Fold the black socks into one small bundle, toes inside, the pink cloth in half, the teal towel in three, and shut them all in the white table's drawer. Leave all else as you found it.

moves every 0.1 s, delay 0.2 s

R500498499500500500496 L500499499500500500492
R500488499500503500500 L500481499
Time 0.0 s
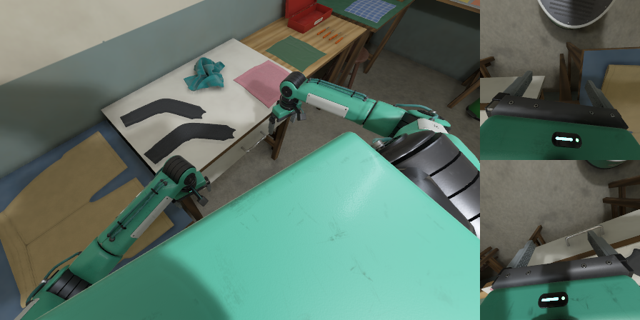C560 R549672392501600499415500447110e617604330 L460684315500600499415500447110e404638242 E468559

R500471499500508500491 L500454499500501500493
R496462497500510500500 L496439500501502500500e484480522
R491462494500511500493 L491439502500503500492e470465530
R480471489500513500500 L479452508500503500500e460453529
R466480484500516500493 L466466514500502500492e456448522
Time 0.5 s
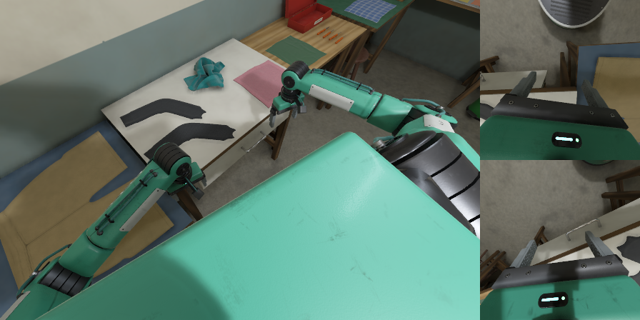C560 R547660391501600499410500456094e618601331 L459665315500600500414500449087e401634246 E468559

R453488477500518500500 L452481520500502500500e459454510
R444494473500518500493 L443492524500502499493e469468499
R439498470500519500500 L438497526500502499500
R437499469500519500493e453525513 L436498527500502500492
R438499470500519501500e456511519 L437498528500502500500
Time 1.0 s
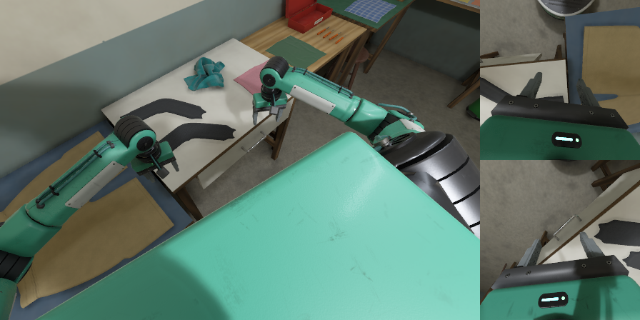C560 R526653381501600500401501486080e607609335 L437653326501600500412500453072e381612254 E468559

R438498471500518501492e456504521 L438499528500502501492
R438499470500519501500e452503520 L438499527501502501500
R438498470500519501493e448502519 L437498527501502500493
R438499469499519501500e445501516 L437499527501503500500
R438499470499519500493e442501512 L438499527501503501492
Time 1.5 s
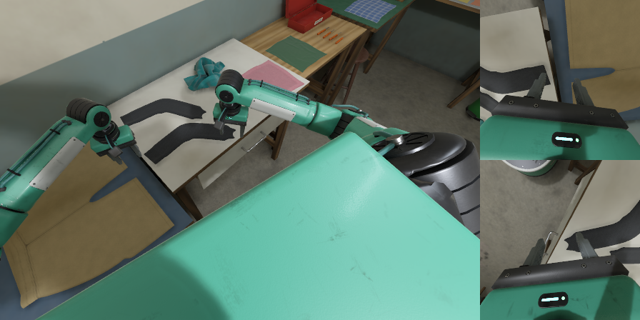C560 R492653366500600500402500521058e583617343 L404653341500600500410500456049e374603253 E468559

R438499470500519500500e441498510 L438498528501502501500
R439498470500518501500e440500504 L439498528500502501500
R456498478500514501500e455503499 L455499520
R480499489 L480499508
L498499500501500501500
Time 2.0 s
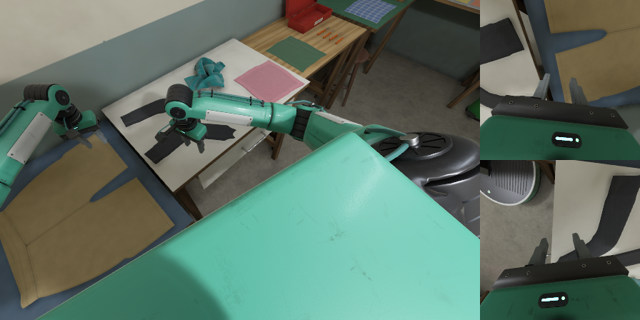C560 R460653350500600500414501552051e554617349 L371653356501600499408500460041e375593262 E468559

hold
R502499499
hold
B501499500
B504495502
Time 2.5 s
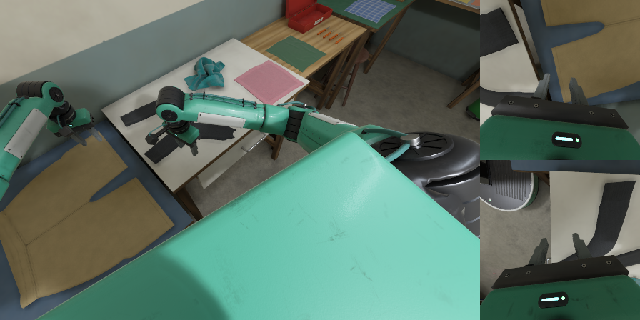C560 R457653349500600500416500555051e548618349 L368653357500600500408500460041e376591264 E468559

B509487506
B515477510
B521469513
B527461516
B532455519
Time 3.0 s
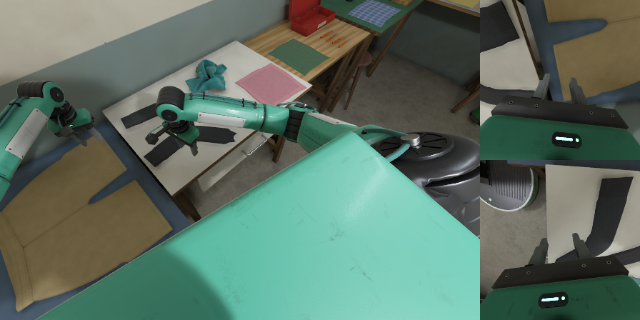C560 R458653350500600500416500554051e548618348 L369653358500600500408500460041e377591265 E468559

B535450521
B537447523
B539445524
B540444524
B539445523
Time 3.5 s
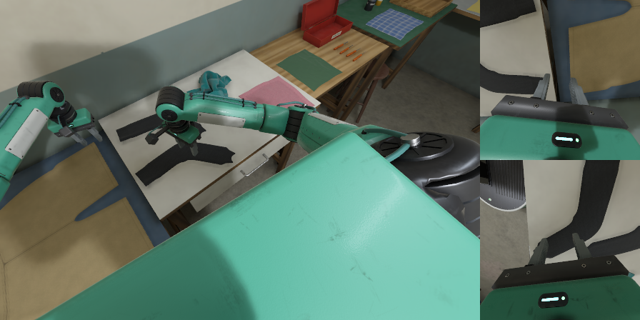C560 R457653350500600500416500555051e548618345 L368653358500600500408500460041e375591263 E468559

B537448522
L500498498 B534452521
B530457519
B526463516
B520471512
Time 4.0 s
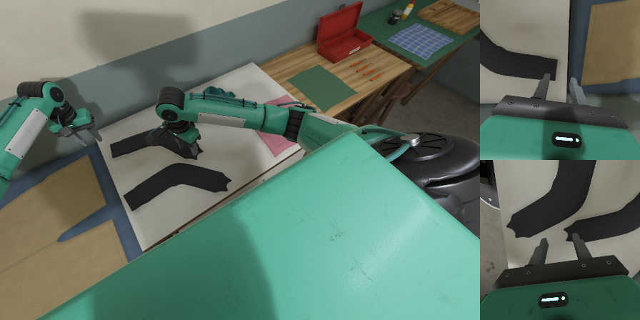C560 R457653349500600500416500555051e548618345 L368653357500600500408500460041e375591262 E468559

B514480508
B508489505
hold
hold
hold
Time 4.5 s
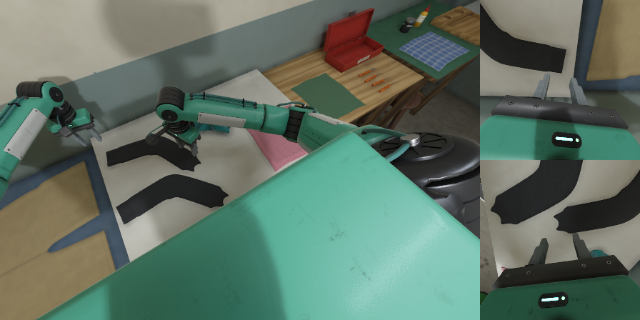C560 R457653349500600500416500555051e548618348 L368653357500600500408500460041e376591263 E468559

hold
hold
hold
hold
hold
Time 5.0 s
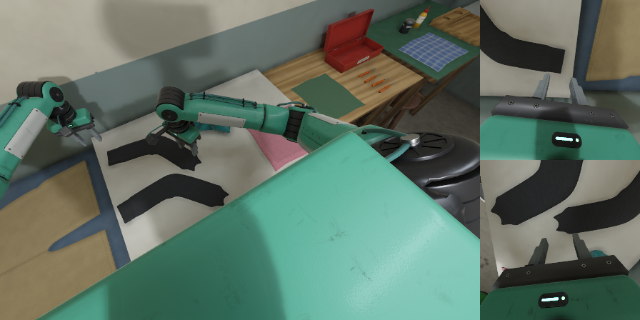C560 R458653349500600500416500555051e548618349 L368653357500600500408500460041e376591264 E468559

E501500
E516497
E545492
E577487
E600483
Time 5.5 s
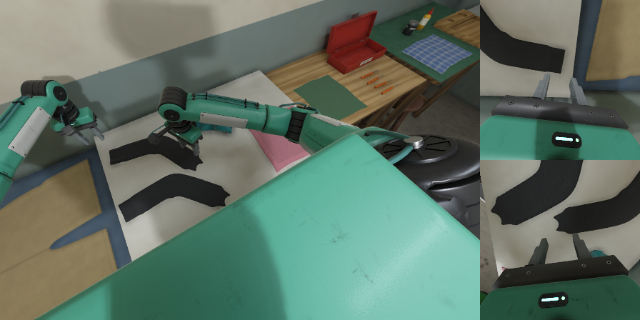C559 R461653351500600500418500557051e552618347 L372653361500600500407500463041e377591268 E469559

E604483
E587486
E555491
hold
hold
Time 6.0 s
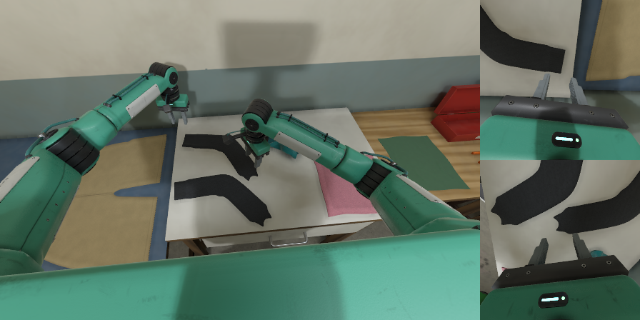C555 R515654356500600500450500587051e595619314 L439654404500600500400500506041e404593317 E495555

hold
hold
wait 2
R501518499 L499518498
R501537498500499500500 L497537497
R501546498 L497546496
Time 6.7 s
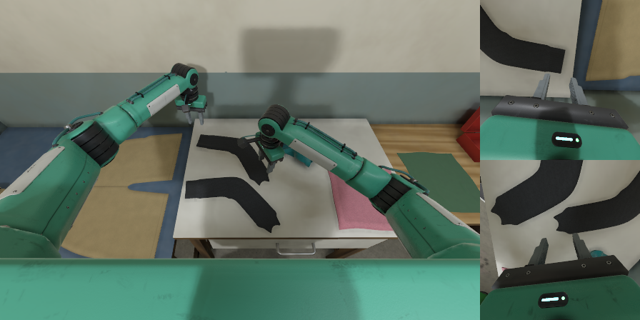C554 R526654354500600500458500591051e603619305 L455655409500600500401500516041e412593326 E500554

R501542498501499500500 L498541497
R501535498 L498534497
R501527499e498505496 L499527497
R500524499 L500522499
R500521500500500500500 L501521499
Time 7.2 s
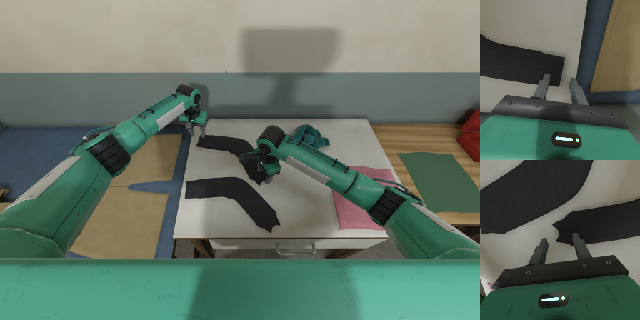C554 R527675353500600500457500590051e602626299 L454676408500600500401500516041e418601323 E500554

R498512501 L503512498
R498506503500500500488 L504504498500500500490
R497505506 L505504498
R496505507499500500476 L506504498500500501488
R497505506 L506504498
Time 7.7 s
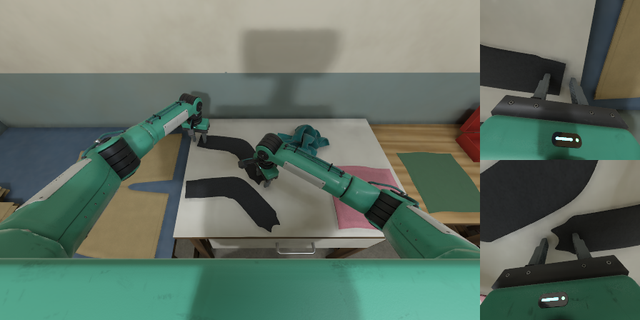C554 R526683355500600501457499590049e600627300 L455683409501600500401501516033e423604325 E500554

R497505505498500499490 L505504497500500501490
R497506506499500499490 L507504497
R498506505499500499493 L505504498500500500495
R498506503499500500493 L504504498500500500495
R499506501 L502504498
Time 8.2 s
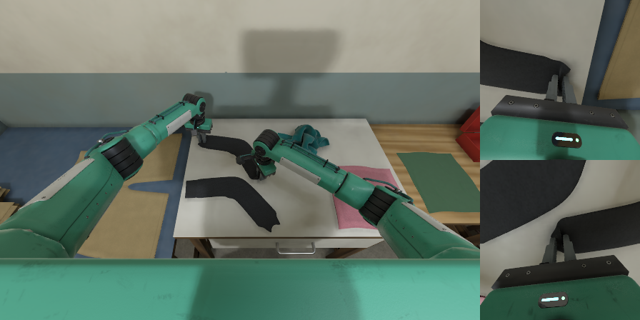C554 R524683359500600501457499590014e597627302 L458683408500600500401500516010e424604325 E500554

hold
hold
L501504498499500500490
hold
hold
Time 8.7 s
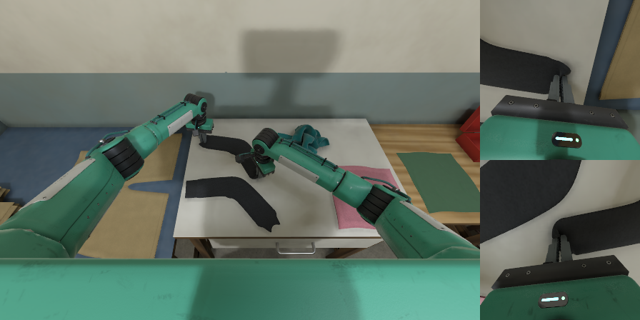C554 R524683361500600501457499590005e596626303 L459683408500600501401500516004e424604325 E500554

R502490491500498500500 L499489488500498500500e479499496
R503476482500496500500 L498475477500497500500
R502469476500496500495 L495468469500496500500
R502472472500496500500 L496471464500496500500
R503482470500496500500e513497495 L495482459500495500500
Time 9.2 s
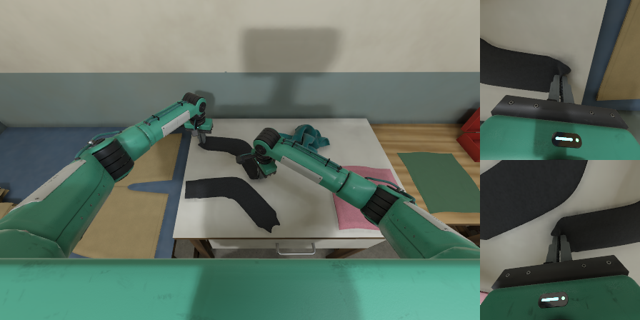C554 R524678356500600500455500589004e599626300 L458679402500600500401500513004e415604321 E500554

R505492468499496500500 L495492457499495500500
R504498467499496500500 L495497456499496500500
R504500467500496500500 L495498455499496500500
R504501467500496499500 L495499454500495500500e473505479
R504501467500496499500 L495500455500495500500e475503480
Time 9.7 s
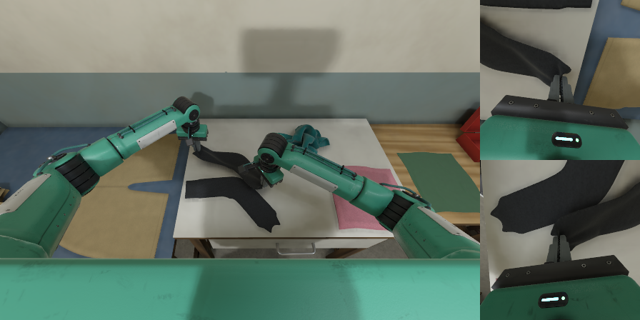C554 R526670341500600500448500586002e607626296 L456671383500600501400500506004e396607312 E500554

R503503470500497500500 L496503459499496500500
R504506474500497500500 L497506464499497500500
R503509477499497500500 L497508470500497500500
R502510480499497500500 L497510474500497500500
R502511481500498500500e507501492 L497511475499497500500
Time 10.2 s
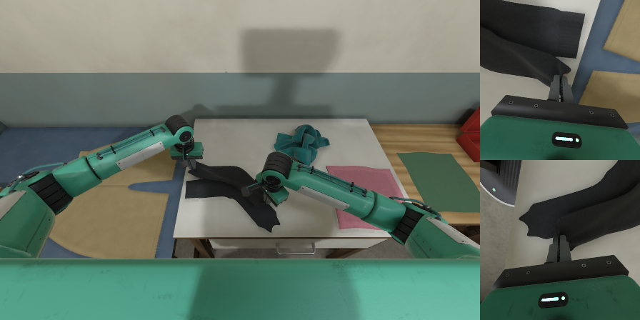C554 R528672325500600501443500582002e613628289 L454672361500600500400500498004e384610301 E500554

R503511481500498500500 L498511475
R503511481500497500500 L498511475500498500500
R502510482 L498510477500497500500
R502506487500499500500 L497506485
R503501493500499500516 L496502494500499500514
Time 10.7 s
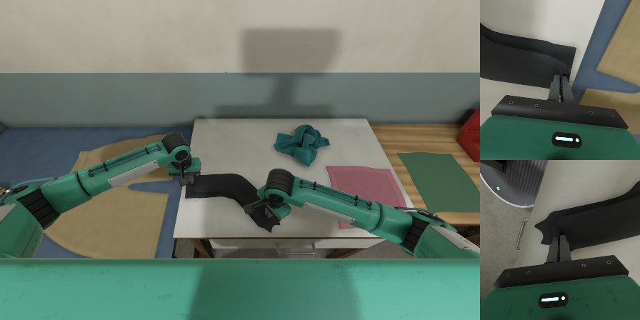C554 R529678315500600500439500579002e616629284 L453678348500600500400500494004e378613293 E500554

R504500495 L494499499
R505499494500500500532 L493499499500500500520
R505498492 L492498498
R505495492500500500510 L491495498500500500509
R504481494 L486479498
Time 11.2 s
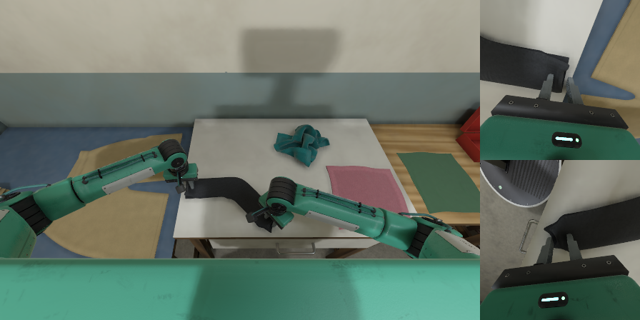C554 R531679311500600500438500578036e618630281 L450680344500600500400500492036e375613290 E500554

R502466497501500501507 L479462497
R500465498 L463459495501500499500e469470486
R499473497502500501506e501494509 L449464493500500498504e462464475
R498478498502500501500 L440468492500500497500
R498480498502500502500 L444471493500500497500
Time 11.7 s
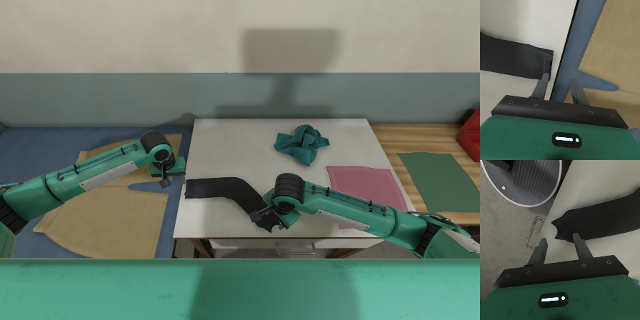C554 R532668308499600501438499578053e620627281 L439667343501600500400501492045e366604285 E500554

R500488499 L465481495
hold
L501499500
hold
hold
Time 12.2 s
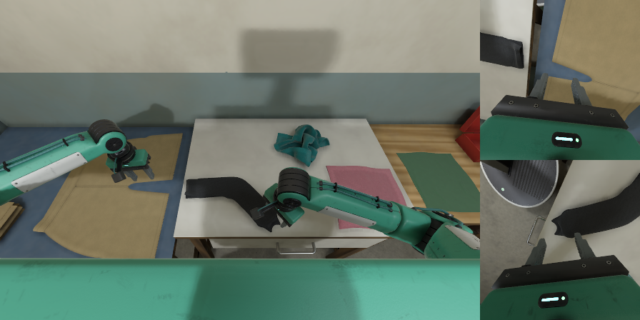C554 R532660308497600504438495578059e621626284 L418656341505600501400505492049e353590273 E500554

R500499498
R500498497 L501499497
L501499497
hold
hold
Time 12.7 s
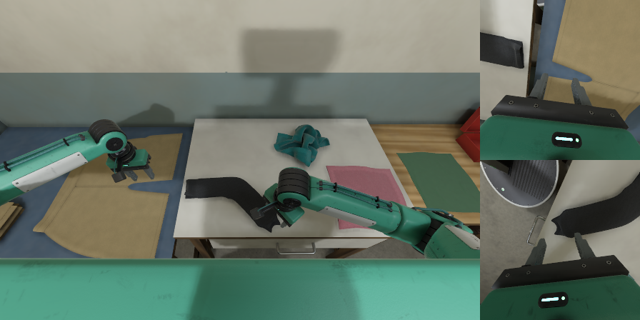C554 R532660308497600504438495579059e621626284 L418656341504600500400504492049e352590273 E500554

R500515498
R500531498
R501535498
R501531499
R501525499e501502495
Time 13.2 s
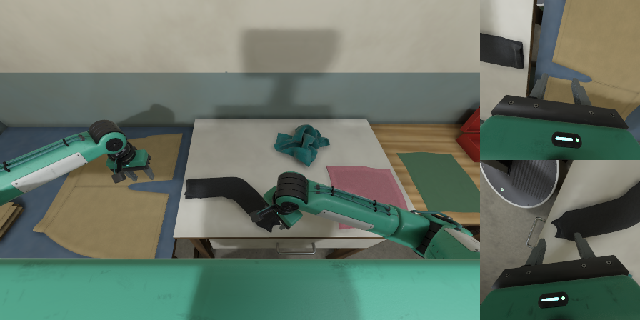C554 R532665308497600503438496578059e621627281 L418656340504600500400504492049e352590272 E500554

R501521499 L501499499
R501518499
R500517499
R498511502
R496503505500500500486
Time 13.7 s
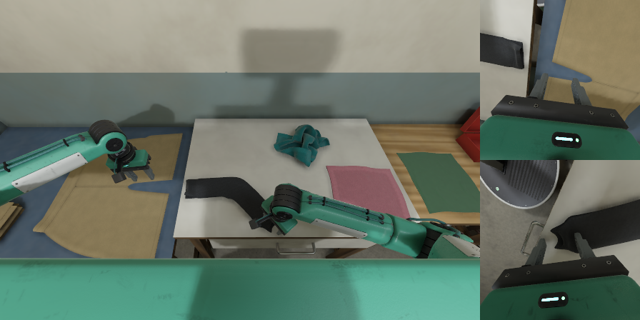C554 R532680308497600503438496579059e621629277 L418656340504600500400504492049e352590272 E500554

R494503507
R494503508500500500476
R495503506
R496503505500500500485
R496503506
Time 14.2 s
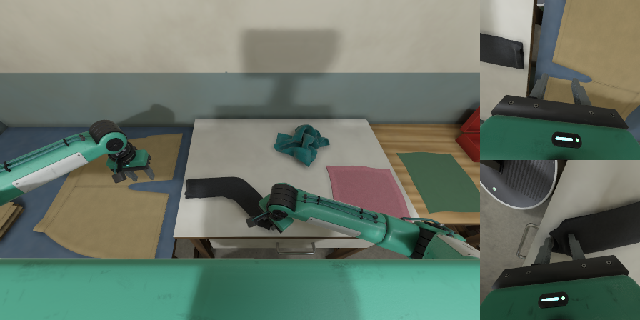C554 R530682310497600504438495578035e619631279 L418656341504600500400504492049e352591273 E500554

R496503505499500499493
R497503504499500500493
hold
R501504500500501500495
hold
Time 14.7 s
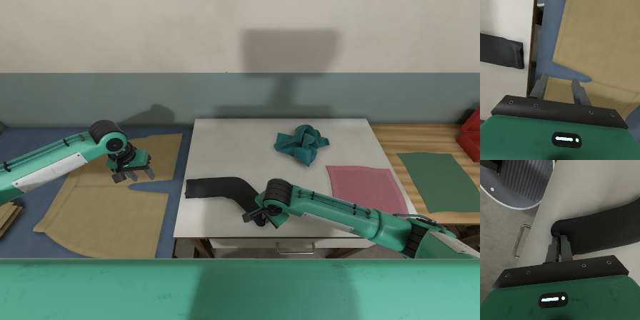C554 R527682314497600504438495578006e616631281 L418656340504600500400504492049e352591273 E500554

hold
hold
hold
R497483502497494498500
R492464505495488496500e486490530
R485454510495486496500e478487539
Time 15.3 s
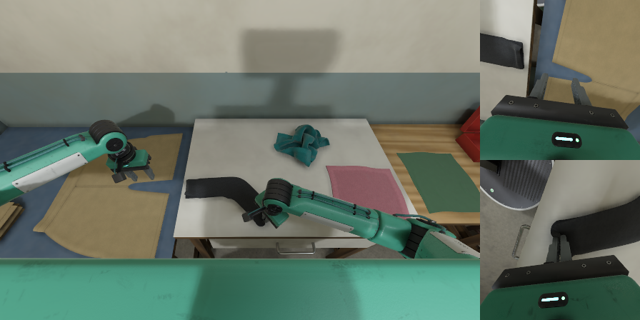C554 R527682314497600504439495579004e616631281 L418656340504600500400504492049e352591273 E500554

R480455511495486496500e474480545
R475460514494486496500e471468555
R470466518494485496500e468456560
R466473522494485496500e463450558
R463480524495486496500e459449551
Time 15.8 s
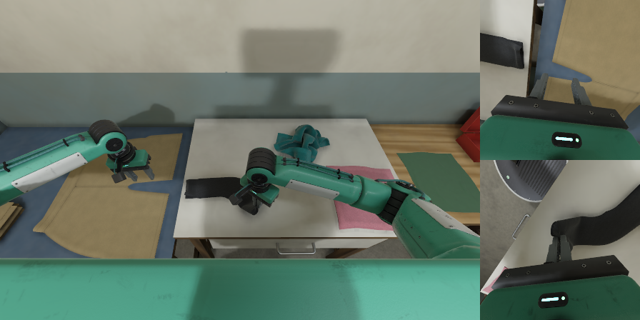C554 R516660320505600494420508560004e605622302 L418656340504600500400504492049e352590273 E500554

R461489525495486496500e453458540
R461497525495486497500e449476525
R461507525495486497500e447490514
R464515524495486497500e447496508
R467522521495486497500
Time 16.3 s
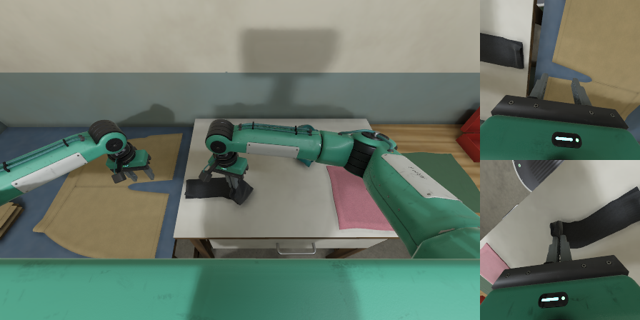C554 R496654334515598486409520536003e582600325 L418656340504600500400504492049e353590272 E500554

R473528518496487497500
R481529512497489497500
R489528507498491498500
R493527504498492499500
R495525504498493499500
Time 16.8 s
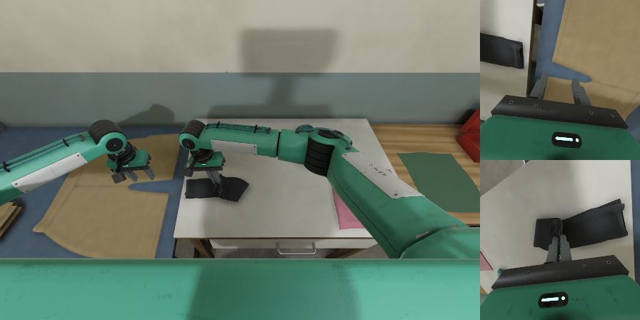C554 R482667344525595481405528513003e557600326 L418656340504600500400504492049e353590272 E500554

R497515502499496499500
R498505500500498499514
R498499501
R495498503500500500527
R494498504
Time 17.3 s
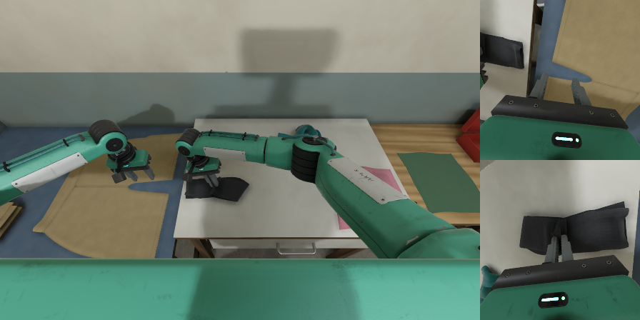C554 R479675345529594481405530504017e548603324 L418656340504600500400504492049e353590272 E500554

R493497504
R487491508
R480483512
R482468511e478479503
R488458507e489477506
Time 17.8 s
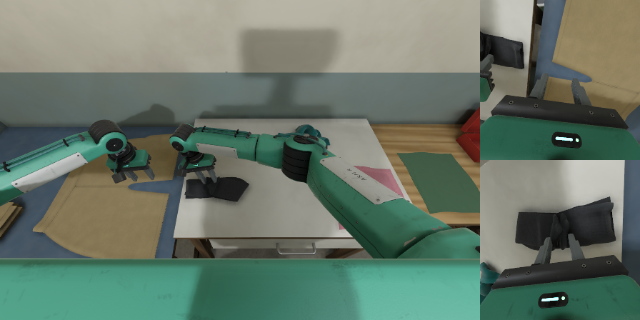C554 R473673349529594481405530504034e542601323 L418656340504600500400504492049e353590272 E500554

R495469504e496484504
R500488500e497494501
hold
hold
hold
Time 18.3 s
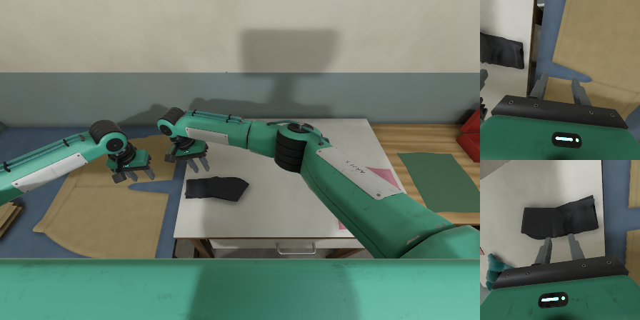C554 R468660353529594481405530504034e537593325 L418656340504600500400504492049e353590272 E500554

hold
R502500499
hold
hold
hold
R529496500500492503500
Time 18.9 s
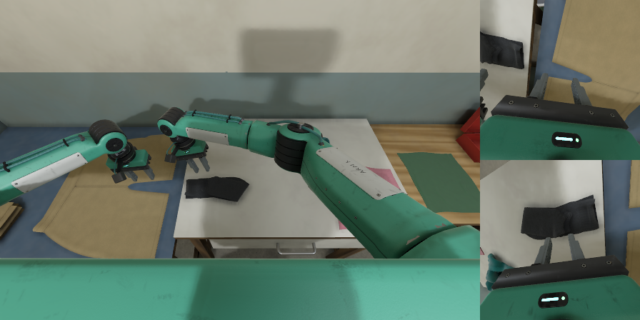C554 R469660353529594481405530504034e537593325 L418656340504600500400504492049e353590272 E500554

R556494501500485505500
R572493502500482507500e581499512
R571493501500481507500e577494506 L507498500
R568493500500481506500e574492500 L522500501500501500500
R567494500500481506500e572490495 L540503503
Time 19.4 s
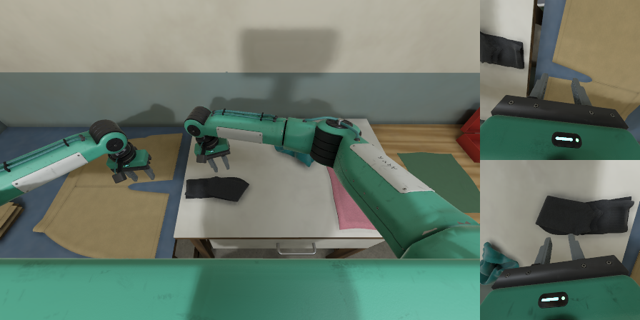C554 R487659353526596486404524487034e560594329 L419656340505600500400505492049e353590272 E500554

R567494501500481506500 L550505504
R569494502500481505503 L553506504
R569495501500481505500 L552509504
R567495500500482506500 L547510503
R567495500500482506500e561486469 L530506502
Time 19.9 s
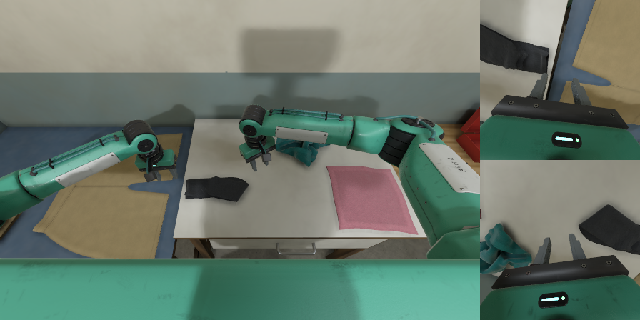C554 R526656354517598495413513451037e599589325 L440658342504600500400504493049e363600284 E500554

R566496500500481506500e557484466 L511501500
R565496501501481506500e552484463
R566495501501482505500
R566495501500482505500
R562497501500483505500
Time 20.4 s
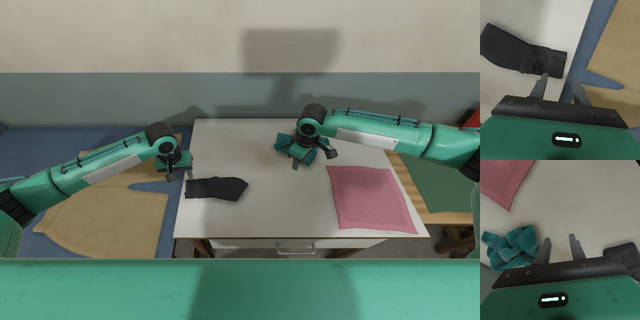C554 R561654355506600500434504425037e631581307 L450661343504600500400504493049e371606291 E500554

R539498500500489503500
hold
R499499500500499500500
hold
hold
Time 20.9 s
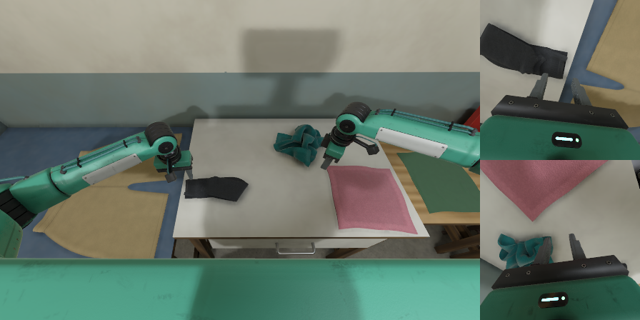C554 R581653355500600500450500413037e645576292 L450661343504600500400504493049e370606291 E500554

hold
hold
R499499499
R498499499
hold
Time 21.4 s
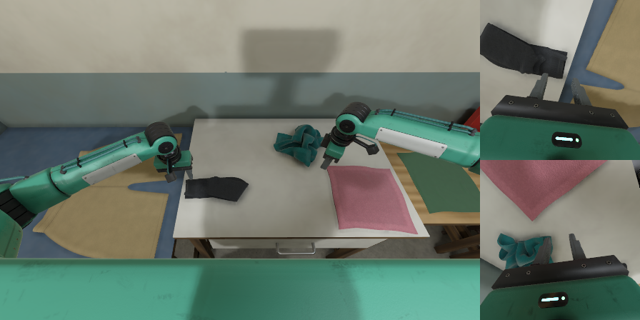C554 R581653355500600500450500413037e646576292 L450661343504600500400504493049e371606291 E500554

hold
hold
L500515499
L500531499e504508498
L500536499500499500500
L500531499
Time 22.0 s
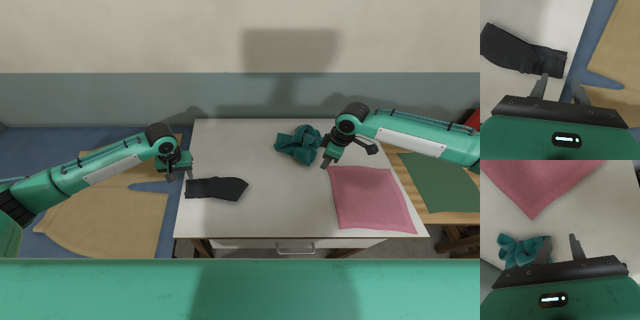C554 R581653355500600500450500413037e646576292 L450663343505600500400505493049e371607291 E500554

L500525499
L500520499
L500518499
L500517499
L502511499
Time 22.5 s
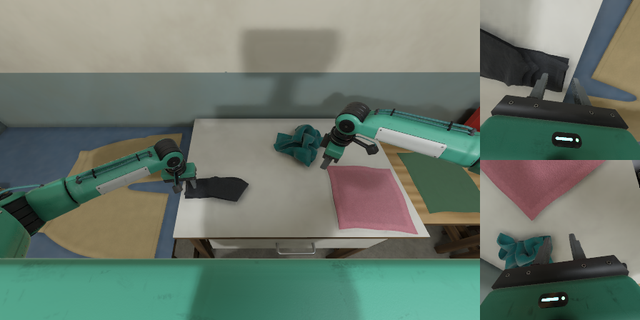C554 R581653355500600500450500413037e646576292 L450679343504600500400504492049e373612289 E500554

L505504499500500500488
L507505499
L507505499500500501486
L507505499
L506505499500500501490
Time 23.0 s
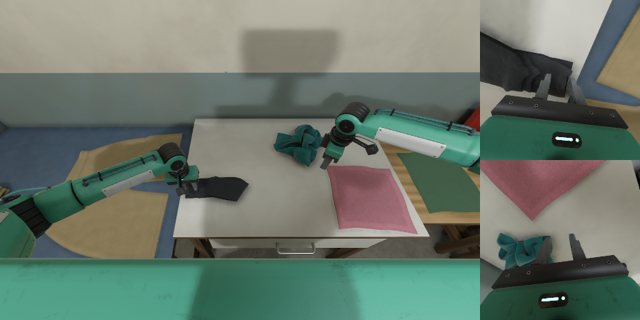C554 R581653355500600500450500413037e645577292 L452682344505600501400505492037e375614289 E500554

L507505499499500501490
L506505499499500501493
L505505498500500501493
hold
L500506498
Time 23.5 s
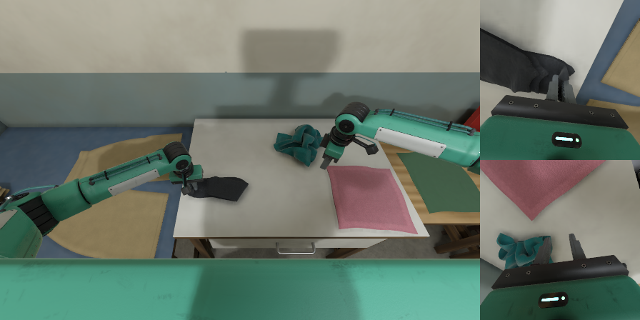C554 R581653355500600500450500413037e645577292 L456682344505600501400505492008e378615291 E500554

hold
hold
L504487498499500503500
L509469498499500507500
L514457499500500509500e515489525
L518457498500500509495
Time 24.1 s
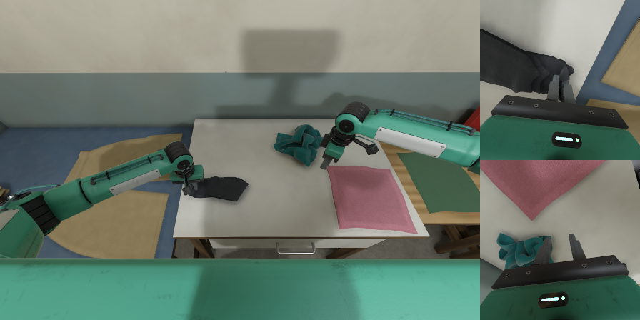C554 R581653355500600500450500413037e646577292 L457680344503600500400503492006e379615292 E500554

L524461498500500509500
L529466498500500509500e535493532
L535474498500500509500e539483538
L540482499500500509500e543472543
L542493499500500510500e547467543
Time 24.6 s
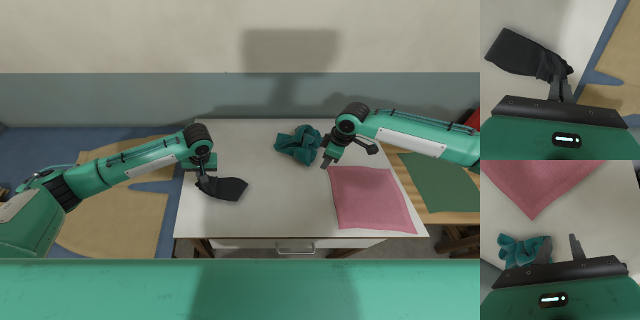C554 R581653355500600500450500413037e646576292 L468660344486599501401486492004e391611306 E500554

L542503499500500509500e552468538
L538514498499500509500e552475529
L533522498500500508500e550489518
L523525499500500507500
L514525499500500505500
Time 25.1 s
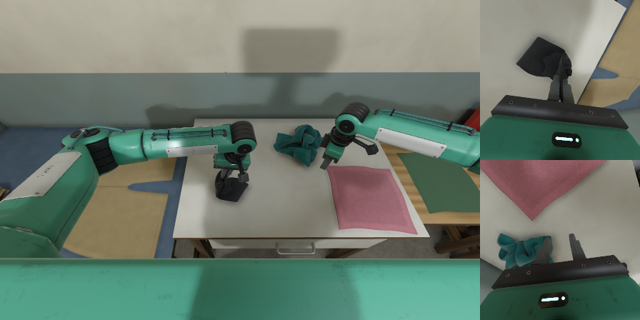C554 R581653355500600500450500413037e645576292 L489659343469595500405469492004e416596326 E500554

L507524499500500504500
L505522499501500504500
L504513499501500503500
L502504499500500501513
L503499499
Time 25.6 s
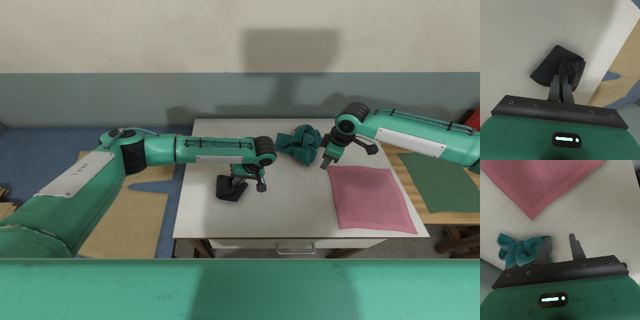C554 R581653355500600500450500413037e645576292 L498672343459591500409459492004e431600327 E500554

L505498499500500500530
L507498499
L509498499
L516496498
L522494498
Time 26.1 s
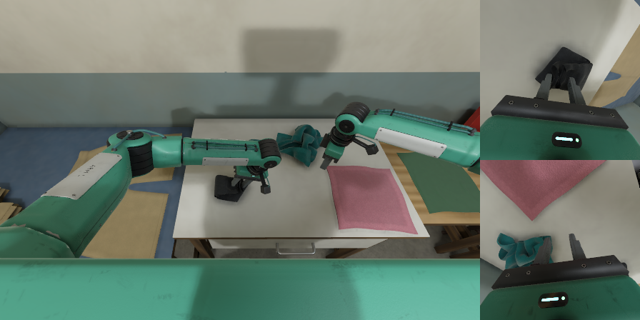C554 R581653355500600500450500413037e645576292 L500673343458591500410458492034e435601327 E500554

L523487499e523492503
L519479499e519481508
L514469499e514469512
L509465499e510463513
L504475499e505475508
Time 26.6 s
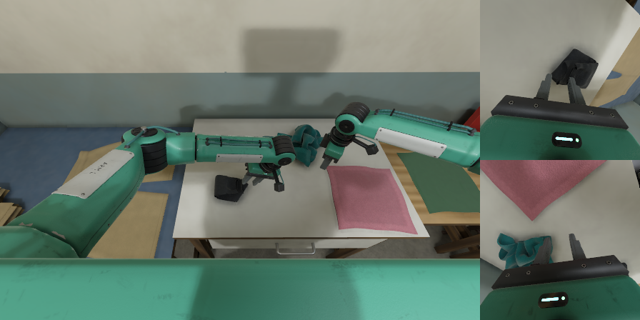C554 R580653355500600500450500413037e645577292 L510669343457591500410458492034e444597328 E500554

Le503490503
hold
hold
L499499499
hold
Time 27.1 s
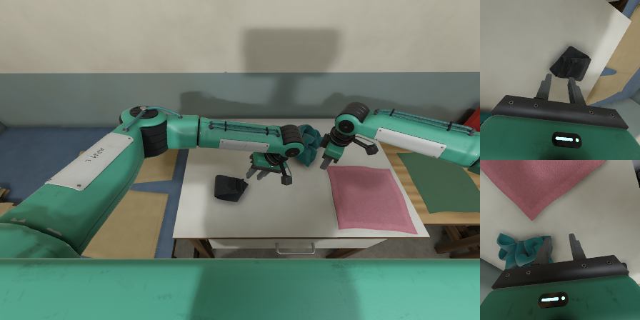C554 R580653355500600500450500413037e645577292 L513658343457591500410458492034e447587332 E500554

hold
L498499500
hold
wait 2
R487499504500497500500 L491497508497514497500
R476499509500494500500 L483496518494528494500
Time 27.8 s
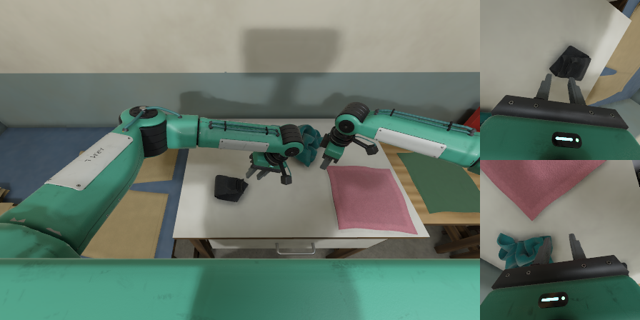C554 R580653355500600500450500413037e645576292 L513658343457591500410458492034e446587332 E500554

R469498511499492500500 L478496524492533493500
R470498511499492500500e480501524 L478496524492533494503
R471499510500492500500 L480495523492534494500
R472499510500493500500 L481495522492534494500e472486501
R472499510500493500500 L481495522492534494500
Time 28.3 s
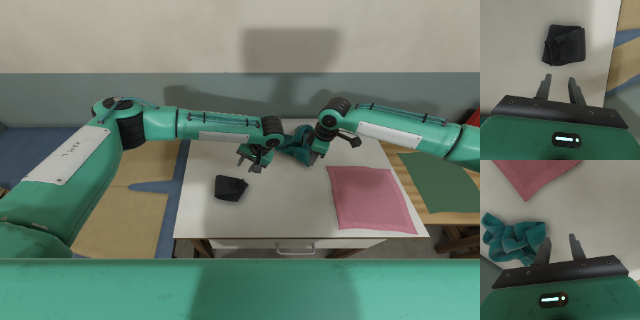C554 R568653360500600499461499408037e638578300 L505657354469595508415469542037e435582333 E500554

R472499511500492500500 L480495523492533493500
R471499510499492500500 L480496523493533493500
R471499510499492500500 L479496523493534493500
R471499510500493500500 L480496522492534494500
R471499510500493500500 L480495522492534494500e485495497
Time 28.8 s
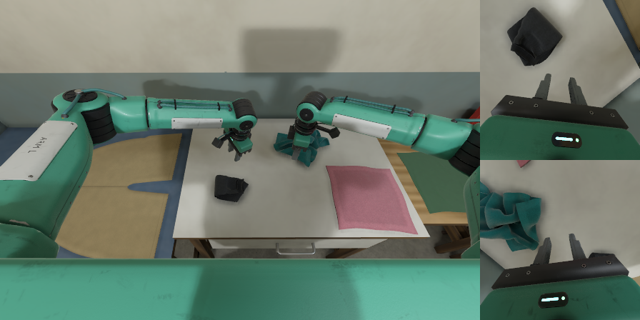C554 R553653366500600497474497403037e627580311 L495655366486599507454487588037e419576332 E500554

R472499510500492500500 L481495522492534494500
R474499510500493500500 L482496521493532494500
R483499506500496500500 L488498513496520496500
hold
L500498498
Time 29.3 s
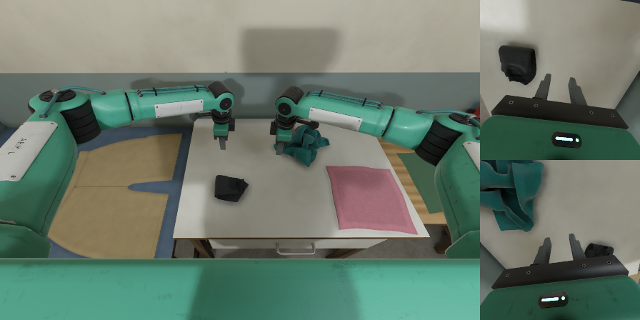C554 R539653372500600497487497401037e614581319 L485653378499600497510503599037e410575330 E500554

R501499498500500501500
hold
hold
hold
hold
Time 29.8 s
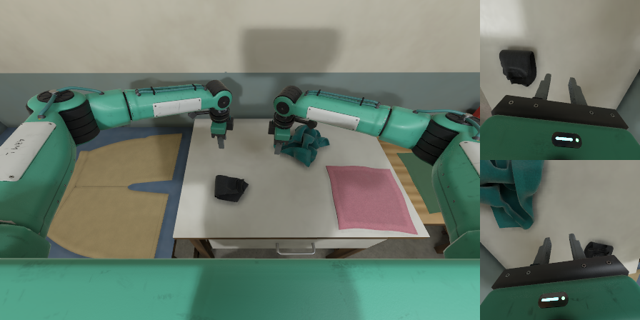C554 R539653372499600497487497401037e613582320 L485653378500600497512503599037e409575330 E500554

hold
L501500499
hold
R500499499
hold
hold
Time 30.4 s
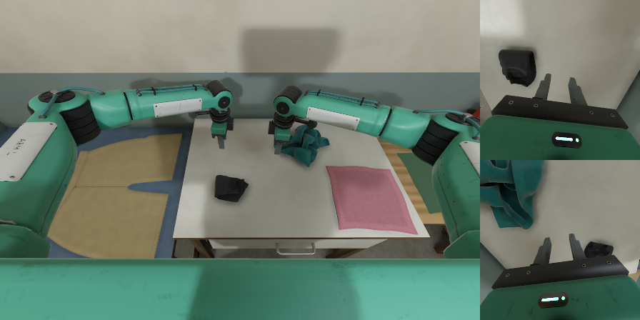C554 R539653372499600497487497401037e613582320 L485654378499600497512503599037e410575330 E500554

B500498500
B500492500
B499484500
B498475500
B498466500
L503498498 B497458500
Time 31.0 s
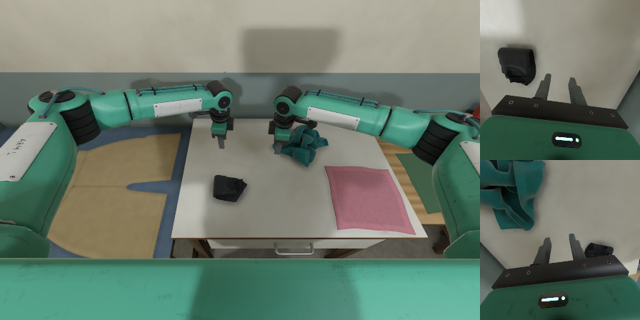C554 R539653372500600497487497401037e615582320 L486654378500600497512503599037e411575330 E500554

B497451501
B497445501
B497440501
B496436500
B495432500
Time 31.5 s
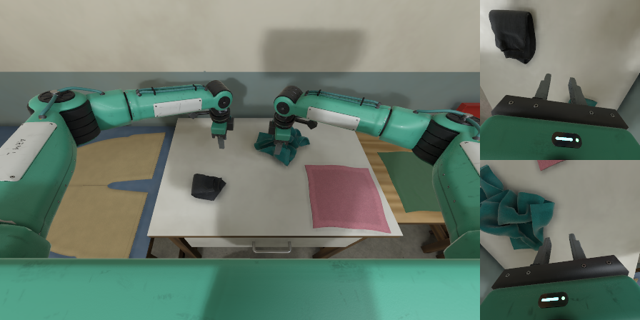C554 R539653372500600497487497401037e614582320 L485653378500600497512503599037e410575330 E500554

B495429500
B496428501
B496429500
B495430500
B495432500
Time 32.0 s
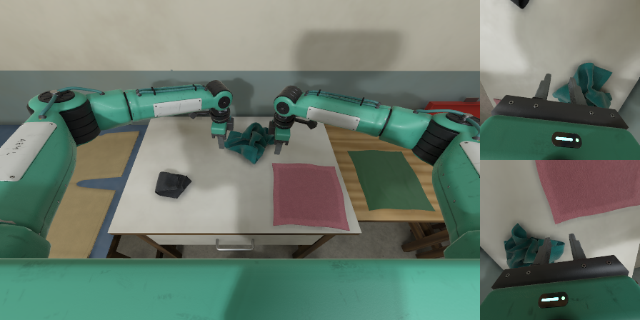C554 R539653372499600497487497401037e613582320 L485653378500600497512503599037e410575330 E500554

B496435501
B497440501
B497444500
B497451500
B497458500
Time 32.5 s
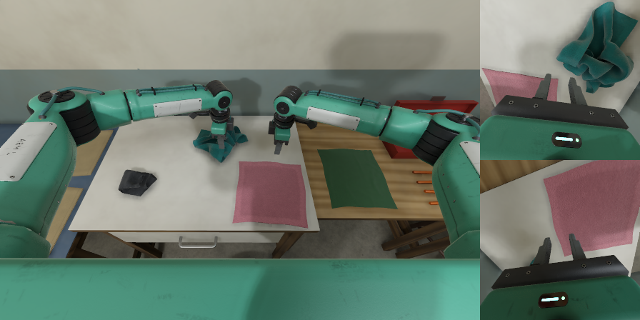C554 R539653372499600497487497401037e613582320 L485653378499600497512503599037e409575330 E500554

B498465501
B498473500
B499482500
B499491500
hold
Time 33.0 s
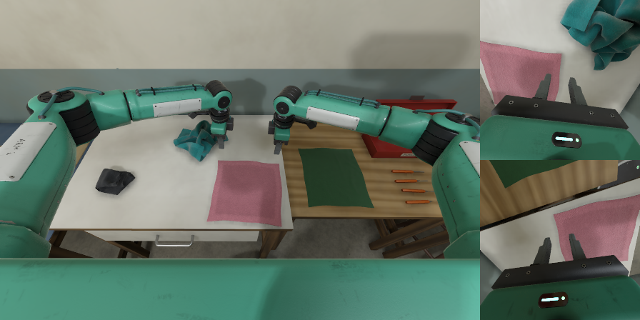C554 R538653372499600497487497401037e612582320 L485653378499600497512503599037e409575330 E500554

hold
hold
hold
hold
hold
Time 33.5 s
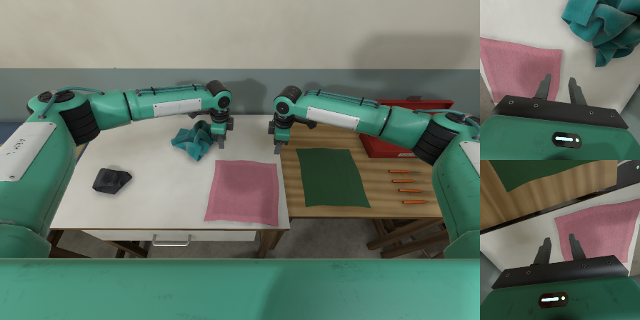C554 R539653372500600497487497401037e614582320 L485654378500600497512503599037e410575330 E500554

hold
hold
R498514500 L497515497500498500500
R496530501 L494530496500496500500
R495538501500499500500 L493538496500495500500
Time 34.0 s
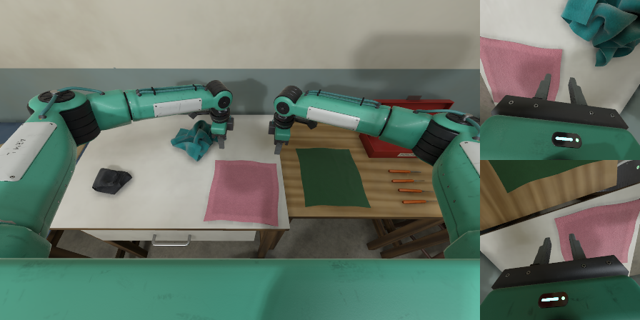C554 R539653372499600497487497401037e613582320 L485654378499600497512503599037e410575330 E500554

R495537502 L493536497500495500500
R496533501 L494533496500496500500
R497529500 L496529496e505514497
R498523500 L497524497501499500500e506511498
R500519500 L499520499e508511499
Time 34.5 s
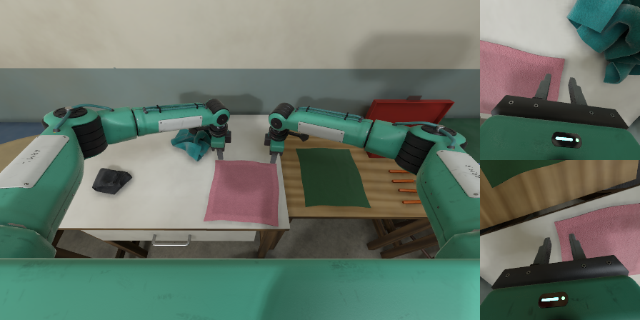C554 R537670373500600496488496401037e608591320 L483670377500600496505504600037e410585328 E500554

R500518499 L500518499
R500517498 L500516499
R499510497 L499510497
R499504494500500500491e498500501 L499504494500500500491
R499504493 L499504493
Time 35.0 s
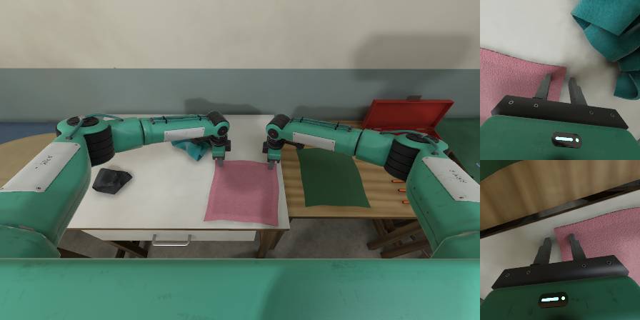C554 R537682374499600497488496401037e604596319 L482683377500600497503503600037e413590327 E500554

R500504494500500500491 L499504494500500500490
R500504493 L499504493
R500504493500500500490 L499504493500500500490
R500504491 L499504491
R500505492500500500493 L498505492500500500494
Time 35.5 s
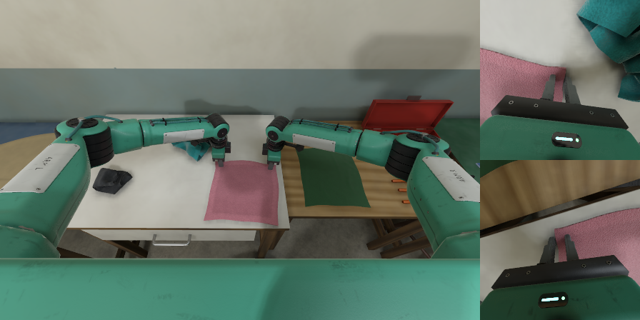C554 R536682372499600496488496401020e605596320 L482683375500600497503503600020e412591327 E500554

R501505493500500499493 L498505494500500500495
L498505496
hold
hold
hold
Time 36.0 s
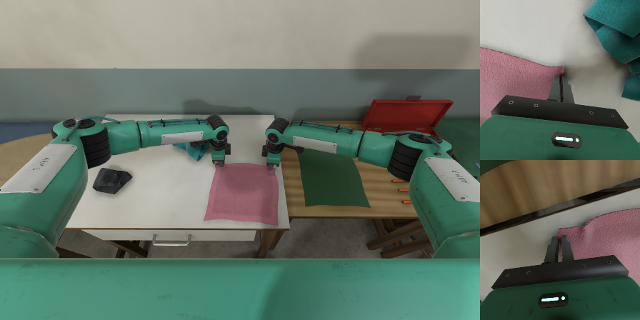C554 R536682370499600497489497401009e606596319 L482683373501600497503503600004e410591327 E500554

R501487491502500500500 L497486491502500501500
R501469485504500499500 L497469485504500500500e480482499
R500460480506500499500 L497459480506500499500e475476498
R499460474507500499500 L496459474507500500500
R498466468507500500500 L495466469507500500500
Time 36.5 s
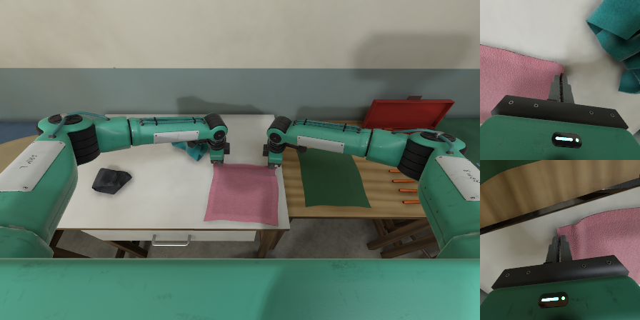C554 R536676367500600500489500401004e610593317 L481677369501600500503500600004e406587325 E500554

R498472465506500499500 L495473465506500500500
R498480461506500499500 L495480460506500499500
R498486458506500499500e511495494 L495486457506500499500
R497493455505500499500e508501494 L494494455506500500500
R497499456506500499500e504507494 L493500455506500500500
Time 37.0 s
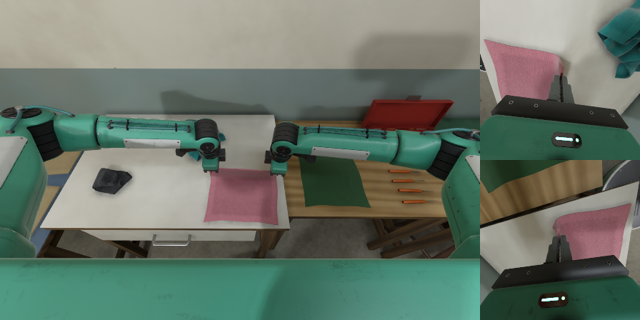C554 R534660348501599514489514402004e620587314 L479660351503599514503486599004e392579322 E500554

R498508456506500499500 L494508456506500500500
R498515458506500499500 L494515458506500500500e494514492
R498521462506501499500 L494522463506499500500
R498525468505501499500 L495526468506499500500
R499526477504500499500 L496527476505500501500
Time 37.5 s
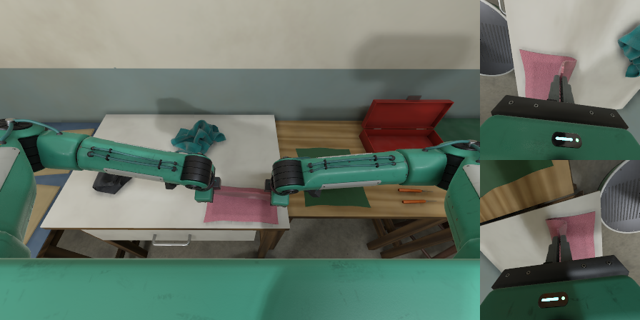C554 R533662326502597525489526404004e623592310 L477663329504597525503475597004e386582317 E500554

R500526484504500499500 L497526484504500501500
R501526489504500499500 L497525489503500501500
R501524491503500499500 L497524492503500500500
R501515495502500499500 L498515495
R501506497501500500516 L498506497501500501517
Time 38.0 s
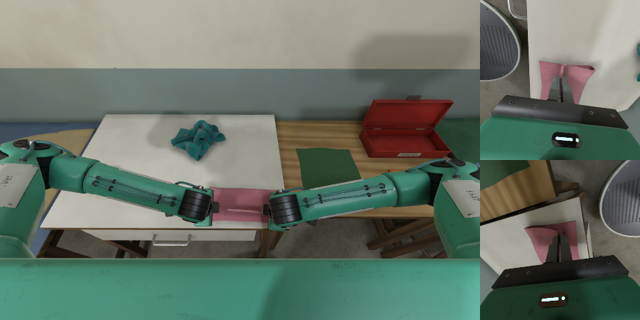C554 R532675317502594533489533406004e621602306 L476676319505594533503467594004e386594313 E500554

R501500498 L498500498
R501498497500500499523 L499498497500500501533
R500497496 L500496496
R500494496 L500494496
R500484496e501492505 L499485496e499491503
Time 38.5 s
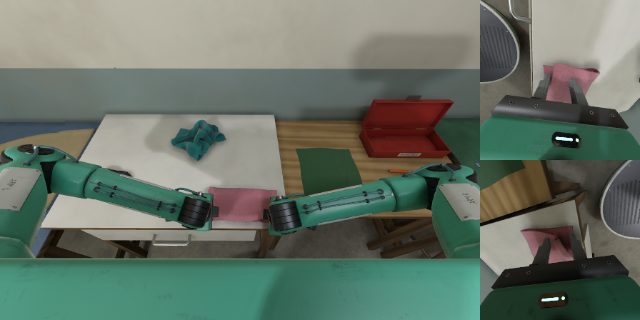C554 R532677315503594534489535407040e620605305 L475678317504594534503466594040e386596312 E500554

R500474496e502487507 L499474496e497485505
R500469496 L500468495e497484505
R500471495 L500470495e497486504
R500481497 L500481497
hold
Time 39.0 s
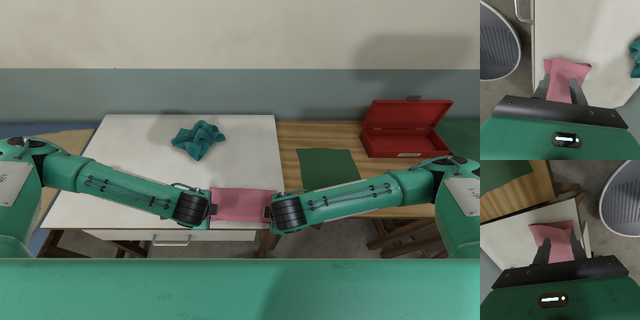C554 R532666313503594534489535407040e621601307 L475667316504594534503466594040e385592313 E500554

hold
hold
R499499499
R501498502499502501500 L500499502500498499500
R511495520497513503500 L498495518497485497500
R522492539496526505500 L497491537494472496500
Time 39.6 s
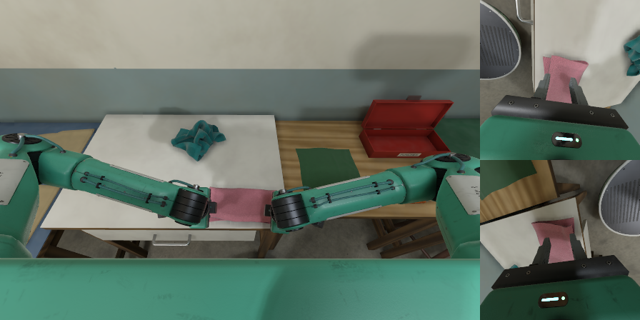C554 R532663313503594534489534407040e621600308 L475664315504594534503466594040e384590314 E500554

R527490549494532506500 L497489547493466495500
R527490550494532506500 L497489548494464494500e503496504
R527489550494532506500 L496489547494464494500e505497505
R527489548494532506500 L496488546494465494500e507498506
R526489548495532506500 L497488545493465494500e508500506
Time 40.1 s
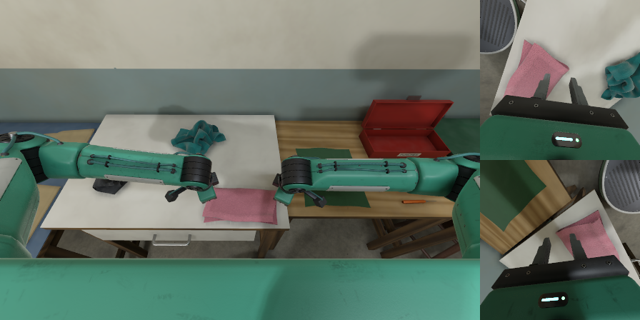C554 R541660329507596525453526415040e628595304 L474661331497596526463475589040e384589314 E500554

R526489549495532506500 L497489546493464494500e511501507
R526489549494532506500 L496489546494465494500e513501508
R527489549494532506497e495493508 L496489546494465494497e515500509
R527489548495532506500 L496489546494465494500
R524489545496530506500 L497490542494467495500
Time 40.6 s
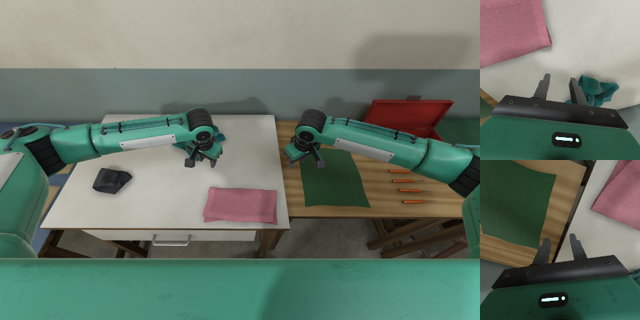C554 R557654359506599508408509461040e631590304 L472654359495599509410492543040e389588318 E500554

R515493527497519504500 L497493526497479497500
R505497509
hold
hold
L500499499
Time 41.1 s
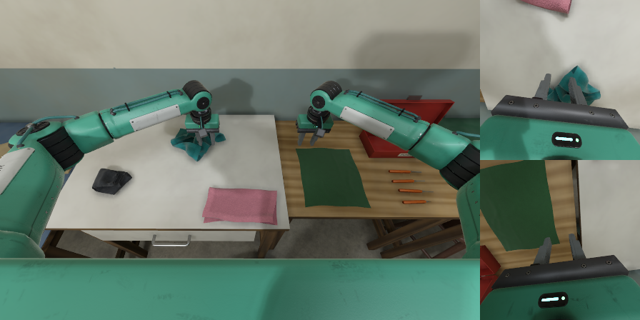C554 R566651376499600499400499501037e628589306 L470651376500600500400500500037e395588320 E500554

hold
hold
hold
hold
hold
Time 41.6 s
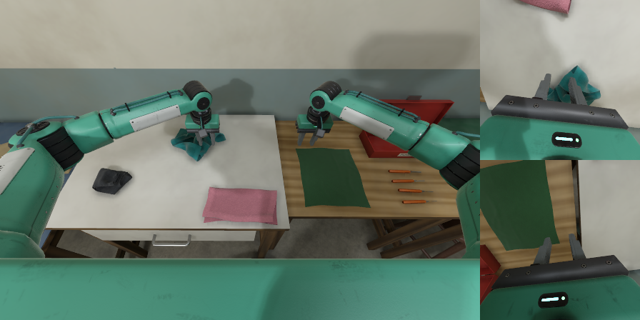C554 R566651376500600500400500500037e628589306 L470651376500600500400500500037e395588321 E500554

B503506500
B508515500
B514527499
B520536499
B525545499
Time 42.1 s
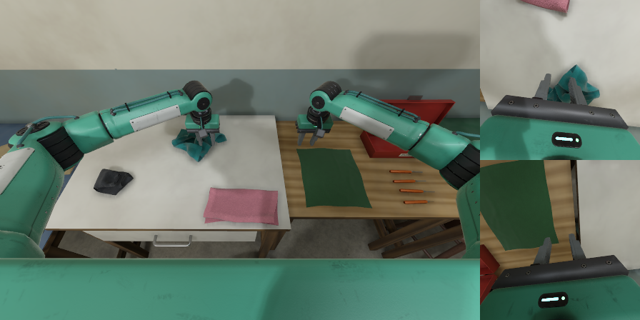C554 R566651377499600500400499500037e626589308 L470650376499600501400499500037e394588322 E500554

B528551499
B530556499
B531558499
B531557499
B530555499
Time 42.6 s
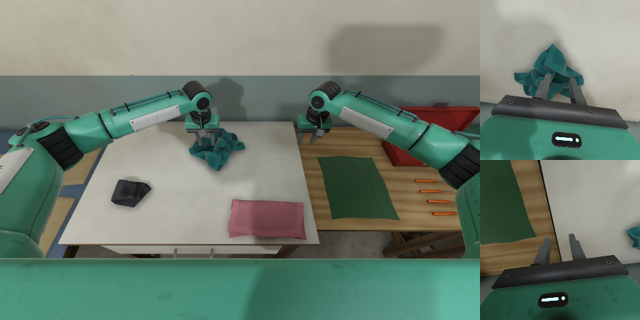C554 R566651376500600500400500500037e624589308 L470651376500600500400500500037e392588322 E500554

B527550499
B523544499
L501499498500500500500 B518534500
B513525500
B508514500
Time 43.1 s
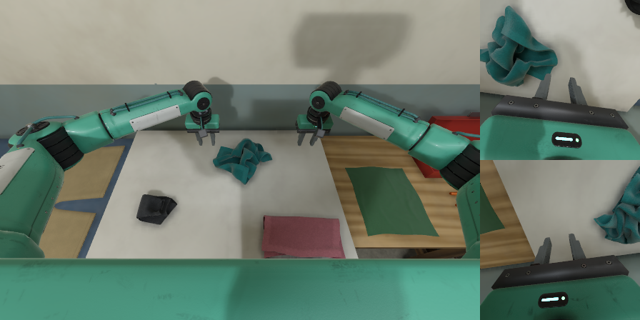C554 R567651376500600500400500500037e629589306 L471651376500600500400500500037e396588320 E500554

hold
hold
hold
hold
hold
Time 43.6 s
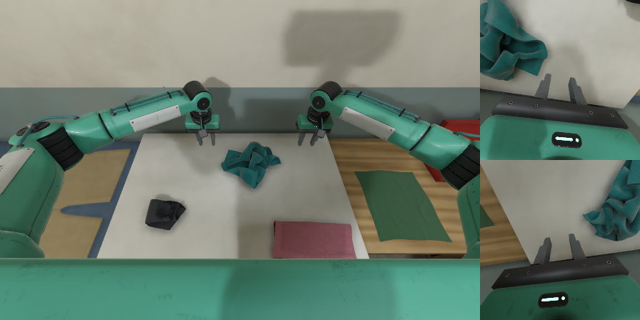C554 R567651376500600500400500500037e629589306 L471651376500600500400500500037e396588320 E500554

R488500495500483500503 L502501502500521500500
R479501490500467499500 L508501504500542500500
R475502487500460499500 L511501505500550500500
R475502487500459500500 L510501505500550501500e512492508
R474501487501459500500 L509502504501551501500e512492508
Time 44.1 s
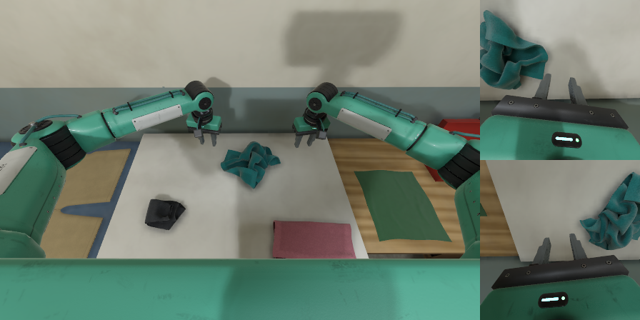C554 R562651374500600500403500477040e627589308 L472652377500600500405500530037e397588322 E500554

R474501488501459500500 L509501505501551500500e512494507
R474501488500460500500 L509502504500550500500e513496507
R475502488500459499500 L510502504500551500500e514496507
R475502488500459499500 L510502505500551500500e515497507
R475502487500460500500 L510501505501551500500e515497507
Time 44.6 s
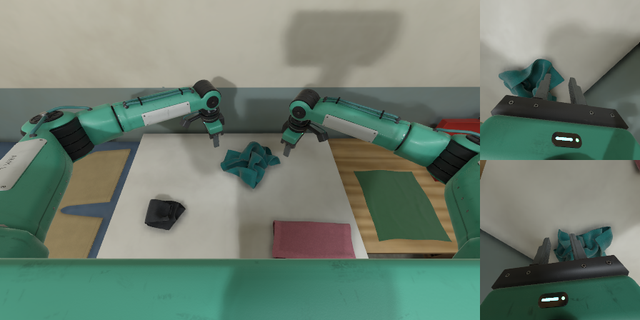C554 R549653368500600500445500416040e622589312 L477653380500600500466500594037e403584325 E500554

R474501487500460500500 L510502504501550501500e514496506
R475501488500459500500 L509501505501551500500e514496506
R475502488500459500500 L510501505501551500500e512497504
R475502488500460500500 L509501505501551499500e512499504
R475502488500460500500 L510502504501550499500e512499504
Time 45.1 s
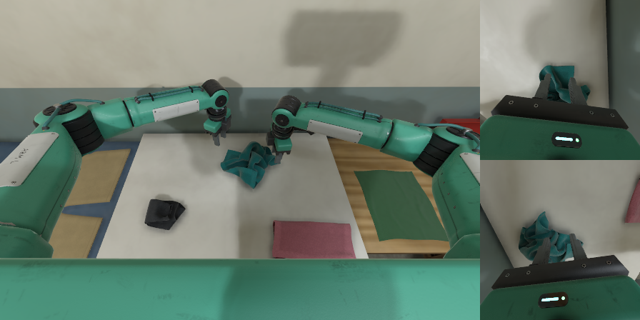C554 R537654363501600500510500400040e615588317 L482654383500600500548500588037e409582328 E500554

R475501488500460500500 L509502505501550499500e513499504
R474502487500459500500 L510502505501550499500e513499503
R476501488501462500500 L510501504501548498500
R486501492501477500500 L505501502501530499500
R495499497500492500500 L501500499500511500500
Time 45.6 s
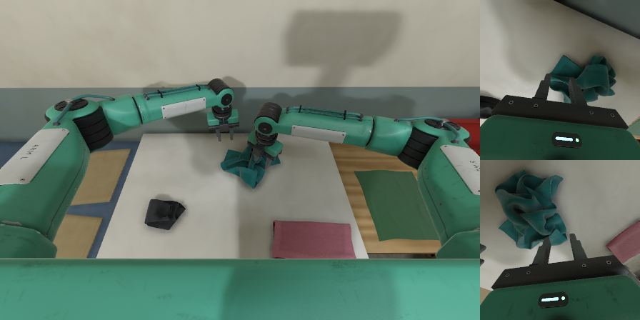C554 R522655357501600500580499440040e607587322 L488656386502600500600498504037e415581330 E500554

R500499499
hold
L500499499
hold
R499506499 L499508500
R498517500 L498526501
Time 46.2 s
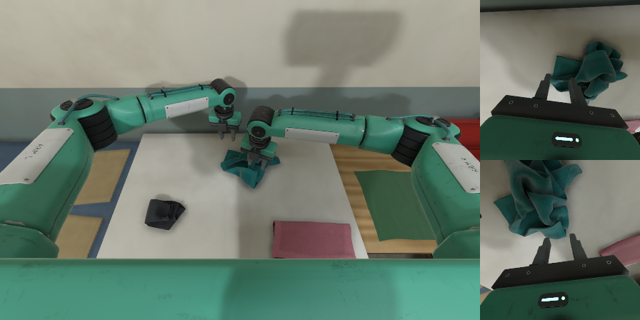C554 R518656355501600500591499458040e604586323 L490657387503600499597497477037e416581331 E500554

R497525501 L497539501
R496528502 L496542502
R497526501e493510499 L497536501
R499523500 L499529499
R500521499 L499523499
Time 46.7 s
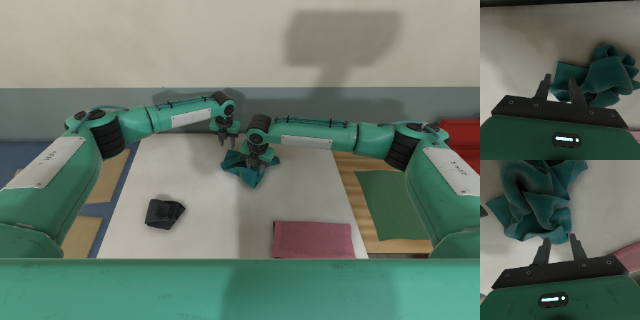C554 R517665356501600500591499458040e601591323 L489671388503600499597497478037e420588329 E500554

R499521499 L499521499e511510498
R501516499 L501516499e511507499
R503508498 L502507499
R505501497500500501490 L503505498500500500492
R505500497 L504504497
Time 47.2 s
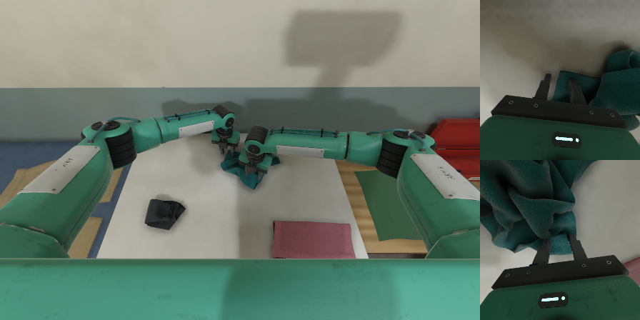C554 R517677356501600500591499458040e599596322 L489683388504600499597496478037e424594328 E500554

R506499497500500500490 L502504498500500501490
R506499497500500500490 L503504497
R506499497500500500490 L502504498501500501490
R505500497500500500490 L504505497
R503500498500500500493 L503505497500500500493
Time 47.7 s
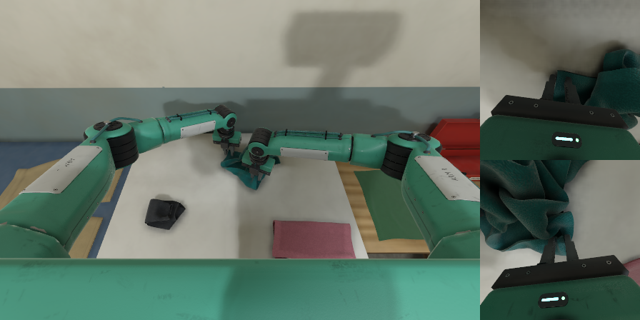C554 R520678355500600500591500458020e602596321 L490683388504600499597496477020e425595329 E500554

R502499499500500500495 L503505497499500500493
hold
R500499500
hold
hold
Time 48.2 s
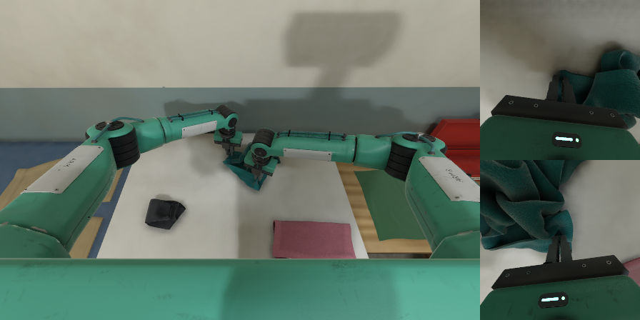C554 R522678354500600500591500458005e604596320 L491683388504600499597496478009e426595329 E500554

R500500500500500500490
hold
hold
R500479505503512500500 L498484500503481499500
R501459511506524501500 L495463502505462499500
R501448515507529502500 L491449505507454499500e475476503
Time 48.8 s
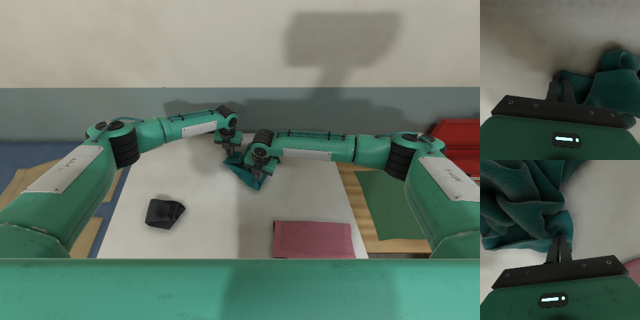C554 R521677355500600500590500456004e603596320 L491682388503600500598496480007e426595329 E500554

R501449515507529502500 L489445505507455498495e477474503
R501448519507525502500 L487443506507460497500e480475503
R501449522507520502500 L486445508506468497500e482477501
R501448525507515503500 L485445510506476496500e482477500
R501447528507511503500 L484444511506482496500e482477499
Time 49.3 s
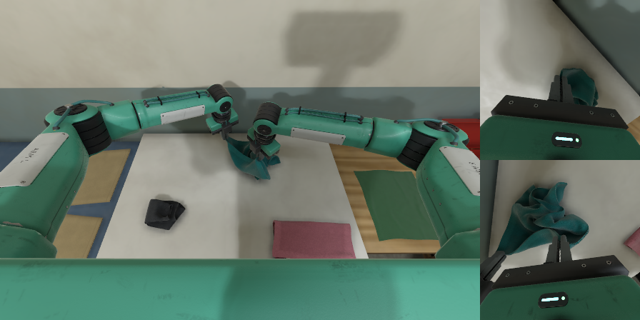C554 R522650364500599514559511420004e608588321 L486656391501599515584491553003e412583329 E500554

R501446530507509502500 L483443511507484496500e482476498
R501446531508509502500 L482443511507485496500
R501446532508510502500e494473508 L481443512507485496500
R502446532508510503500 L481443512507485496500
R502445531507509503500 L482442512507485496500
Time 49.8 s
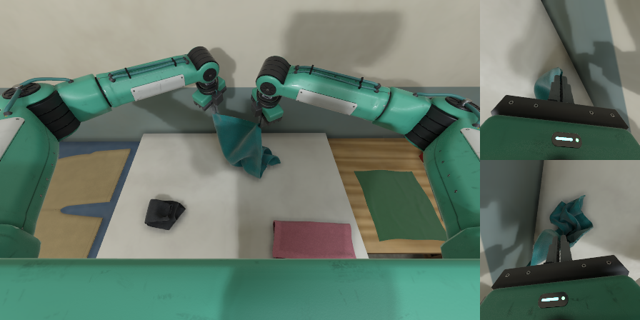C554 R523622380499596527541525412004e607575325 L477626398502596527562477575003e402570328 E500554

R502445530508509503500 L482441511507485496500
R501444530511510504500 L483441511510484494500e489478496
R501443528513511505500 L484441510513483491500e486478493
R501442527514511506500 L484439510514483490500
R501442526515511507500 L484439509514483490500
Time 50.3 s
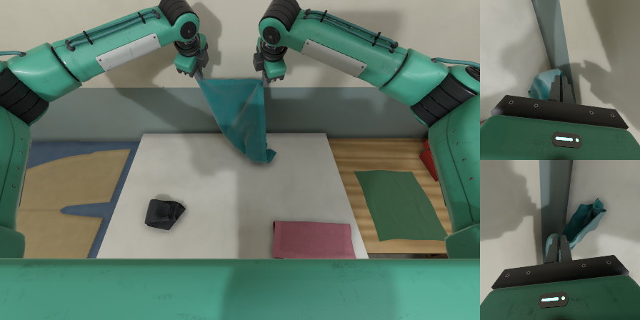C554 R524593397499591542524541412004e603562328 L468596405501591542535460585003e394558325 E500554

R502443526515511507500 L484440510514483490500
R502446525514510507500 L486443509514484490500
R502465515509507504500 L491463505509489494500
R503487504504503501500 L496487501
hold
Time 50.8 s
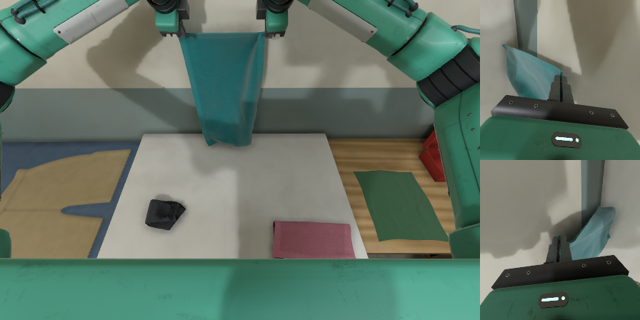C554 R524565411499578563501563422004e600551329 L460566410501577564501436577003e388549322 E500554

hold
hold
hold
R502501498
hold
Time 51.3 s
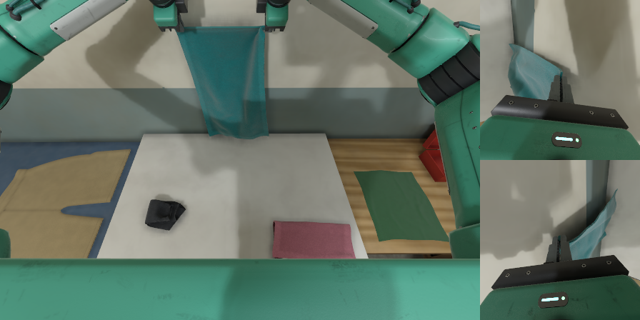C554 R524563411499577564500564423004e599550329 L460564411500577564499436577003e388548321 E500554

hold
hold
hold
hold
hold
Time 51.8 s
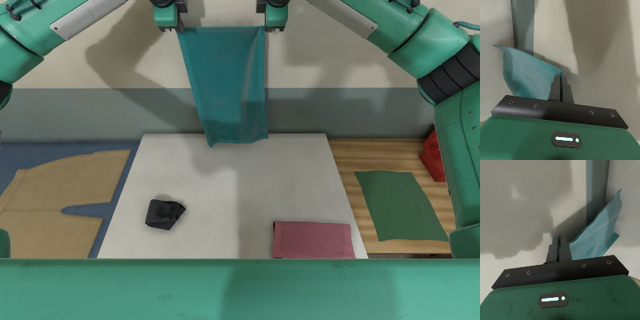C554 R524563411499577564500564423004e599550329 L460564411500576564499436576003e388548321 E500554

hold
hold
hold
hold
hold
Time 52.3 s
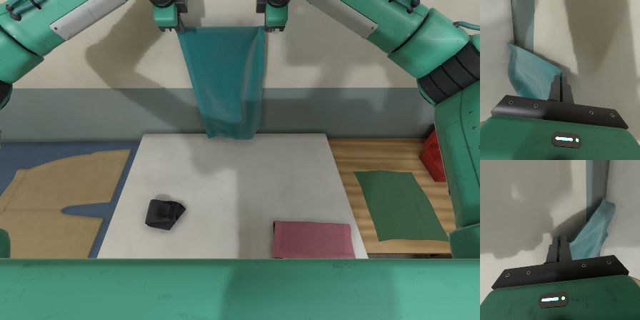C554 R524563411499577564500564423004e599550330 L460564411500576564499436576003e388548321 E500554

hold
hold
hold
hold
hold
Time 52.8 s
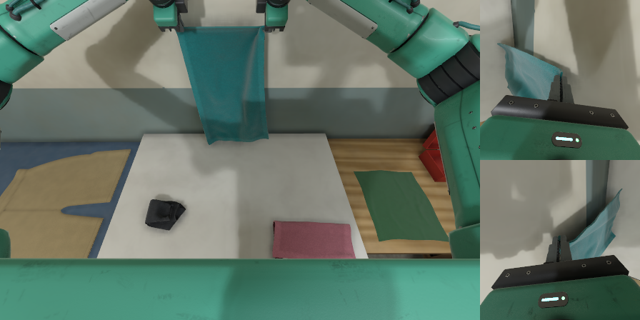C554 R524563411499577564500564423004e599550330 L460564411500576564499436576003e388548321 E500554

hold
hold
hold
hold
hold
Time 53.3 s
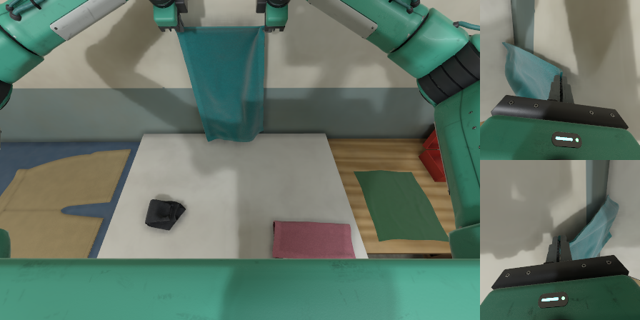C554 R524563411499577564500564423004e599550330 L460564411500576564499436576003e388548321 E500554

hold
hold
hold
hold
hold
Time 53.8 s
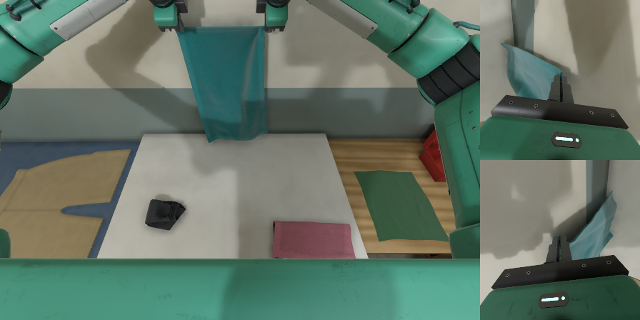C554 R524563411499577564500564423004e599550330 L460564411500576564499436576003e388548321 E500554

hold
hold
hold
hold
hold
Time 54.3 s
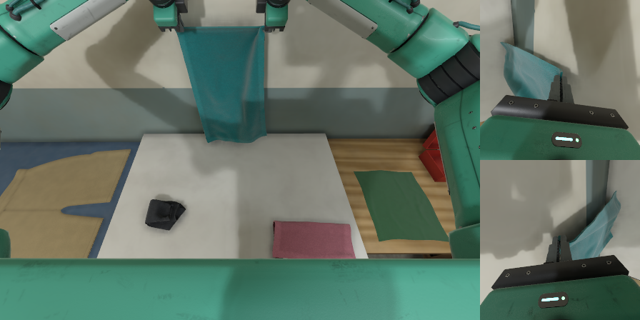C554 R524563411499577564500564423004e599550330 L460564411500576564499436576003e388548321 E500554

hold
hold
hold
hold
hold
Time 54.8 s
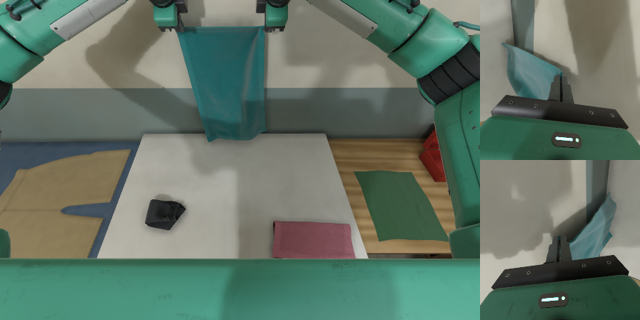C554 R524563411499577564500564423004e599550330 L460564411500576564499436576003e388548321 E500554

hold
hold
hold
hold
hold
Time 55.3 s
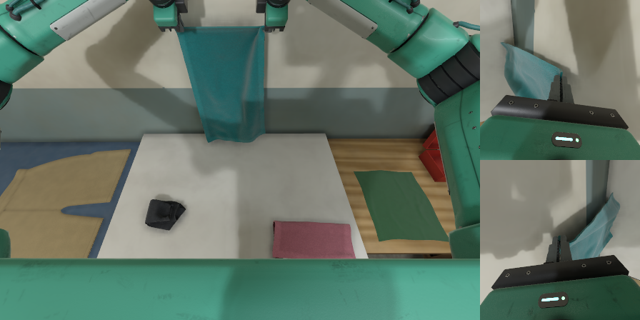C554 R524563411499577564500564423004e599550330 L460564411500576564499436576003e388548321 E500554

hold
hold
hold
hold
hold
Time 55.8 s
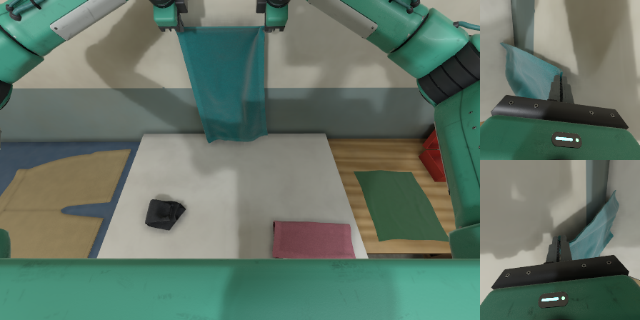C554 R524563411499577564500564423004e599550330 L460564411500576564499436576003e388548321 E500554

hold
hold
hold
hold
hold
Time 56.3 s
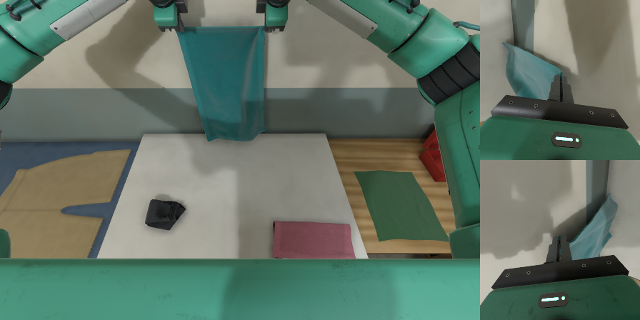C554 R524563411499577564500564423004e599550330 L460564411500576564499436576003e388548321 E500554

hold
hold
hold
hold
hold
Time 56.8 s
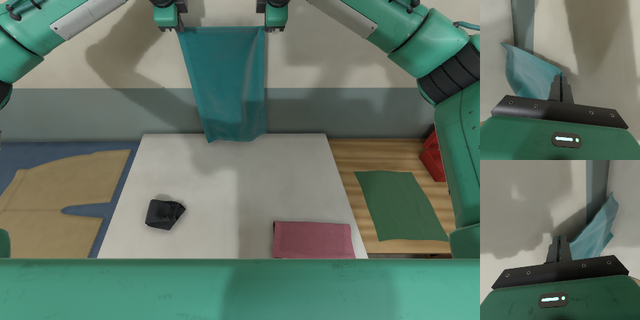C554 R524563411499577564500564423004e599550330 L460564411500576564499436576003e388548321 E500554

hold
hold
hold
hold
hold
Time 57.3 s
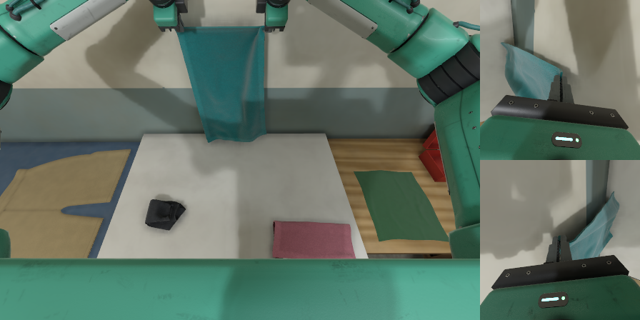C554 R524563411499577564500564423004e599550330 L460564411500576564499436576003e388548321 E500554

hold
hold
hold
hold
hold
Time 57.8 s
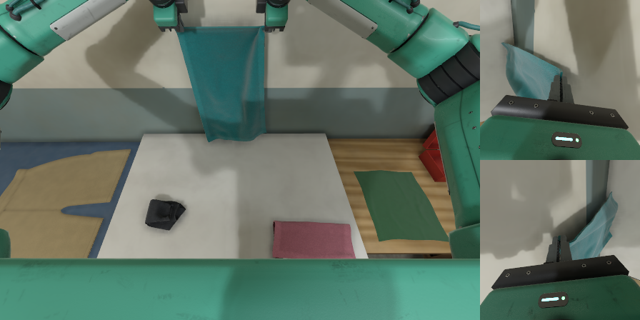C554 R524563411499577564500564423004e599550330 L460564411500576564499436576003e388548321 E500554

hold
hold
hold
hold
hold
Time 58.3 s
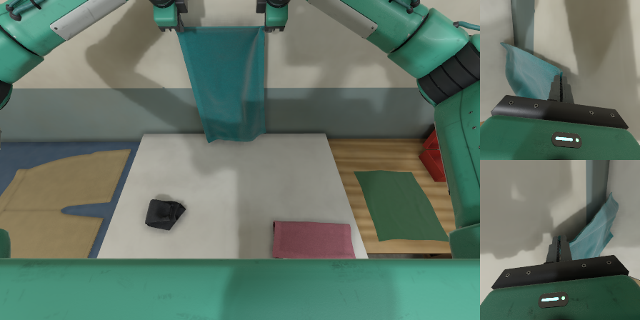C554 R524563411499577564500564423004e599550330 L460564411500576564499436576003e388548321 E500554

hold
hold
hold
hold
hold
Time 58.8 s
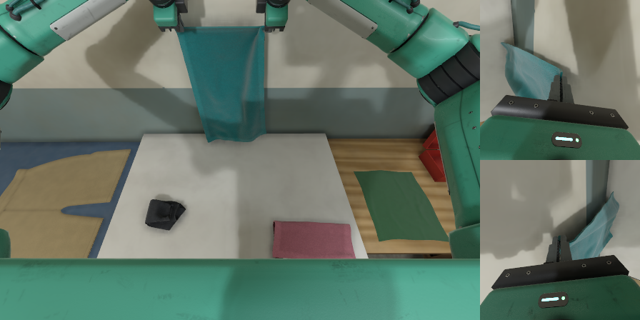C554 R524563411499577564500564423004e599550330 L460564411500576564499436576003e388548321 E500554

R504513476497501499500e508503497 L499513476496500500500
R504525453493501499500 L499525454493500500500e482508489
R503530442491500499500 L498530443492500501500e481509488
R503530442491500499500 L498529442491500501500e482509488
R504536445491501499500 L499536446490500501500e485514490
R504540449490501499500 L499540450490500501500e488514491
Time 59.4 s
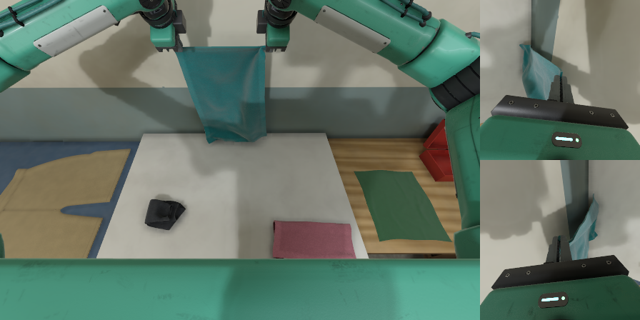C554 R524572394499582558501558418004e605552327 L460573393501581558499442581003e382550318 E500554

R504542452490501499500 L499543453490500501500
R504544452490500499500 L499544453490500501500
R503544451490500499500 L499544452490500501500
R503544451490500499500 L499544451491500501500
R503544451490501499500 L499545451490500501500
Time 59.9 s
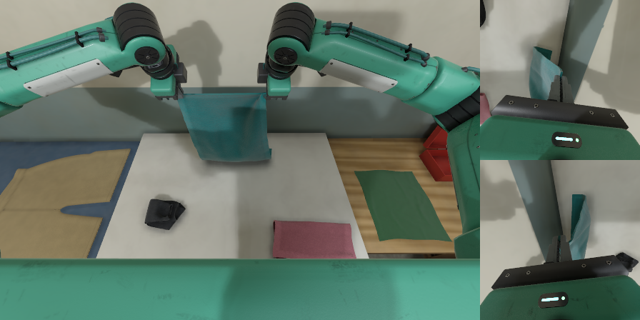C554 R524592368499589545501545411004e612562324 L460593368501589545500455589003e374557312 E500554

R503544452490501499500 L499544452490500501500
R503545451490500499500 L498545452490500502500e494519492
R503544451491500499500 L499545452490500501500e495518492
R504544451491500499500 L499545452490500501500
R504544451490500499500 L499544452491500501500
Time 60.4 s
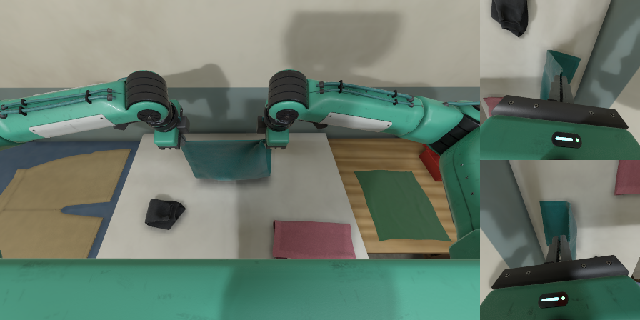C554 R524615344499595530500530405004e615575321 L460616344501595530499470595003e370568307 E500554

R503544451490500499500 L499544452491501501500
R503543451490500499500e501526489 L499544452490501501500
R503543451490500499500e501526488 L499544451490500501500
R503543451491500499500e501527487 L499543451491500501500
R503538452491500499500 L499538453491501501500
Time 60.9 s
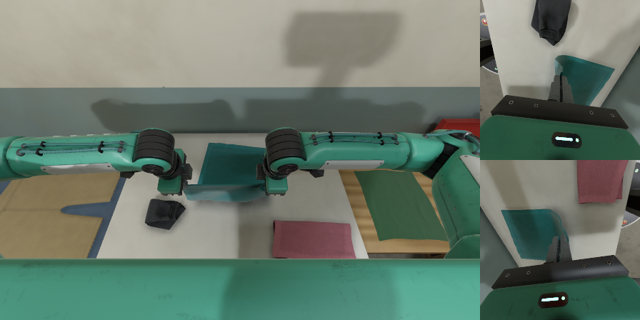C554 R524637321499599515500515401004e617589316 L460638320501599515499485599003e368579302 E500554

R503530454492500499500 L498531455492501501500
R503519457493499499500 L498520458493500501500
R503510462494499499500 L499511463494500501500
R503504476 L499504477
R503502489
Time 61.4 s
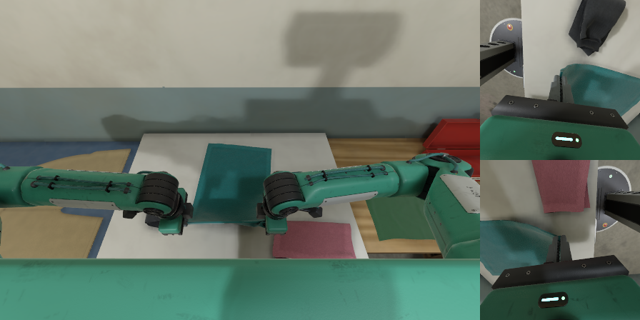C554 R524653299499600503500503400004e616602310 L460653298501600503499497600003e367591297 E500554

L498501496
R503500497
hold
hold
hold
hold
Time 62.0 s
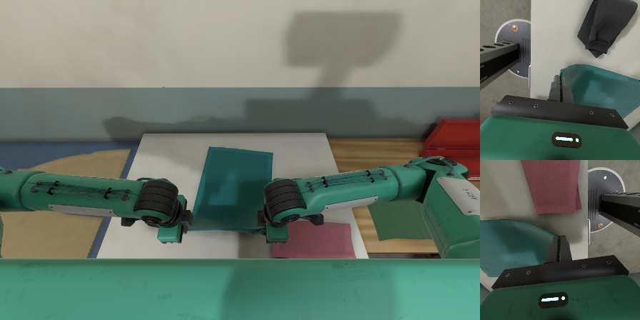C554 R524653295499600501500501400004e616604309 L460654294501600501499499600003e367592296 E500554

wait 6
R503500511496501499500 L500500516496502502500e503491509
R504499525494502499500 L502499535494503502500
R505500532494502499500 L503499545493503501500
R504501531494502499500 L503500545493503501500
R503503530494502500500 L503502543493503501500
R503507529494502500500 L503506542493503501500
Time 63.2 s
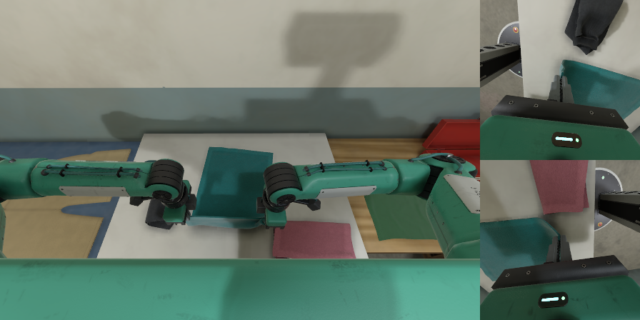C554 R525653304499600495498495400004e618601309 L461654307500600495502505600003e369589301 E500554

R503512529493502500500 L503512541494503501500
R503517528493502500500 L503517539494504501500
R502521526493503500500 L503522537494504500500
R502524523494502500500 L502524535494503500500e523507516
R502524519494502500500 L502524530494503501500
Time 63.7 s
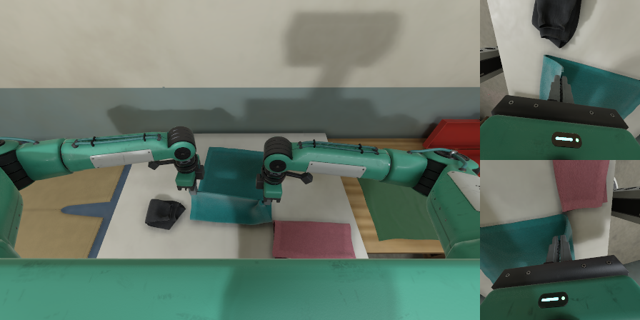C554 R526657319498599485494485401004e617600311 L463658328499599484506516599003e377589309 E500554

R502524516495502500500 L502523525495503501500
R502523513495502500500 L501523518496502501500
R502523509495501500500 L500523514497502500500
R502522507496501500500 L501522512497502500500
R501521506496501500500 L500521510496502500500
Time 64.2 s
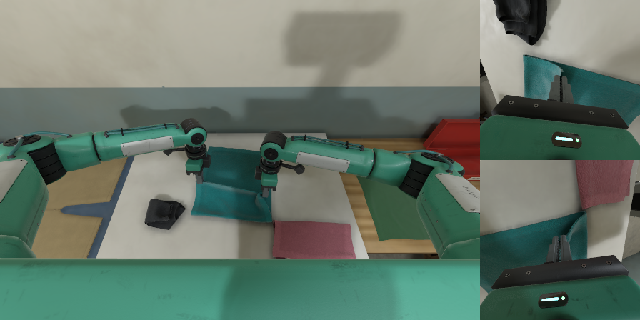C554 R526670332497597475490474404004e612604311 L464671345497596473510527596003e388593315 E500554

R501513503e492502503 L500514506
R502505500498500499515 L500505502499501500517
R502500502 L500499500
R501500504500500500526 L500497500500501501523
R501499506 L500497501
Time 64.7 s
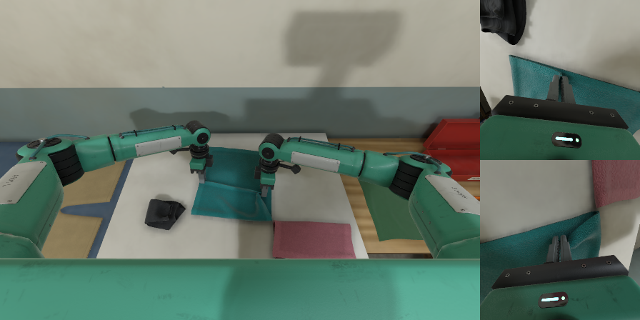C554 R526678336496595470488469406012e609606311 L465679350497595469512531594017e394597316 E500554

R502499509 L501495502
R505498518 L501488502
R508497527 L501481503
R508488531502500500500 L500477505501500499500
R507478531504500499500 L501475507502500499500
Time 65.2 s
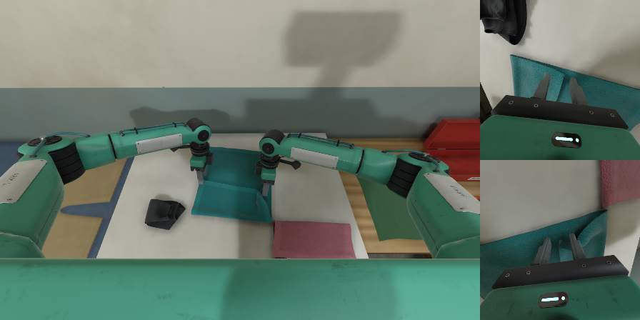C554 R528678342496595469488469406038e608605313 L465676352496595469512531594040e394595317 E500554

R505466532507501499500 L502474513504500500500
R504461532509501499500 L504477520505500500500e506486509
R504469536509501498500 L506483534507499499500e513488512
R503482540509501498500 L508490546509499499500e520492513
R503493543508501499500 L509496555510499499500e527496514
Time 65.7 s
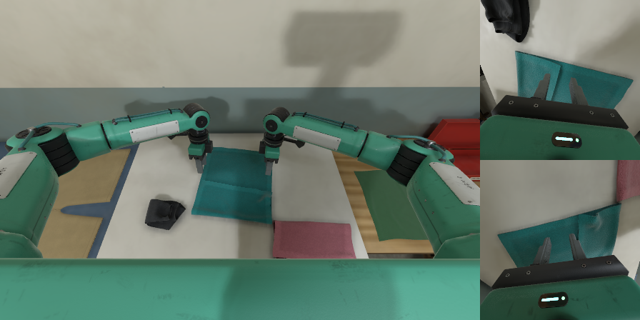C554 R531665359497597478487478403038e607598317 L466664358497597474512526596040e394589319 E500554

R503497544508500499500 L510498559510499499497e533497515
R504499544508500499500 L510499560510499499500e536498514
R503499541508501499500 L510498556510499499500e537497513
R502499525 L506499534507500499500
L502499512
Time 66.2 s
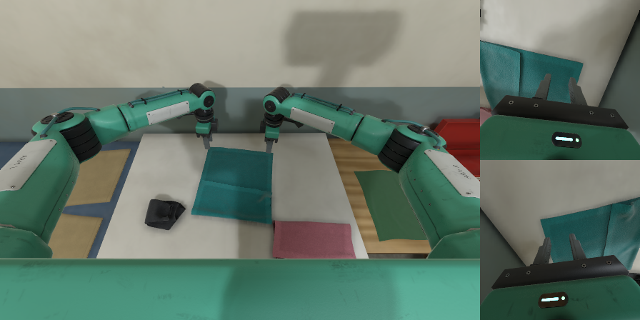C554 R533661382499600492486492401038e600592323 L470662387499600490511510599037e408586326 E500554

L499499500502500500500
hold
hold
hold
hold
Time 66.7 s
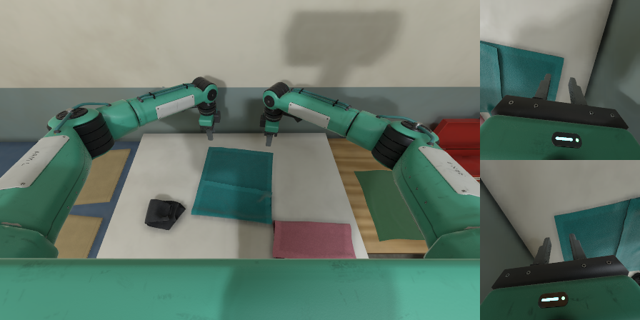C554 R533661389500600496485496401038e597591324 L472661396500600496511504599037e413585328 E500554

hold
R501514500 L499515498
R502530501500499500500 L498530499500501500500
R502536501 L499536499
R502531502e488511499 L499530500
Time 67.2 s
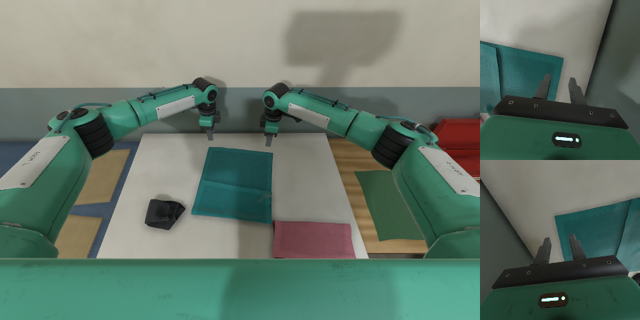C554 R533663389500600496485496401038e597592324 L472664396500600497511503599037e413587328 E500554

R502525500501500500500 L499525498
R500519499 L500520498
R500517498 L500518498
R500516499 L500516499
R500510497 L500510497
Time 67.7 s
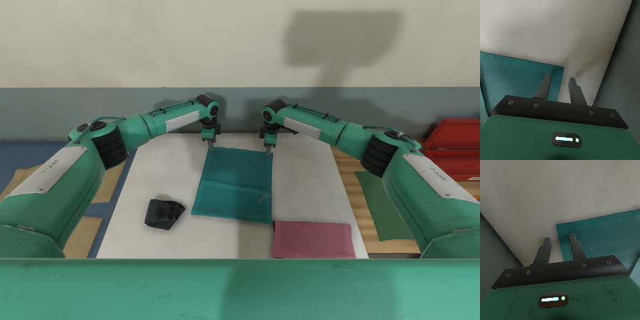C554 R534679389500600496486496401038e592599323 L471680396500600496511504599037e418595326 E500554

R499504495500500500490 L500505494500500500491
R499505494 L499505493
R499504493500500500485 L499505493500500500487
R499504493 L499505493
R499505493500500500490 L499505493500500500490
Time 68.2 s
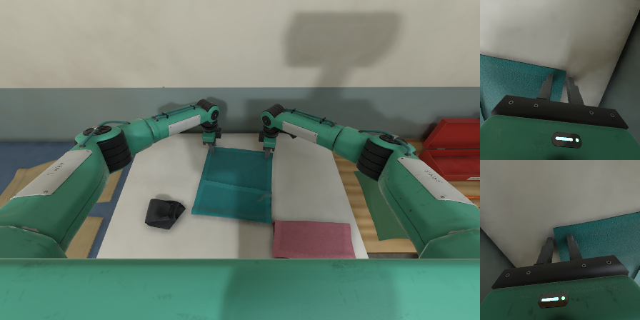C554 R534683389500600496486496401028e591601323 L471683396500600496511504599028e419597327 E500554

R499505491 L498505491e497500499
R500505492500500500493 L497506492500500500494
R501505494500500500494
R500505496 L498506496
hold
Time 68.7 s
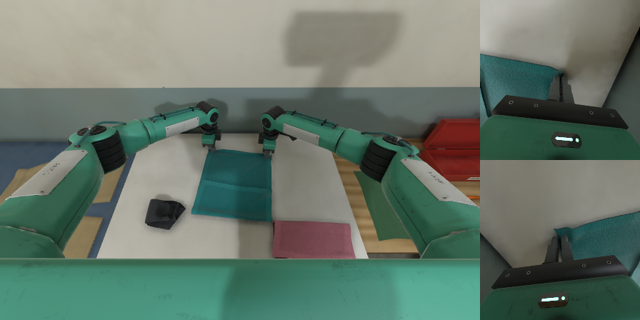C554 R533683387499600497486497401006e593601322 L471683393500600497512503599004e416596326 E500554

hold
hold
R500486491502500499500 L497487491502500501500
R499468486504500499500 L497468486504500500500
R498456482505500499500e524482499 L496455482505500499500
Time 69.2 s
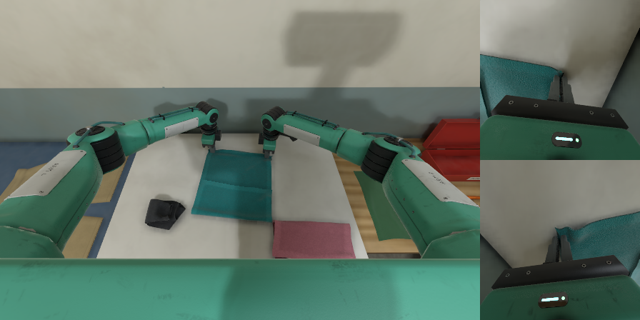C554 R533682386500600497486497401005e594601322 L471683392500600497512503599004e416596326 E500554

R497455477505500499500e522481499 L496455477505500500500
R497459472505500499500 L496460472505500500500
R497465467505500499500 L495465468505500500500
R496472463504500499500 L495471464505500499500e470486489
R495477460504500499500 L494476460505500499500
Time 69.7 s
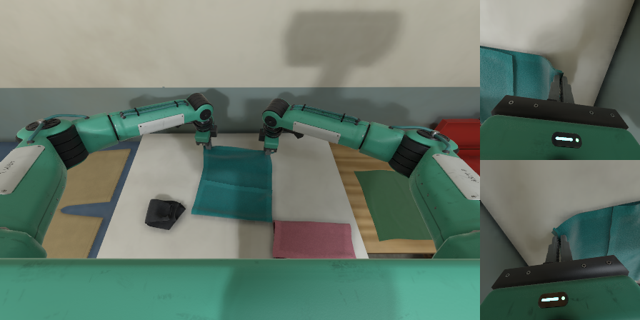C554 R532661374501600507486507401005e606593320 L470662381501600507512493599004e398588322 E500554

R494482457505500499500 L493481457505500500500
R494487454505500499500 L494486454505499500500
R494494453505500499500e506502495 L494494453505499500500
R494500453505500499500 L494500453504500500500
R494506454504500499500 L494506455504500499500
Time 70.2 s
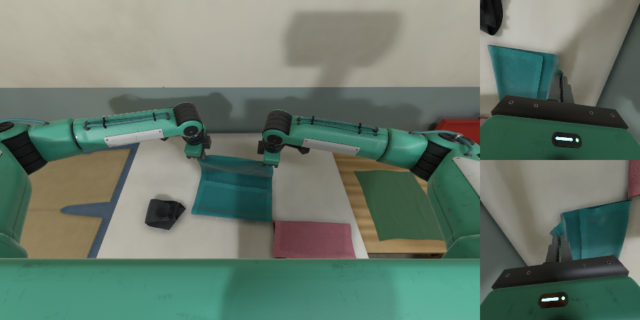C554 R529651352503599516486517402005e615592316 L467652359502599517511483598004e383583315 E500554

R494512455504500500500 L494512456505500499500
R494518458505500500500 L495519458505500500500
R495523462505500499500 L496523462505500500500e492514486
R496526468504500499500 L497526469505500500500e494514488
R497526475504500499500 L498526476504500499500
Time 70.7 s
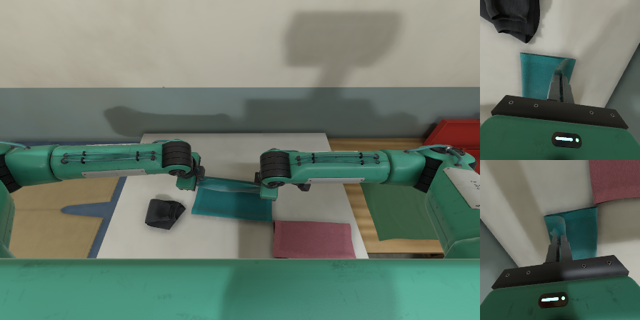C554 R525657329504597526486526404005e616598312 L464658337503597525511474596004e373587305 E500554

R498525483503500499500 L498525483503500500500
R498525488503500500500 L498524488503500500500
R499524491503500500500 L499525491503501500500
R500522491e496509496 L500523492503500500500
R500514494501500500500 L500514494
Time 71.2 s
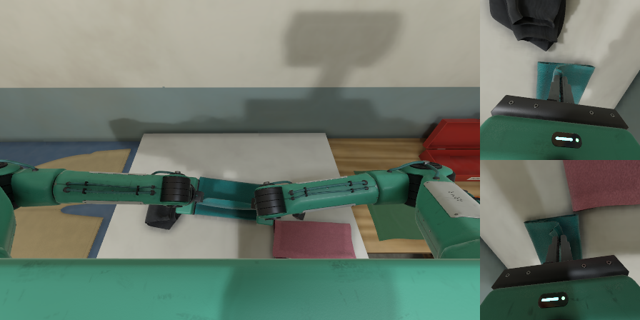C554 R524672319505595532487532406005e613608308 L463672327504595532511468594004e372595299 E500554

R500505497501500500515 L500504496501500500517
R500498497 L500498498
R500496497500500500525 L500496497500500500522
R499495497 L500495496
R499494496 L500493496
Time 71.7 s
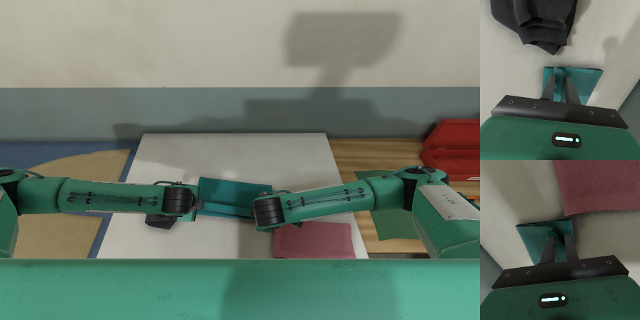C554 R524676317505594534487534407030e612611307 L463677325504594534511466593031e372599297 E500554

R500484496 L500484496
R500474496 L500474496
R500468495 L500468495
R500470495 L500470495e496486504
R500481497 L500481497e498489504
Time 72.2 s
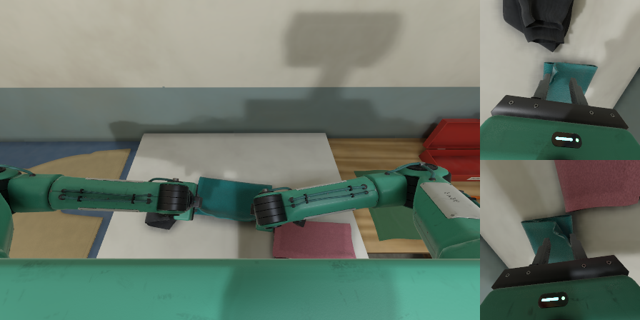C554 R523668315505594534487534407040e612609308 L462668323504594534511466593040e370597297 E500554

L500493499
hold
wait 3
L501499499
R501500499
hold
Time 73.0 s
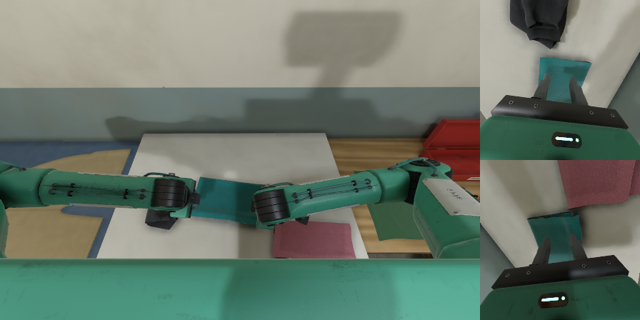C554 R523662315505594533487534407040e611607310 L462662322504594534511466593040e369593298 E500554

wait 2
B497499500
B489497500
L501499498 B478495500
B466493501
B455491501
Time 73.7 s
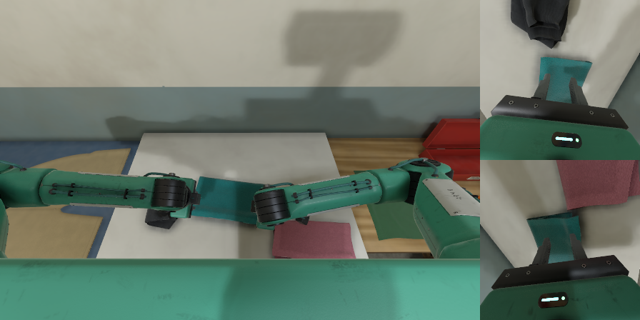C554 R523662314506594533487534407040e612607308 L463662321504594534511466593040e370593297 E500554

B447488501
B441487501
B437486501
B435486501
B436486502
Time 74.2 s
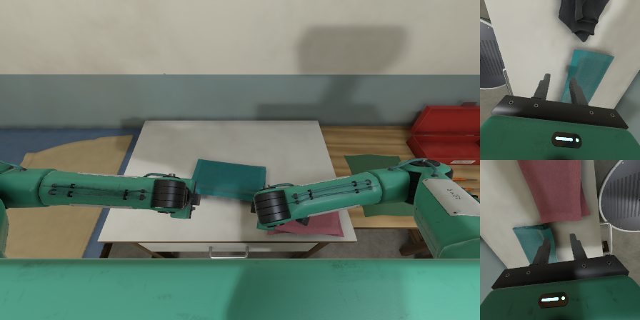C554 R523662314505594533487534407040e612607309 L463662322504594534511466593040e370593298 E500554

B440487502
B444488501
B451489500
B461491500
B472494501
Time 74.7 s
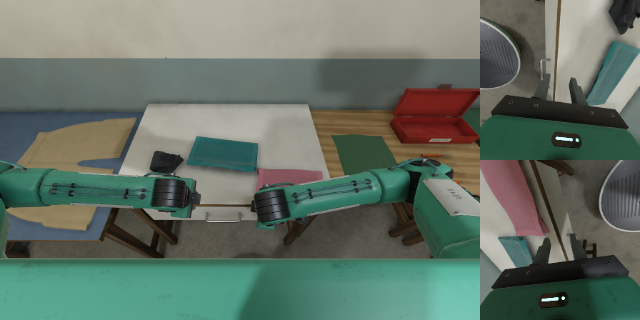C554 R523662315505594534487534407040e611607310 L462662323504594534511466593040e369593299 E500554

B484497501
hold
hold
hold
hold
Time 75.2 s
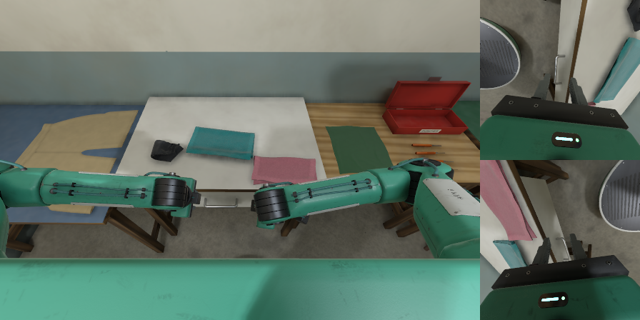C554 R523662316505594534487534407040e611607311 L462662323504594534511465593040e369593300 E500554

hold
hold
hold
hold
hold
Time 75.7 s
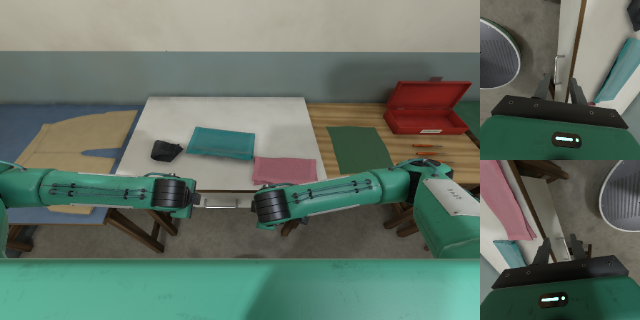C554 R523662315505594534487534407040e611607310 L462662322504594534511466593040e369593299 E500554

hold
L511517495506499500500
L522534492512498499500
L528543490515497499500
L526541492515497499500
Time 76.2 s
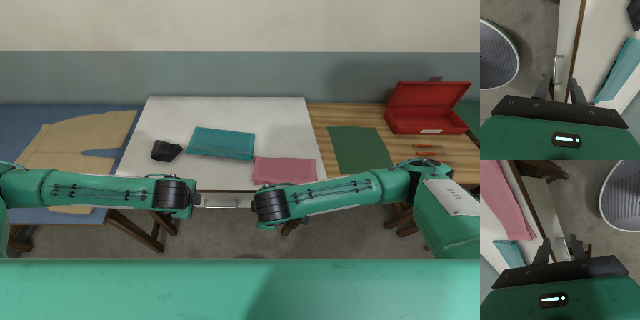C554 R523662315505594533487534407040e612607310 L463663322504594535510465593040e371596299 E500554

L522541497515497499500e530538496
L517541504515497499500e527532495
L511541514515497499500e523527494
L505540522515497499500e520522493
L501538526513497499500
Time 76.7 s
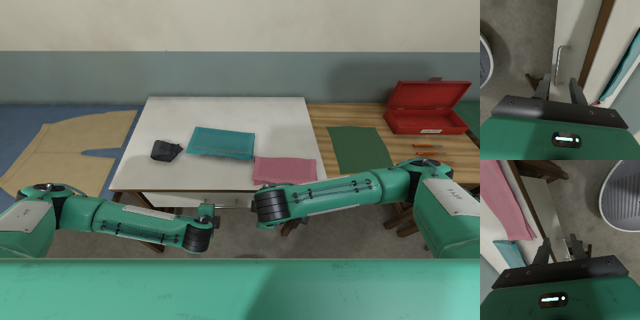C554 R523662315505594533487534407040e611607310 L476687320503579561505439579040e386617297 E500554

L500534526511498499500
L500525523507499500500
L500517519
L500513516
L499512514500500500480
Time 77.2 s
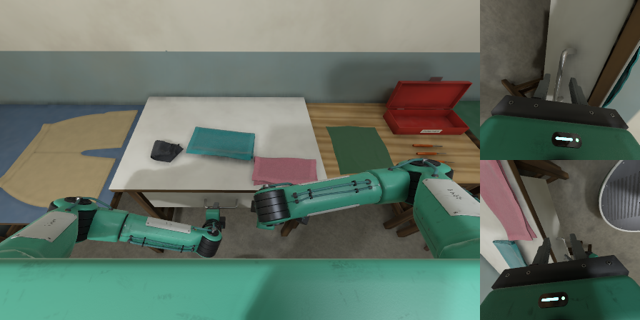C554 R523662315505594533487534407040e611607310 L478707333500564576501424564040e396627294 E500554

L499507508e505499505
L500501502500500500463
hold
hold
hold
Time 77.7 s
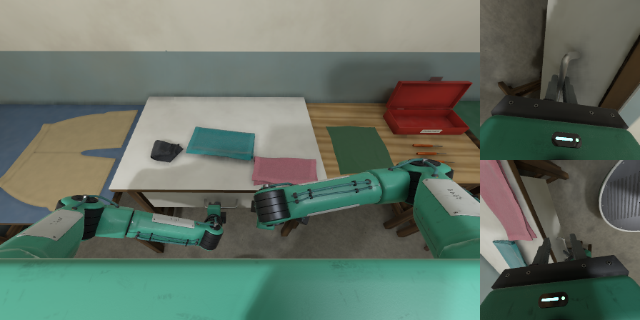C554 R523662315505594533487534407040e611607310 L477712339500564577501423564012e398627295 E500554

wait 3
L501498490499500500500
L501498479498500500500
L500499460497500500500
L501499444496500500500e494508485
L501499435495500500500e494509484
L501500435494501500500e495510482
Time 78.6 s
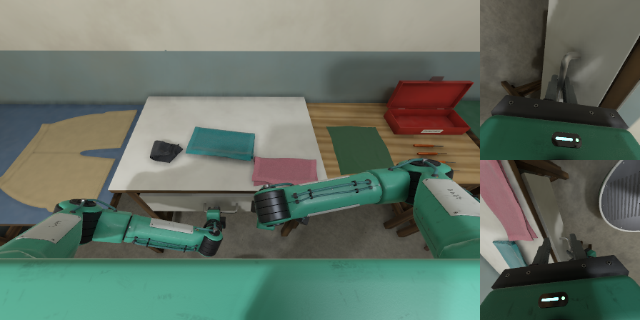C555 R523662314505594533487534407040e611607308 L477712330500566575500425566012e397628291 E500554

L501500436494501500500e496510481
L501500437494501500500e497511480
L501501436494501500500e498512479
L501501435494500500500e499512479
L501501434494501500500e501512478
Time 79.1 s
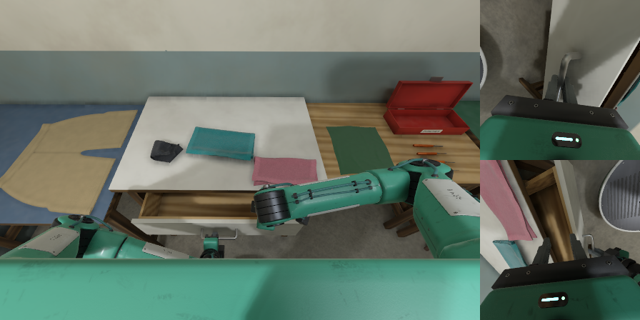C554 R523662314505594533487534407040e611607309 L477712303500571570500430571012e395633283 E500554

L501501435494501500500e501513477
L501502435493501500500e502513476
L501502435493501500500e503513475
L501502436494501500500e504512474
L501502439494501500500e504511475
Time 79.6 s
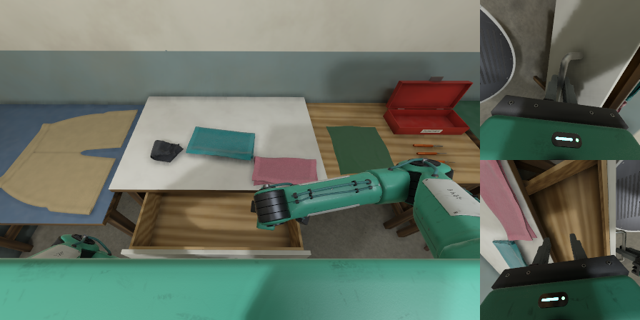C554 R523662314505594533487534407040e612607309 L477711275500576565500435576012e395639273 E500554

L501502447494501500500e504509478
L501502458495501500500e503507483
L501502473496501500500
L501502483
hold
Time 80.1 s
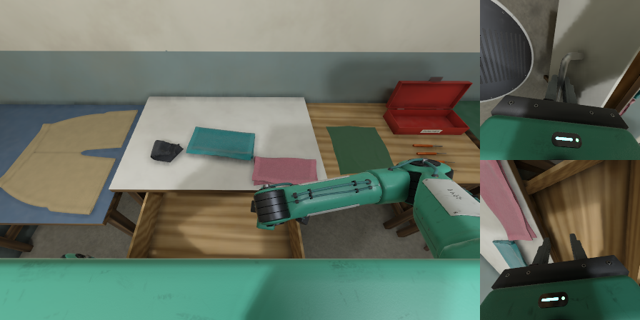C554 R523662315505594533487534407040e612607310 L477711254500579561500439579012e397644262 E500554

hold
L501502489498501500510
L501501489498501500528
hold
L500497497
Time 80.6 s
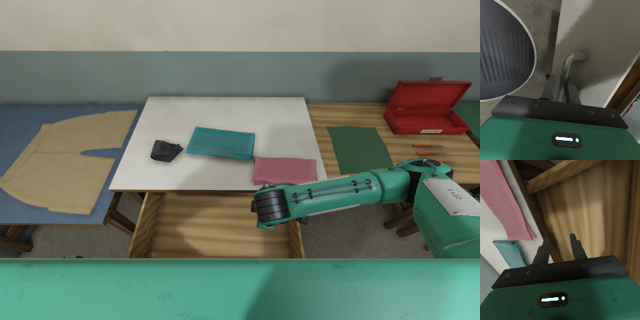C554 R523662315505594533487534407040e611607310 L477712252500580560501440580032e397645261 E500554

L498487493499500500500e491498488
L494474488499500500494e484496482
L484460491498500500500e470488480
L475450501497500500494e461480488
L470450511e460474500
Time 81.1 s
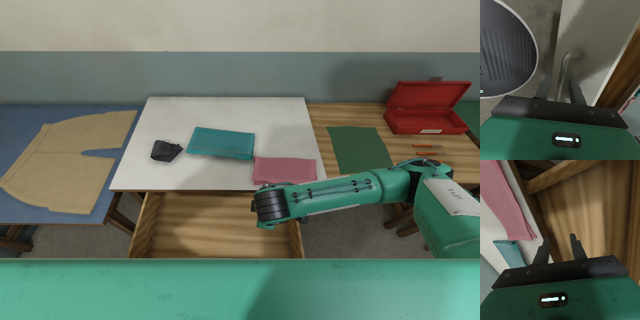C554 R523662315505594533487534407040e611607310 L475704248500581558501442581034e394644257 E500554

L469456521499500500504e463470511
L471470539501500500500e465465520
L473484555503500500504e467462525
L473492564505500501500e469459525
L473493566504500501506e471458522
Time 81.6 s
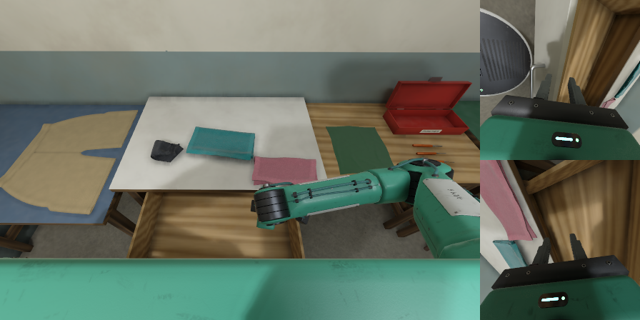C554 R523662315505594533487534407040e612607310 L460683261501583556501444583039e374630258 E500554

L473490565e473456519
L474486563499499500509e474455516
L474482562494499499500e477451515
L474479560490499499509e480450514
L474476560489499500500
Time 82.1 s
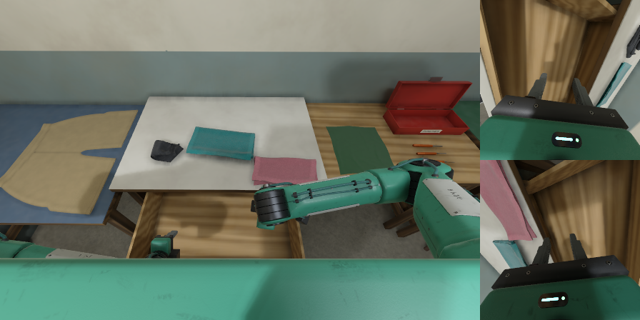C554 R523662315505594534487534407040e612607310 L446678296500582558501442582053e359607269 E500554

L475476559488498500510
L476477558488498500500
L476478559488498499509
L478480560488498499500
L480483561488498499510e509483527
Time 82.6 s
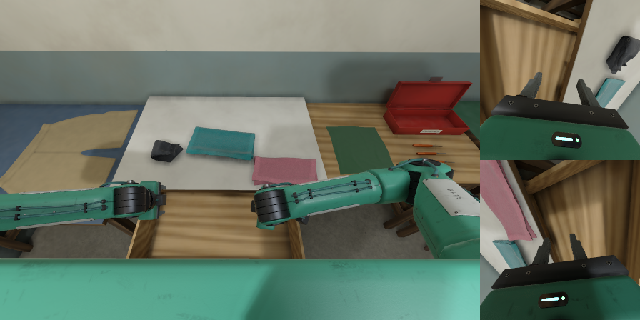C554 R523662315505594534487534407040e612607310 L432667328499592539498461592081e352585275 E500554

L481486562487499499500
L482488563488499500509
L483490563488499500500
L484490563488498500510
L484490564488498500500
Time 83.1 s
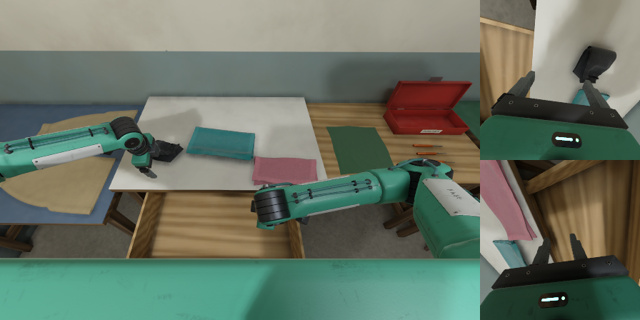C554 R523662315505594534487534407040e612607310 L421660362500598517495483598100e357577289 E500554

L485491560489499500500
L490494537494499500500e529499530
hold
hold
hold
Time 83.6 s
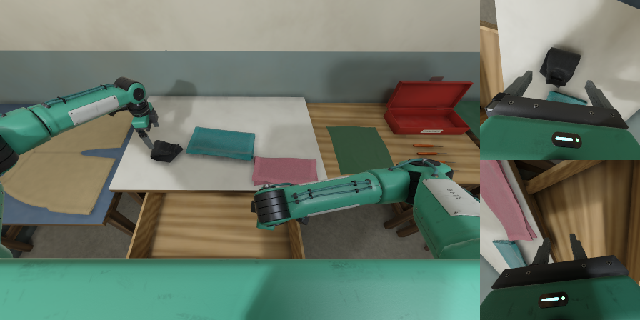C554 R523662314505594533487534407040e611607309 L414656390501600499493501600110e373577308 E500554

L500500499
hold
L501509499500502500500
L501525498500506500500
L500537497500509501500
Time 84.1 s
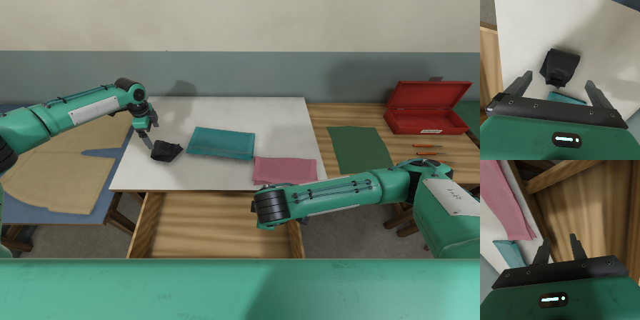C554 R523662314505594533487534407040e612607309 L414656390500600500493500600110e373577309 E500554

L500540497500509501500
L501534497500507500500
L501527498
L501522499
L501520499e510509504
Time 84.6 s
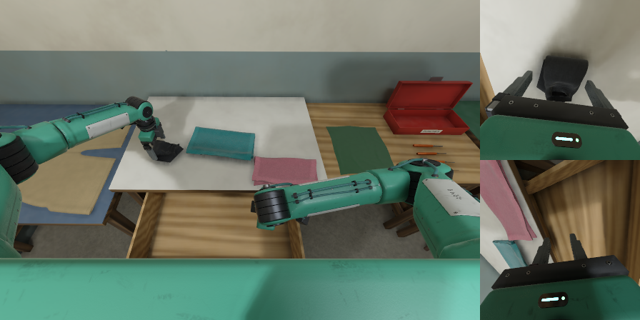C554 R523662314505594533487534407040e612607309 L414675389500600500507500600110e377585309 E500554

L500515499500500500475
L501507499
L501501499500500500463
hold
L500499498500500500490
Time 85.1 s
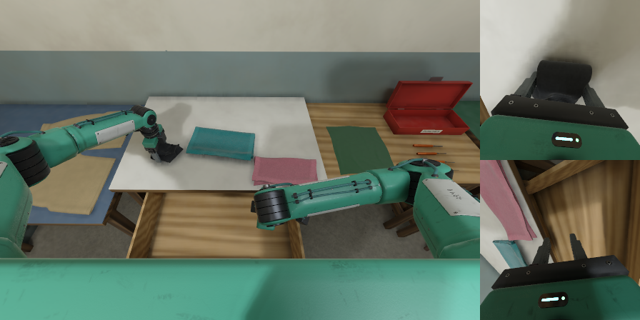C554 R523662314505594533487534407040e612607309 L414683389500600500507500600075e381589311 E500554

L500499498500500500490
L501499499500500500490
L501499499500501500490
L501499499500501500490
L500499499500500501490
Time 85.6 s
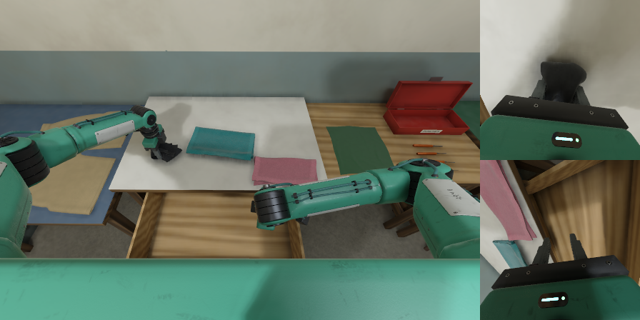C554 R523662314505594533487534407040e612607309 L414683389500600500507500600045e380589311 E500554

L500499499500500501490
L501500499500500500490
L501500498500500500490
L500500498500500500490
L500500499500500500490
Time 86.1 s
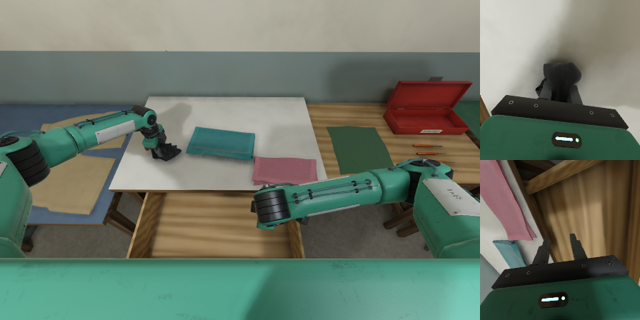C554 R523662314505594533487534407040e612607310 L414683389500600500508500600026e380589311 E500554

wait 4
L500500499500500500490
hold
L501496497500499500500
L501475487501491499500
L502454476502482499500
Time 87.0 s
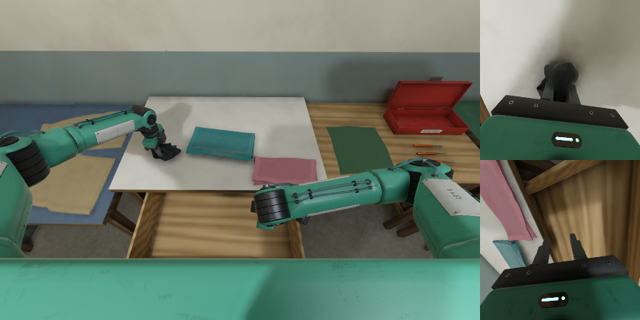C554 R523662315505594533487534407040e612607310 L414683389500600500507500600020e380589311 E500554

L503450465502477498500e465475476
L508461457501477498500
L512478448501477498500
L515491441501477498500
L516500435501477498500
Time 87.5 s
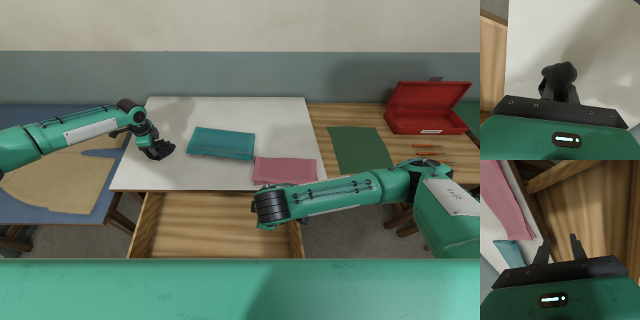C554 R523662314505594534487534407040e612607310 L416665376501600503478498597019e366580300 E500554

L518503433501478498500e481499471
L518505432501478498500e484499473
L518506433501477498500
L516513440501477498500
L514522450501478498500
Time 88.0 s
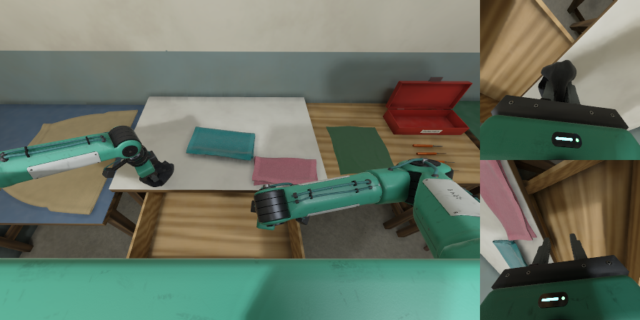C554 R523662315505594533487534407040e612607310 L424664342502600507441496581019e354579284 E500554

L510535464501478498500
L507548477501477498500
L504558489501477498504e511529503
L501564496502478498500e515532505
L500565499502478498500
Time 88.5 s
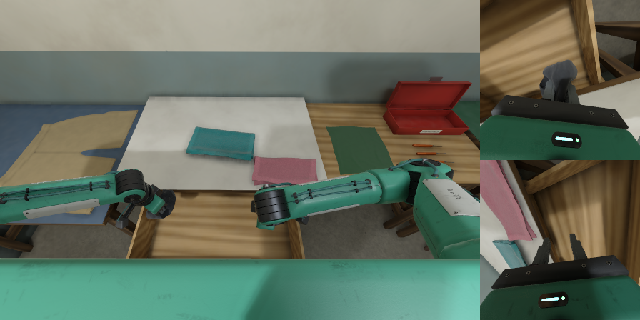C554 R523662315505594533487534407040e612607310 L430677320502600509416497554018e353587276 E500554

L500563499502478498500
L500555499502481499500
L500546499502485499500
L500537500501488499500e515522501
L500529500501491499500e513517502
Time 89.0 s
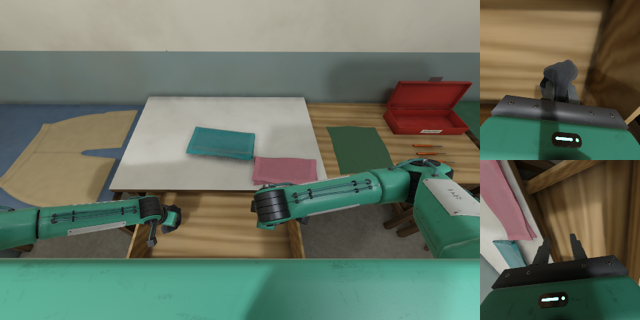C554 R523662315505594533487534407040e612607310 L430713318501599513401499514018e362606276 E500554

L501515500501495500500
L501504499500498500518
L500498499
L500497499500499500527
hold
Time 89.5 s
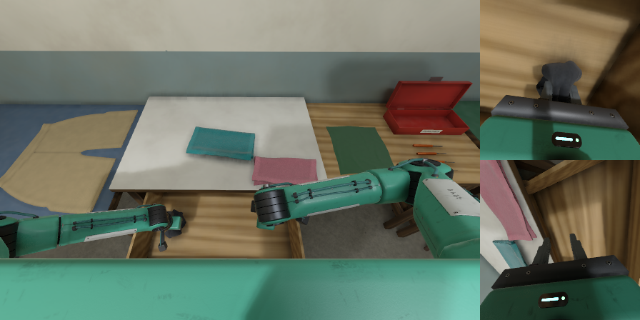C554 R523662315505594533487534407040e612607310 L430726318500599514400500501034e367613276 E500554

L501497500500500500528
hold
L500494499
L500479497
L501463496500500500494
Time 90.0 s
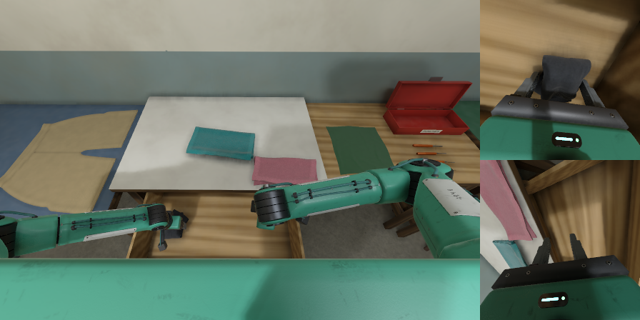C554 R523662315505594533487534407040e612607310 L430725318500599514400500501085e366613276 E500554

L501454497
L501454498500500500491e485477499
L501454499e486476500
L501454500500500500490
L500454500
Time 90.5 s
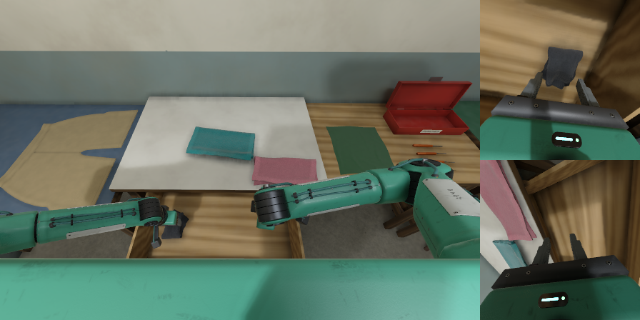C554 R523662315505594533487534407040e612607310 L430707318500599514400500501070e359604275 E500554

L500454500500500500490
L501454501
L501457500
L501473500
L501490499
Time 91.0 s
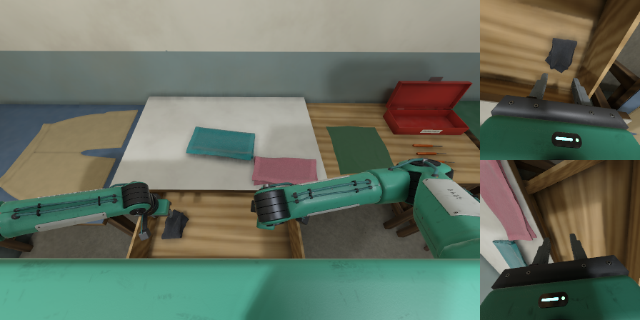C554 R523662315505594533487534407040e612607310 L430685318500599514400500501050e353592272 E500554

hold
hold
R514497514498500500500 L523490514499511501500e513506525
R527494529495500501503 L547481529498523502500e527511548
R535493537494500502500 L559476537498527502500e537511558
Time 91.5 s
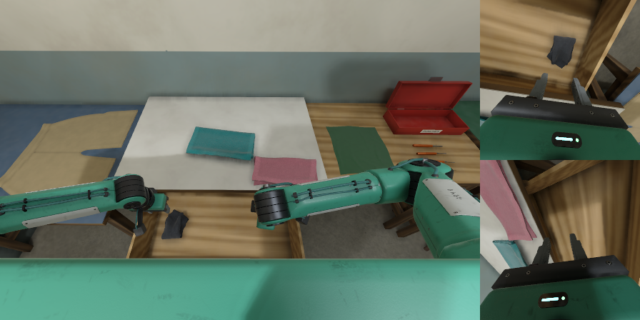C554 R523662315505594533487534407040e612607310 L430676318500599514400500501050e352590272 E500554

R535494537494499501500 L559477535498527502500e540507555
R533494535494499501500 L557478533498527502500e544505553
R532495535494499501503 L556480533498527501500e549501552
R533497535494500501500 L556484534498527501500
R533497536494500501500 L556487535498527501500
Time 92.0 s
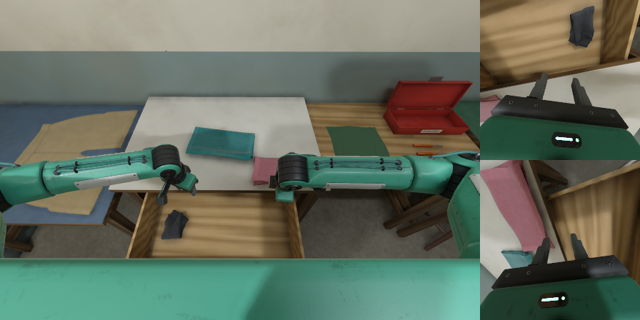C554 R539659332504597523487524404043e627594305 L457666335503600509411498545050e370594298 E500554

R533498535494500501500 L557490535498526502500
R533499536494499500504 L557492534498526502503
R532500536494499500500 L557495534498527501500
R533501536494500501500 L557497535498527501500e566492527
R532501535494500501500 L556500535499526501500e569492522
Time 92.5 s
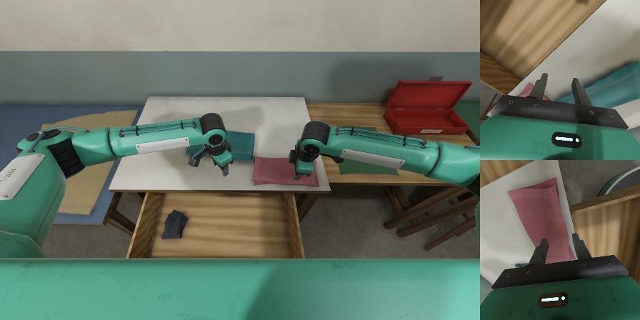C554 R556658352502599511488512401050e635586301 L487660354503600503443499582053e399593321 E500554

R533502535494499501503 L557503535499526501500e574494516
R532504536495499500500 L557505535498527501500
R530504534495500500500 L552505533499525501500
R518501521497500500500 L532502520500515500500
L509500506501505500500
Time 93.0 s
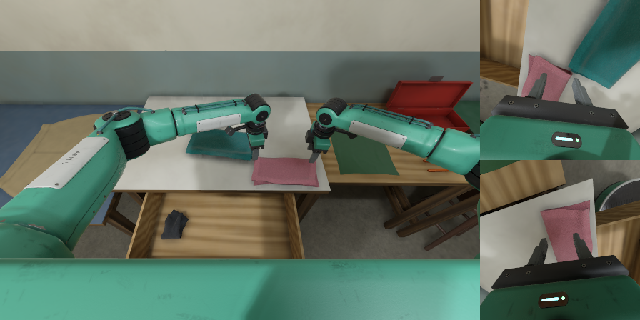C554 R574660371500600499489499401053e634584303 L518661374500600497489503599053e437589331 E500554

L496499500
hold
hold
hold
R501501500 L500501500
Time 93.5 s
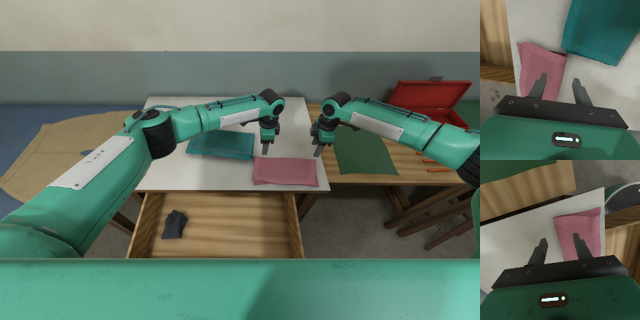C554 R579660377500600497489497401053e632584305 L527661379500600497503503600053e450588331 E500554

hold
hold
R498498499
hold
hold
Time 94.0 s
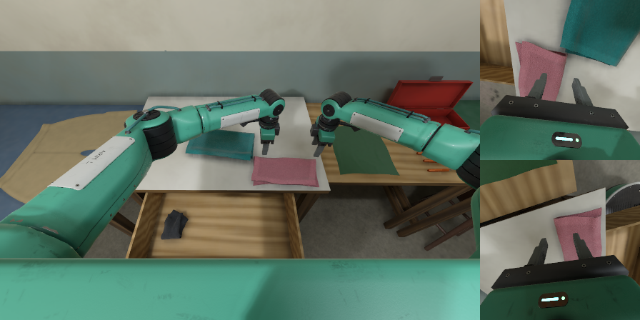C554 R579661377500600497489497401053e632584305 L526662379499600497503503600053e450588331 E500554

R499515500500498500500 L497515499
R498530501500497500500 L495530499500501500500
R497535501500497500500e487514506 L495536499
R498530501500497500500 L496531500
R499524500 L497524499
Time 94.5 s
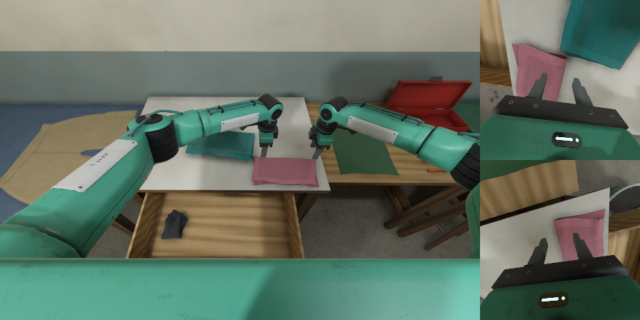C554 R579667377500600496491496400053e630587306 L526668380499600496503504600053e451592330 E500554

R499521498 L498520499
R499518498 L499518498
R499516499 L499516498
R499510496 L499510496
R499507493501500500486 L499508492500500500487
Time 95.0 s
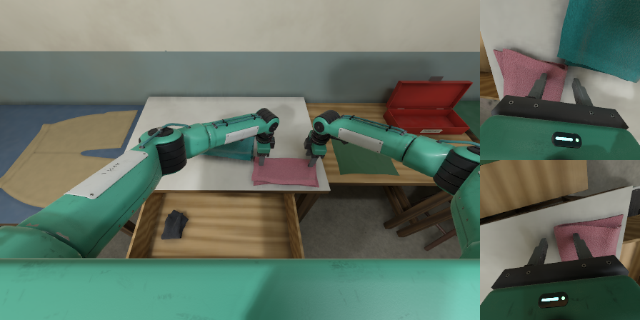C554 R579681378499600496494496400053e626593306 L525682380499600496504504600053e455599326 E500554

R499507491 L499508490e496503500
R500507492501500500485 L498508490501500500479
R500507491 L498508492
R500507492500500500490 L498508493501499500490
R500507489500500499490 L498508490500500500490
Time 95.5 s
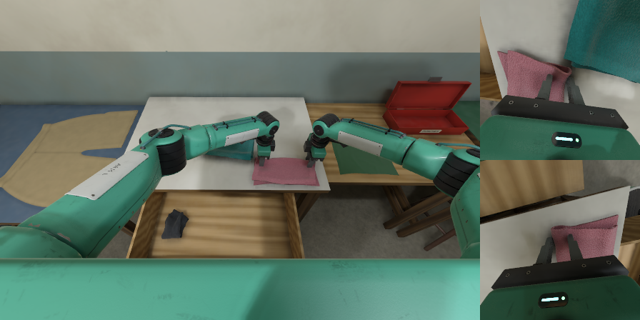C554 R579682376499600496494496400027e627594307 L526683378500600496504504600028e455599328 E500554

R500508490500500499492 L498508490500500500491
R500507491500501500492 L497508491500500500491
R500508494500501500495 L498509495500500500495
L498508496499500501495
hold
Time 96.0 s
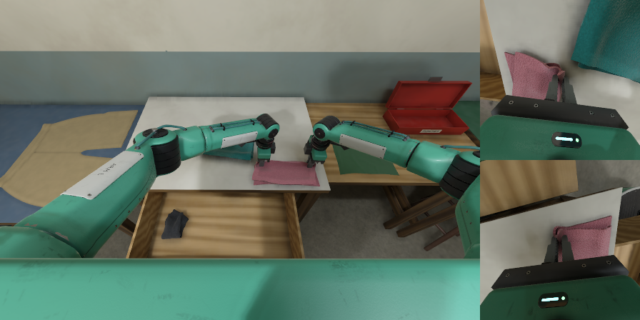C554 R578682373500600497493497400009e629593304 L525682375500600497504503600010e451599328 E500554

hold
R501480489501499500500e512488494 L498481490502500500500
R500453482503499500500e524474488 L497454482504499500500
R498436480505499500500 L496437479505499500500
R494436477505499499500 L493436477505499500500
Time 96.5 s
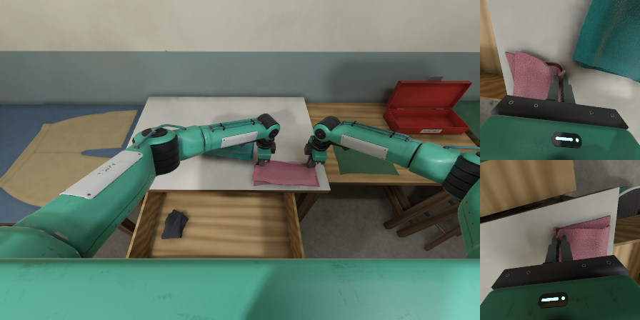C554 R578679370500600498494498400005e631592302 L525680372500600497504503600006e449598327 E500554

R486446475505499499500 L485446476505500500500e470474508
R477459474505499500500 L476459475505500500490
R465474473504499500500 L465474472504499500500
R456485470504500500500 L456485468504499500500
R447494467505500500500 L448495465505499500500
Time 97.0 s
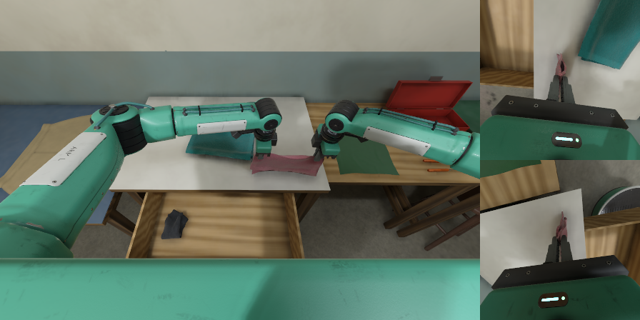C554 R573651359500600507495507400005e641580296 L519652361500600507503493600005e430585333 E500554

R443501465505499500500e477513521 L444501463505500500500
R441504464505499500500e470517525 L442504462505500500500
R442506464505499500500e464518527 L442506463505499501500
R446509465505499500500e462523524 L447510464505499501500
R454514468505499500500e463525519 L454514466504500500500
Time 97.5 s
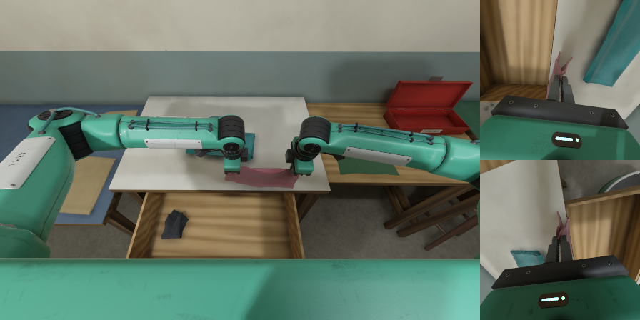C554 R546649342500599516496516401005e633585304 L494649343501599516502484599005e401584325 E500554

R464522470504499500500 L464521468504500500500
R473528472504499500500 L473528471505499500500
R484537474504499500500 L484537473505499501500e489520483
R493543476504499500500 L493543476504500501500e498523488
R498547477504500500500 L499547478504500500500e503528488
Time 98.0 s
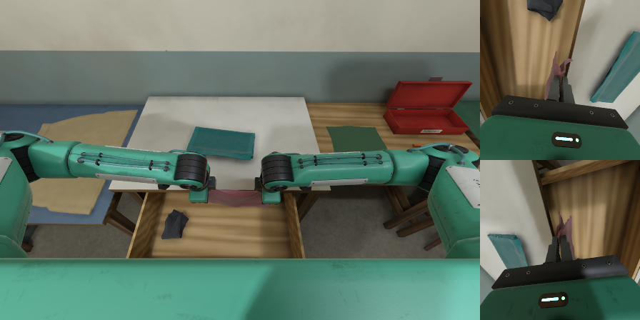C554 R524658326501597524498524403005e616598312 L472659326501597524501476597005e381588311 E500554

R500548478505500500500 L500549478504500500500e505531487
R500549479505499500500 L500550478504500500500e507531487
R500547481504499500500 L499547481505500500500e507529487
R500543492505499501500 L500543492506500500500e508524489
R501538505506500501500 L500537505506499500500e509518493
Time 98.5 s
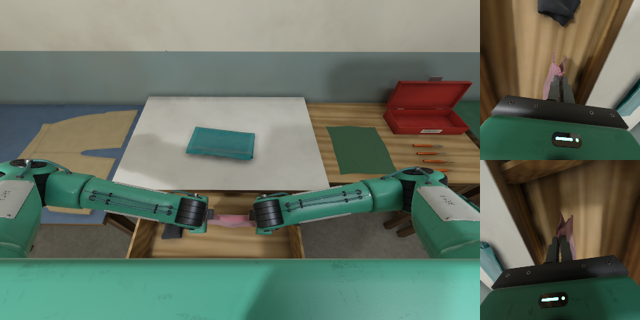C554 R521683315501595531499531405005e611613306 L470684315500595531501469595005e382603305 E500554

R501531518506500500500 L500531519506500500500e509512497
R500528526507500500500 L500528527507500500500e509510500
R499526530508500500500 L500526530508500500500e510509501
R500526530508500500500 L500525530508500499500e511510501
R501525530508500500500 L500525530508500499500e512510501
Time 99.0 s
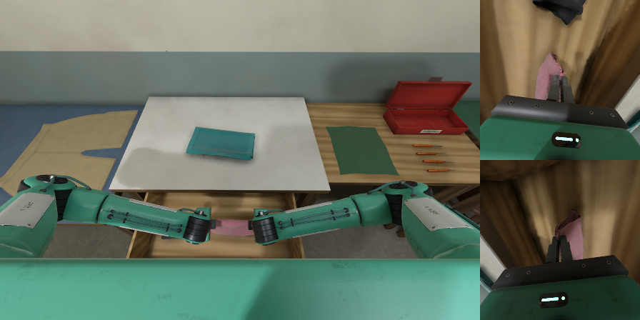C554 R521703319500591541499541409005e607620301 L470704319500591541501459591005e387613301 E500554

R500525529507500500500 L500525529507500500500
R500523527507500500500 L501522527507500500500
R500519524506500500500 L500519524506500500500
R501515521505500500500 L500515521505500500500
R500512517504500501500 L500512517505500500500
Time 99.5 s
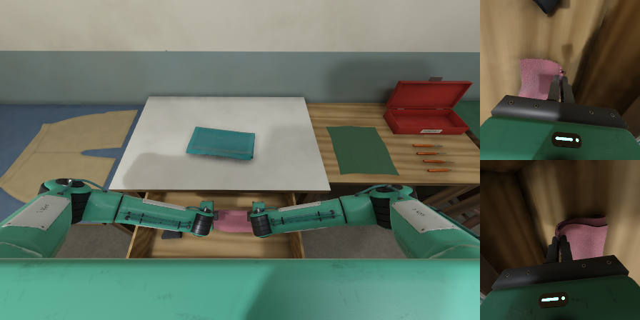C554 R521717335501585552500552415005e601625301 L470718335500585552501448585005e393618302 E500554

R500507510503500501500 L500506510
R500501504502500500517 L500501504501500500518
R500497500e498497504 L500497501
R500495500500500500527 L500496499500500500525
R500495500 L500495499
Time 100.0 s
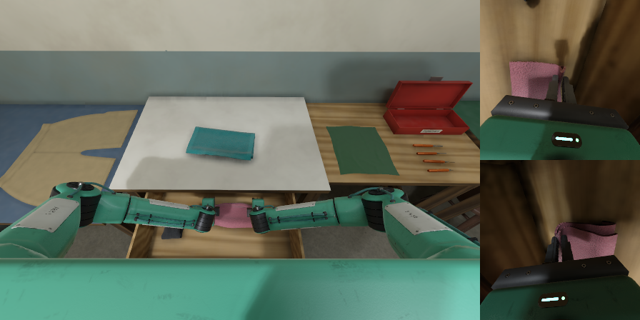C554 R521723343500582557499557418018e598627300 L470723343500582557501443582020e397621301 E500554

R501492497499500500500 L500492497
R501475486495500500500 L500476487496500500500e489486506
R500457475491500500500 L500458475491500500500e481475509
R500448470489500500500 L501448469488500500500e478470509
R500447470488500500500 L501446468488500500500e480471508
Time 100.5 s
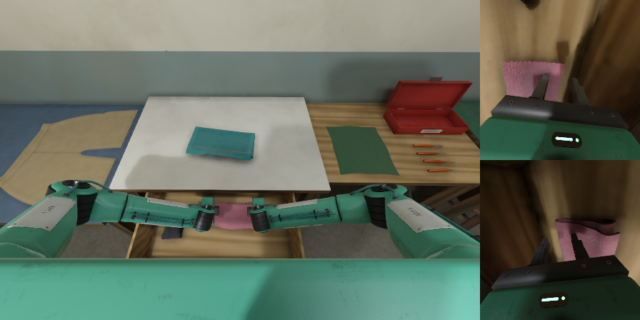C554 R522717341500584555499555416045e601624302 L470718341500583555501445583045e395618302 E500554

R500446470488500500500 L500446470488500500500e482472508
R500446470488500500500 L500446471488500501500e484473507
R501446471488500499500 L500446471488500501500e487473507
R501449473489500499500 L501449473488500500500
R500468482493500500500 L500468482492500500500
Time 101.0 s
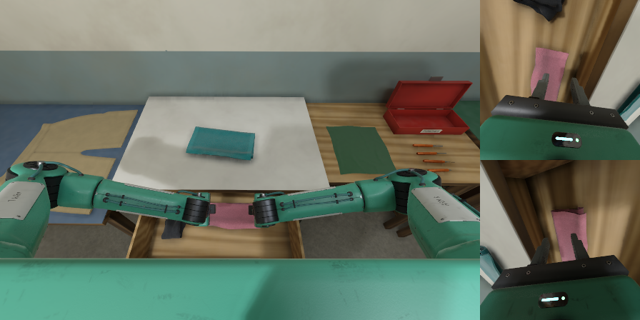C554 R521690326500593536499536407045e610612307 L470690326500593537501463593045e384603306 E500554

R500488493497500500500
L500499498
hold
hold
hold
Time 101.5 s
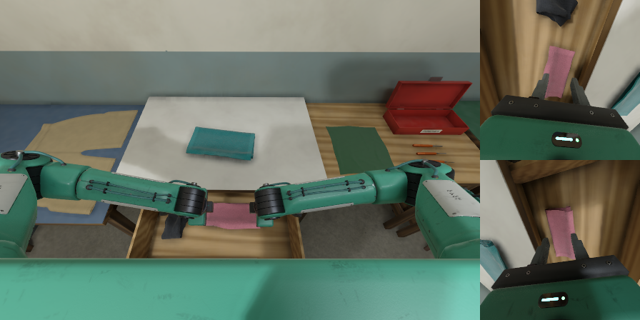C554 R521676318500596526499526404045e612607309 L470677319500597526501474597045e381597308 E500554

R499499498 L500498498
R499499498 L500498498
hold
hold
R504513500502516507500 L497512500502484493500
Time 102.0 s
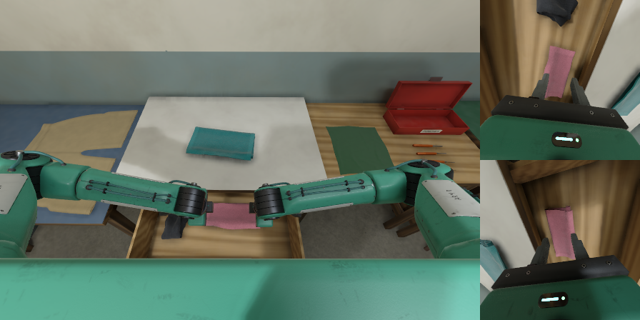C554 R521676318500597526499526403045e612608309 L470677318500597526501474597045e381597307 E500554

R508526501504532513500 L494526501505469487500
R510532501505538516500 L492532501506462484500
R508531503506538517500e512527465 L492531502506462484500e490528468
R507531506506539516500e507526467 L493531505506462484500e495527471
R506530508506539516500e501527466 L495531508506461484500e499528471
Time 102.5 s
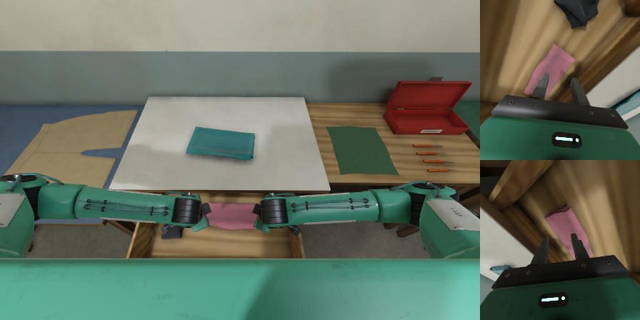C554 R524685319496595531461527412045e617616299 L468685319504595531462472588045e377606298 E500554

R504529510506538516500e497527467 L497529510506462483500e503529472
R502529513506538516500e492527469 L498529512506462483500e508529473
R501528515505538516500e486527472 L499528515506462484500e512530476
R500528517505536516500e483525475 L500528517505464485500e517528479
R500527520504524510500e483517487 L500527519504475489500e517521489
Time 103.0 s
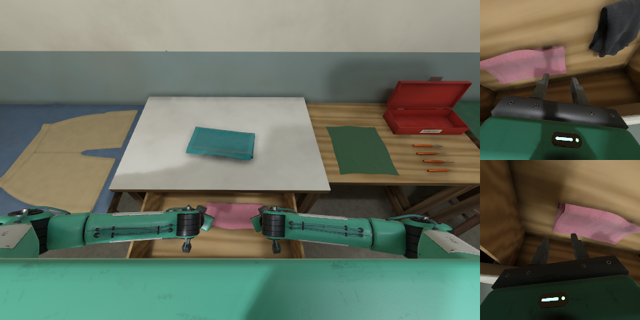C554 R526703325497589546405512471045e616631282 L465703325504589545406488531045e377621283 E500554

R500526522502511505500 L501525522502488495500
R500525525 L501525525
R500525526 L500524526
R499522521 L500522521
R500520514 L501519515
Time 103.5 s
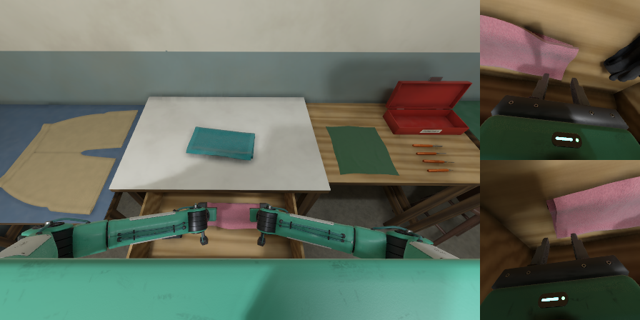C554 R527718337500587550400500500045e608639276 L465718337500587550400500501045e386631279 E500554

R500517508 L501517508
R500514504e491502504 L501515503e509504503
R497508501e493502504 L502509501e506502503
R495505500500501500490e493502503 L504506500500500500490e506503503
R493505500 L507506500
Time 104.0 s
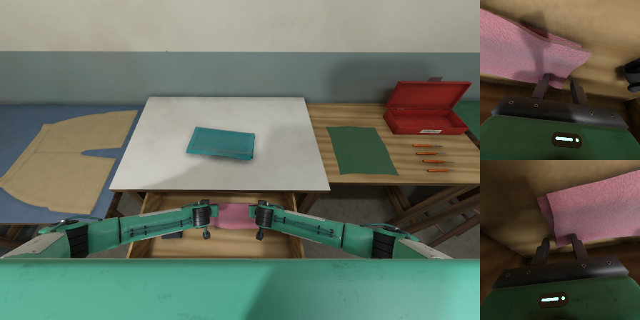C554 R526727343500586550400500500044e602641279 L466727343500586550400500501045e392634282 E500554

R494505500499500499486 L505506500499500501489
R494504499 L507506499499500501500
R495504499500500499490 L505506499499499501490
R493505499 L508506498499500501490
R494504499499500499492 L506506498499500501492
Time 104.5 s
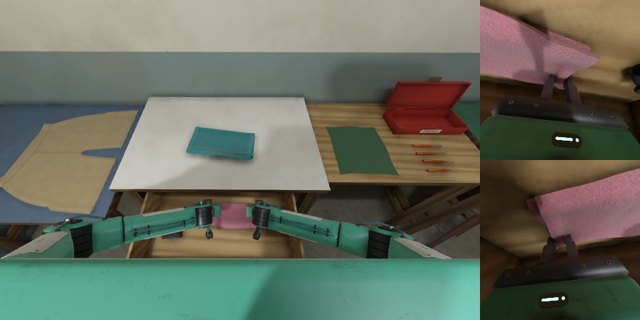C554 R523727344499586550400499501016e600641280 L469727344501586551400501501016e394634283 E500554

R495505499499500499492 L505506498499500501493
R498505499 L503506498499500501494
L502506498499501500494
R499505499 L502506498499501500494
L500506498499500500495
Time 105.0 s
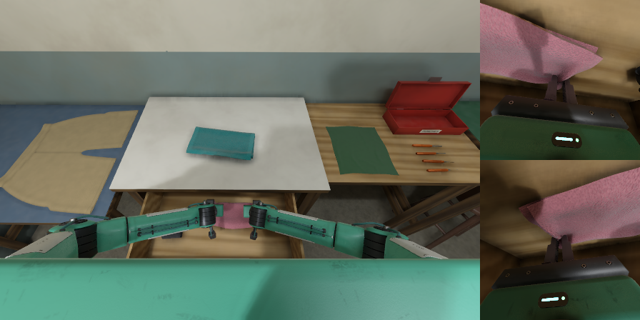C554 R521727344501586551400500501009e597642280 L471727344500586551400500500009e396636283 E500554

L500506498499500500495
hold
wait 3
R499490489498500500500 L500491489497500501500
R499475480496500500500 L500477479496500501500e486492499
R499465477496500500500 L501465476496500500500e482488500
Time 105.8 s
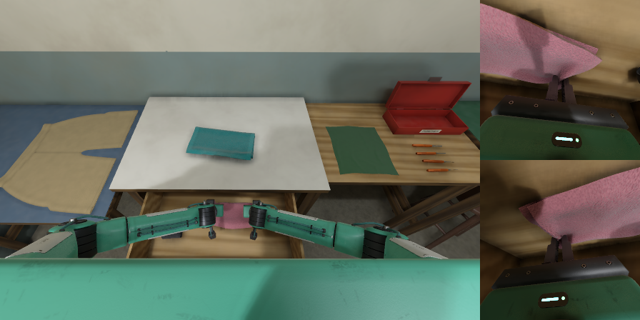C554 R521726344501586551400500501009e597642280 L471727344501586551400500501009e396636283 E500554

R500461476496500500500 L500461476496500500500e482488500
R501462477496500500500 L500461478496500500500e484489500
R500462479496499500500 L500463478497500500500e486490500
R500463478496499500500 L501464477497500500500
R500465476496500500500e509494501 L500465476496500500500
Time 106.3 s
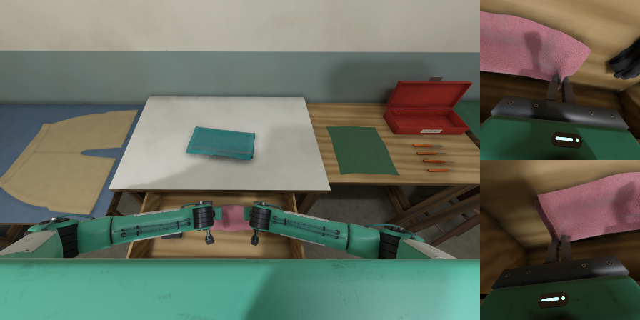C554 R520710332500590544400500501007e605639278 L471710332500590544400500501009e387630282 E500554

R501466474497500500500e508494501 L500465475496500500500
R500469476497500500500 L500469476496500501500
R500481484 L501481484
L500493494
hold
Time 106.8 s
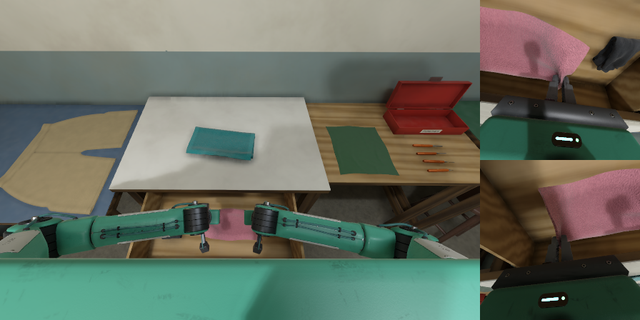C554 R520691320500592539400500500006e610637278 L471692320500592538400500501009e381626281 E500554

hold
hold
hold
R501499499
hold
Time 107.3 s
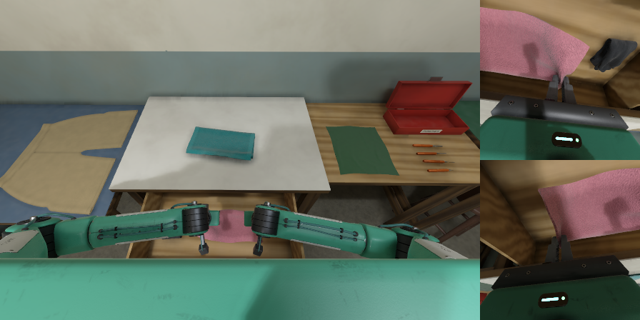C554 R520690318500593538400500500006e610637277 L471690318500593537400499501009e381626280 E500554

hold
hold
hold
hold
hold
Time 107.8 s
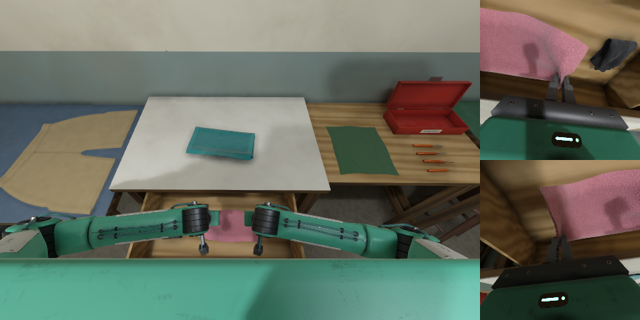C554 R520689318500593538400500500006e611637277 L471690318500593537400499501009e381626280 E500554

hold
hold
hold
hold
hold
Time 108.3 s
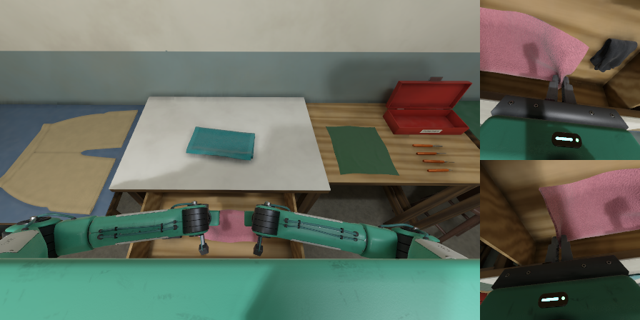C554 R520690318500593538400500500006e611637277 L471690318500593537400499501009e381626280 E500554

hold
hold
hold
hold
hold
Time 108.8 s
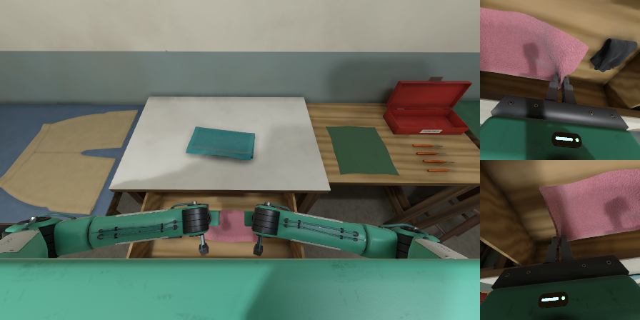C554 R520690318500593538400500500006e611637277 L471690318500593537400499501009e381626280 E500554

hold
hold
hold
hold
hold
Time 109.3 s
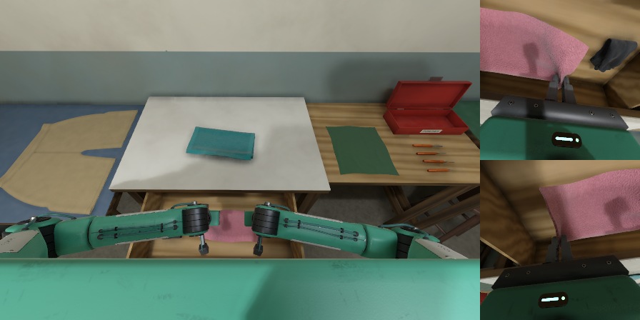C554 R520690318500593538400500500006e611637277 L471690318500593537400499501009e381626280 E500554

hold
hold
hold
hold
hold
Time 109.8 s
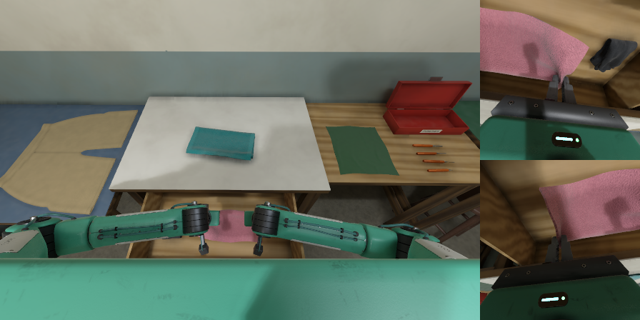C554 R520690318500593538400500500006e611637277 L471690318500593537400499501009e381626280 E500554

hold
R500518498501500500500 L500517499502499500500
R499536498503500500500 L500536498503499500500
R500543499504500500500e494508491 L500544499504500500500e508512491
R500540503504500500500e493506494 L501541503505501499500e509510495
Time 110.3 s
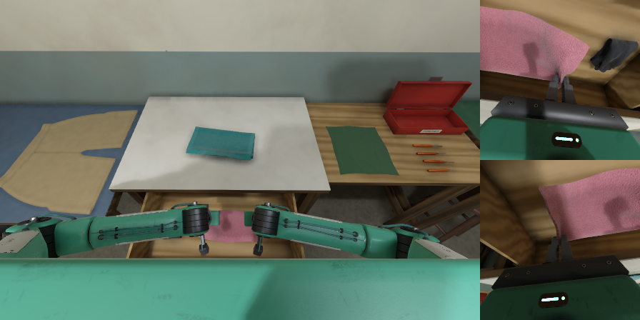C554 R520692318500592538400500501006e610637276 L471692318500592538400499501009e382627280 E500554

R500538513505500500500e491505498 L500538513505500499500
R500535521505500500500 L500534522505500500500
R500530529505500500500 L500529529505500500500
R500525533505500500500 L500525532505500500500
R500518533505500501500 L500518533504500500500
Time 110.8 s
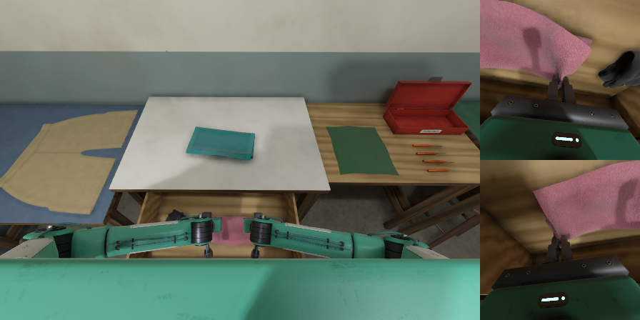C554 R520714323501589546400500501006e606641274 L471714324500589546400500501009e387633277 E500554

R500513531e489499513 L501513531503500500500e513501513
R501508529502500500500e490497516 L500508529e511499514
R500505525 L501505525e509499512
R500502514 L500502515e506499508
R501500505500500500516 L499499505501500500514
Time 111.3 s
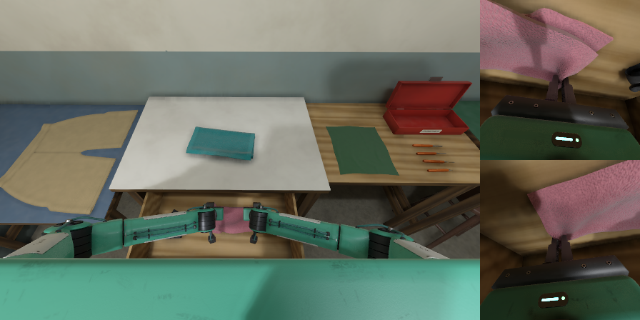C554 R520724341500586551400500501007e599641279 L471724340500586551400499501009e395635282 E500554

R505499500 L496498499
R509499499500500500526 L492498499500500500529
R511498499 L490498500
R512498499 L488498499
R518498498 L481498498
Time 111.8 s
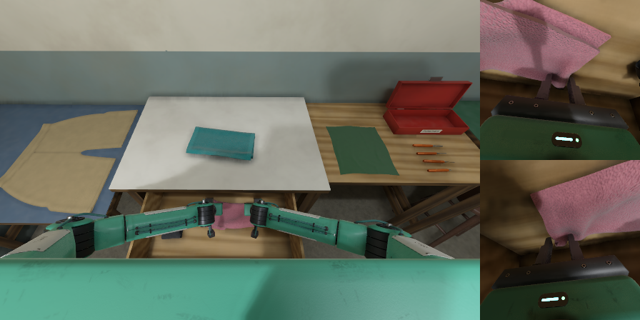C554 R522724345500586551400500501043e599641281 L470725344500586551400500501044e395634283 E500554

R525496496 L475496496
R525488488499500500500 L476488488499500500500e476486494
R518478478497500500500 L482478478497500500500e474483494
R510466470495500500500e526486496 L490465470495500500500e473482494
R502457466493500500500e523487499 L498457465493500500500e476482495
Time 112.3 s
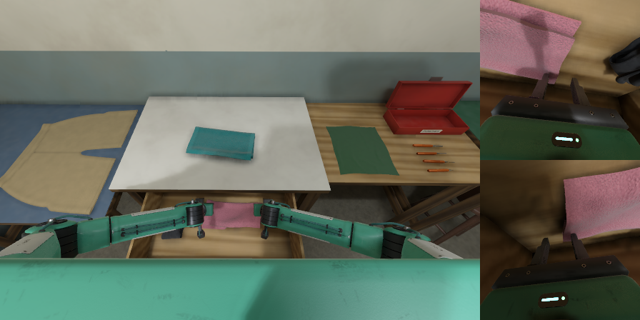C554 R532722342500586551400500501045e609638277 L460722342500586551400500501046e386630280 E500554

R497450466493500500500e517488500 L504451466493500500500e480483499
R494448468493500500500e512490502 L507449469493500500500e485484502
R493447469493500500500e508492505 L507447470492500500500e488485503
R493451472493500500500e504494506 L507450471493500500500e491488504
R496469482495500499500 L505468482496500501500
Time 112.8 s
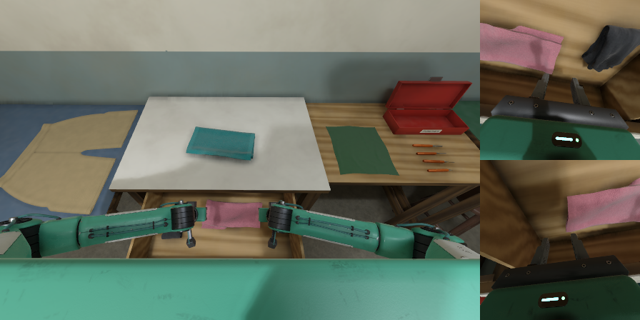C554 R533699326500591541400500501045e620631276 L458700326500591541400500501046e374620278 E500554

R499488493 L502489493
L501499499499500500500
hold
hold
R496520510505500500500 L505520509506500500500
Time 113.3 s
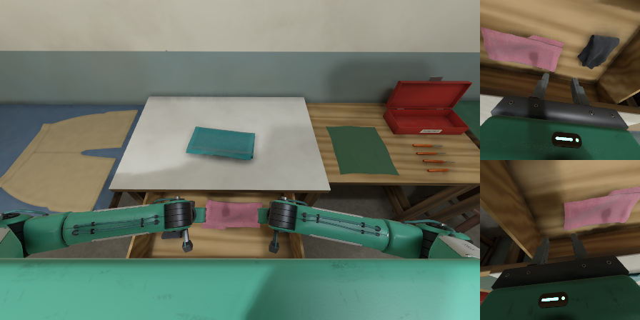C554 R532686318500594534400500501045e621629278 L460686318500594535400499501046e371617279 E500554

R493541520511500500500 L509541519511500500500
R492550523513500500500e484514494 L511550523512500500500e523524497
R493547524513500501500e482513496 L510547525512500500500e524522499
R495540526509500501500e482511500 L508541527510500500500e522518502
R497535526505500500500e483508505 L505535528e520513506
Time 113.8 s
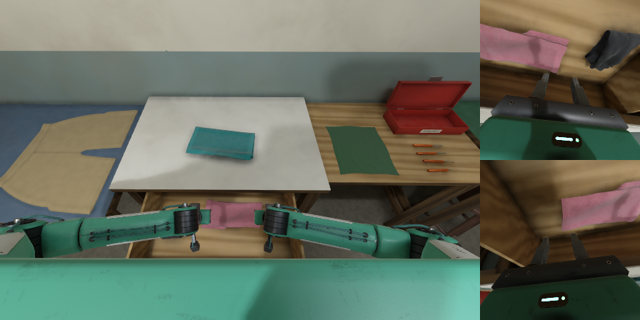C554 R529700325501589545400501501045e617634276 L463700325500589545400500501046e377624278 E500554

R498529528 L502528530502500500500e518508510
R499525528 L501524530e517506512
R500521523 L501521524e515505509
R500519514 L500519515e513505506
R500518507 L500518507e511505502
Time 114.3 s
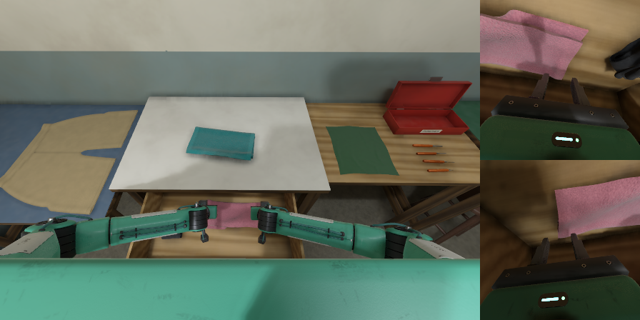C554 R528718340501585553400500501045e607638278 L465719340500585553400499501046e388631281 E500554

R499516503 L501516503e510506501
R498510501 L503510501e507504501
R496504499500500500488 L504505500500500500489
R493504499 L507505499
R494504500499500499488 L506505499499500501485
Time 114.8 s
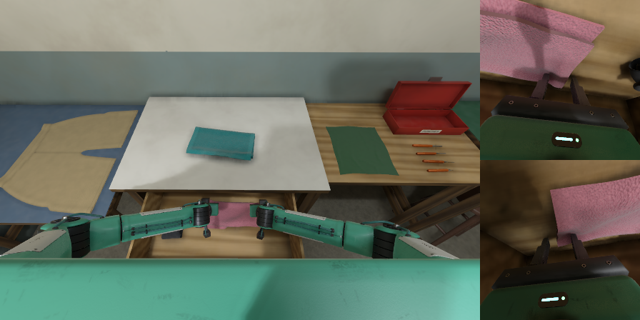C554 R527726345500585553400500501044e603640280 L466726346500585553400500501045e393633283 E500554

R494504499 L506505499
R495504499500500499490 L505504499500500501490
R494504499500500500490 L507505499
R495504498499500500494 L506504499499500501493
R495504498499500500494 L505505498499500500493
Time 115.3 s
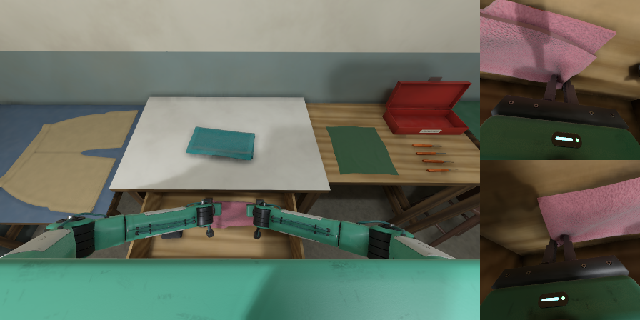C554 R524726345500584554400500501013e600641281 L469726346501584554400500501015e395634284 E500554

R498504498499500499500 L503505498499500500494
L502505498499500500494
R500504498 L502505498499500501494
hold
hold
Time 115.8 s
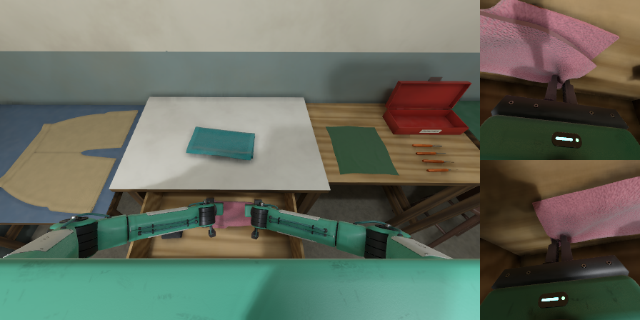C554 R522726345500584554400500501006e598641281 L471726346500584554400500501012e397635284 E500554

hold
R500488487497500500500 L501489485497500500500
R500472475495500500500 L501473472495500500500e481490497
R500461471495500500490 L500461469495500500500e478486499
R500457472495500500500e518490501 L500457470495500500500e479486499
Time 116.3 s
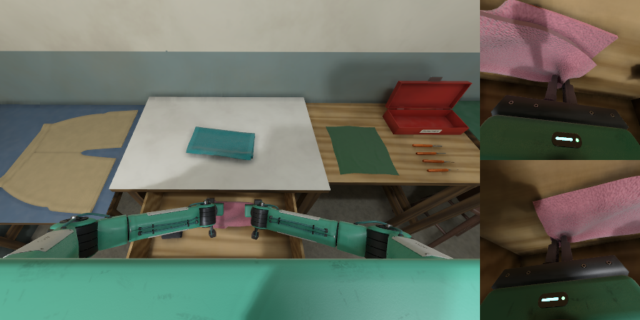C554 R522724343500585552400500501006e600641280 L471725344500585552400499501011e396635283 E500554

R500456473494500500500e516490502 L500456471494500500500e482487499
R500457473494500500500e513492502 L500457473494500500500e484488500
R501460470495500500500e511494499 L500460471495500500500e486490499
R500463467495500500500e509496498 L500463467495500500500e488492497
R500467464495500499500 L500467464495499500500e490494496
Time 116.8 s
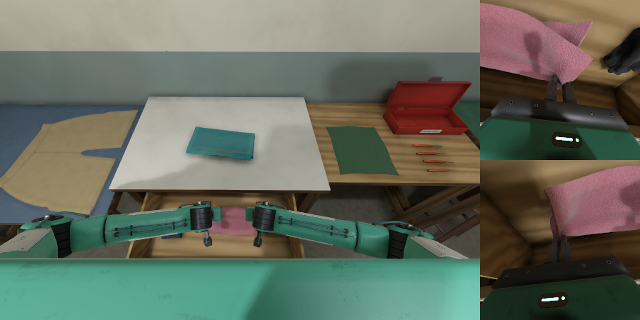C554 R522703328500590543400499501004e609636279 L471703328500590543400500501011e385628282 E500554

R500473464495500499500 L500473463495499500500
R500482465495500500500 L500482464495500501500
R501490467496500500500 L500490466496500501500
R501496468497500500500 L500496468496500500500
R500499470497500500500e501504491 L500499470497500500500e498503492
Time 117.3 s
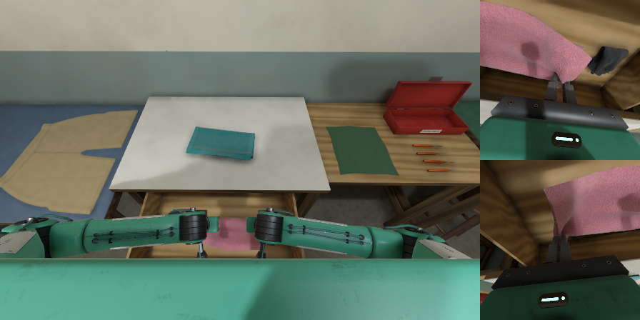C554 R522687310500594535400500501004e613636276 L471688310500594535400500501011e380626279 E500554

R500500481 L500500481498500500500
R500500493
hold
hold
hold
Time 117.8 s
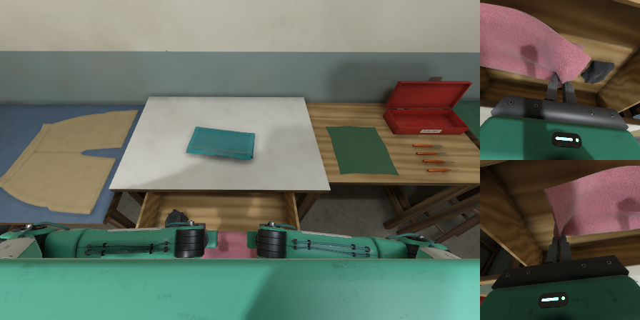C554 R522686299500595531400500501004e614637272 L471687299500595531400500501011e379627276 E500554

hold
hold
hold
hold
hold
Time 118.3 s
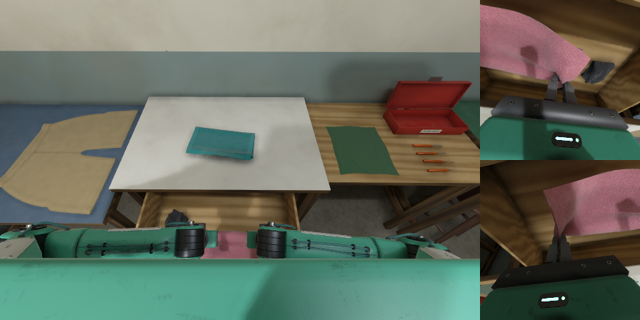C554 R522686299500595531400500501004e614637272 L471687299500595531400500501011e379627276 E500554

hold
hold
hold
hold
hold
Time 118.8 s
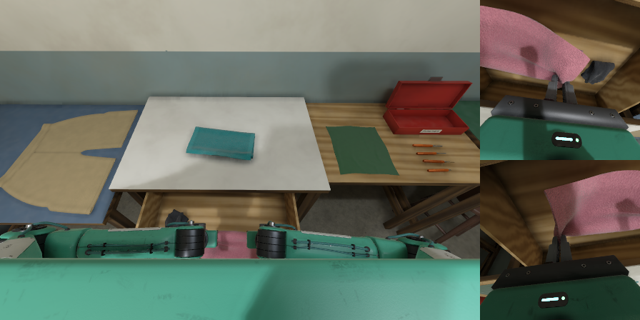C554 R522686299500595531400500501004e614637272 L471687299500595531400500501011e379627276 E500554

hold
hold
hold
R500507513501500500500 L500507513502500500500
R500515526503500500500 L500515526504500500500
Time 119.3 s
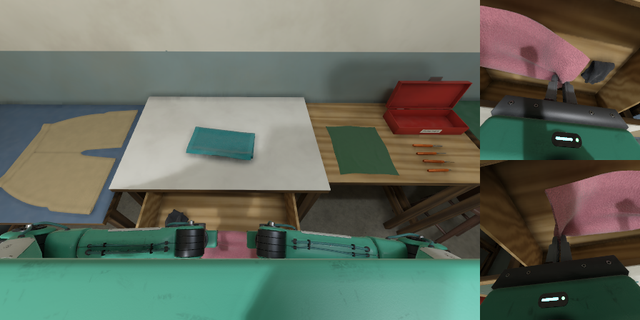C554 R522686299500595531400500501004e614637272 L471687299500595531400500501011e379627276 E500554

R500519533504500500500 L501519533505500500500
R500519532505500500500e496497510 L501519532505500500500e506500509
R500520531505500500500 L500519531504500500500
R500521530505500500500 L500520531504500500500
R500522529505500500500 L500521529505500499500
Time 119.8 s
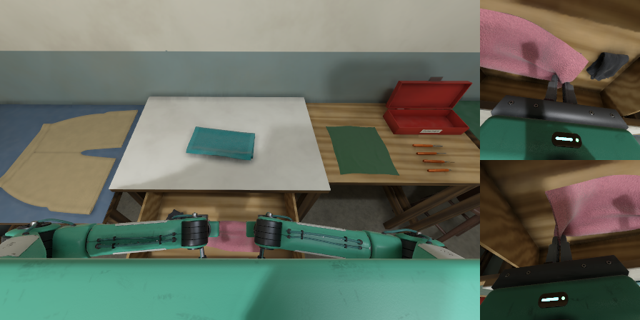C554 R522694312500593536400500501004e612637275 L471694311500593536400500501011e381627278 E500554

R500522528505500500500 L500522528506500499500
R501524527506500500500 L500524527506500500500e511505506
R501526526506500500500 L500526526506500500500e513506506
R500527525506500500500 L500527525506500500500e514507504
R500526524506500500500 L500526523506500500500e514508502
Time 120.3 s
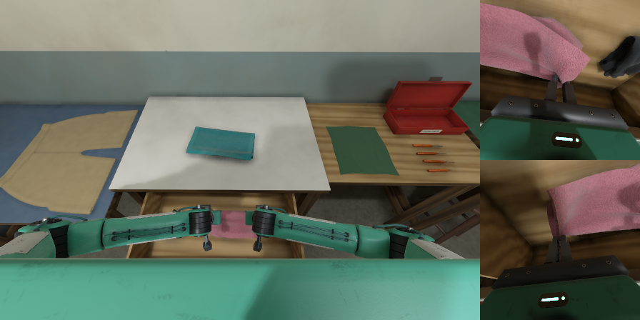C554 R522706327501590544400500501004e608638277 L471707327500590545400500501011e386629281 E500554

R500525523505500500500 L501525522505500500500e515508504
R500522521504499500500 L500522521503500500500
R500517520e489500509 L500517521502500500500
R500512518 L500512518
R500506511 L500506511
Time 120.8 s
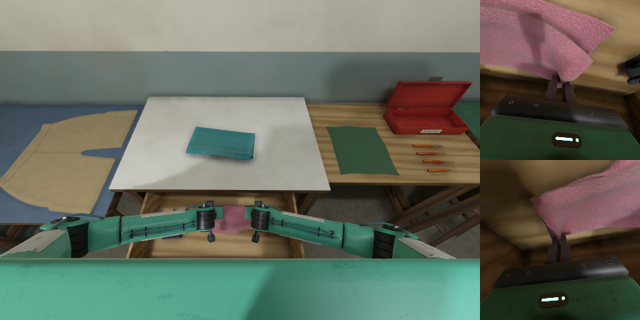C554 R522721341501585553400500501004e602640279 L471721340500585552400500501011e393633283 E500554

R501502504500501501518 L499501504500500500511
R505499500 L497498500
R509498499500500500536 L493498499500500500526
R510498499 L490498499
R511498499 L488498499
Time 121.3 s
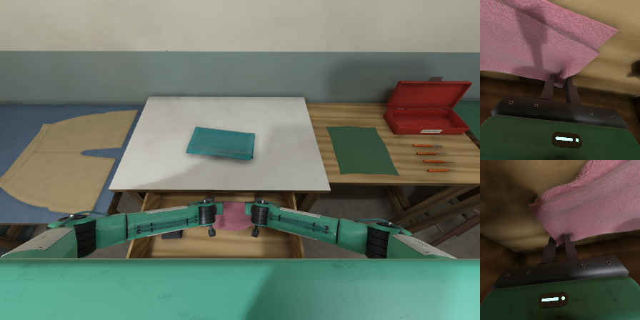C554 R523724346500585553400500501022e600640281 L471725346500585553400500501022e395634284 E500554

R518497498 L482497498
R524494495 L476495495
R522486484498500500500e526489495 L477486485498500500500e475486494
R515476473496500500500e527487495 L485476474496500500500e473483495
R508466467494500500500e525487495 L493466467494500500500e475482495
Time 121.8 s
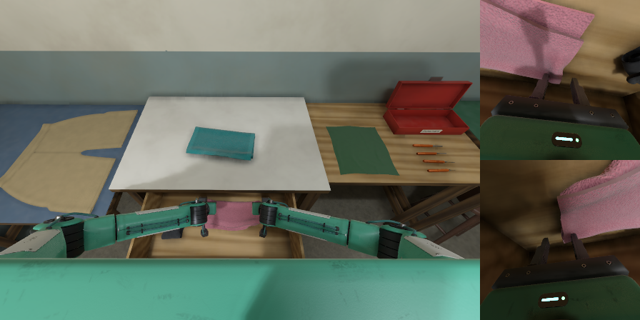C554 R531723345500585553400500501045e607638279 L462723345500585553400500501045e389631282 E500554

R503459464493500500500e522488495 L498458465493500500500e477483495
R498452466493500500500e517488499 L502452466492500500500e480483498
R496449469492500500500e513489503 L504450468492500500500e484483501
R495449470492500500500e509490505 L505449470492500500500e487484503
R496453472493500500500 L505452473493500501500e491487504
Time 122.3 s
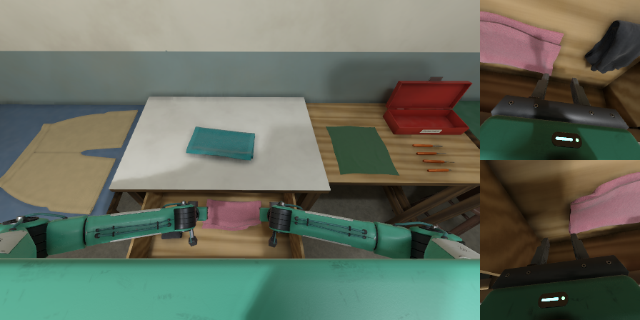C554 R535704329500590544400500501045e620631277 L458705329500590543400500501045e375622279 E500554

R497469482495500500500 L503469482495500501500
hold
L501499499
hold
hold
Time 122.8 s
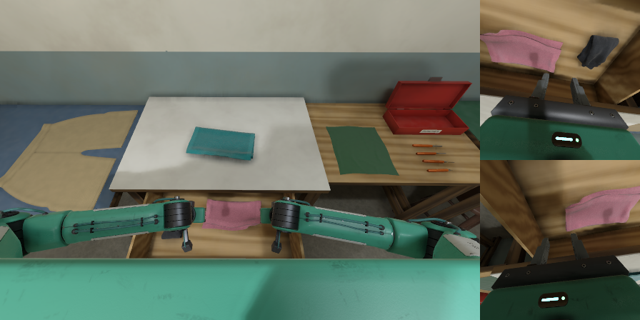C554 R533686318500594534400499501045e623628278 L460686318500594534400500501045e371616280 E500554

L500499499
R497491508499494498503 L499491509500507501503
R491477524497483496500 L496477527498519504500
R486467536496476495504 L494467541496528506500
R484466540496473494500 L494466546495532506500
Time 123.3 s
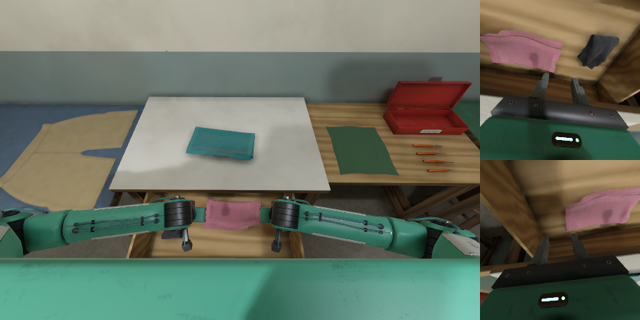C554 R533685320500594534400501497045e623627280 L460685320501594534400499505048e371615281 E500554

R484469541496472494500 L494468546496532507503e498463530
R484472540496473494500 L494471545496532507500
R484475541495473494505 L494474545496532507500
R484478542495473494500 L494478547496532507500
R483483543496473494500 L494483548496532506505
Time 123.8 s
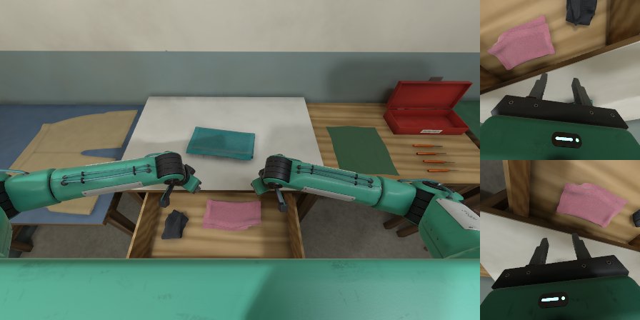C554 R525669340496597525413508451049e616615300 L457669343506597525419490557051e369597295 E500554

R483487544496473495500 L494486550496532506500
R483490545496474495504 L493489550497532507500
R483493546496474494500e463478528 L493493551497532507500
R482496547496473494500e457479527 L493497552497532507504
R482500548496473494500e452482523 L493500553496532507500
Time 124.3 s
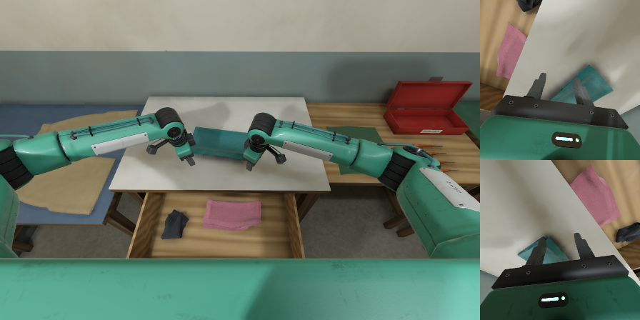C554 R516661364496599513448509415058e602603317 L453661370506599513466490593056e376587308 E500554

R486501537498479496500 L494501541497526506500
R494500517500489498500 L498500520
R500499501500497500503 L500499502501503501500
R501498497501500500500
hold
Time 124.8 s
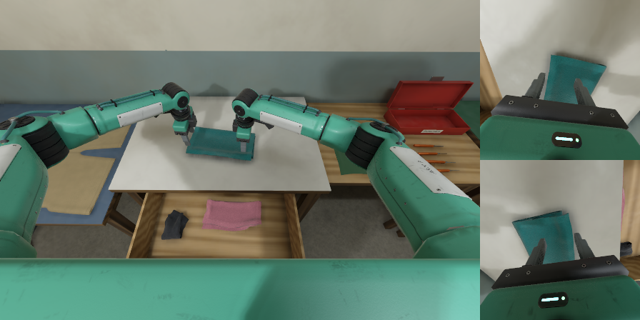C555 R508661384501600506485506401058e583595326 L450661392501600505512495599060e391583319 E500554

hold
hold
hold
hold
hold
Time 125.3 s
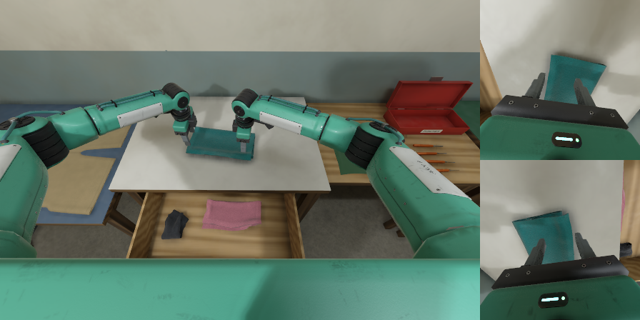C554 R508660384501600506485506401061e583595327 L450661392501600506512494599060e391584319 E500554

hold
R503515497500497500500 L499515497
R505530495500494500503 L498530496500501500503e507512500
R506536494500494500500 L499535495
R505530496500496500500 L499530496
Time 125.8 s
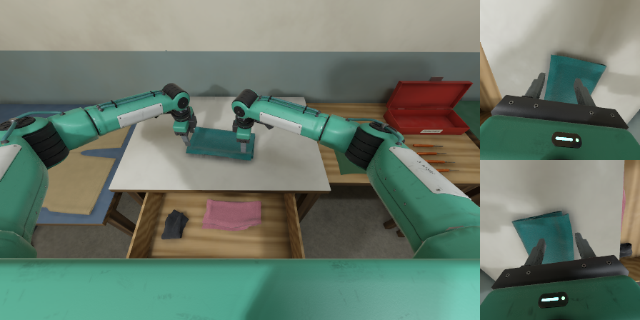C554 R508663384501600506487507401061e583596327 L450663392501600506512494599060e391585319 E500554

R503525497500498500500 L499525496
R501520499 L500520498
R500519499 L501518499
R501517500 L501517500
R501510502 L501510503
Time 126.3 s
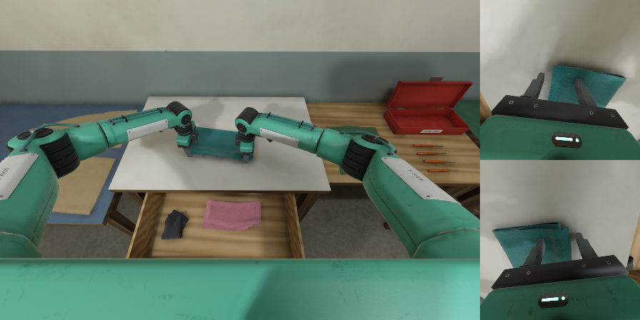C554 R510679383501600506493506400064e582603324 L449679390501600506513494599063e394592318 E500554

R502505506500500500484 L501505506500500501485
R502506510 L501506509
R502506511499500500469 L501506510499500500474
R502505508 L501505508
R502506506498500500490 L501506506498501500490
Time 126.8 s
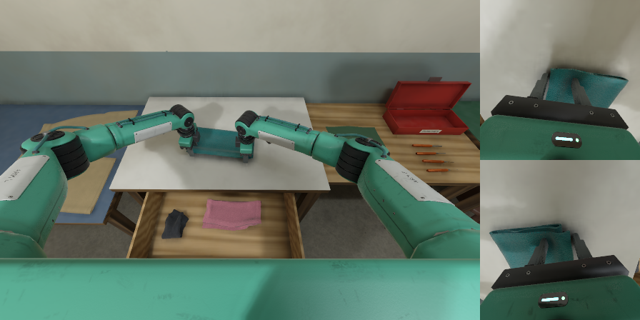C554 R510682387500600508493508401047e578604325 L449683394501600507513493599047e397594321 E500554

R502507508498500500490 L501506509498501500490
R502507508499500500490 L501507508498500501490
R502507507499500500490 L501507506499500501490
R502507503499500500493 L500507501499500500493
R502507501499501500493 L499507500500500500493
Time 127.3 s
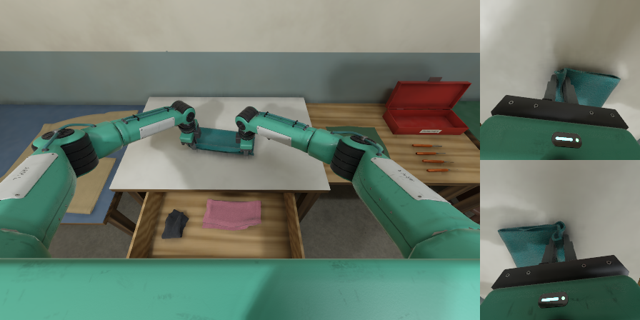C554 R510682391500600507493507400015e575604326 L450682399501600507514493599013e402594323 E500554

R502507500499501500494
R502508500499500500495
R502508500500500499495
R502508500500501499495
R502508500499501500495
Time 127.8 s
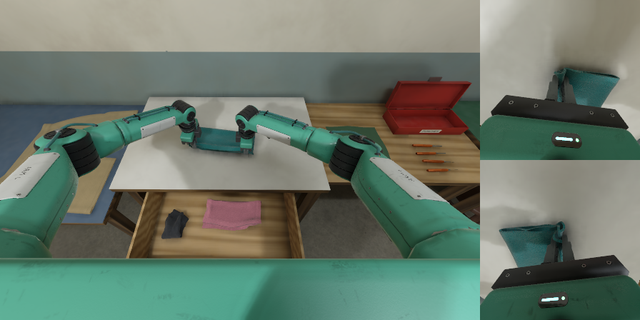C554 R510682392500600506493506400010e574603326 L450682400501600507514493599009e402594323 E500554

R502508500499500500500
hold
hold
R502480491499500500500e514490503 L500480491499499500500e488487500
R502454481e528480506 L500454481498498500500e472474497
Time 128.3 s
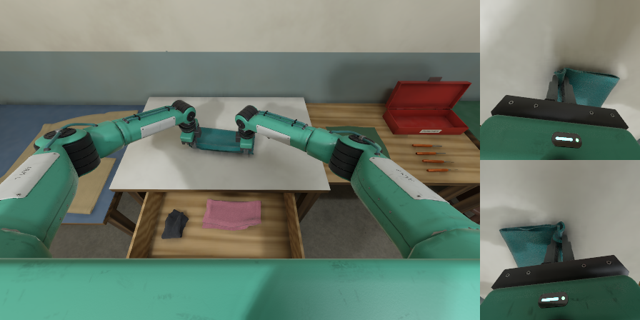C554 R510681392500600507493507400010e574603326 L450682400501600507514493599009e402594323 E500554

R503441473498499500500 L501440472e467471494
R505443466 L504442464499498501500e471475492
R508454459499499500500 L507454456499497500500e474480490
R511469454499498500500 L511469450
R515483449498498500500 L515483442498498500500
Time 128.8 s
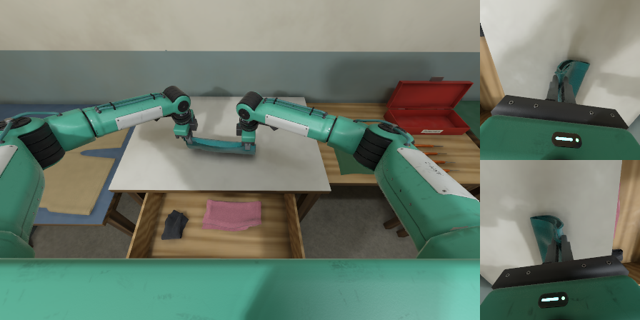C554 R511661381500600505494505400007e588595325 L451662388500600505511495599008e389583318 E500554

R517492444 L518492436498498501500
R518496441 L519497432498498501500
R518498440498499500500 L519498431498498500500e490503491
R517503443 L517502434498497500500
R514510448498499500500 L515508440
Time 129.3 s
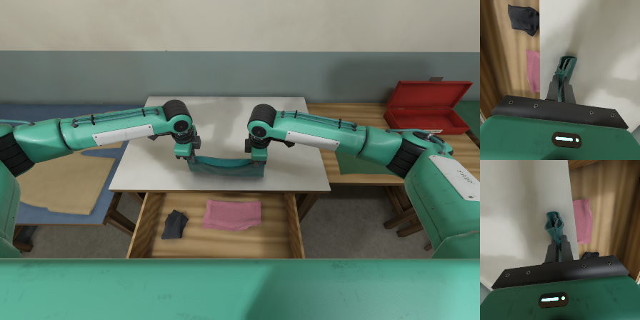C554 R519652351500600504496504400007e605595320 L459653355500600504507496600008e378581312 E500554

R511519457 L512518451498498500500
R508528466498499500500e511513486 L509528462
R505539475e504516488 L505540473499498500500
R502546481499499500500e500519488 L502548481499498500500
R501551484499499500500 L500553485499498500500
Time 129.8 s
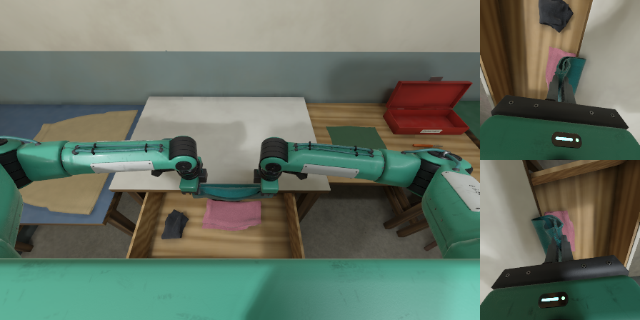C554 R525662329500600502498502400007e615601311 L466662329500600502504498600008e377588308 E500554

R500551485499499500500 L500551485499498500500
R500546479496499500500 L500546479496499500500
R500539473493499500500 L500539473493499500500e506518494
R500533467492500500500 L500533468492499500500e505515494
R500528464491500500500 L500528465491500500500
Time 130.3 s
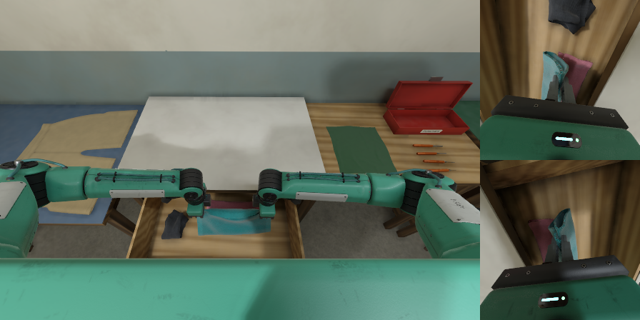C554 R525686321500600498499498400007e614612304 L466686321500600498501502600008e380601304 E500554

R500526462490500500500 L500526462490500500500
R500526462489500500500 L500526461489500500500
R500528464489500501500 L500529463489500500500
R500529467489500501500 L500530467490500500500
R500529472491500500500 L499528472491500500500
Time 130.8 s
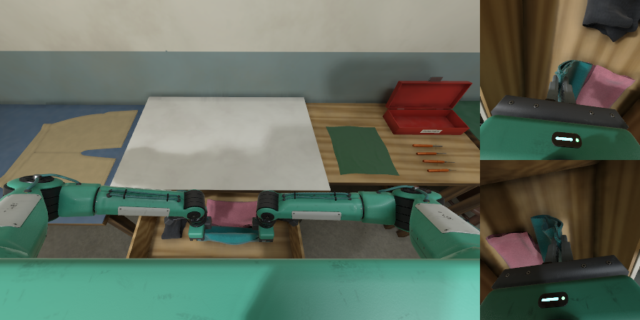C554 R525704300500598479499479402007e612621298 L466704300500598479501521598007e382610300 E500554

R500526477492500500500 L500526478492500500500
R500523482493500500500 L500523482493500500500
R500520486494500500500 L500520486494500500500
R500512492 L500512491
R500504495499500500518 L500504496499500500518
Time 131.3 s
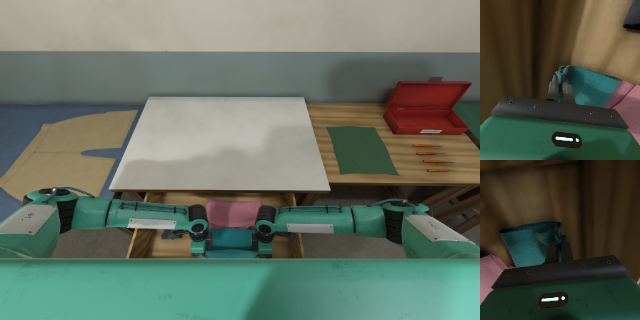C554 R525718288500593464499464407007e608628292 L465719288499593464501536593007e387619296 E500554

R500499497e500498503 L500499497e500498503
R500498497500500500535 L500498497500500500539
R500497498 L501497498
R501494498501500500500 L500494498501500500500
R501475502507500500500 L500475502507500500500
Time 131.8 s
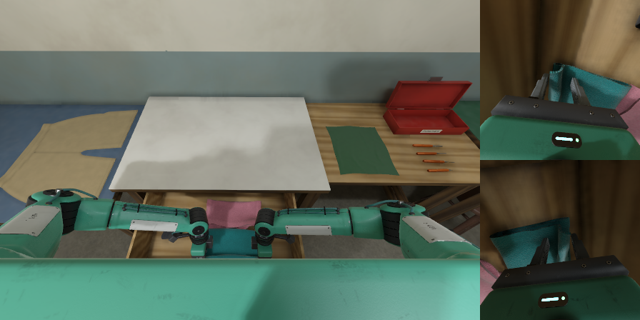C554 R525720286500593463499463407050e607629292 L466720286499593462501538593051e388620296 E500554

R501454507514500500500 L500454507514500500500
R500443510517500500500 L500443511517500500500
R500443511517500500500 L500443511518500500500
R500444512517500500500 L500444512518500500500
R500447511516500500500 L501447511516500500500e489481505
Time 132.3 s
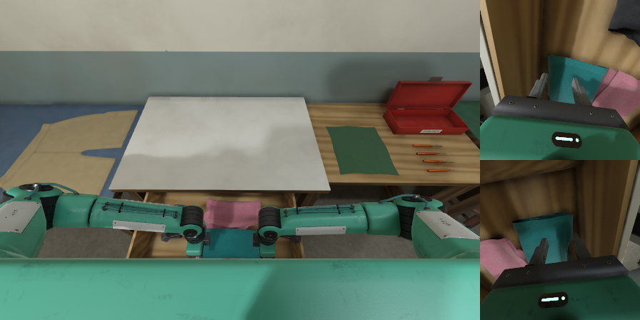C554 R525701289500598482499482402050e614624293 L466701289500598481501519598051e381613296 E500554

R501466507510500500500 L500466507510500500500
R501488502504500499500 L500487502
R500498500
hold
hold
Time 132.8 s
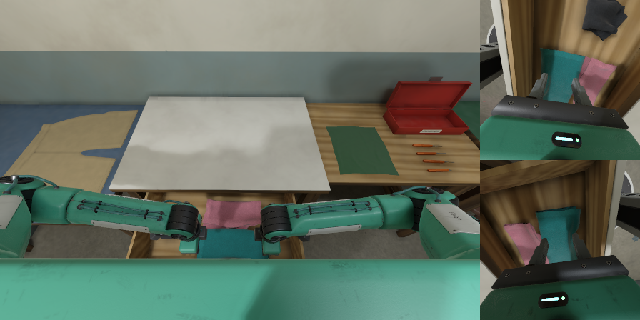C554 R525683293500600500499500400050e617618297 L466683293500600500501500600051e376606297 E500554

R500500499
R505495506 L497500492508500501485
R513487519 L493501480521500501500e497512487
R520480529 L490500468529500500473e496520478
R523478532 L488499458530500499500e498528469
R524477533 L486500450528500500464e500533463
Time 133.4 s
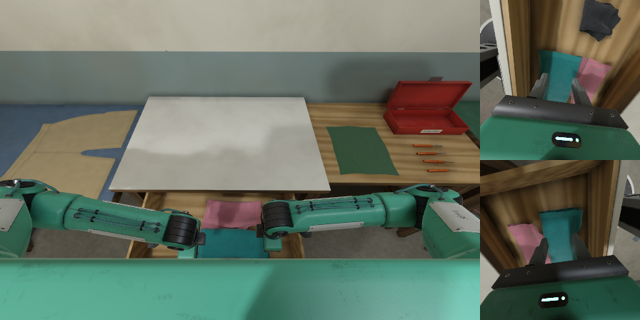C554 R527681297500600500499500400050e619616297 L464684290499599513501487599051e375608294 E500554

R524477534 L486501444525500500500e503535459
R520480529 L486503443522500499489e503533453
R511489516 L486507446520500499500e498528441
L488516457516500500500e493519438
L493532477e491509449
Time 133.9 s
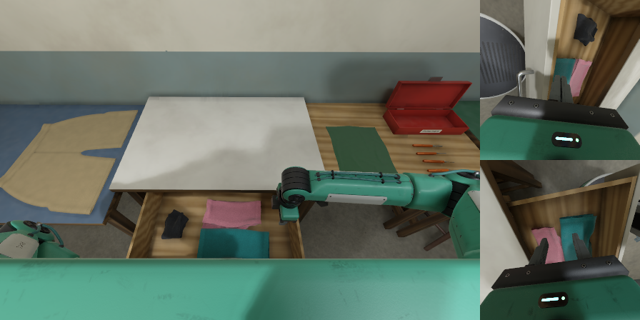C554 R539669314500600500499500400050e629602298 L457684264500582557500443582000e375625274 E500554

L497541497501501500500e494503469
L499537512498501500500e498500490
L500525515e501500503
L501512509499500500500
hold
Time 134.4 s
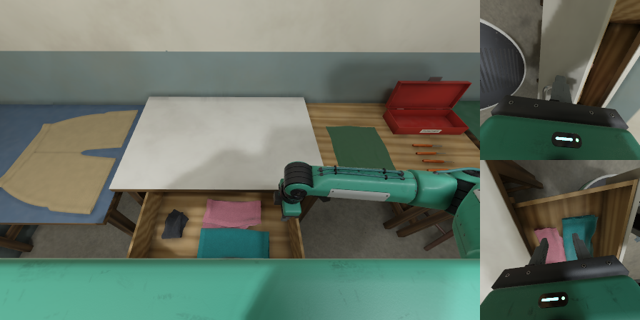C554 R540668316500600500499500400050e630602299 L453700255500574568501432574000e373630253 E500554

L500499499
hold
hold
hold
R500499500 L500500500
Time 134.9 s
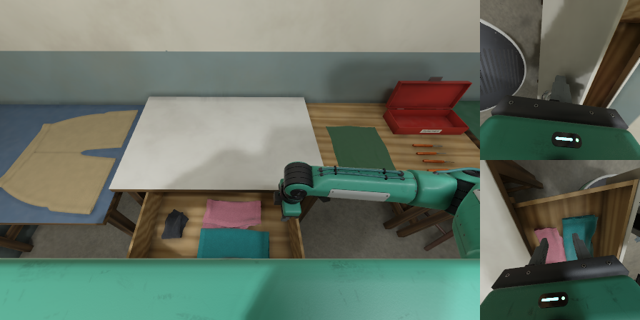C554 R540668316500600500499500400050e630602299 L453703257500574567501433574000e373630254 E500554

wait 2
L500499510
L500499522
L500499534501500500500
R500500500 L500499549e498491523
L500499560504499500500e499490527
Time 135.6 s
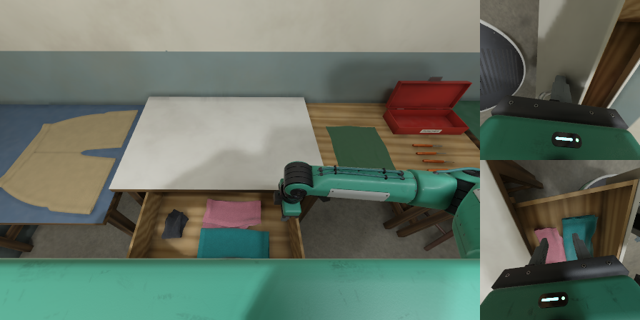C554 R540668316500600500499500400050e630602299 L453703260501575566501434575000e372629255 E500554

L500499563e499489526
L500499564504500500500e499489525
L500498563505500500500e500490524
L500498562505499500500e502491523
L500498562505499500500e503491523
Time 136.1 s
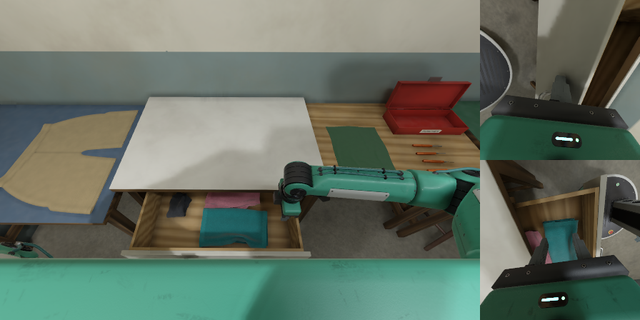C554 R540669317500600500499500400050e630602299 L453704285501574568501432574000e371624267 E500554

L500498563e504491523
L500497563505500500500e505492522
L500497563505499500500e506493521
L500497562505499500500e508494521
L500497558e508493520
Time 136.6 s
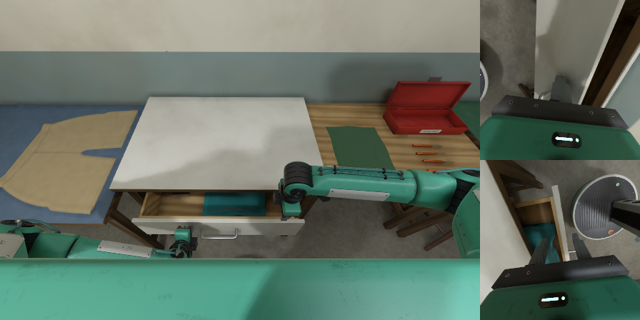C554 R540669317500600500499500400050e630602299 L454704314501571571501429571000e372620278 E500554

L500496551504500500500e508494518
L500496538e506496513
L499496527e504498509
L499496521e504499507
L499496520e504498507
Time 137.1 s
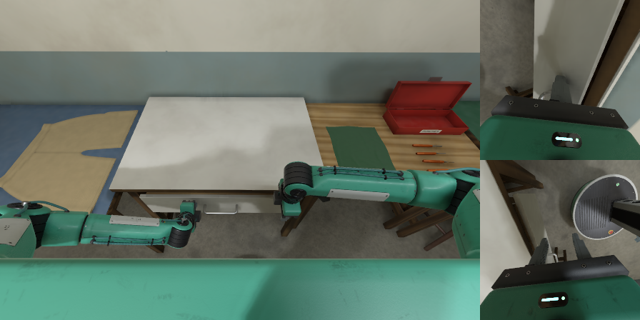C554 R540669316500600500499500400050e630602299 L454704338501569573501427569000e376617287 E500554

L499496521
L499496521
L499496516
L500501500500500500510
L500501500500500500505
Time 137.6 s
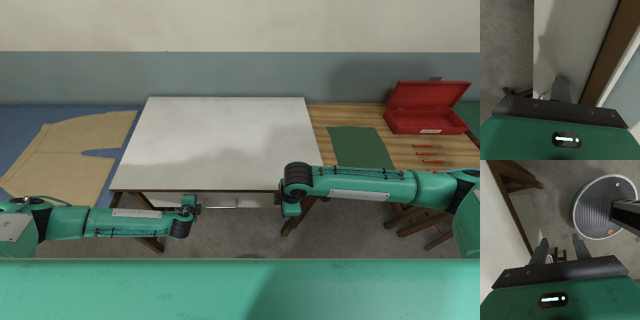C554 R540669316500600500499500400050e630602299 L454704343501569573501427569000e377616289 E500554

hold
hold
hold
hold
hold
hold
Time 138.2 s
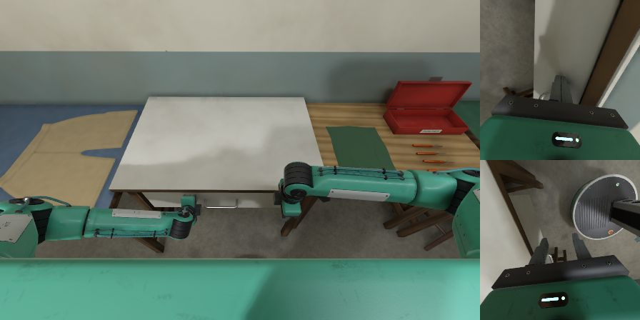C554 R540669316500600500499500400050e630602299 L454704343501569573501427569000e377616288 E500554

L500494479496500500515
L500487458492500500530
L497480451491500500500e483488490
L494473456491500500522e481483492
L491466463491500500500e478478492
L488460468490500500515e476474492
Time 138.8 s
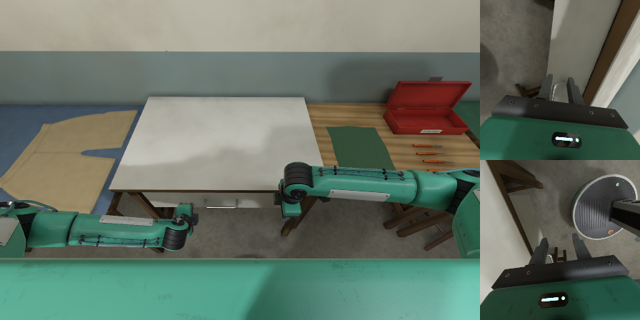C554 R540669316500600500499500400050e630602298 L453698327501576565501435576040e372614285 E500554

L486456471490500500500e476471491
L487459473491500500500e479473490
L492474482495499500500e487483494
L497490493
hold
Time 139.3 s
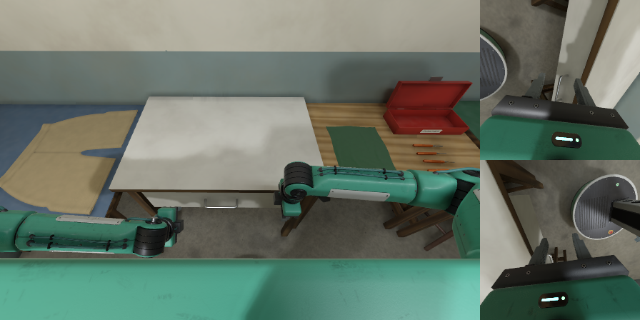C554 R540668316500600500499500400050e630602299 L447677311501586551501449586060e360600279 E500554

hold
hold
hold
hold
hold
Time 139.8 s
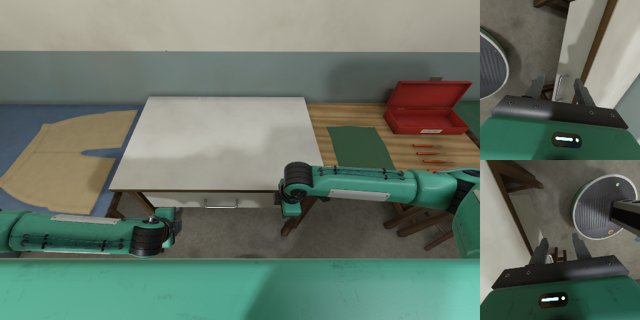C554 R540668316500600500499500400050e630601298 L446676311500586551500449586060e359598279 E500554

hold
hold
hold
hold
hold
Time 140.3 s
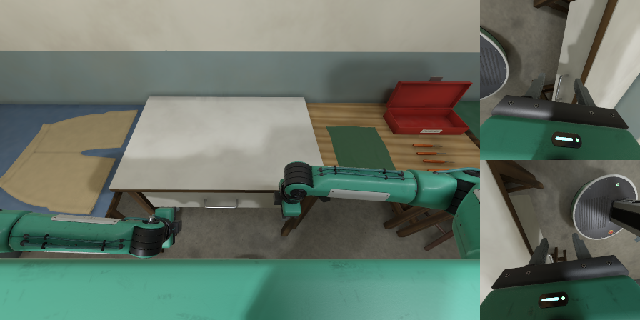C554 R540668316500600500499500400050e630601298 L446676311500586551500449586060e359598279 E500554

done
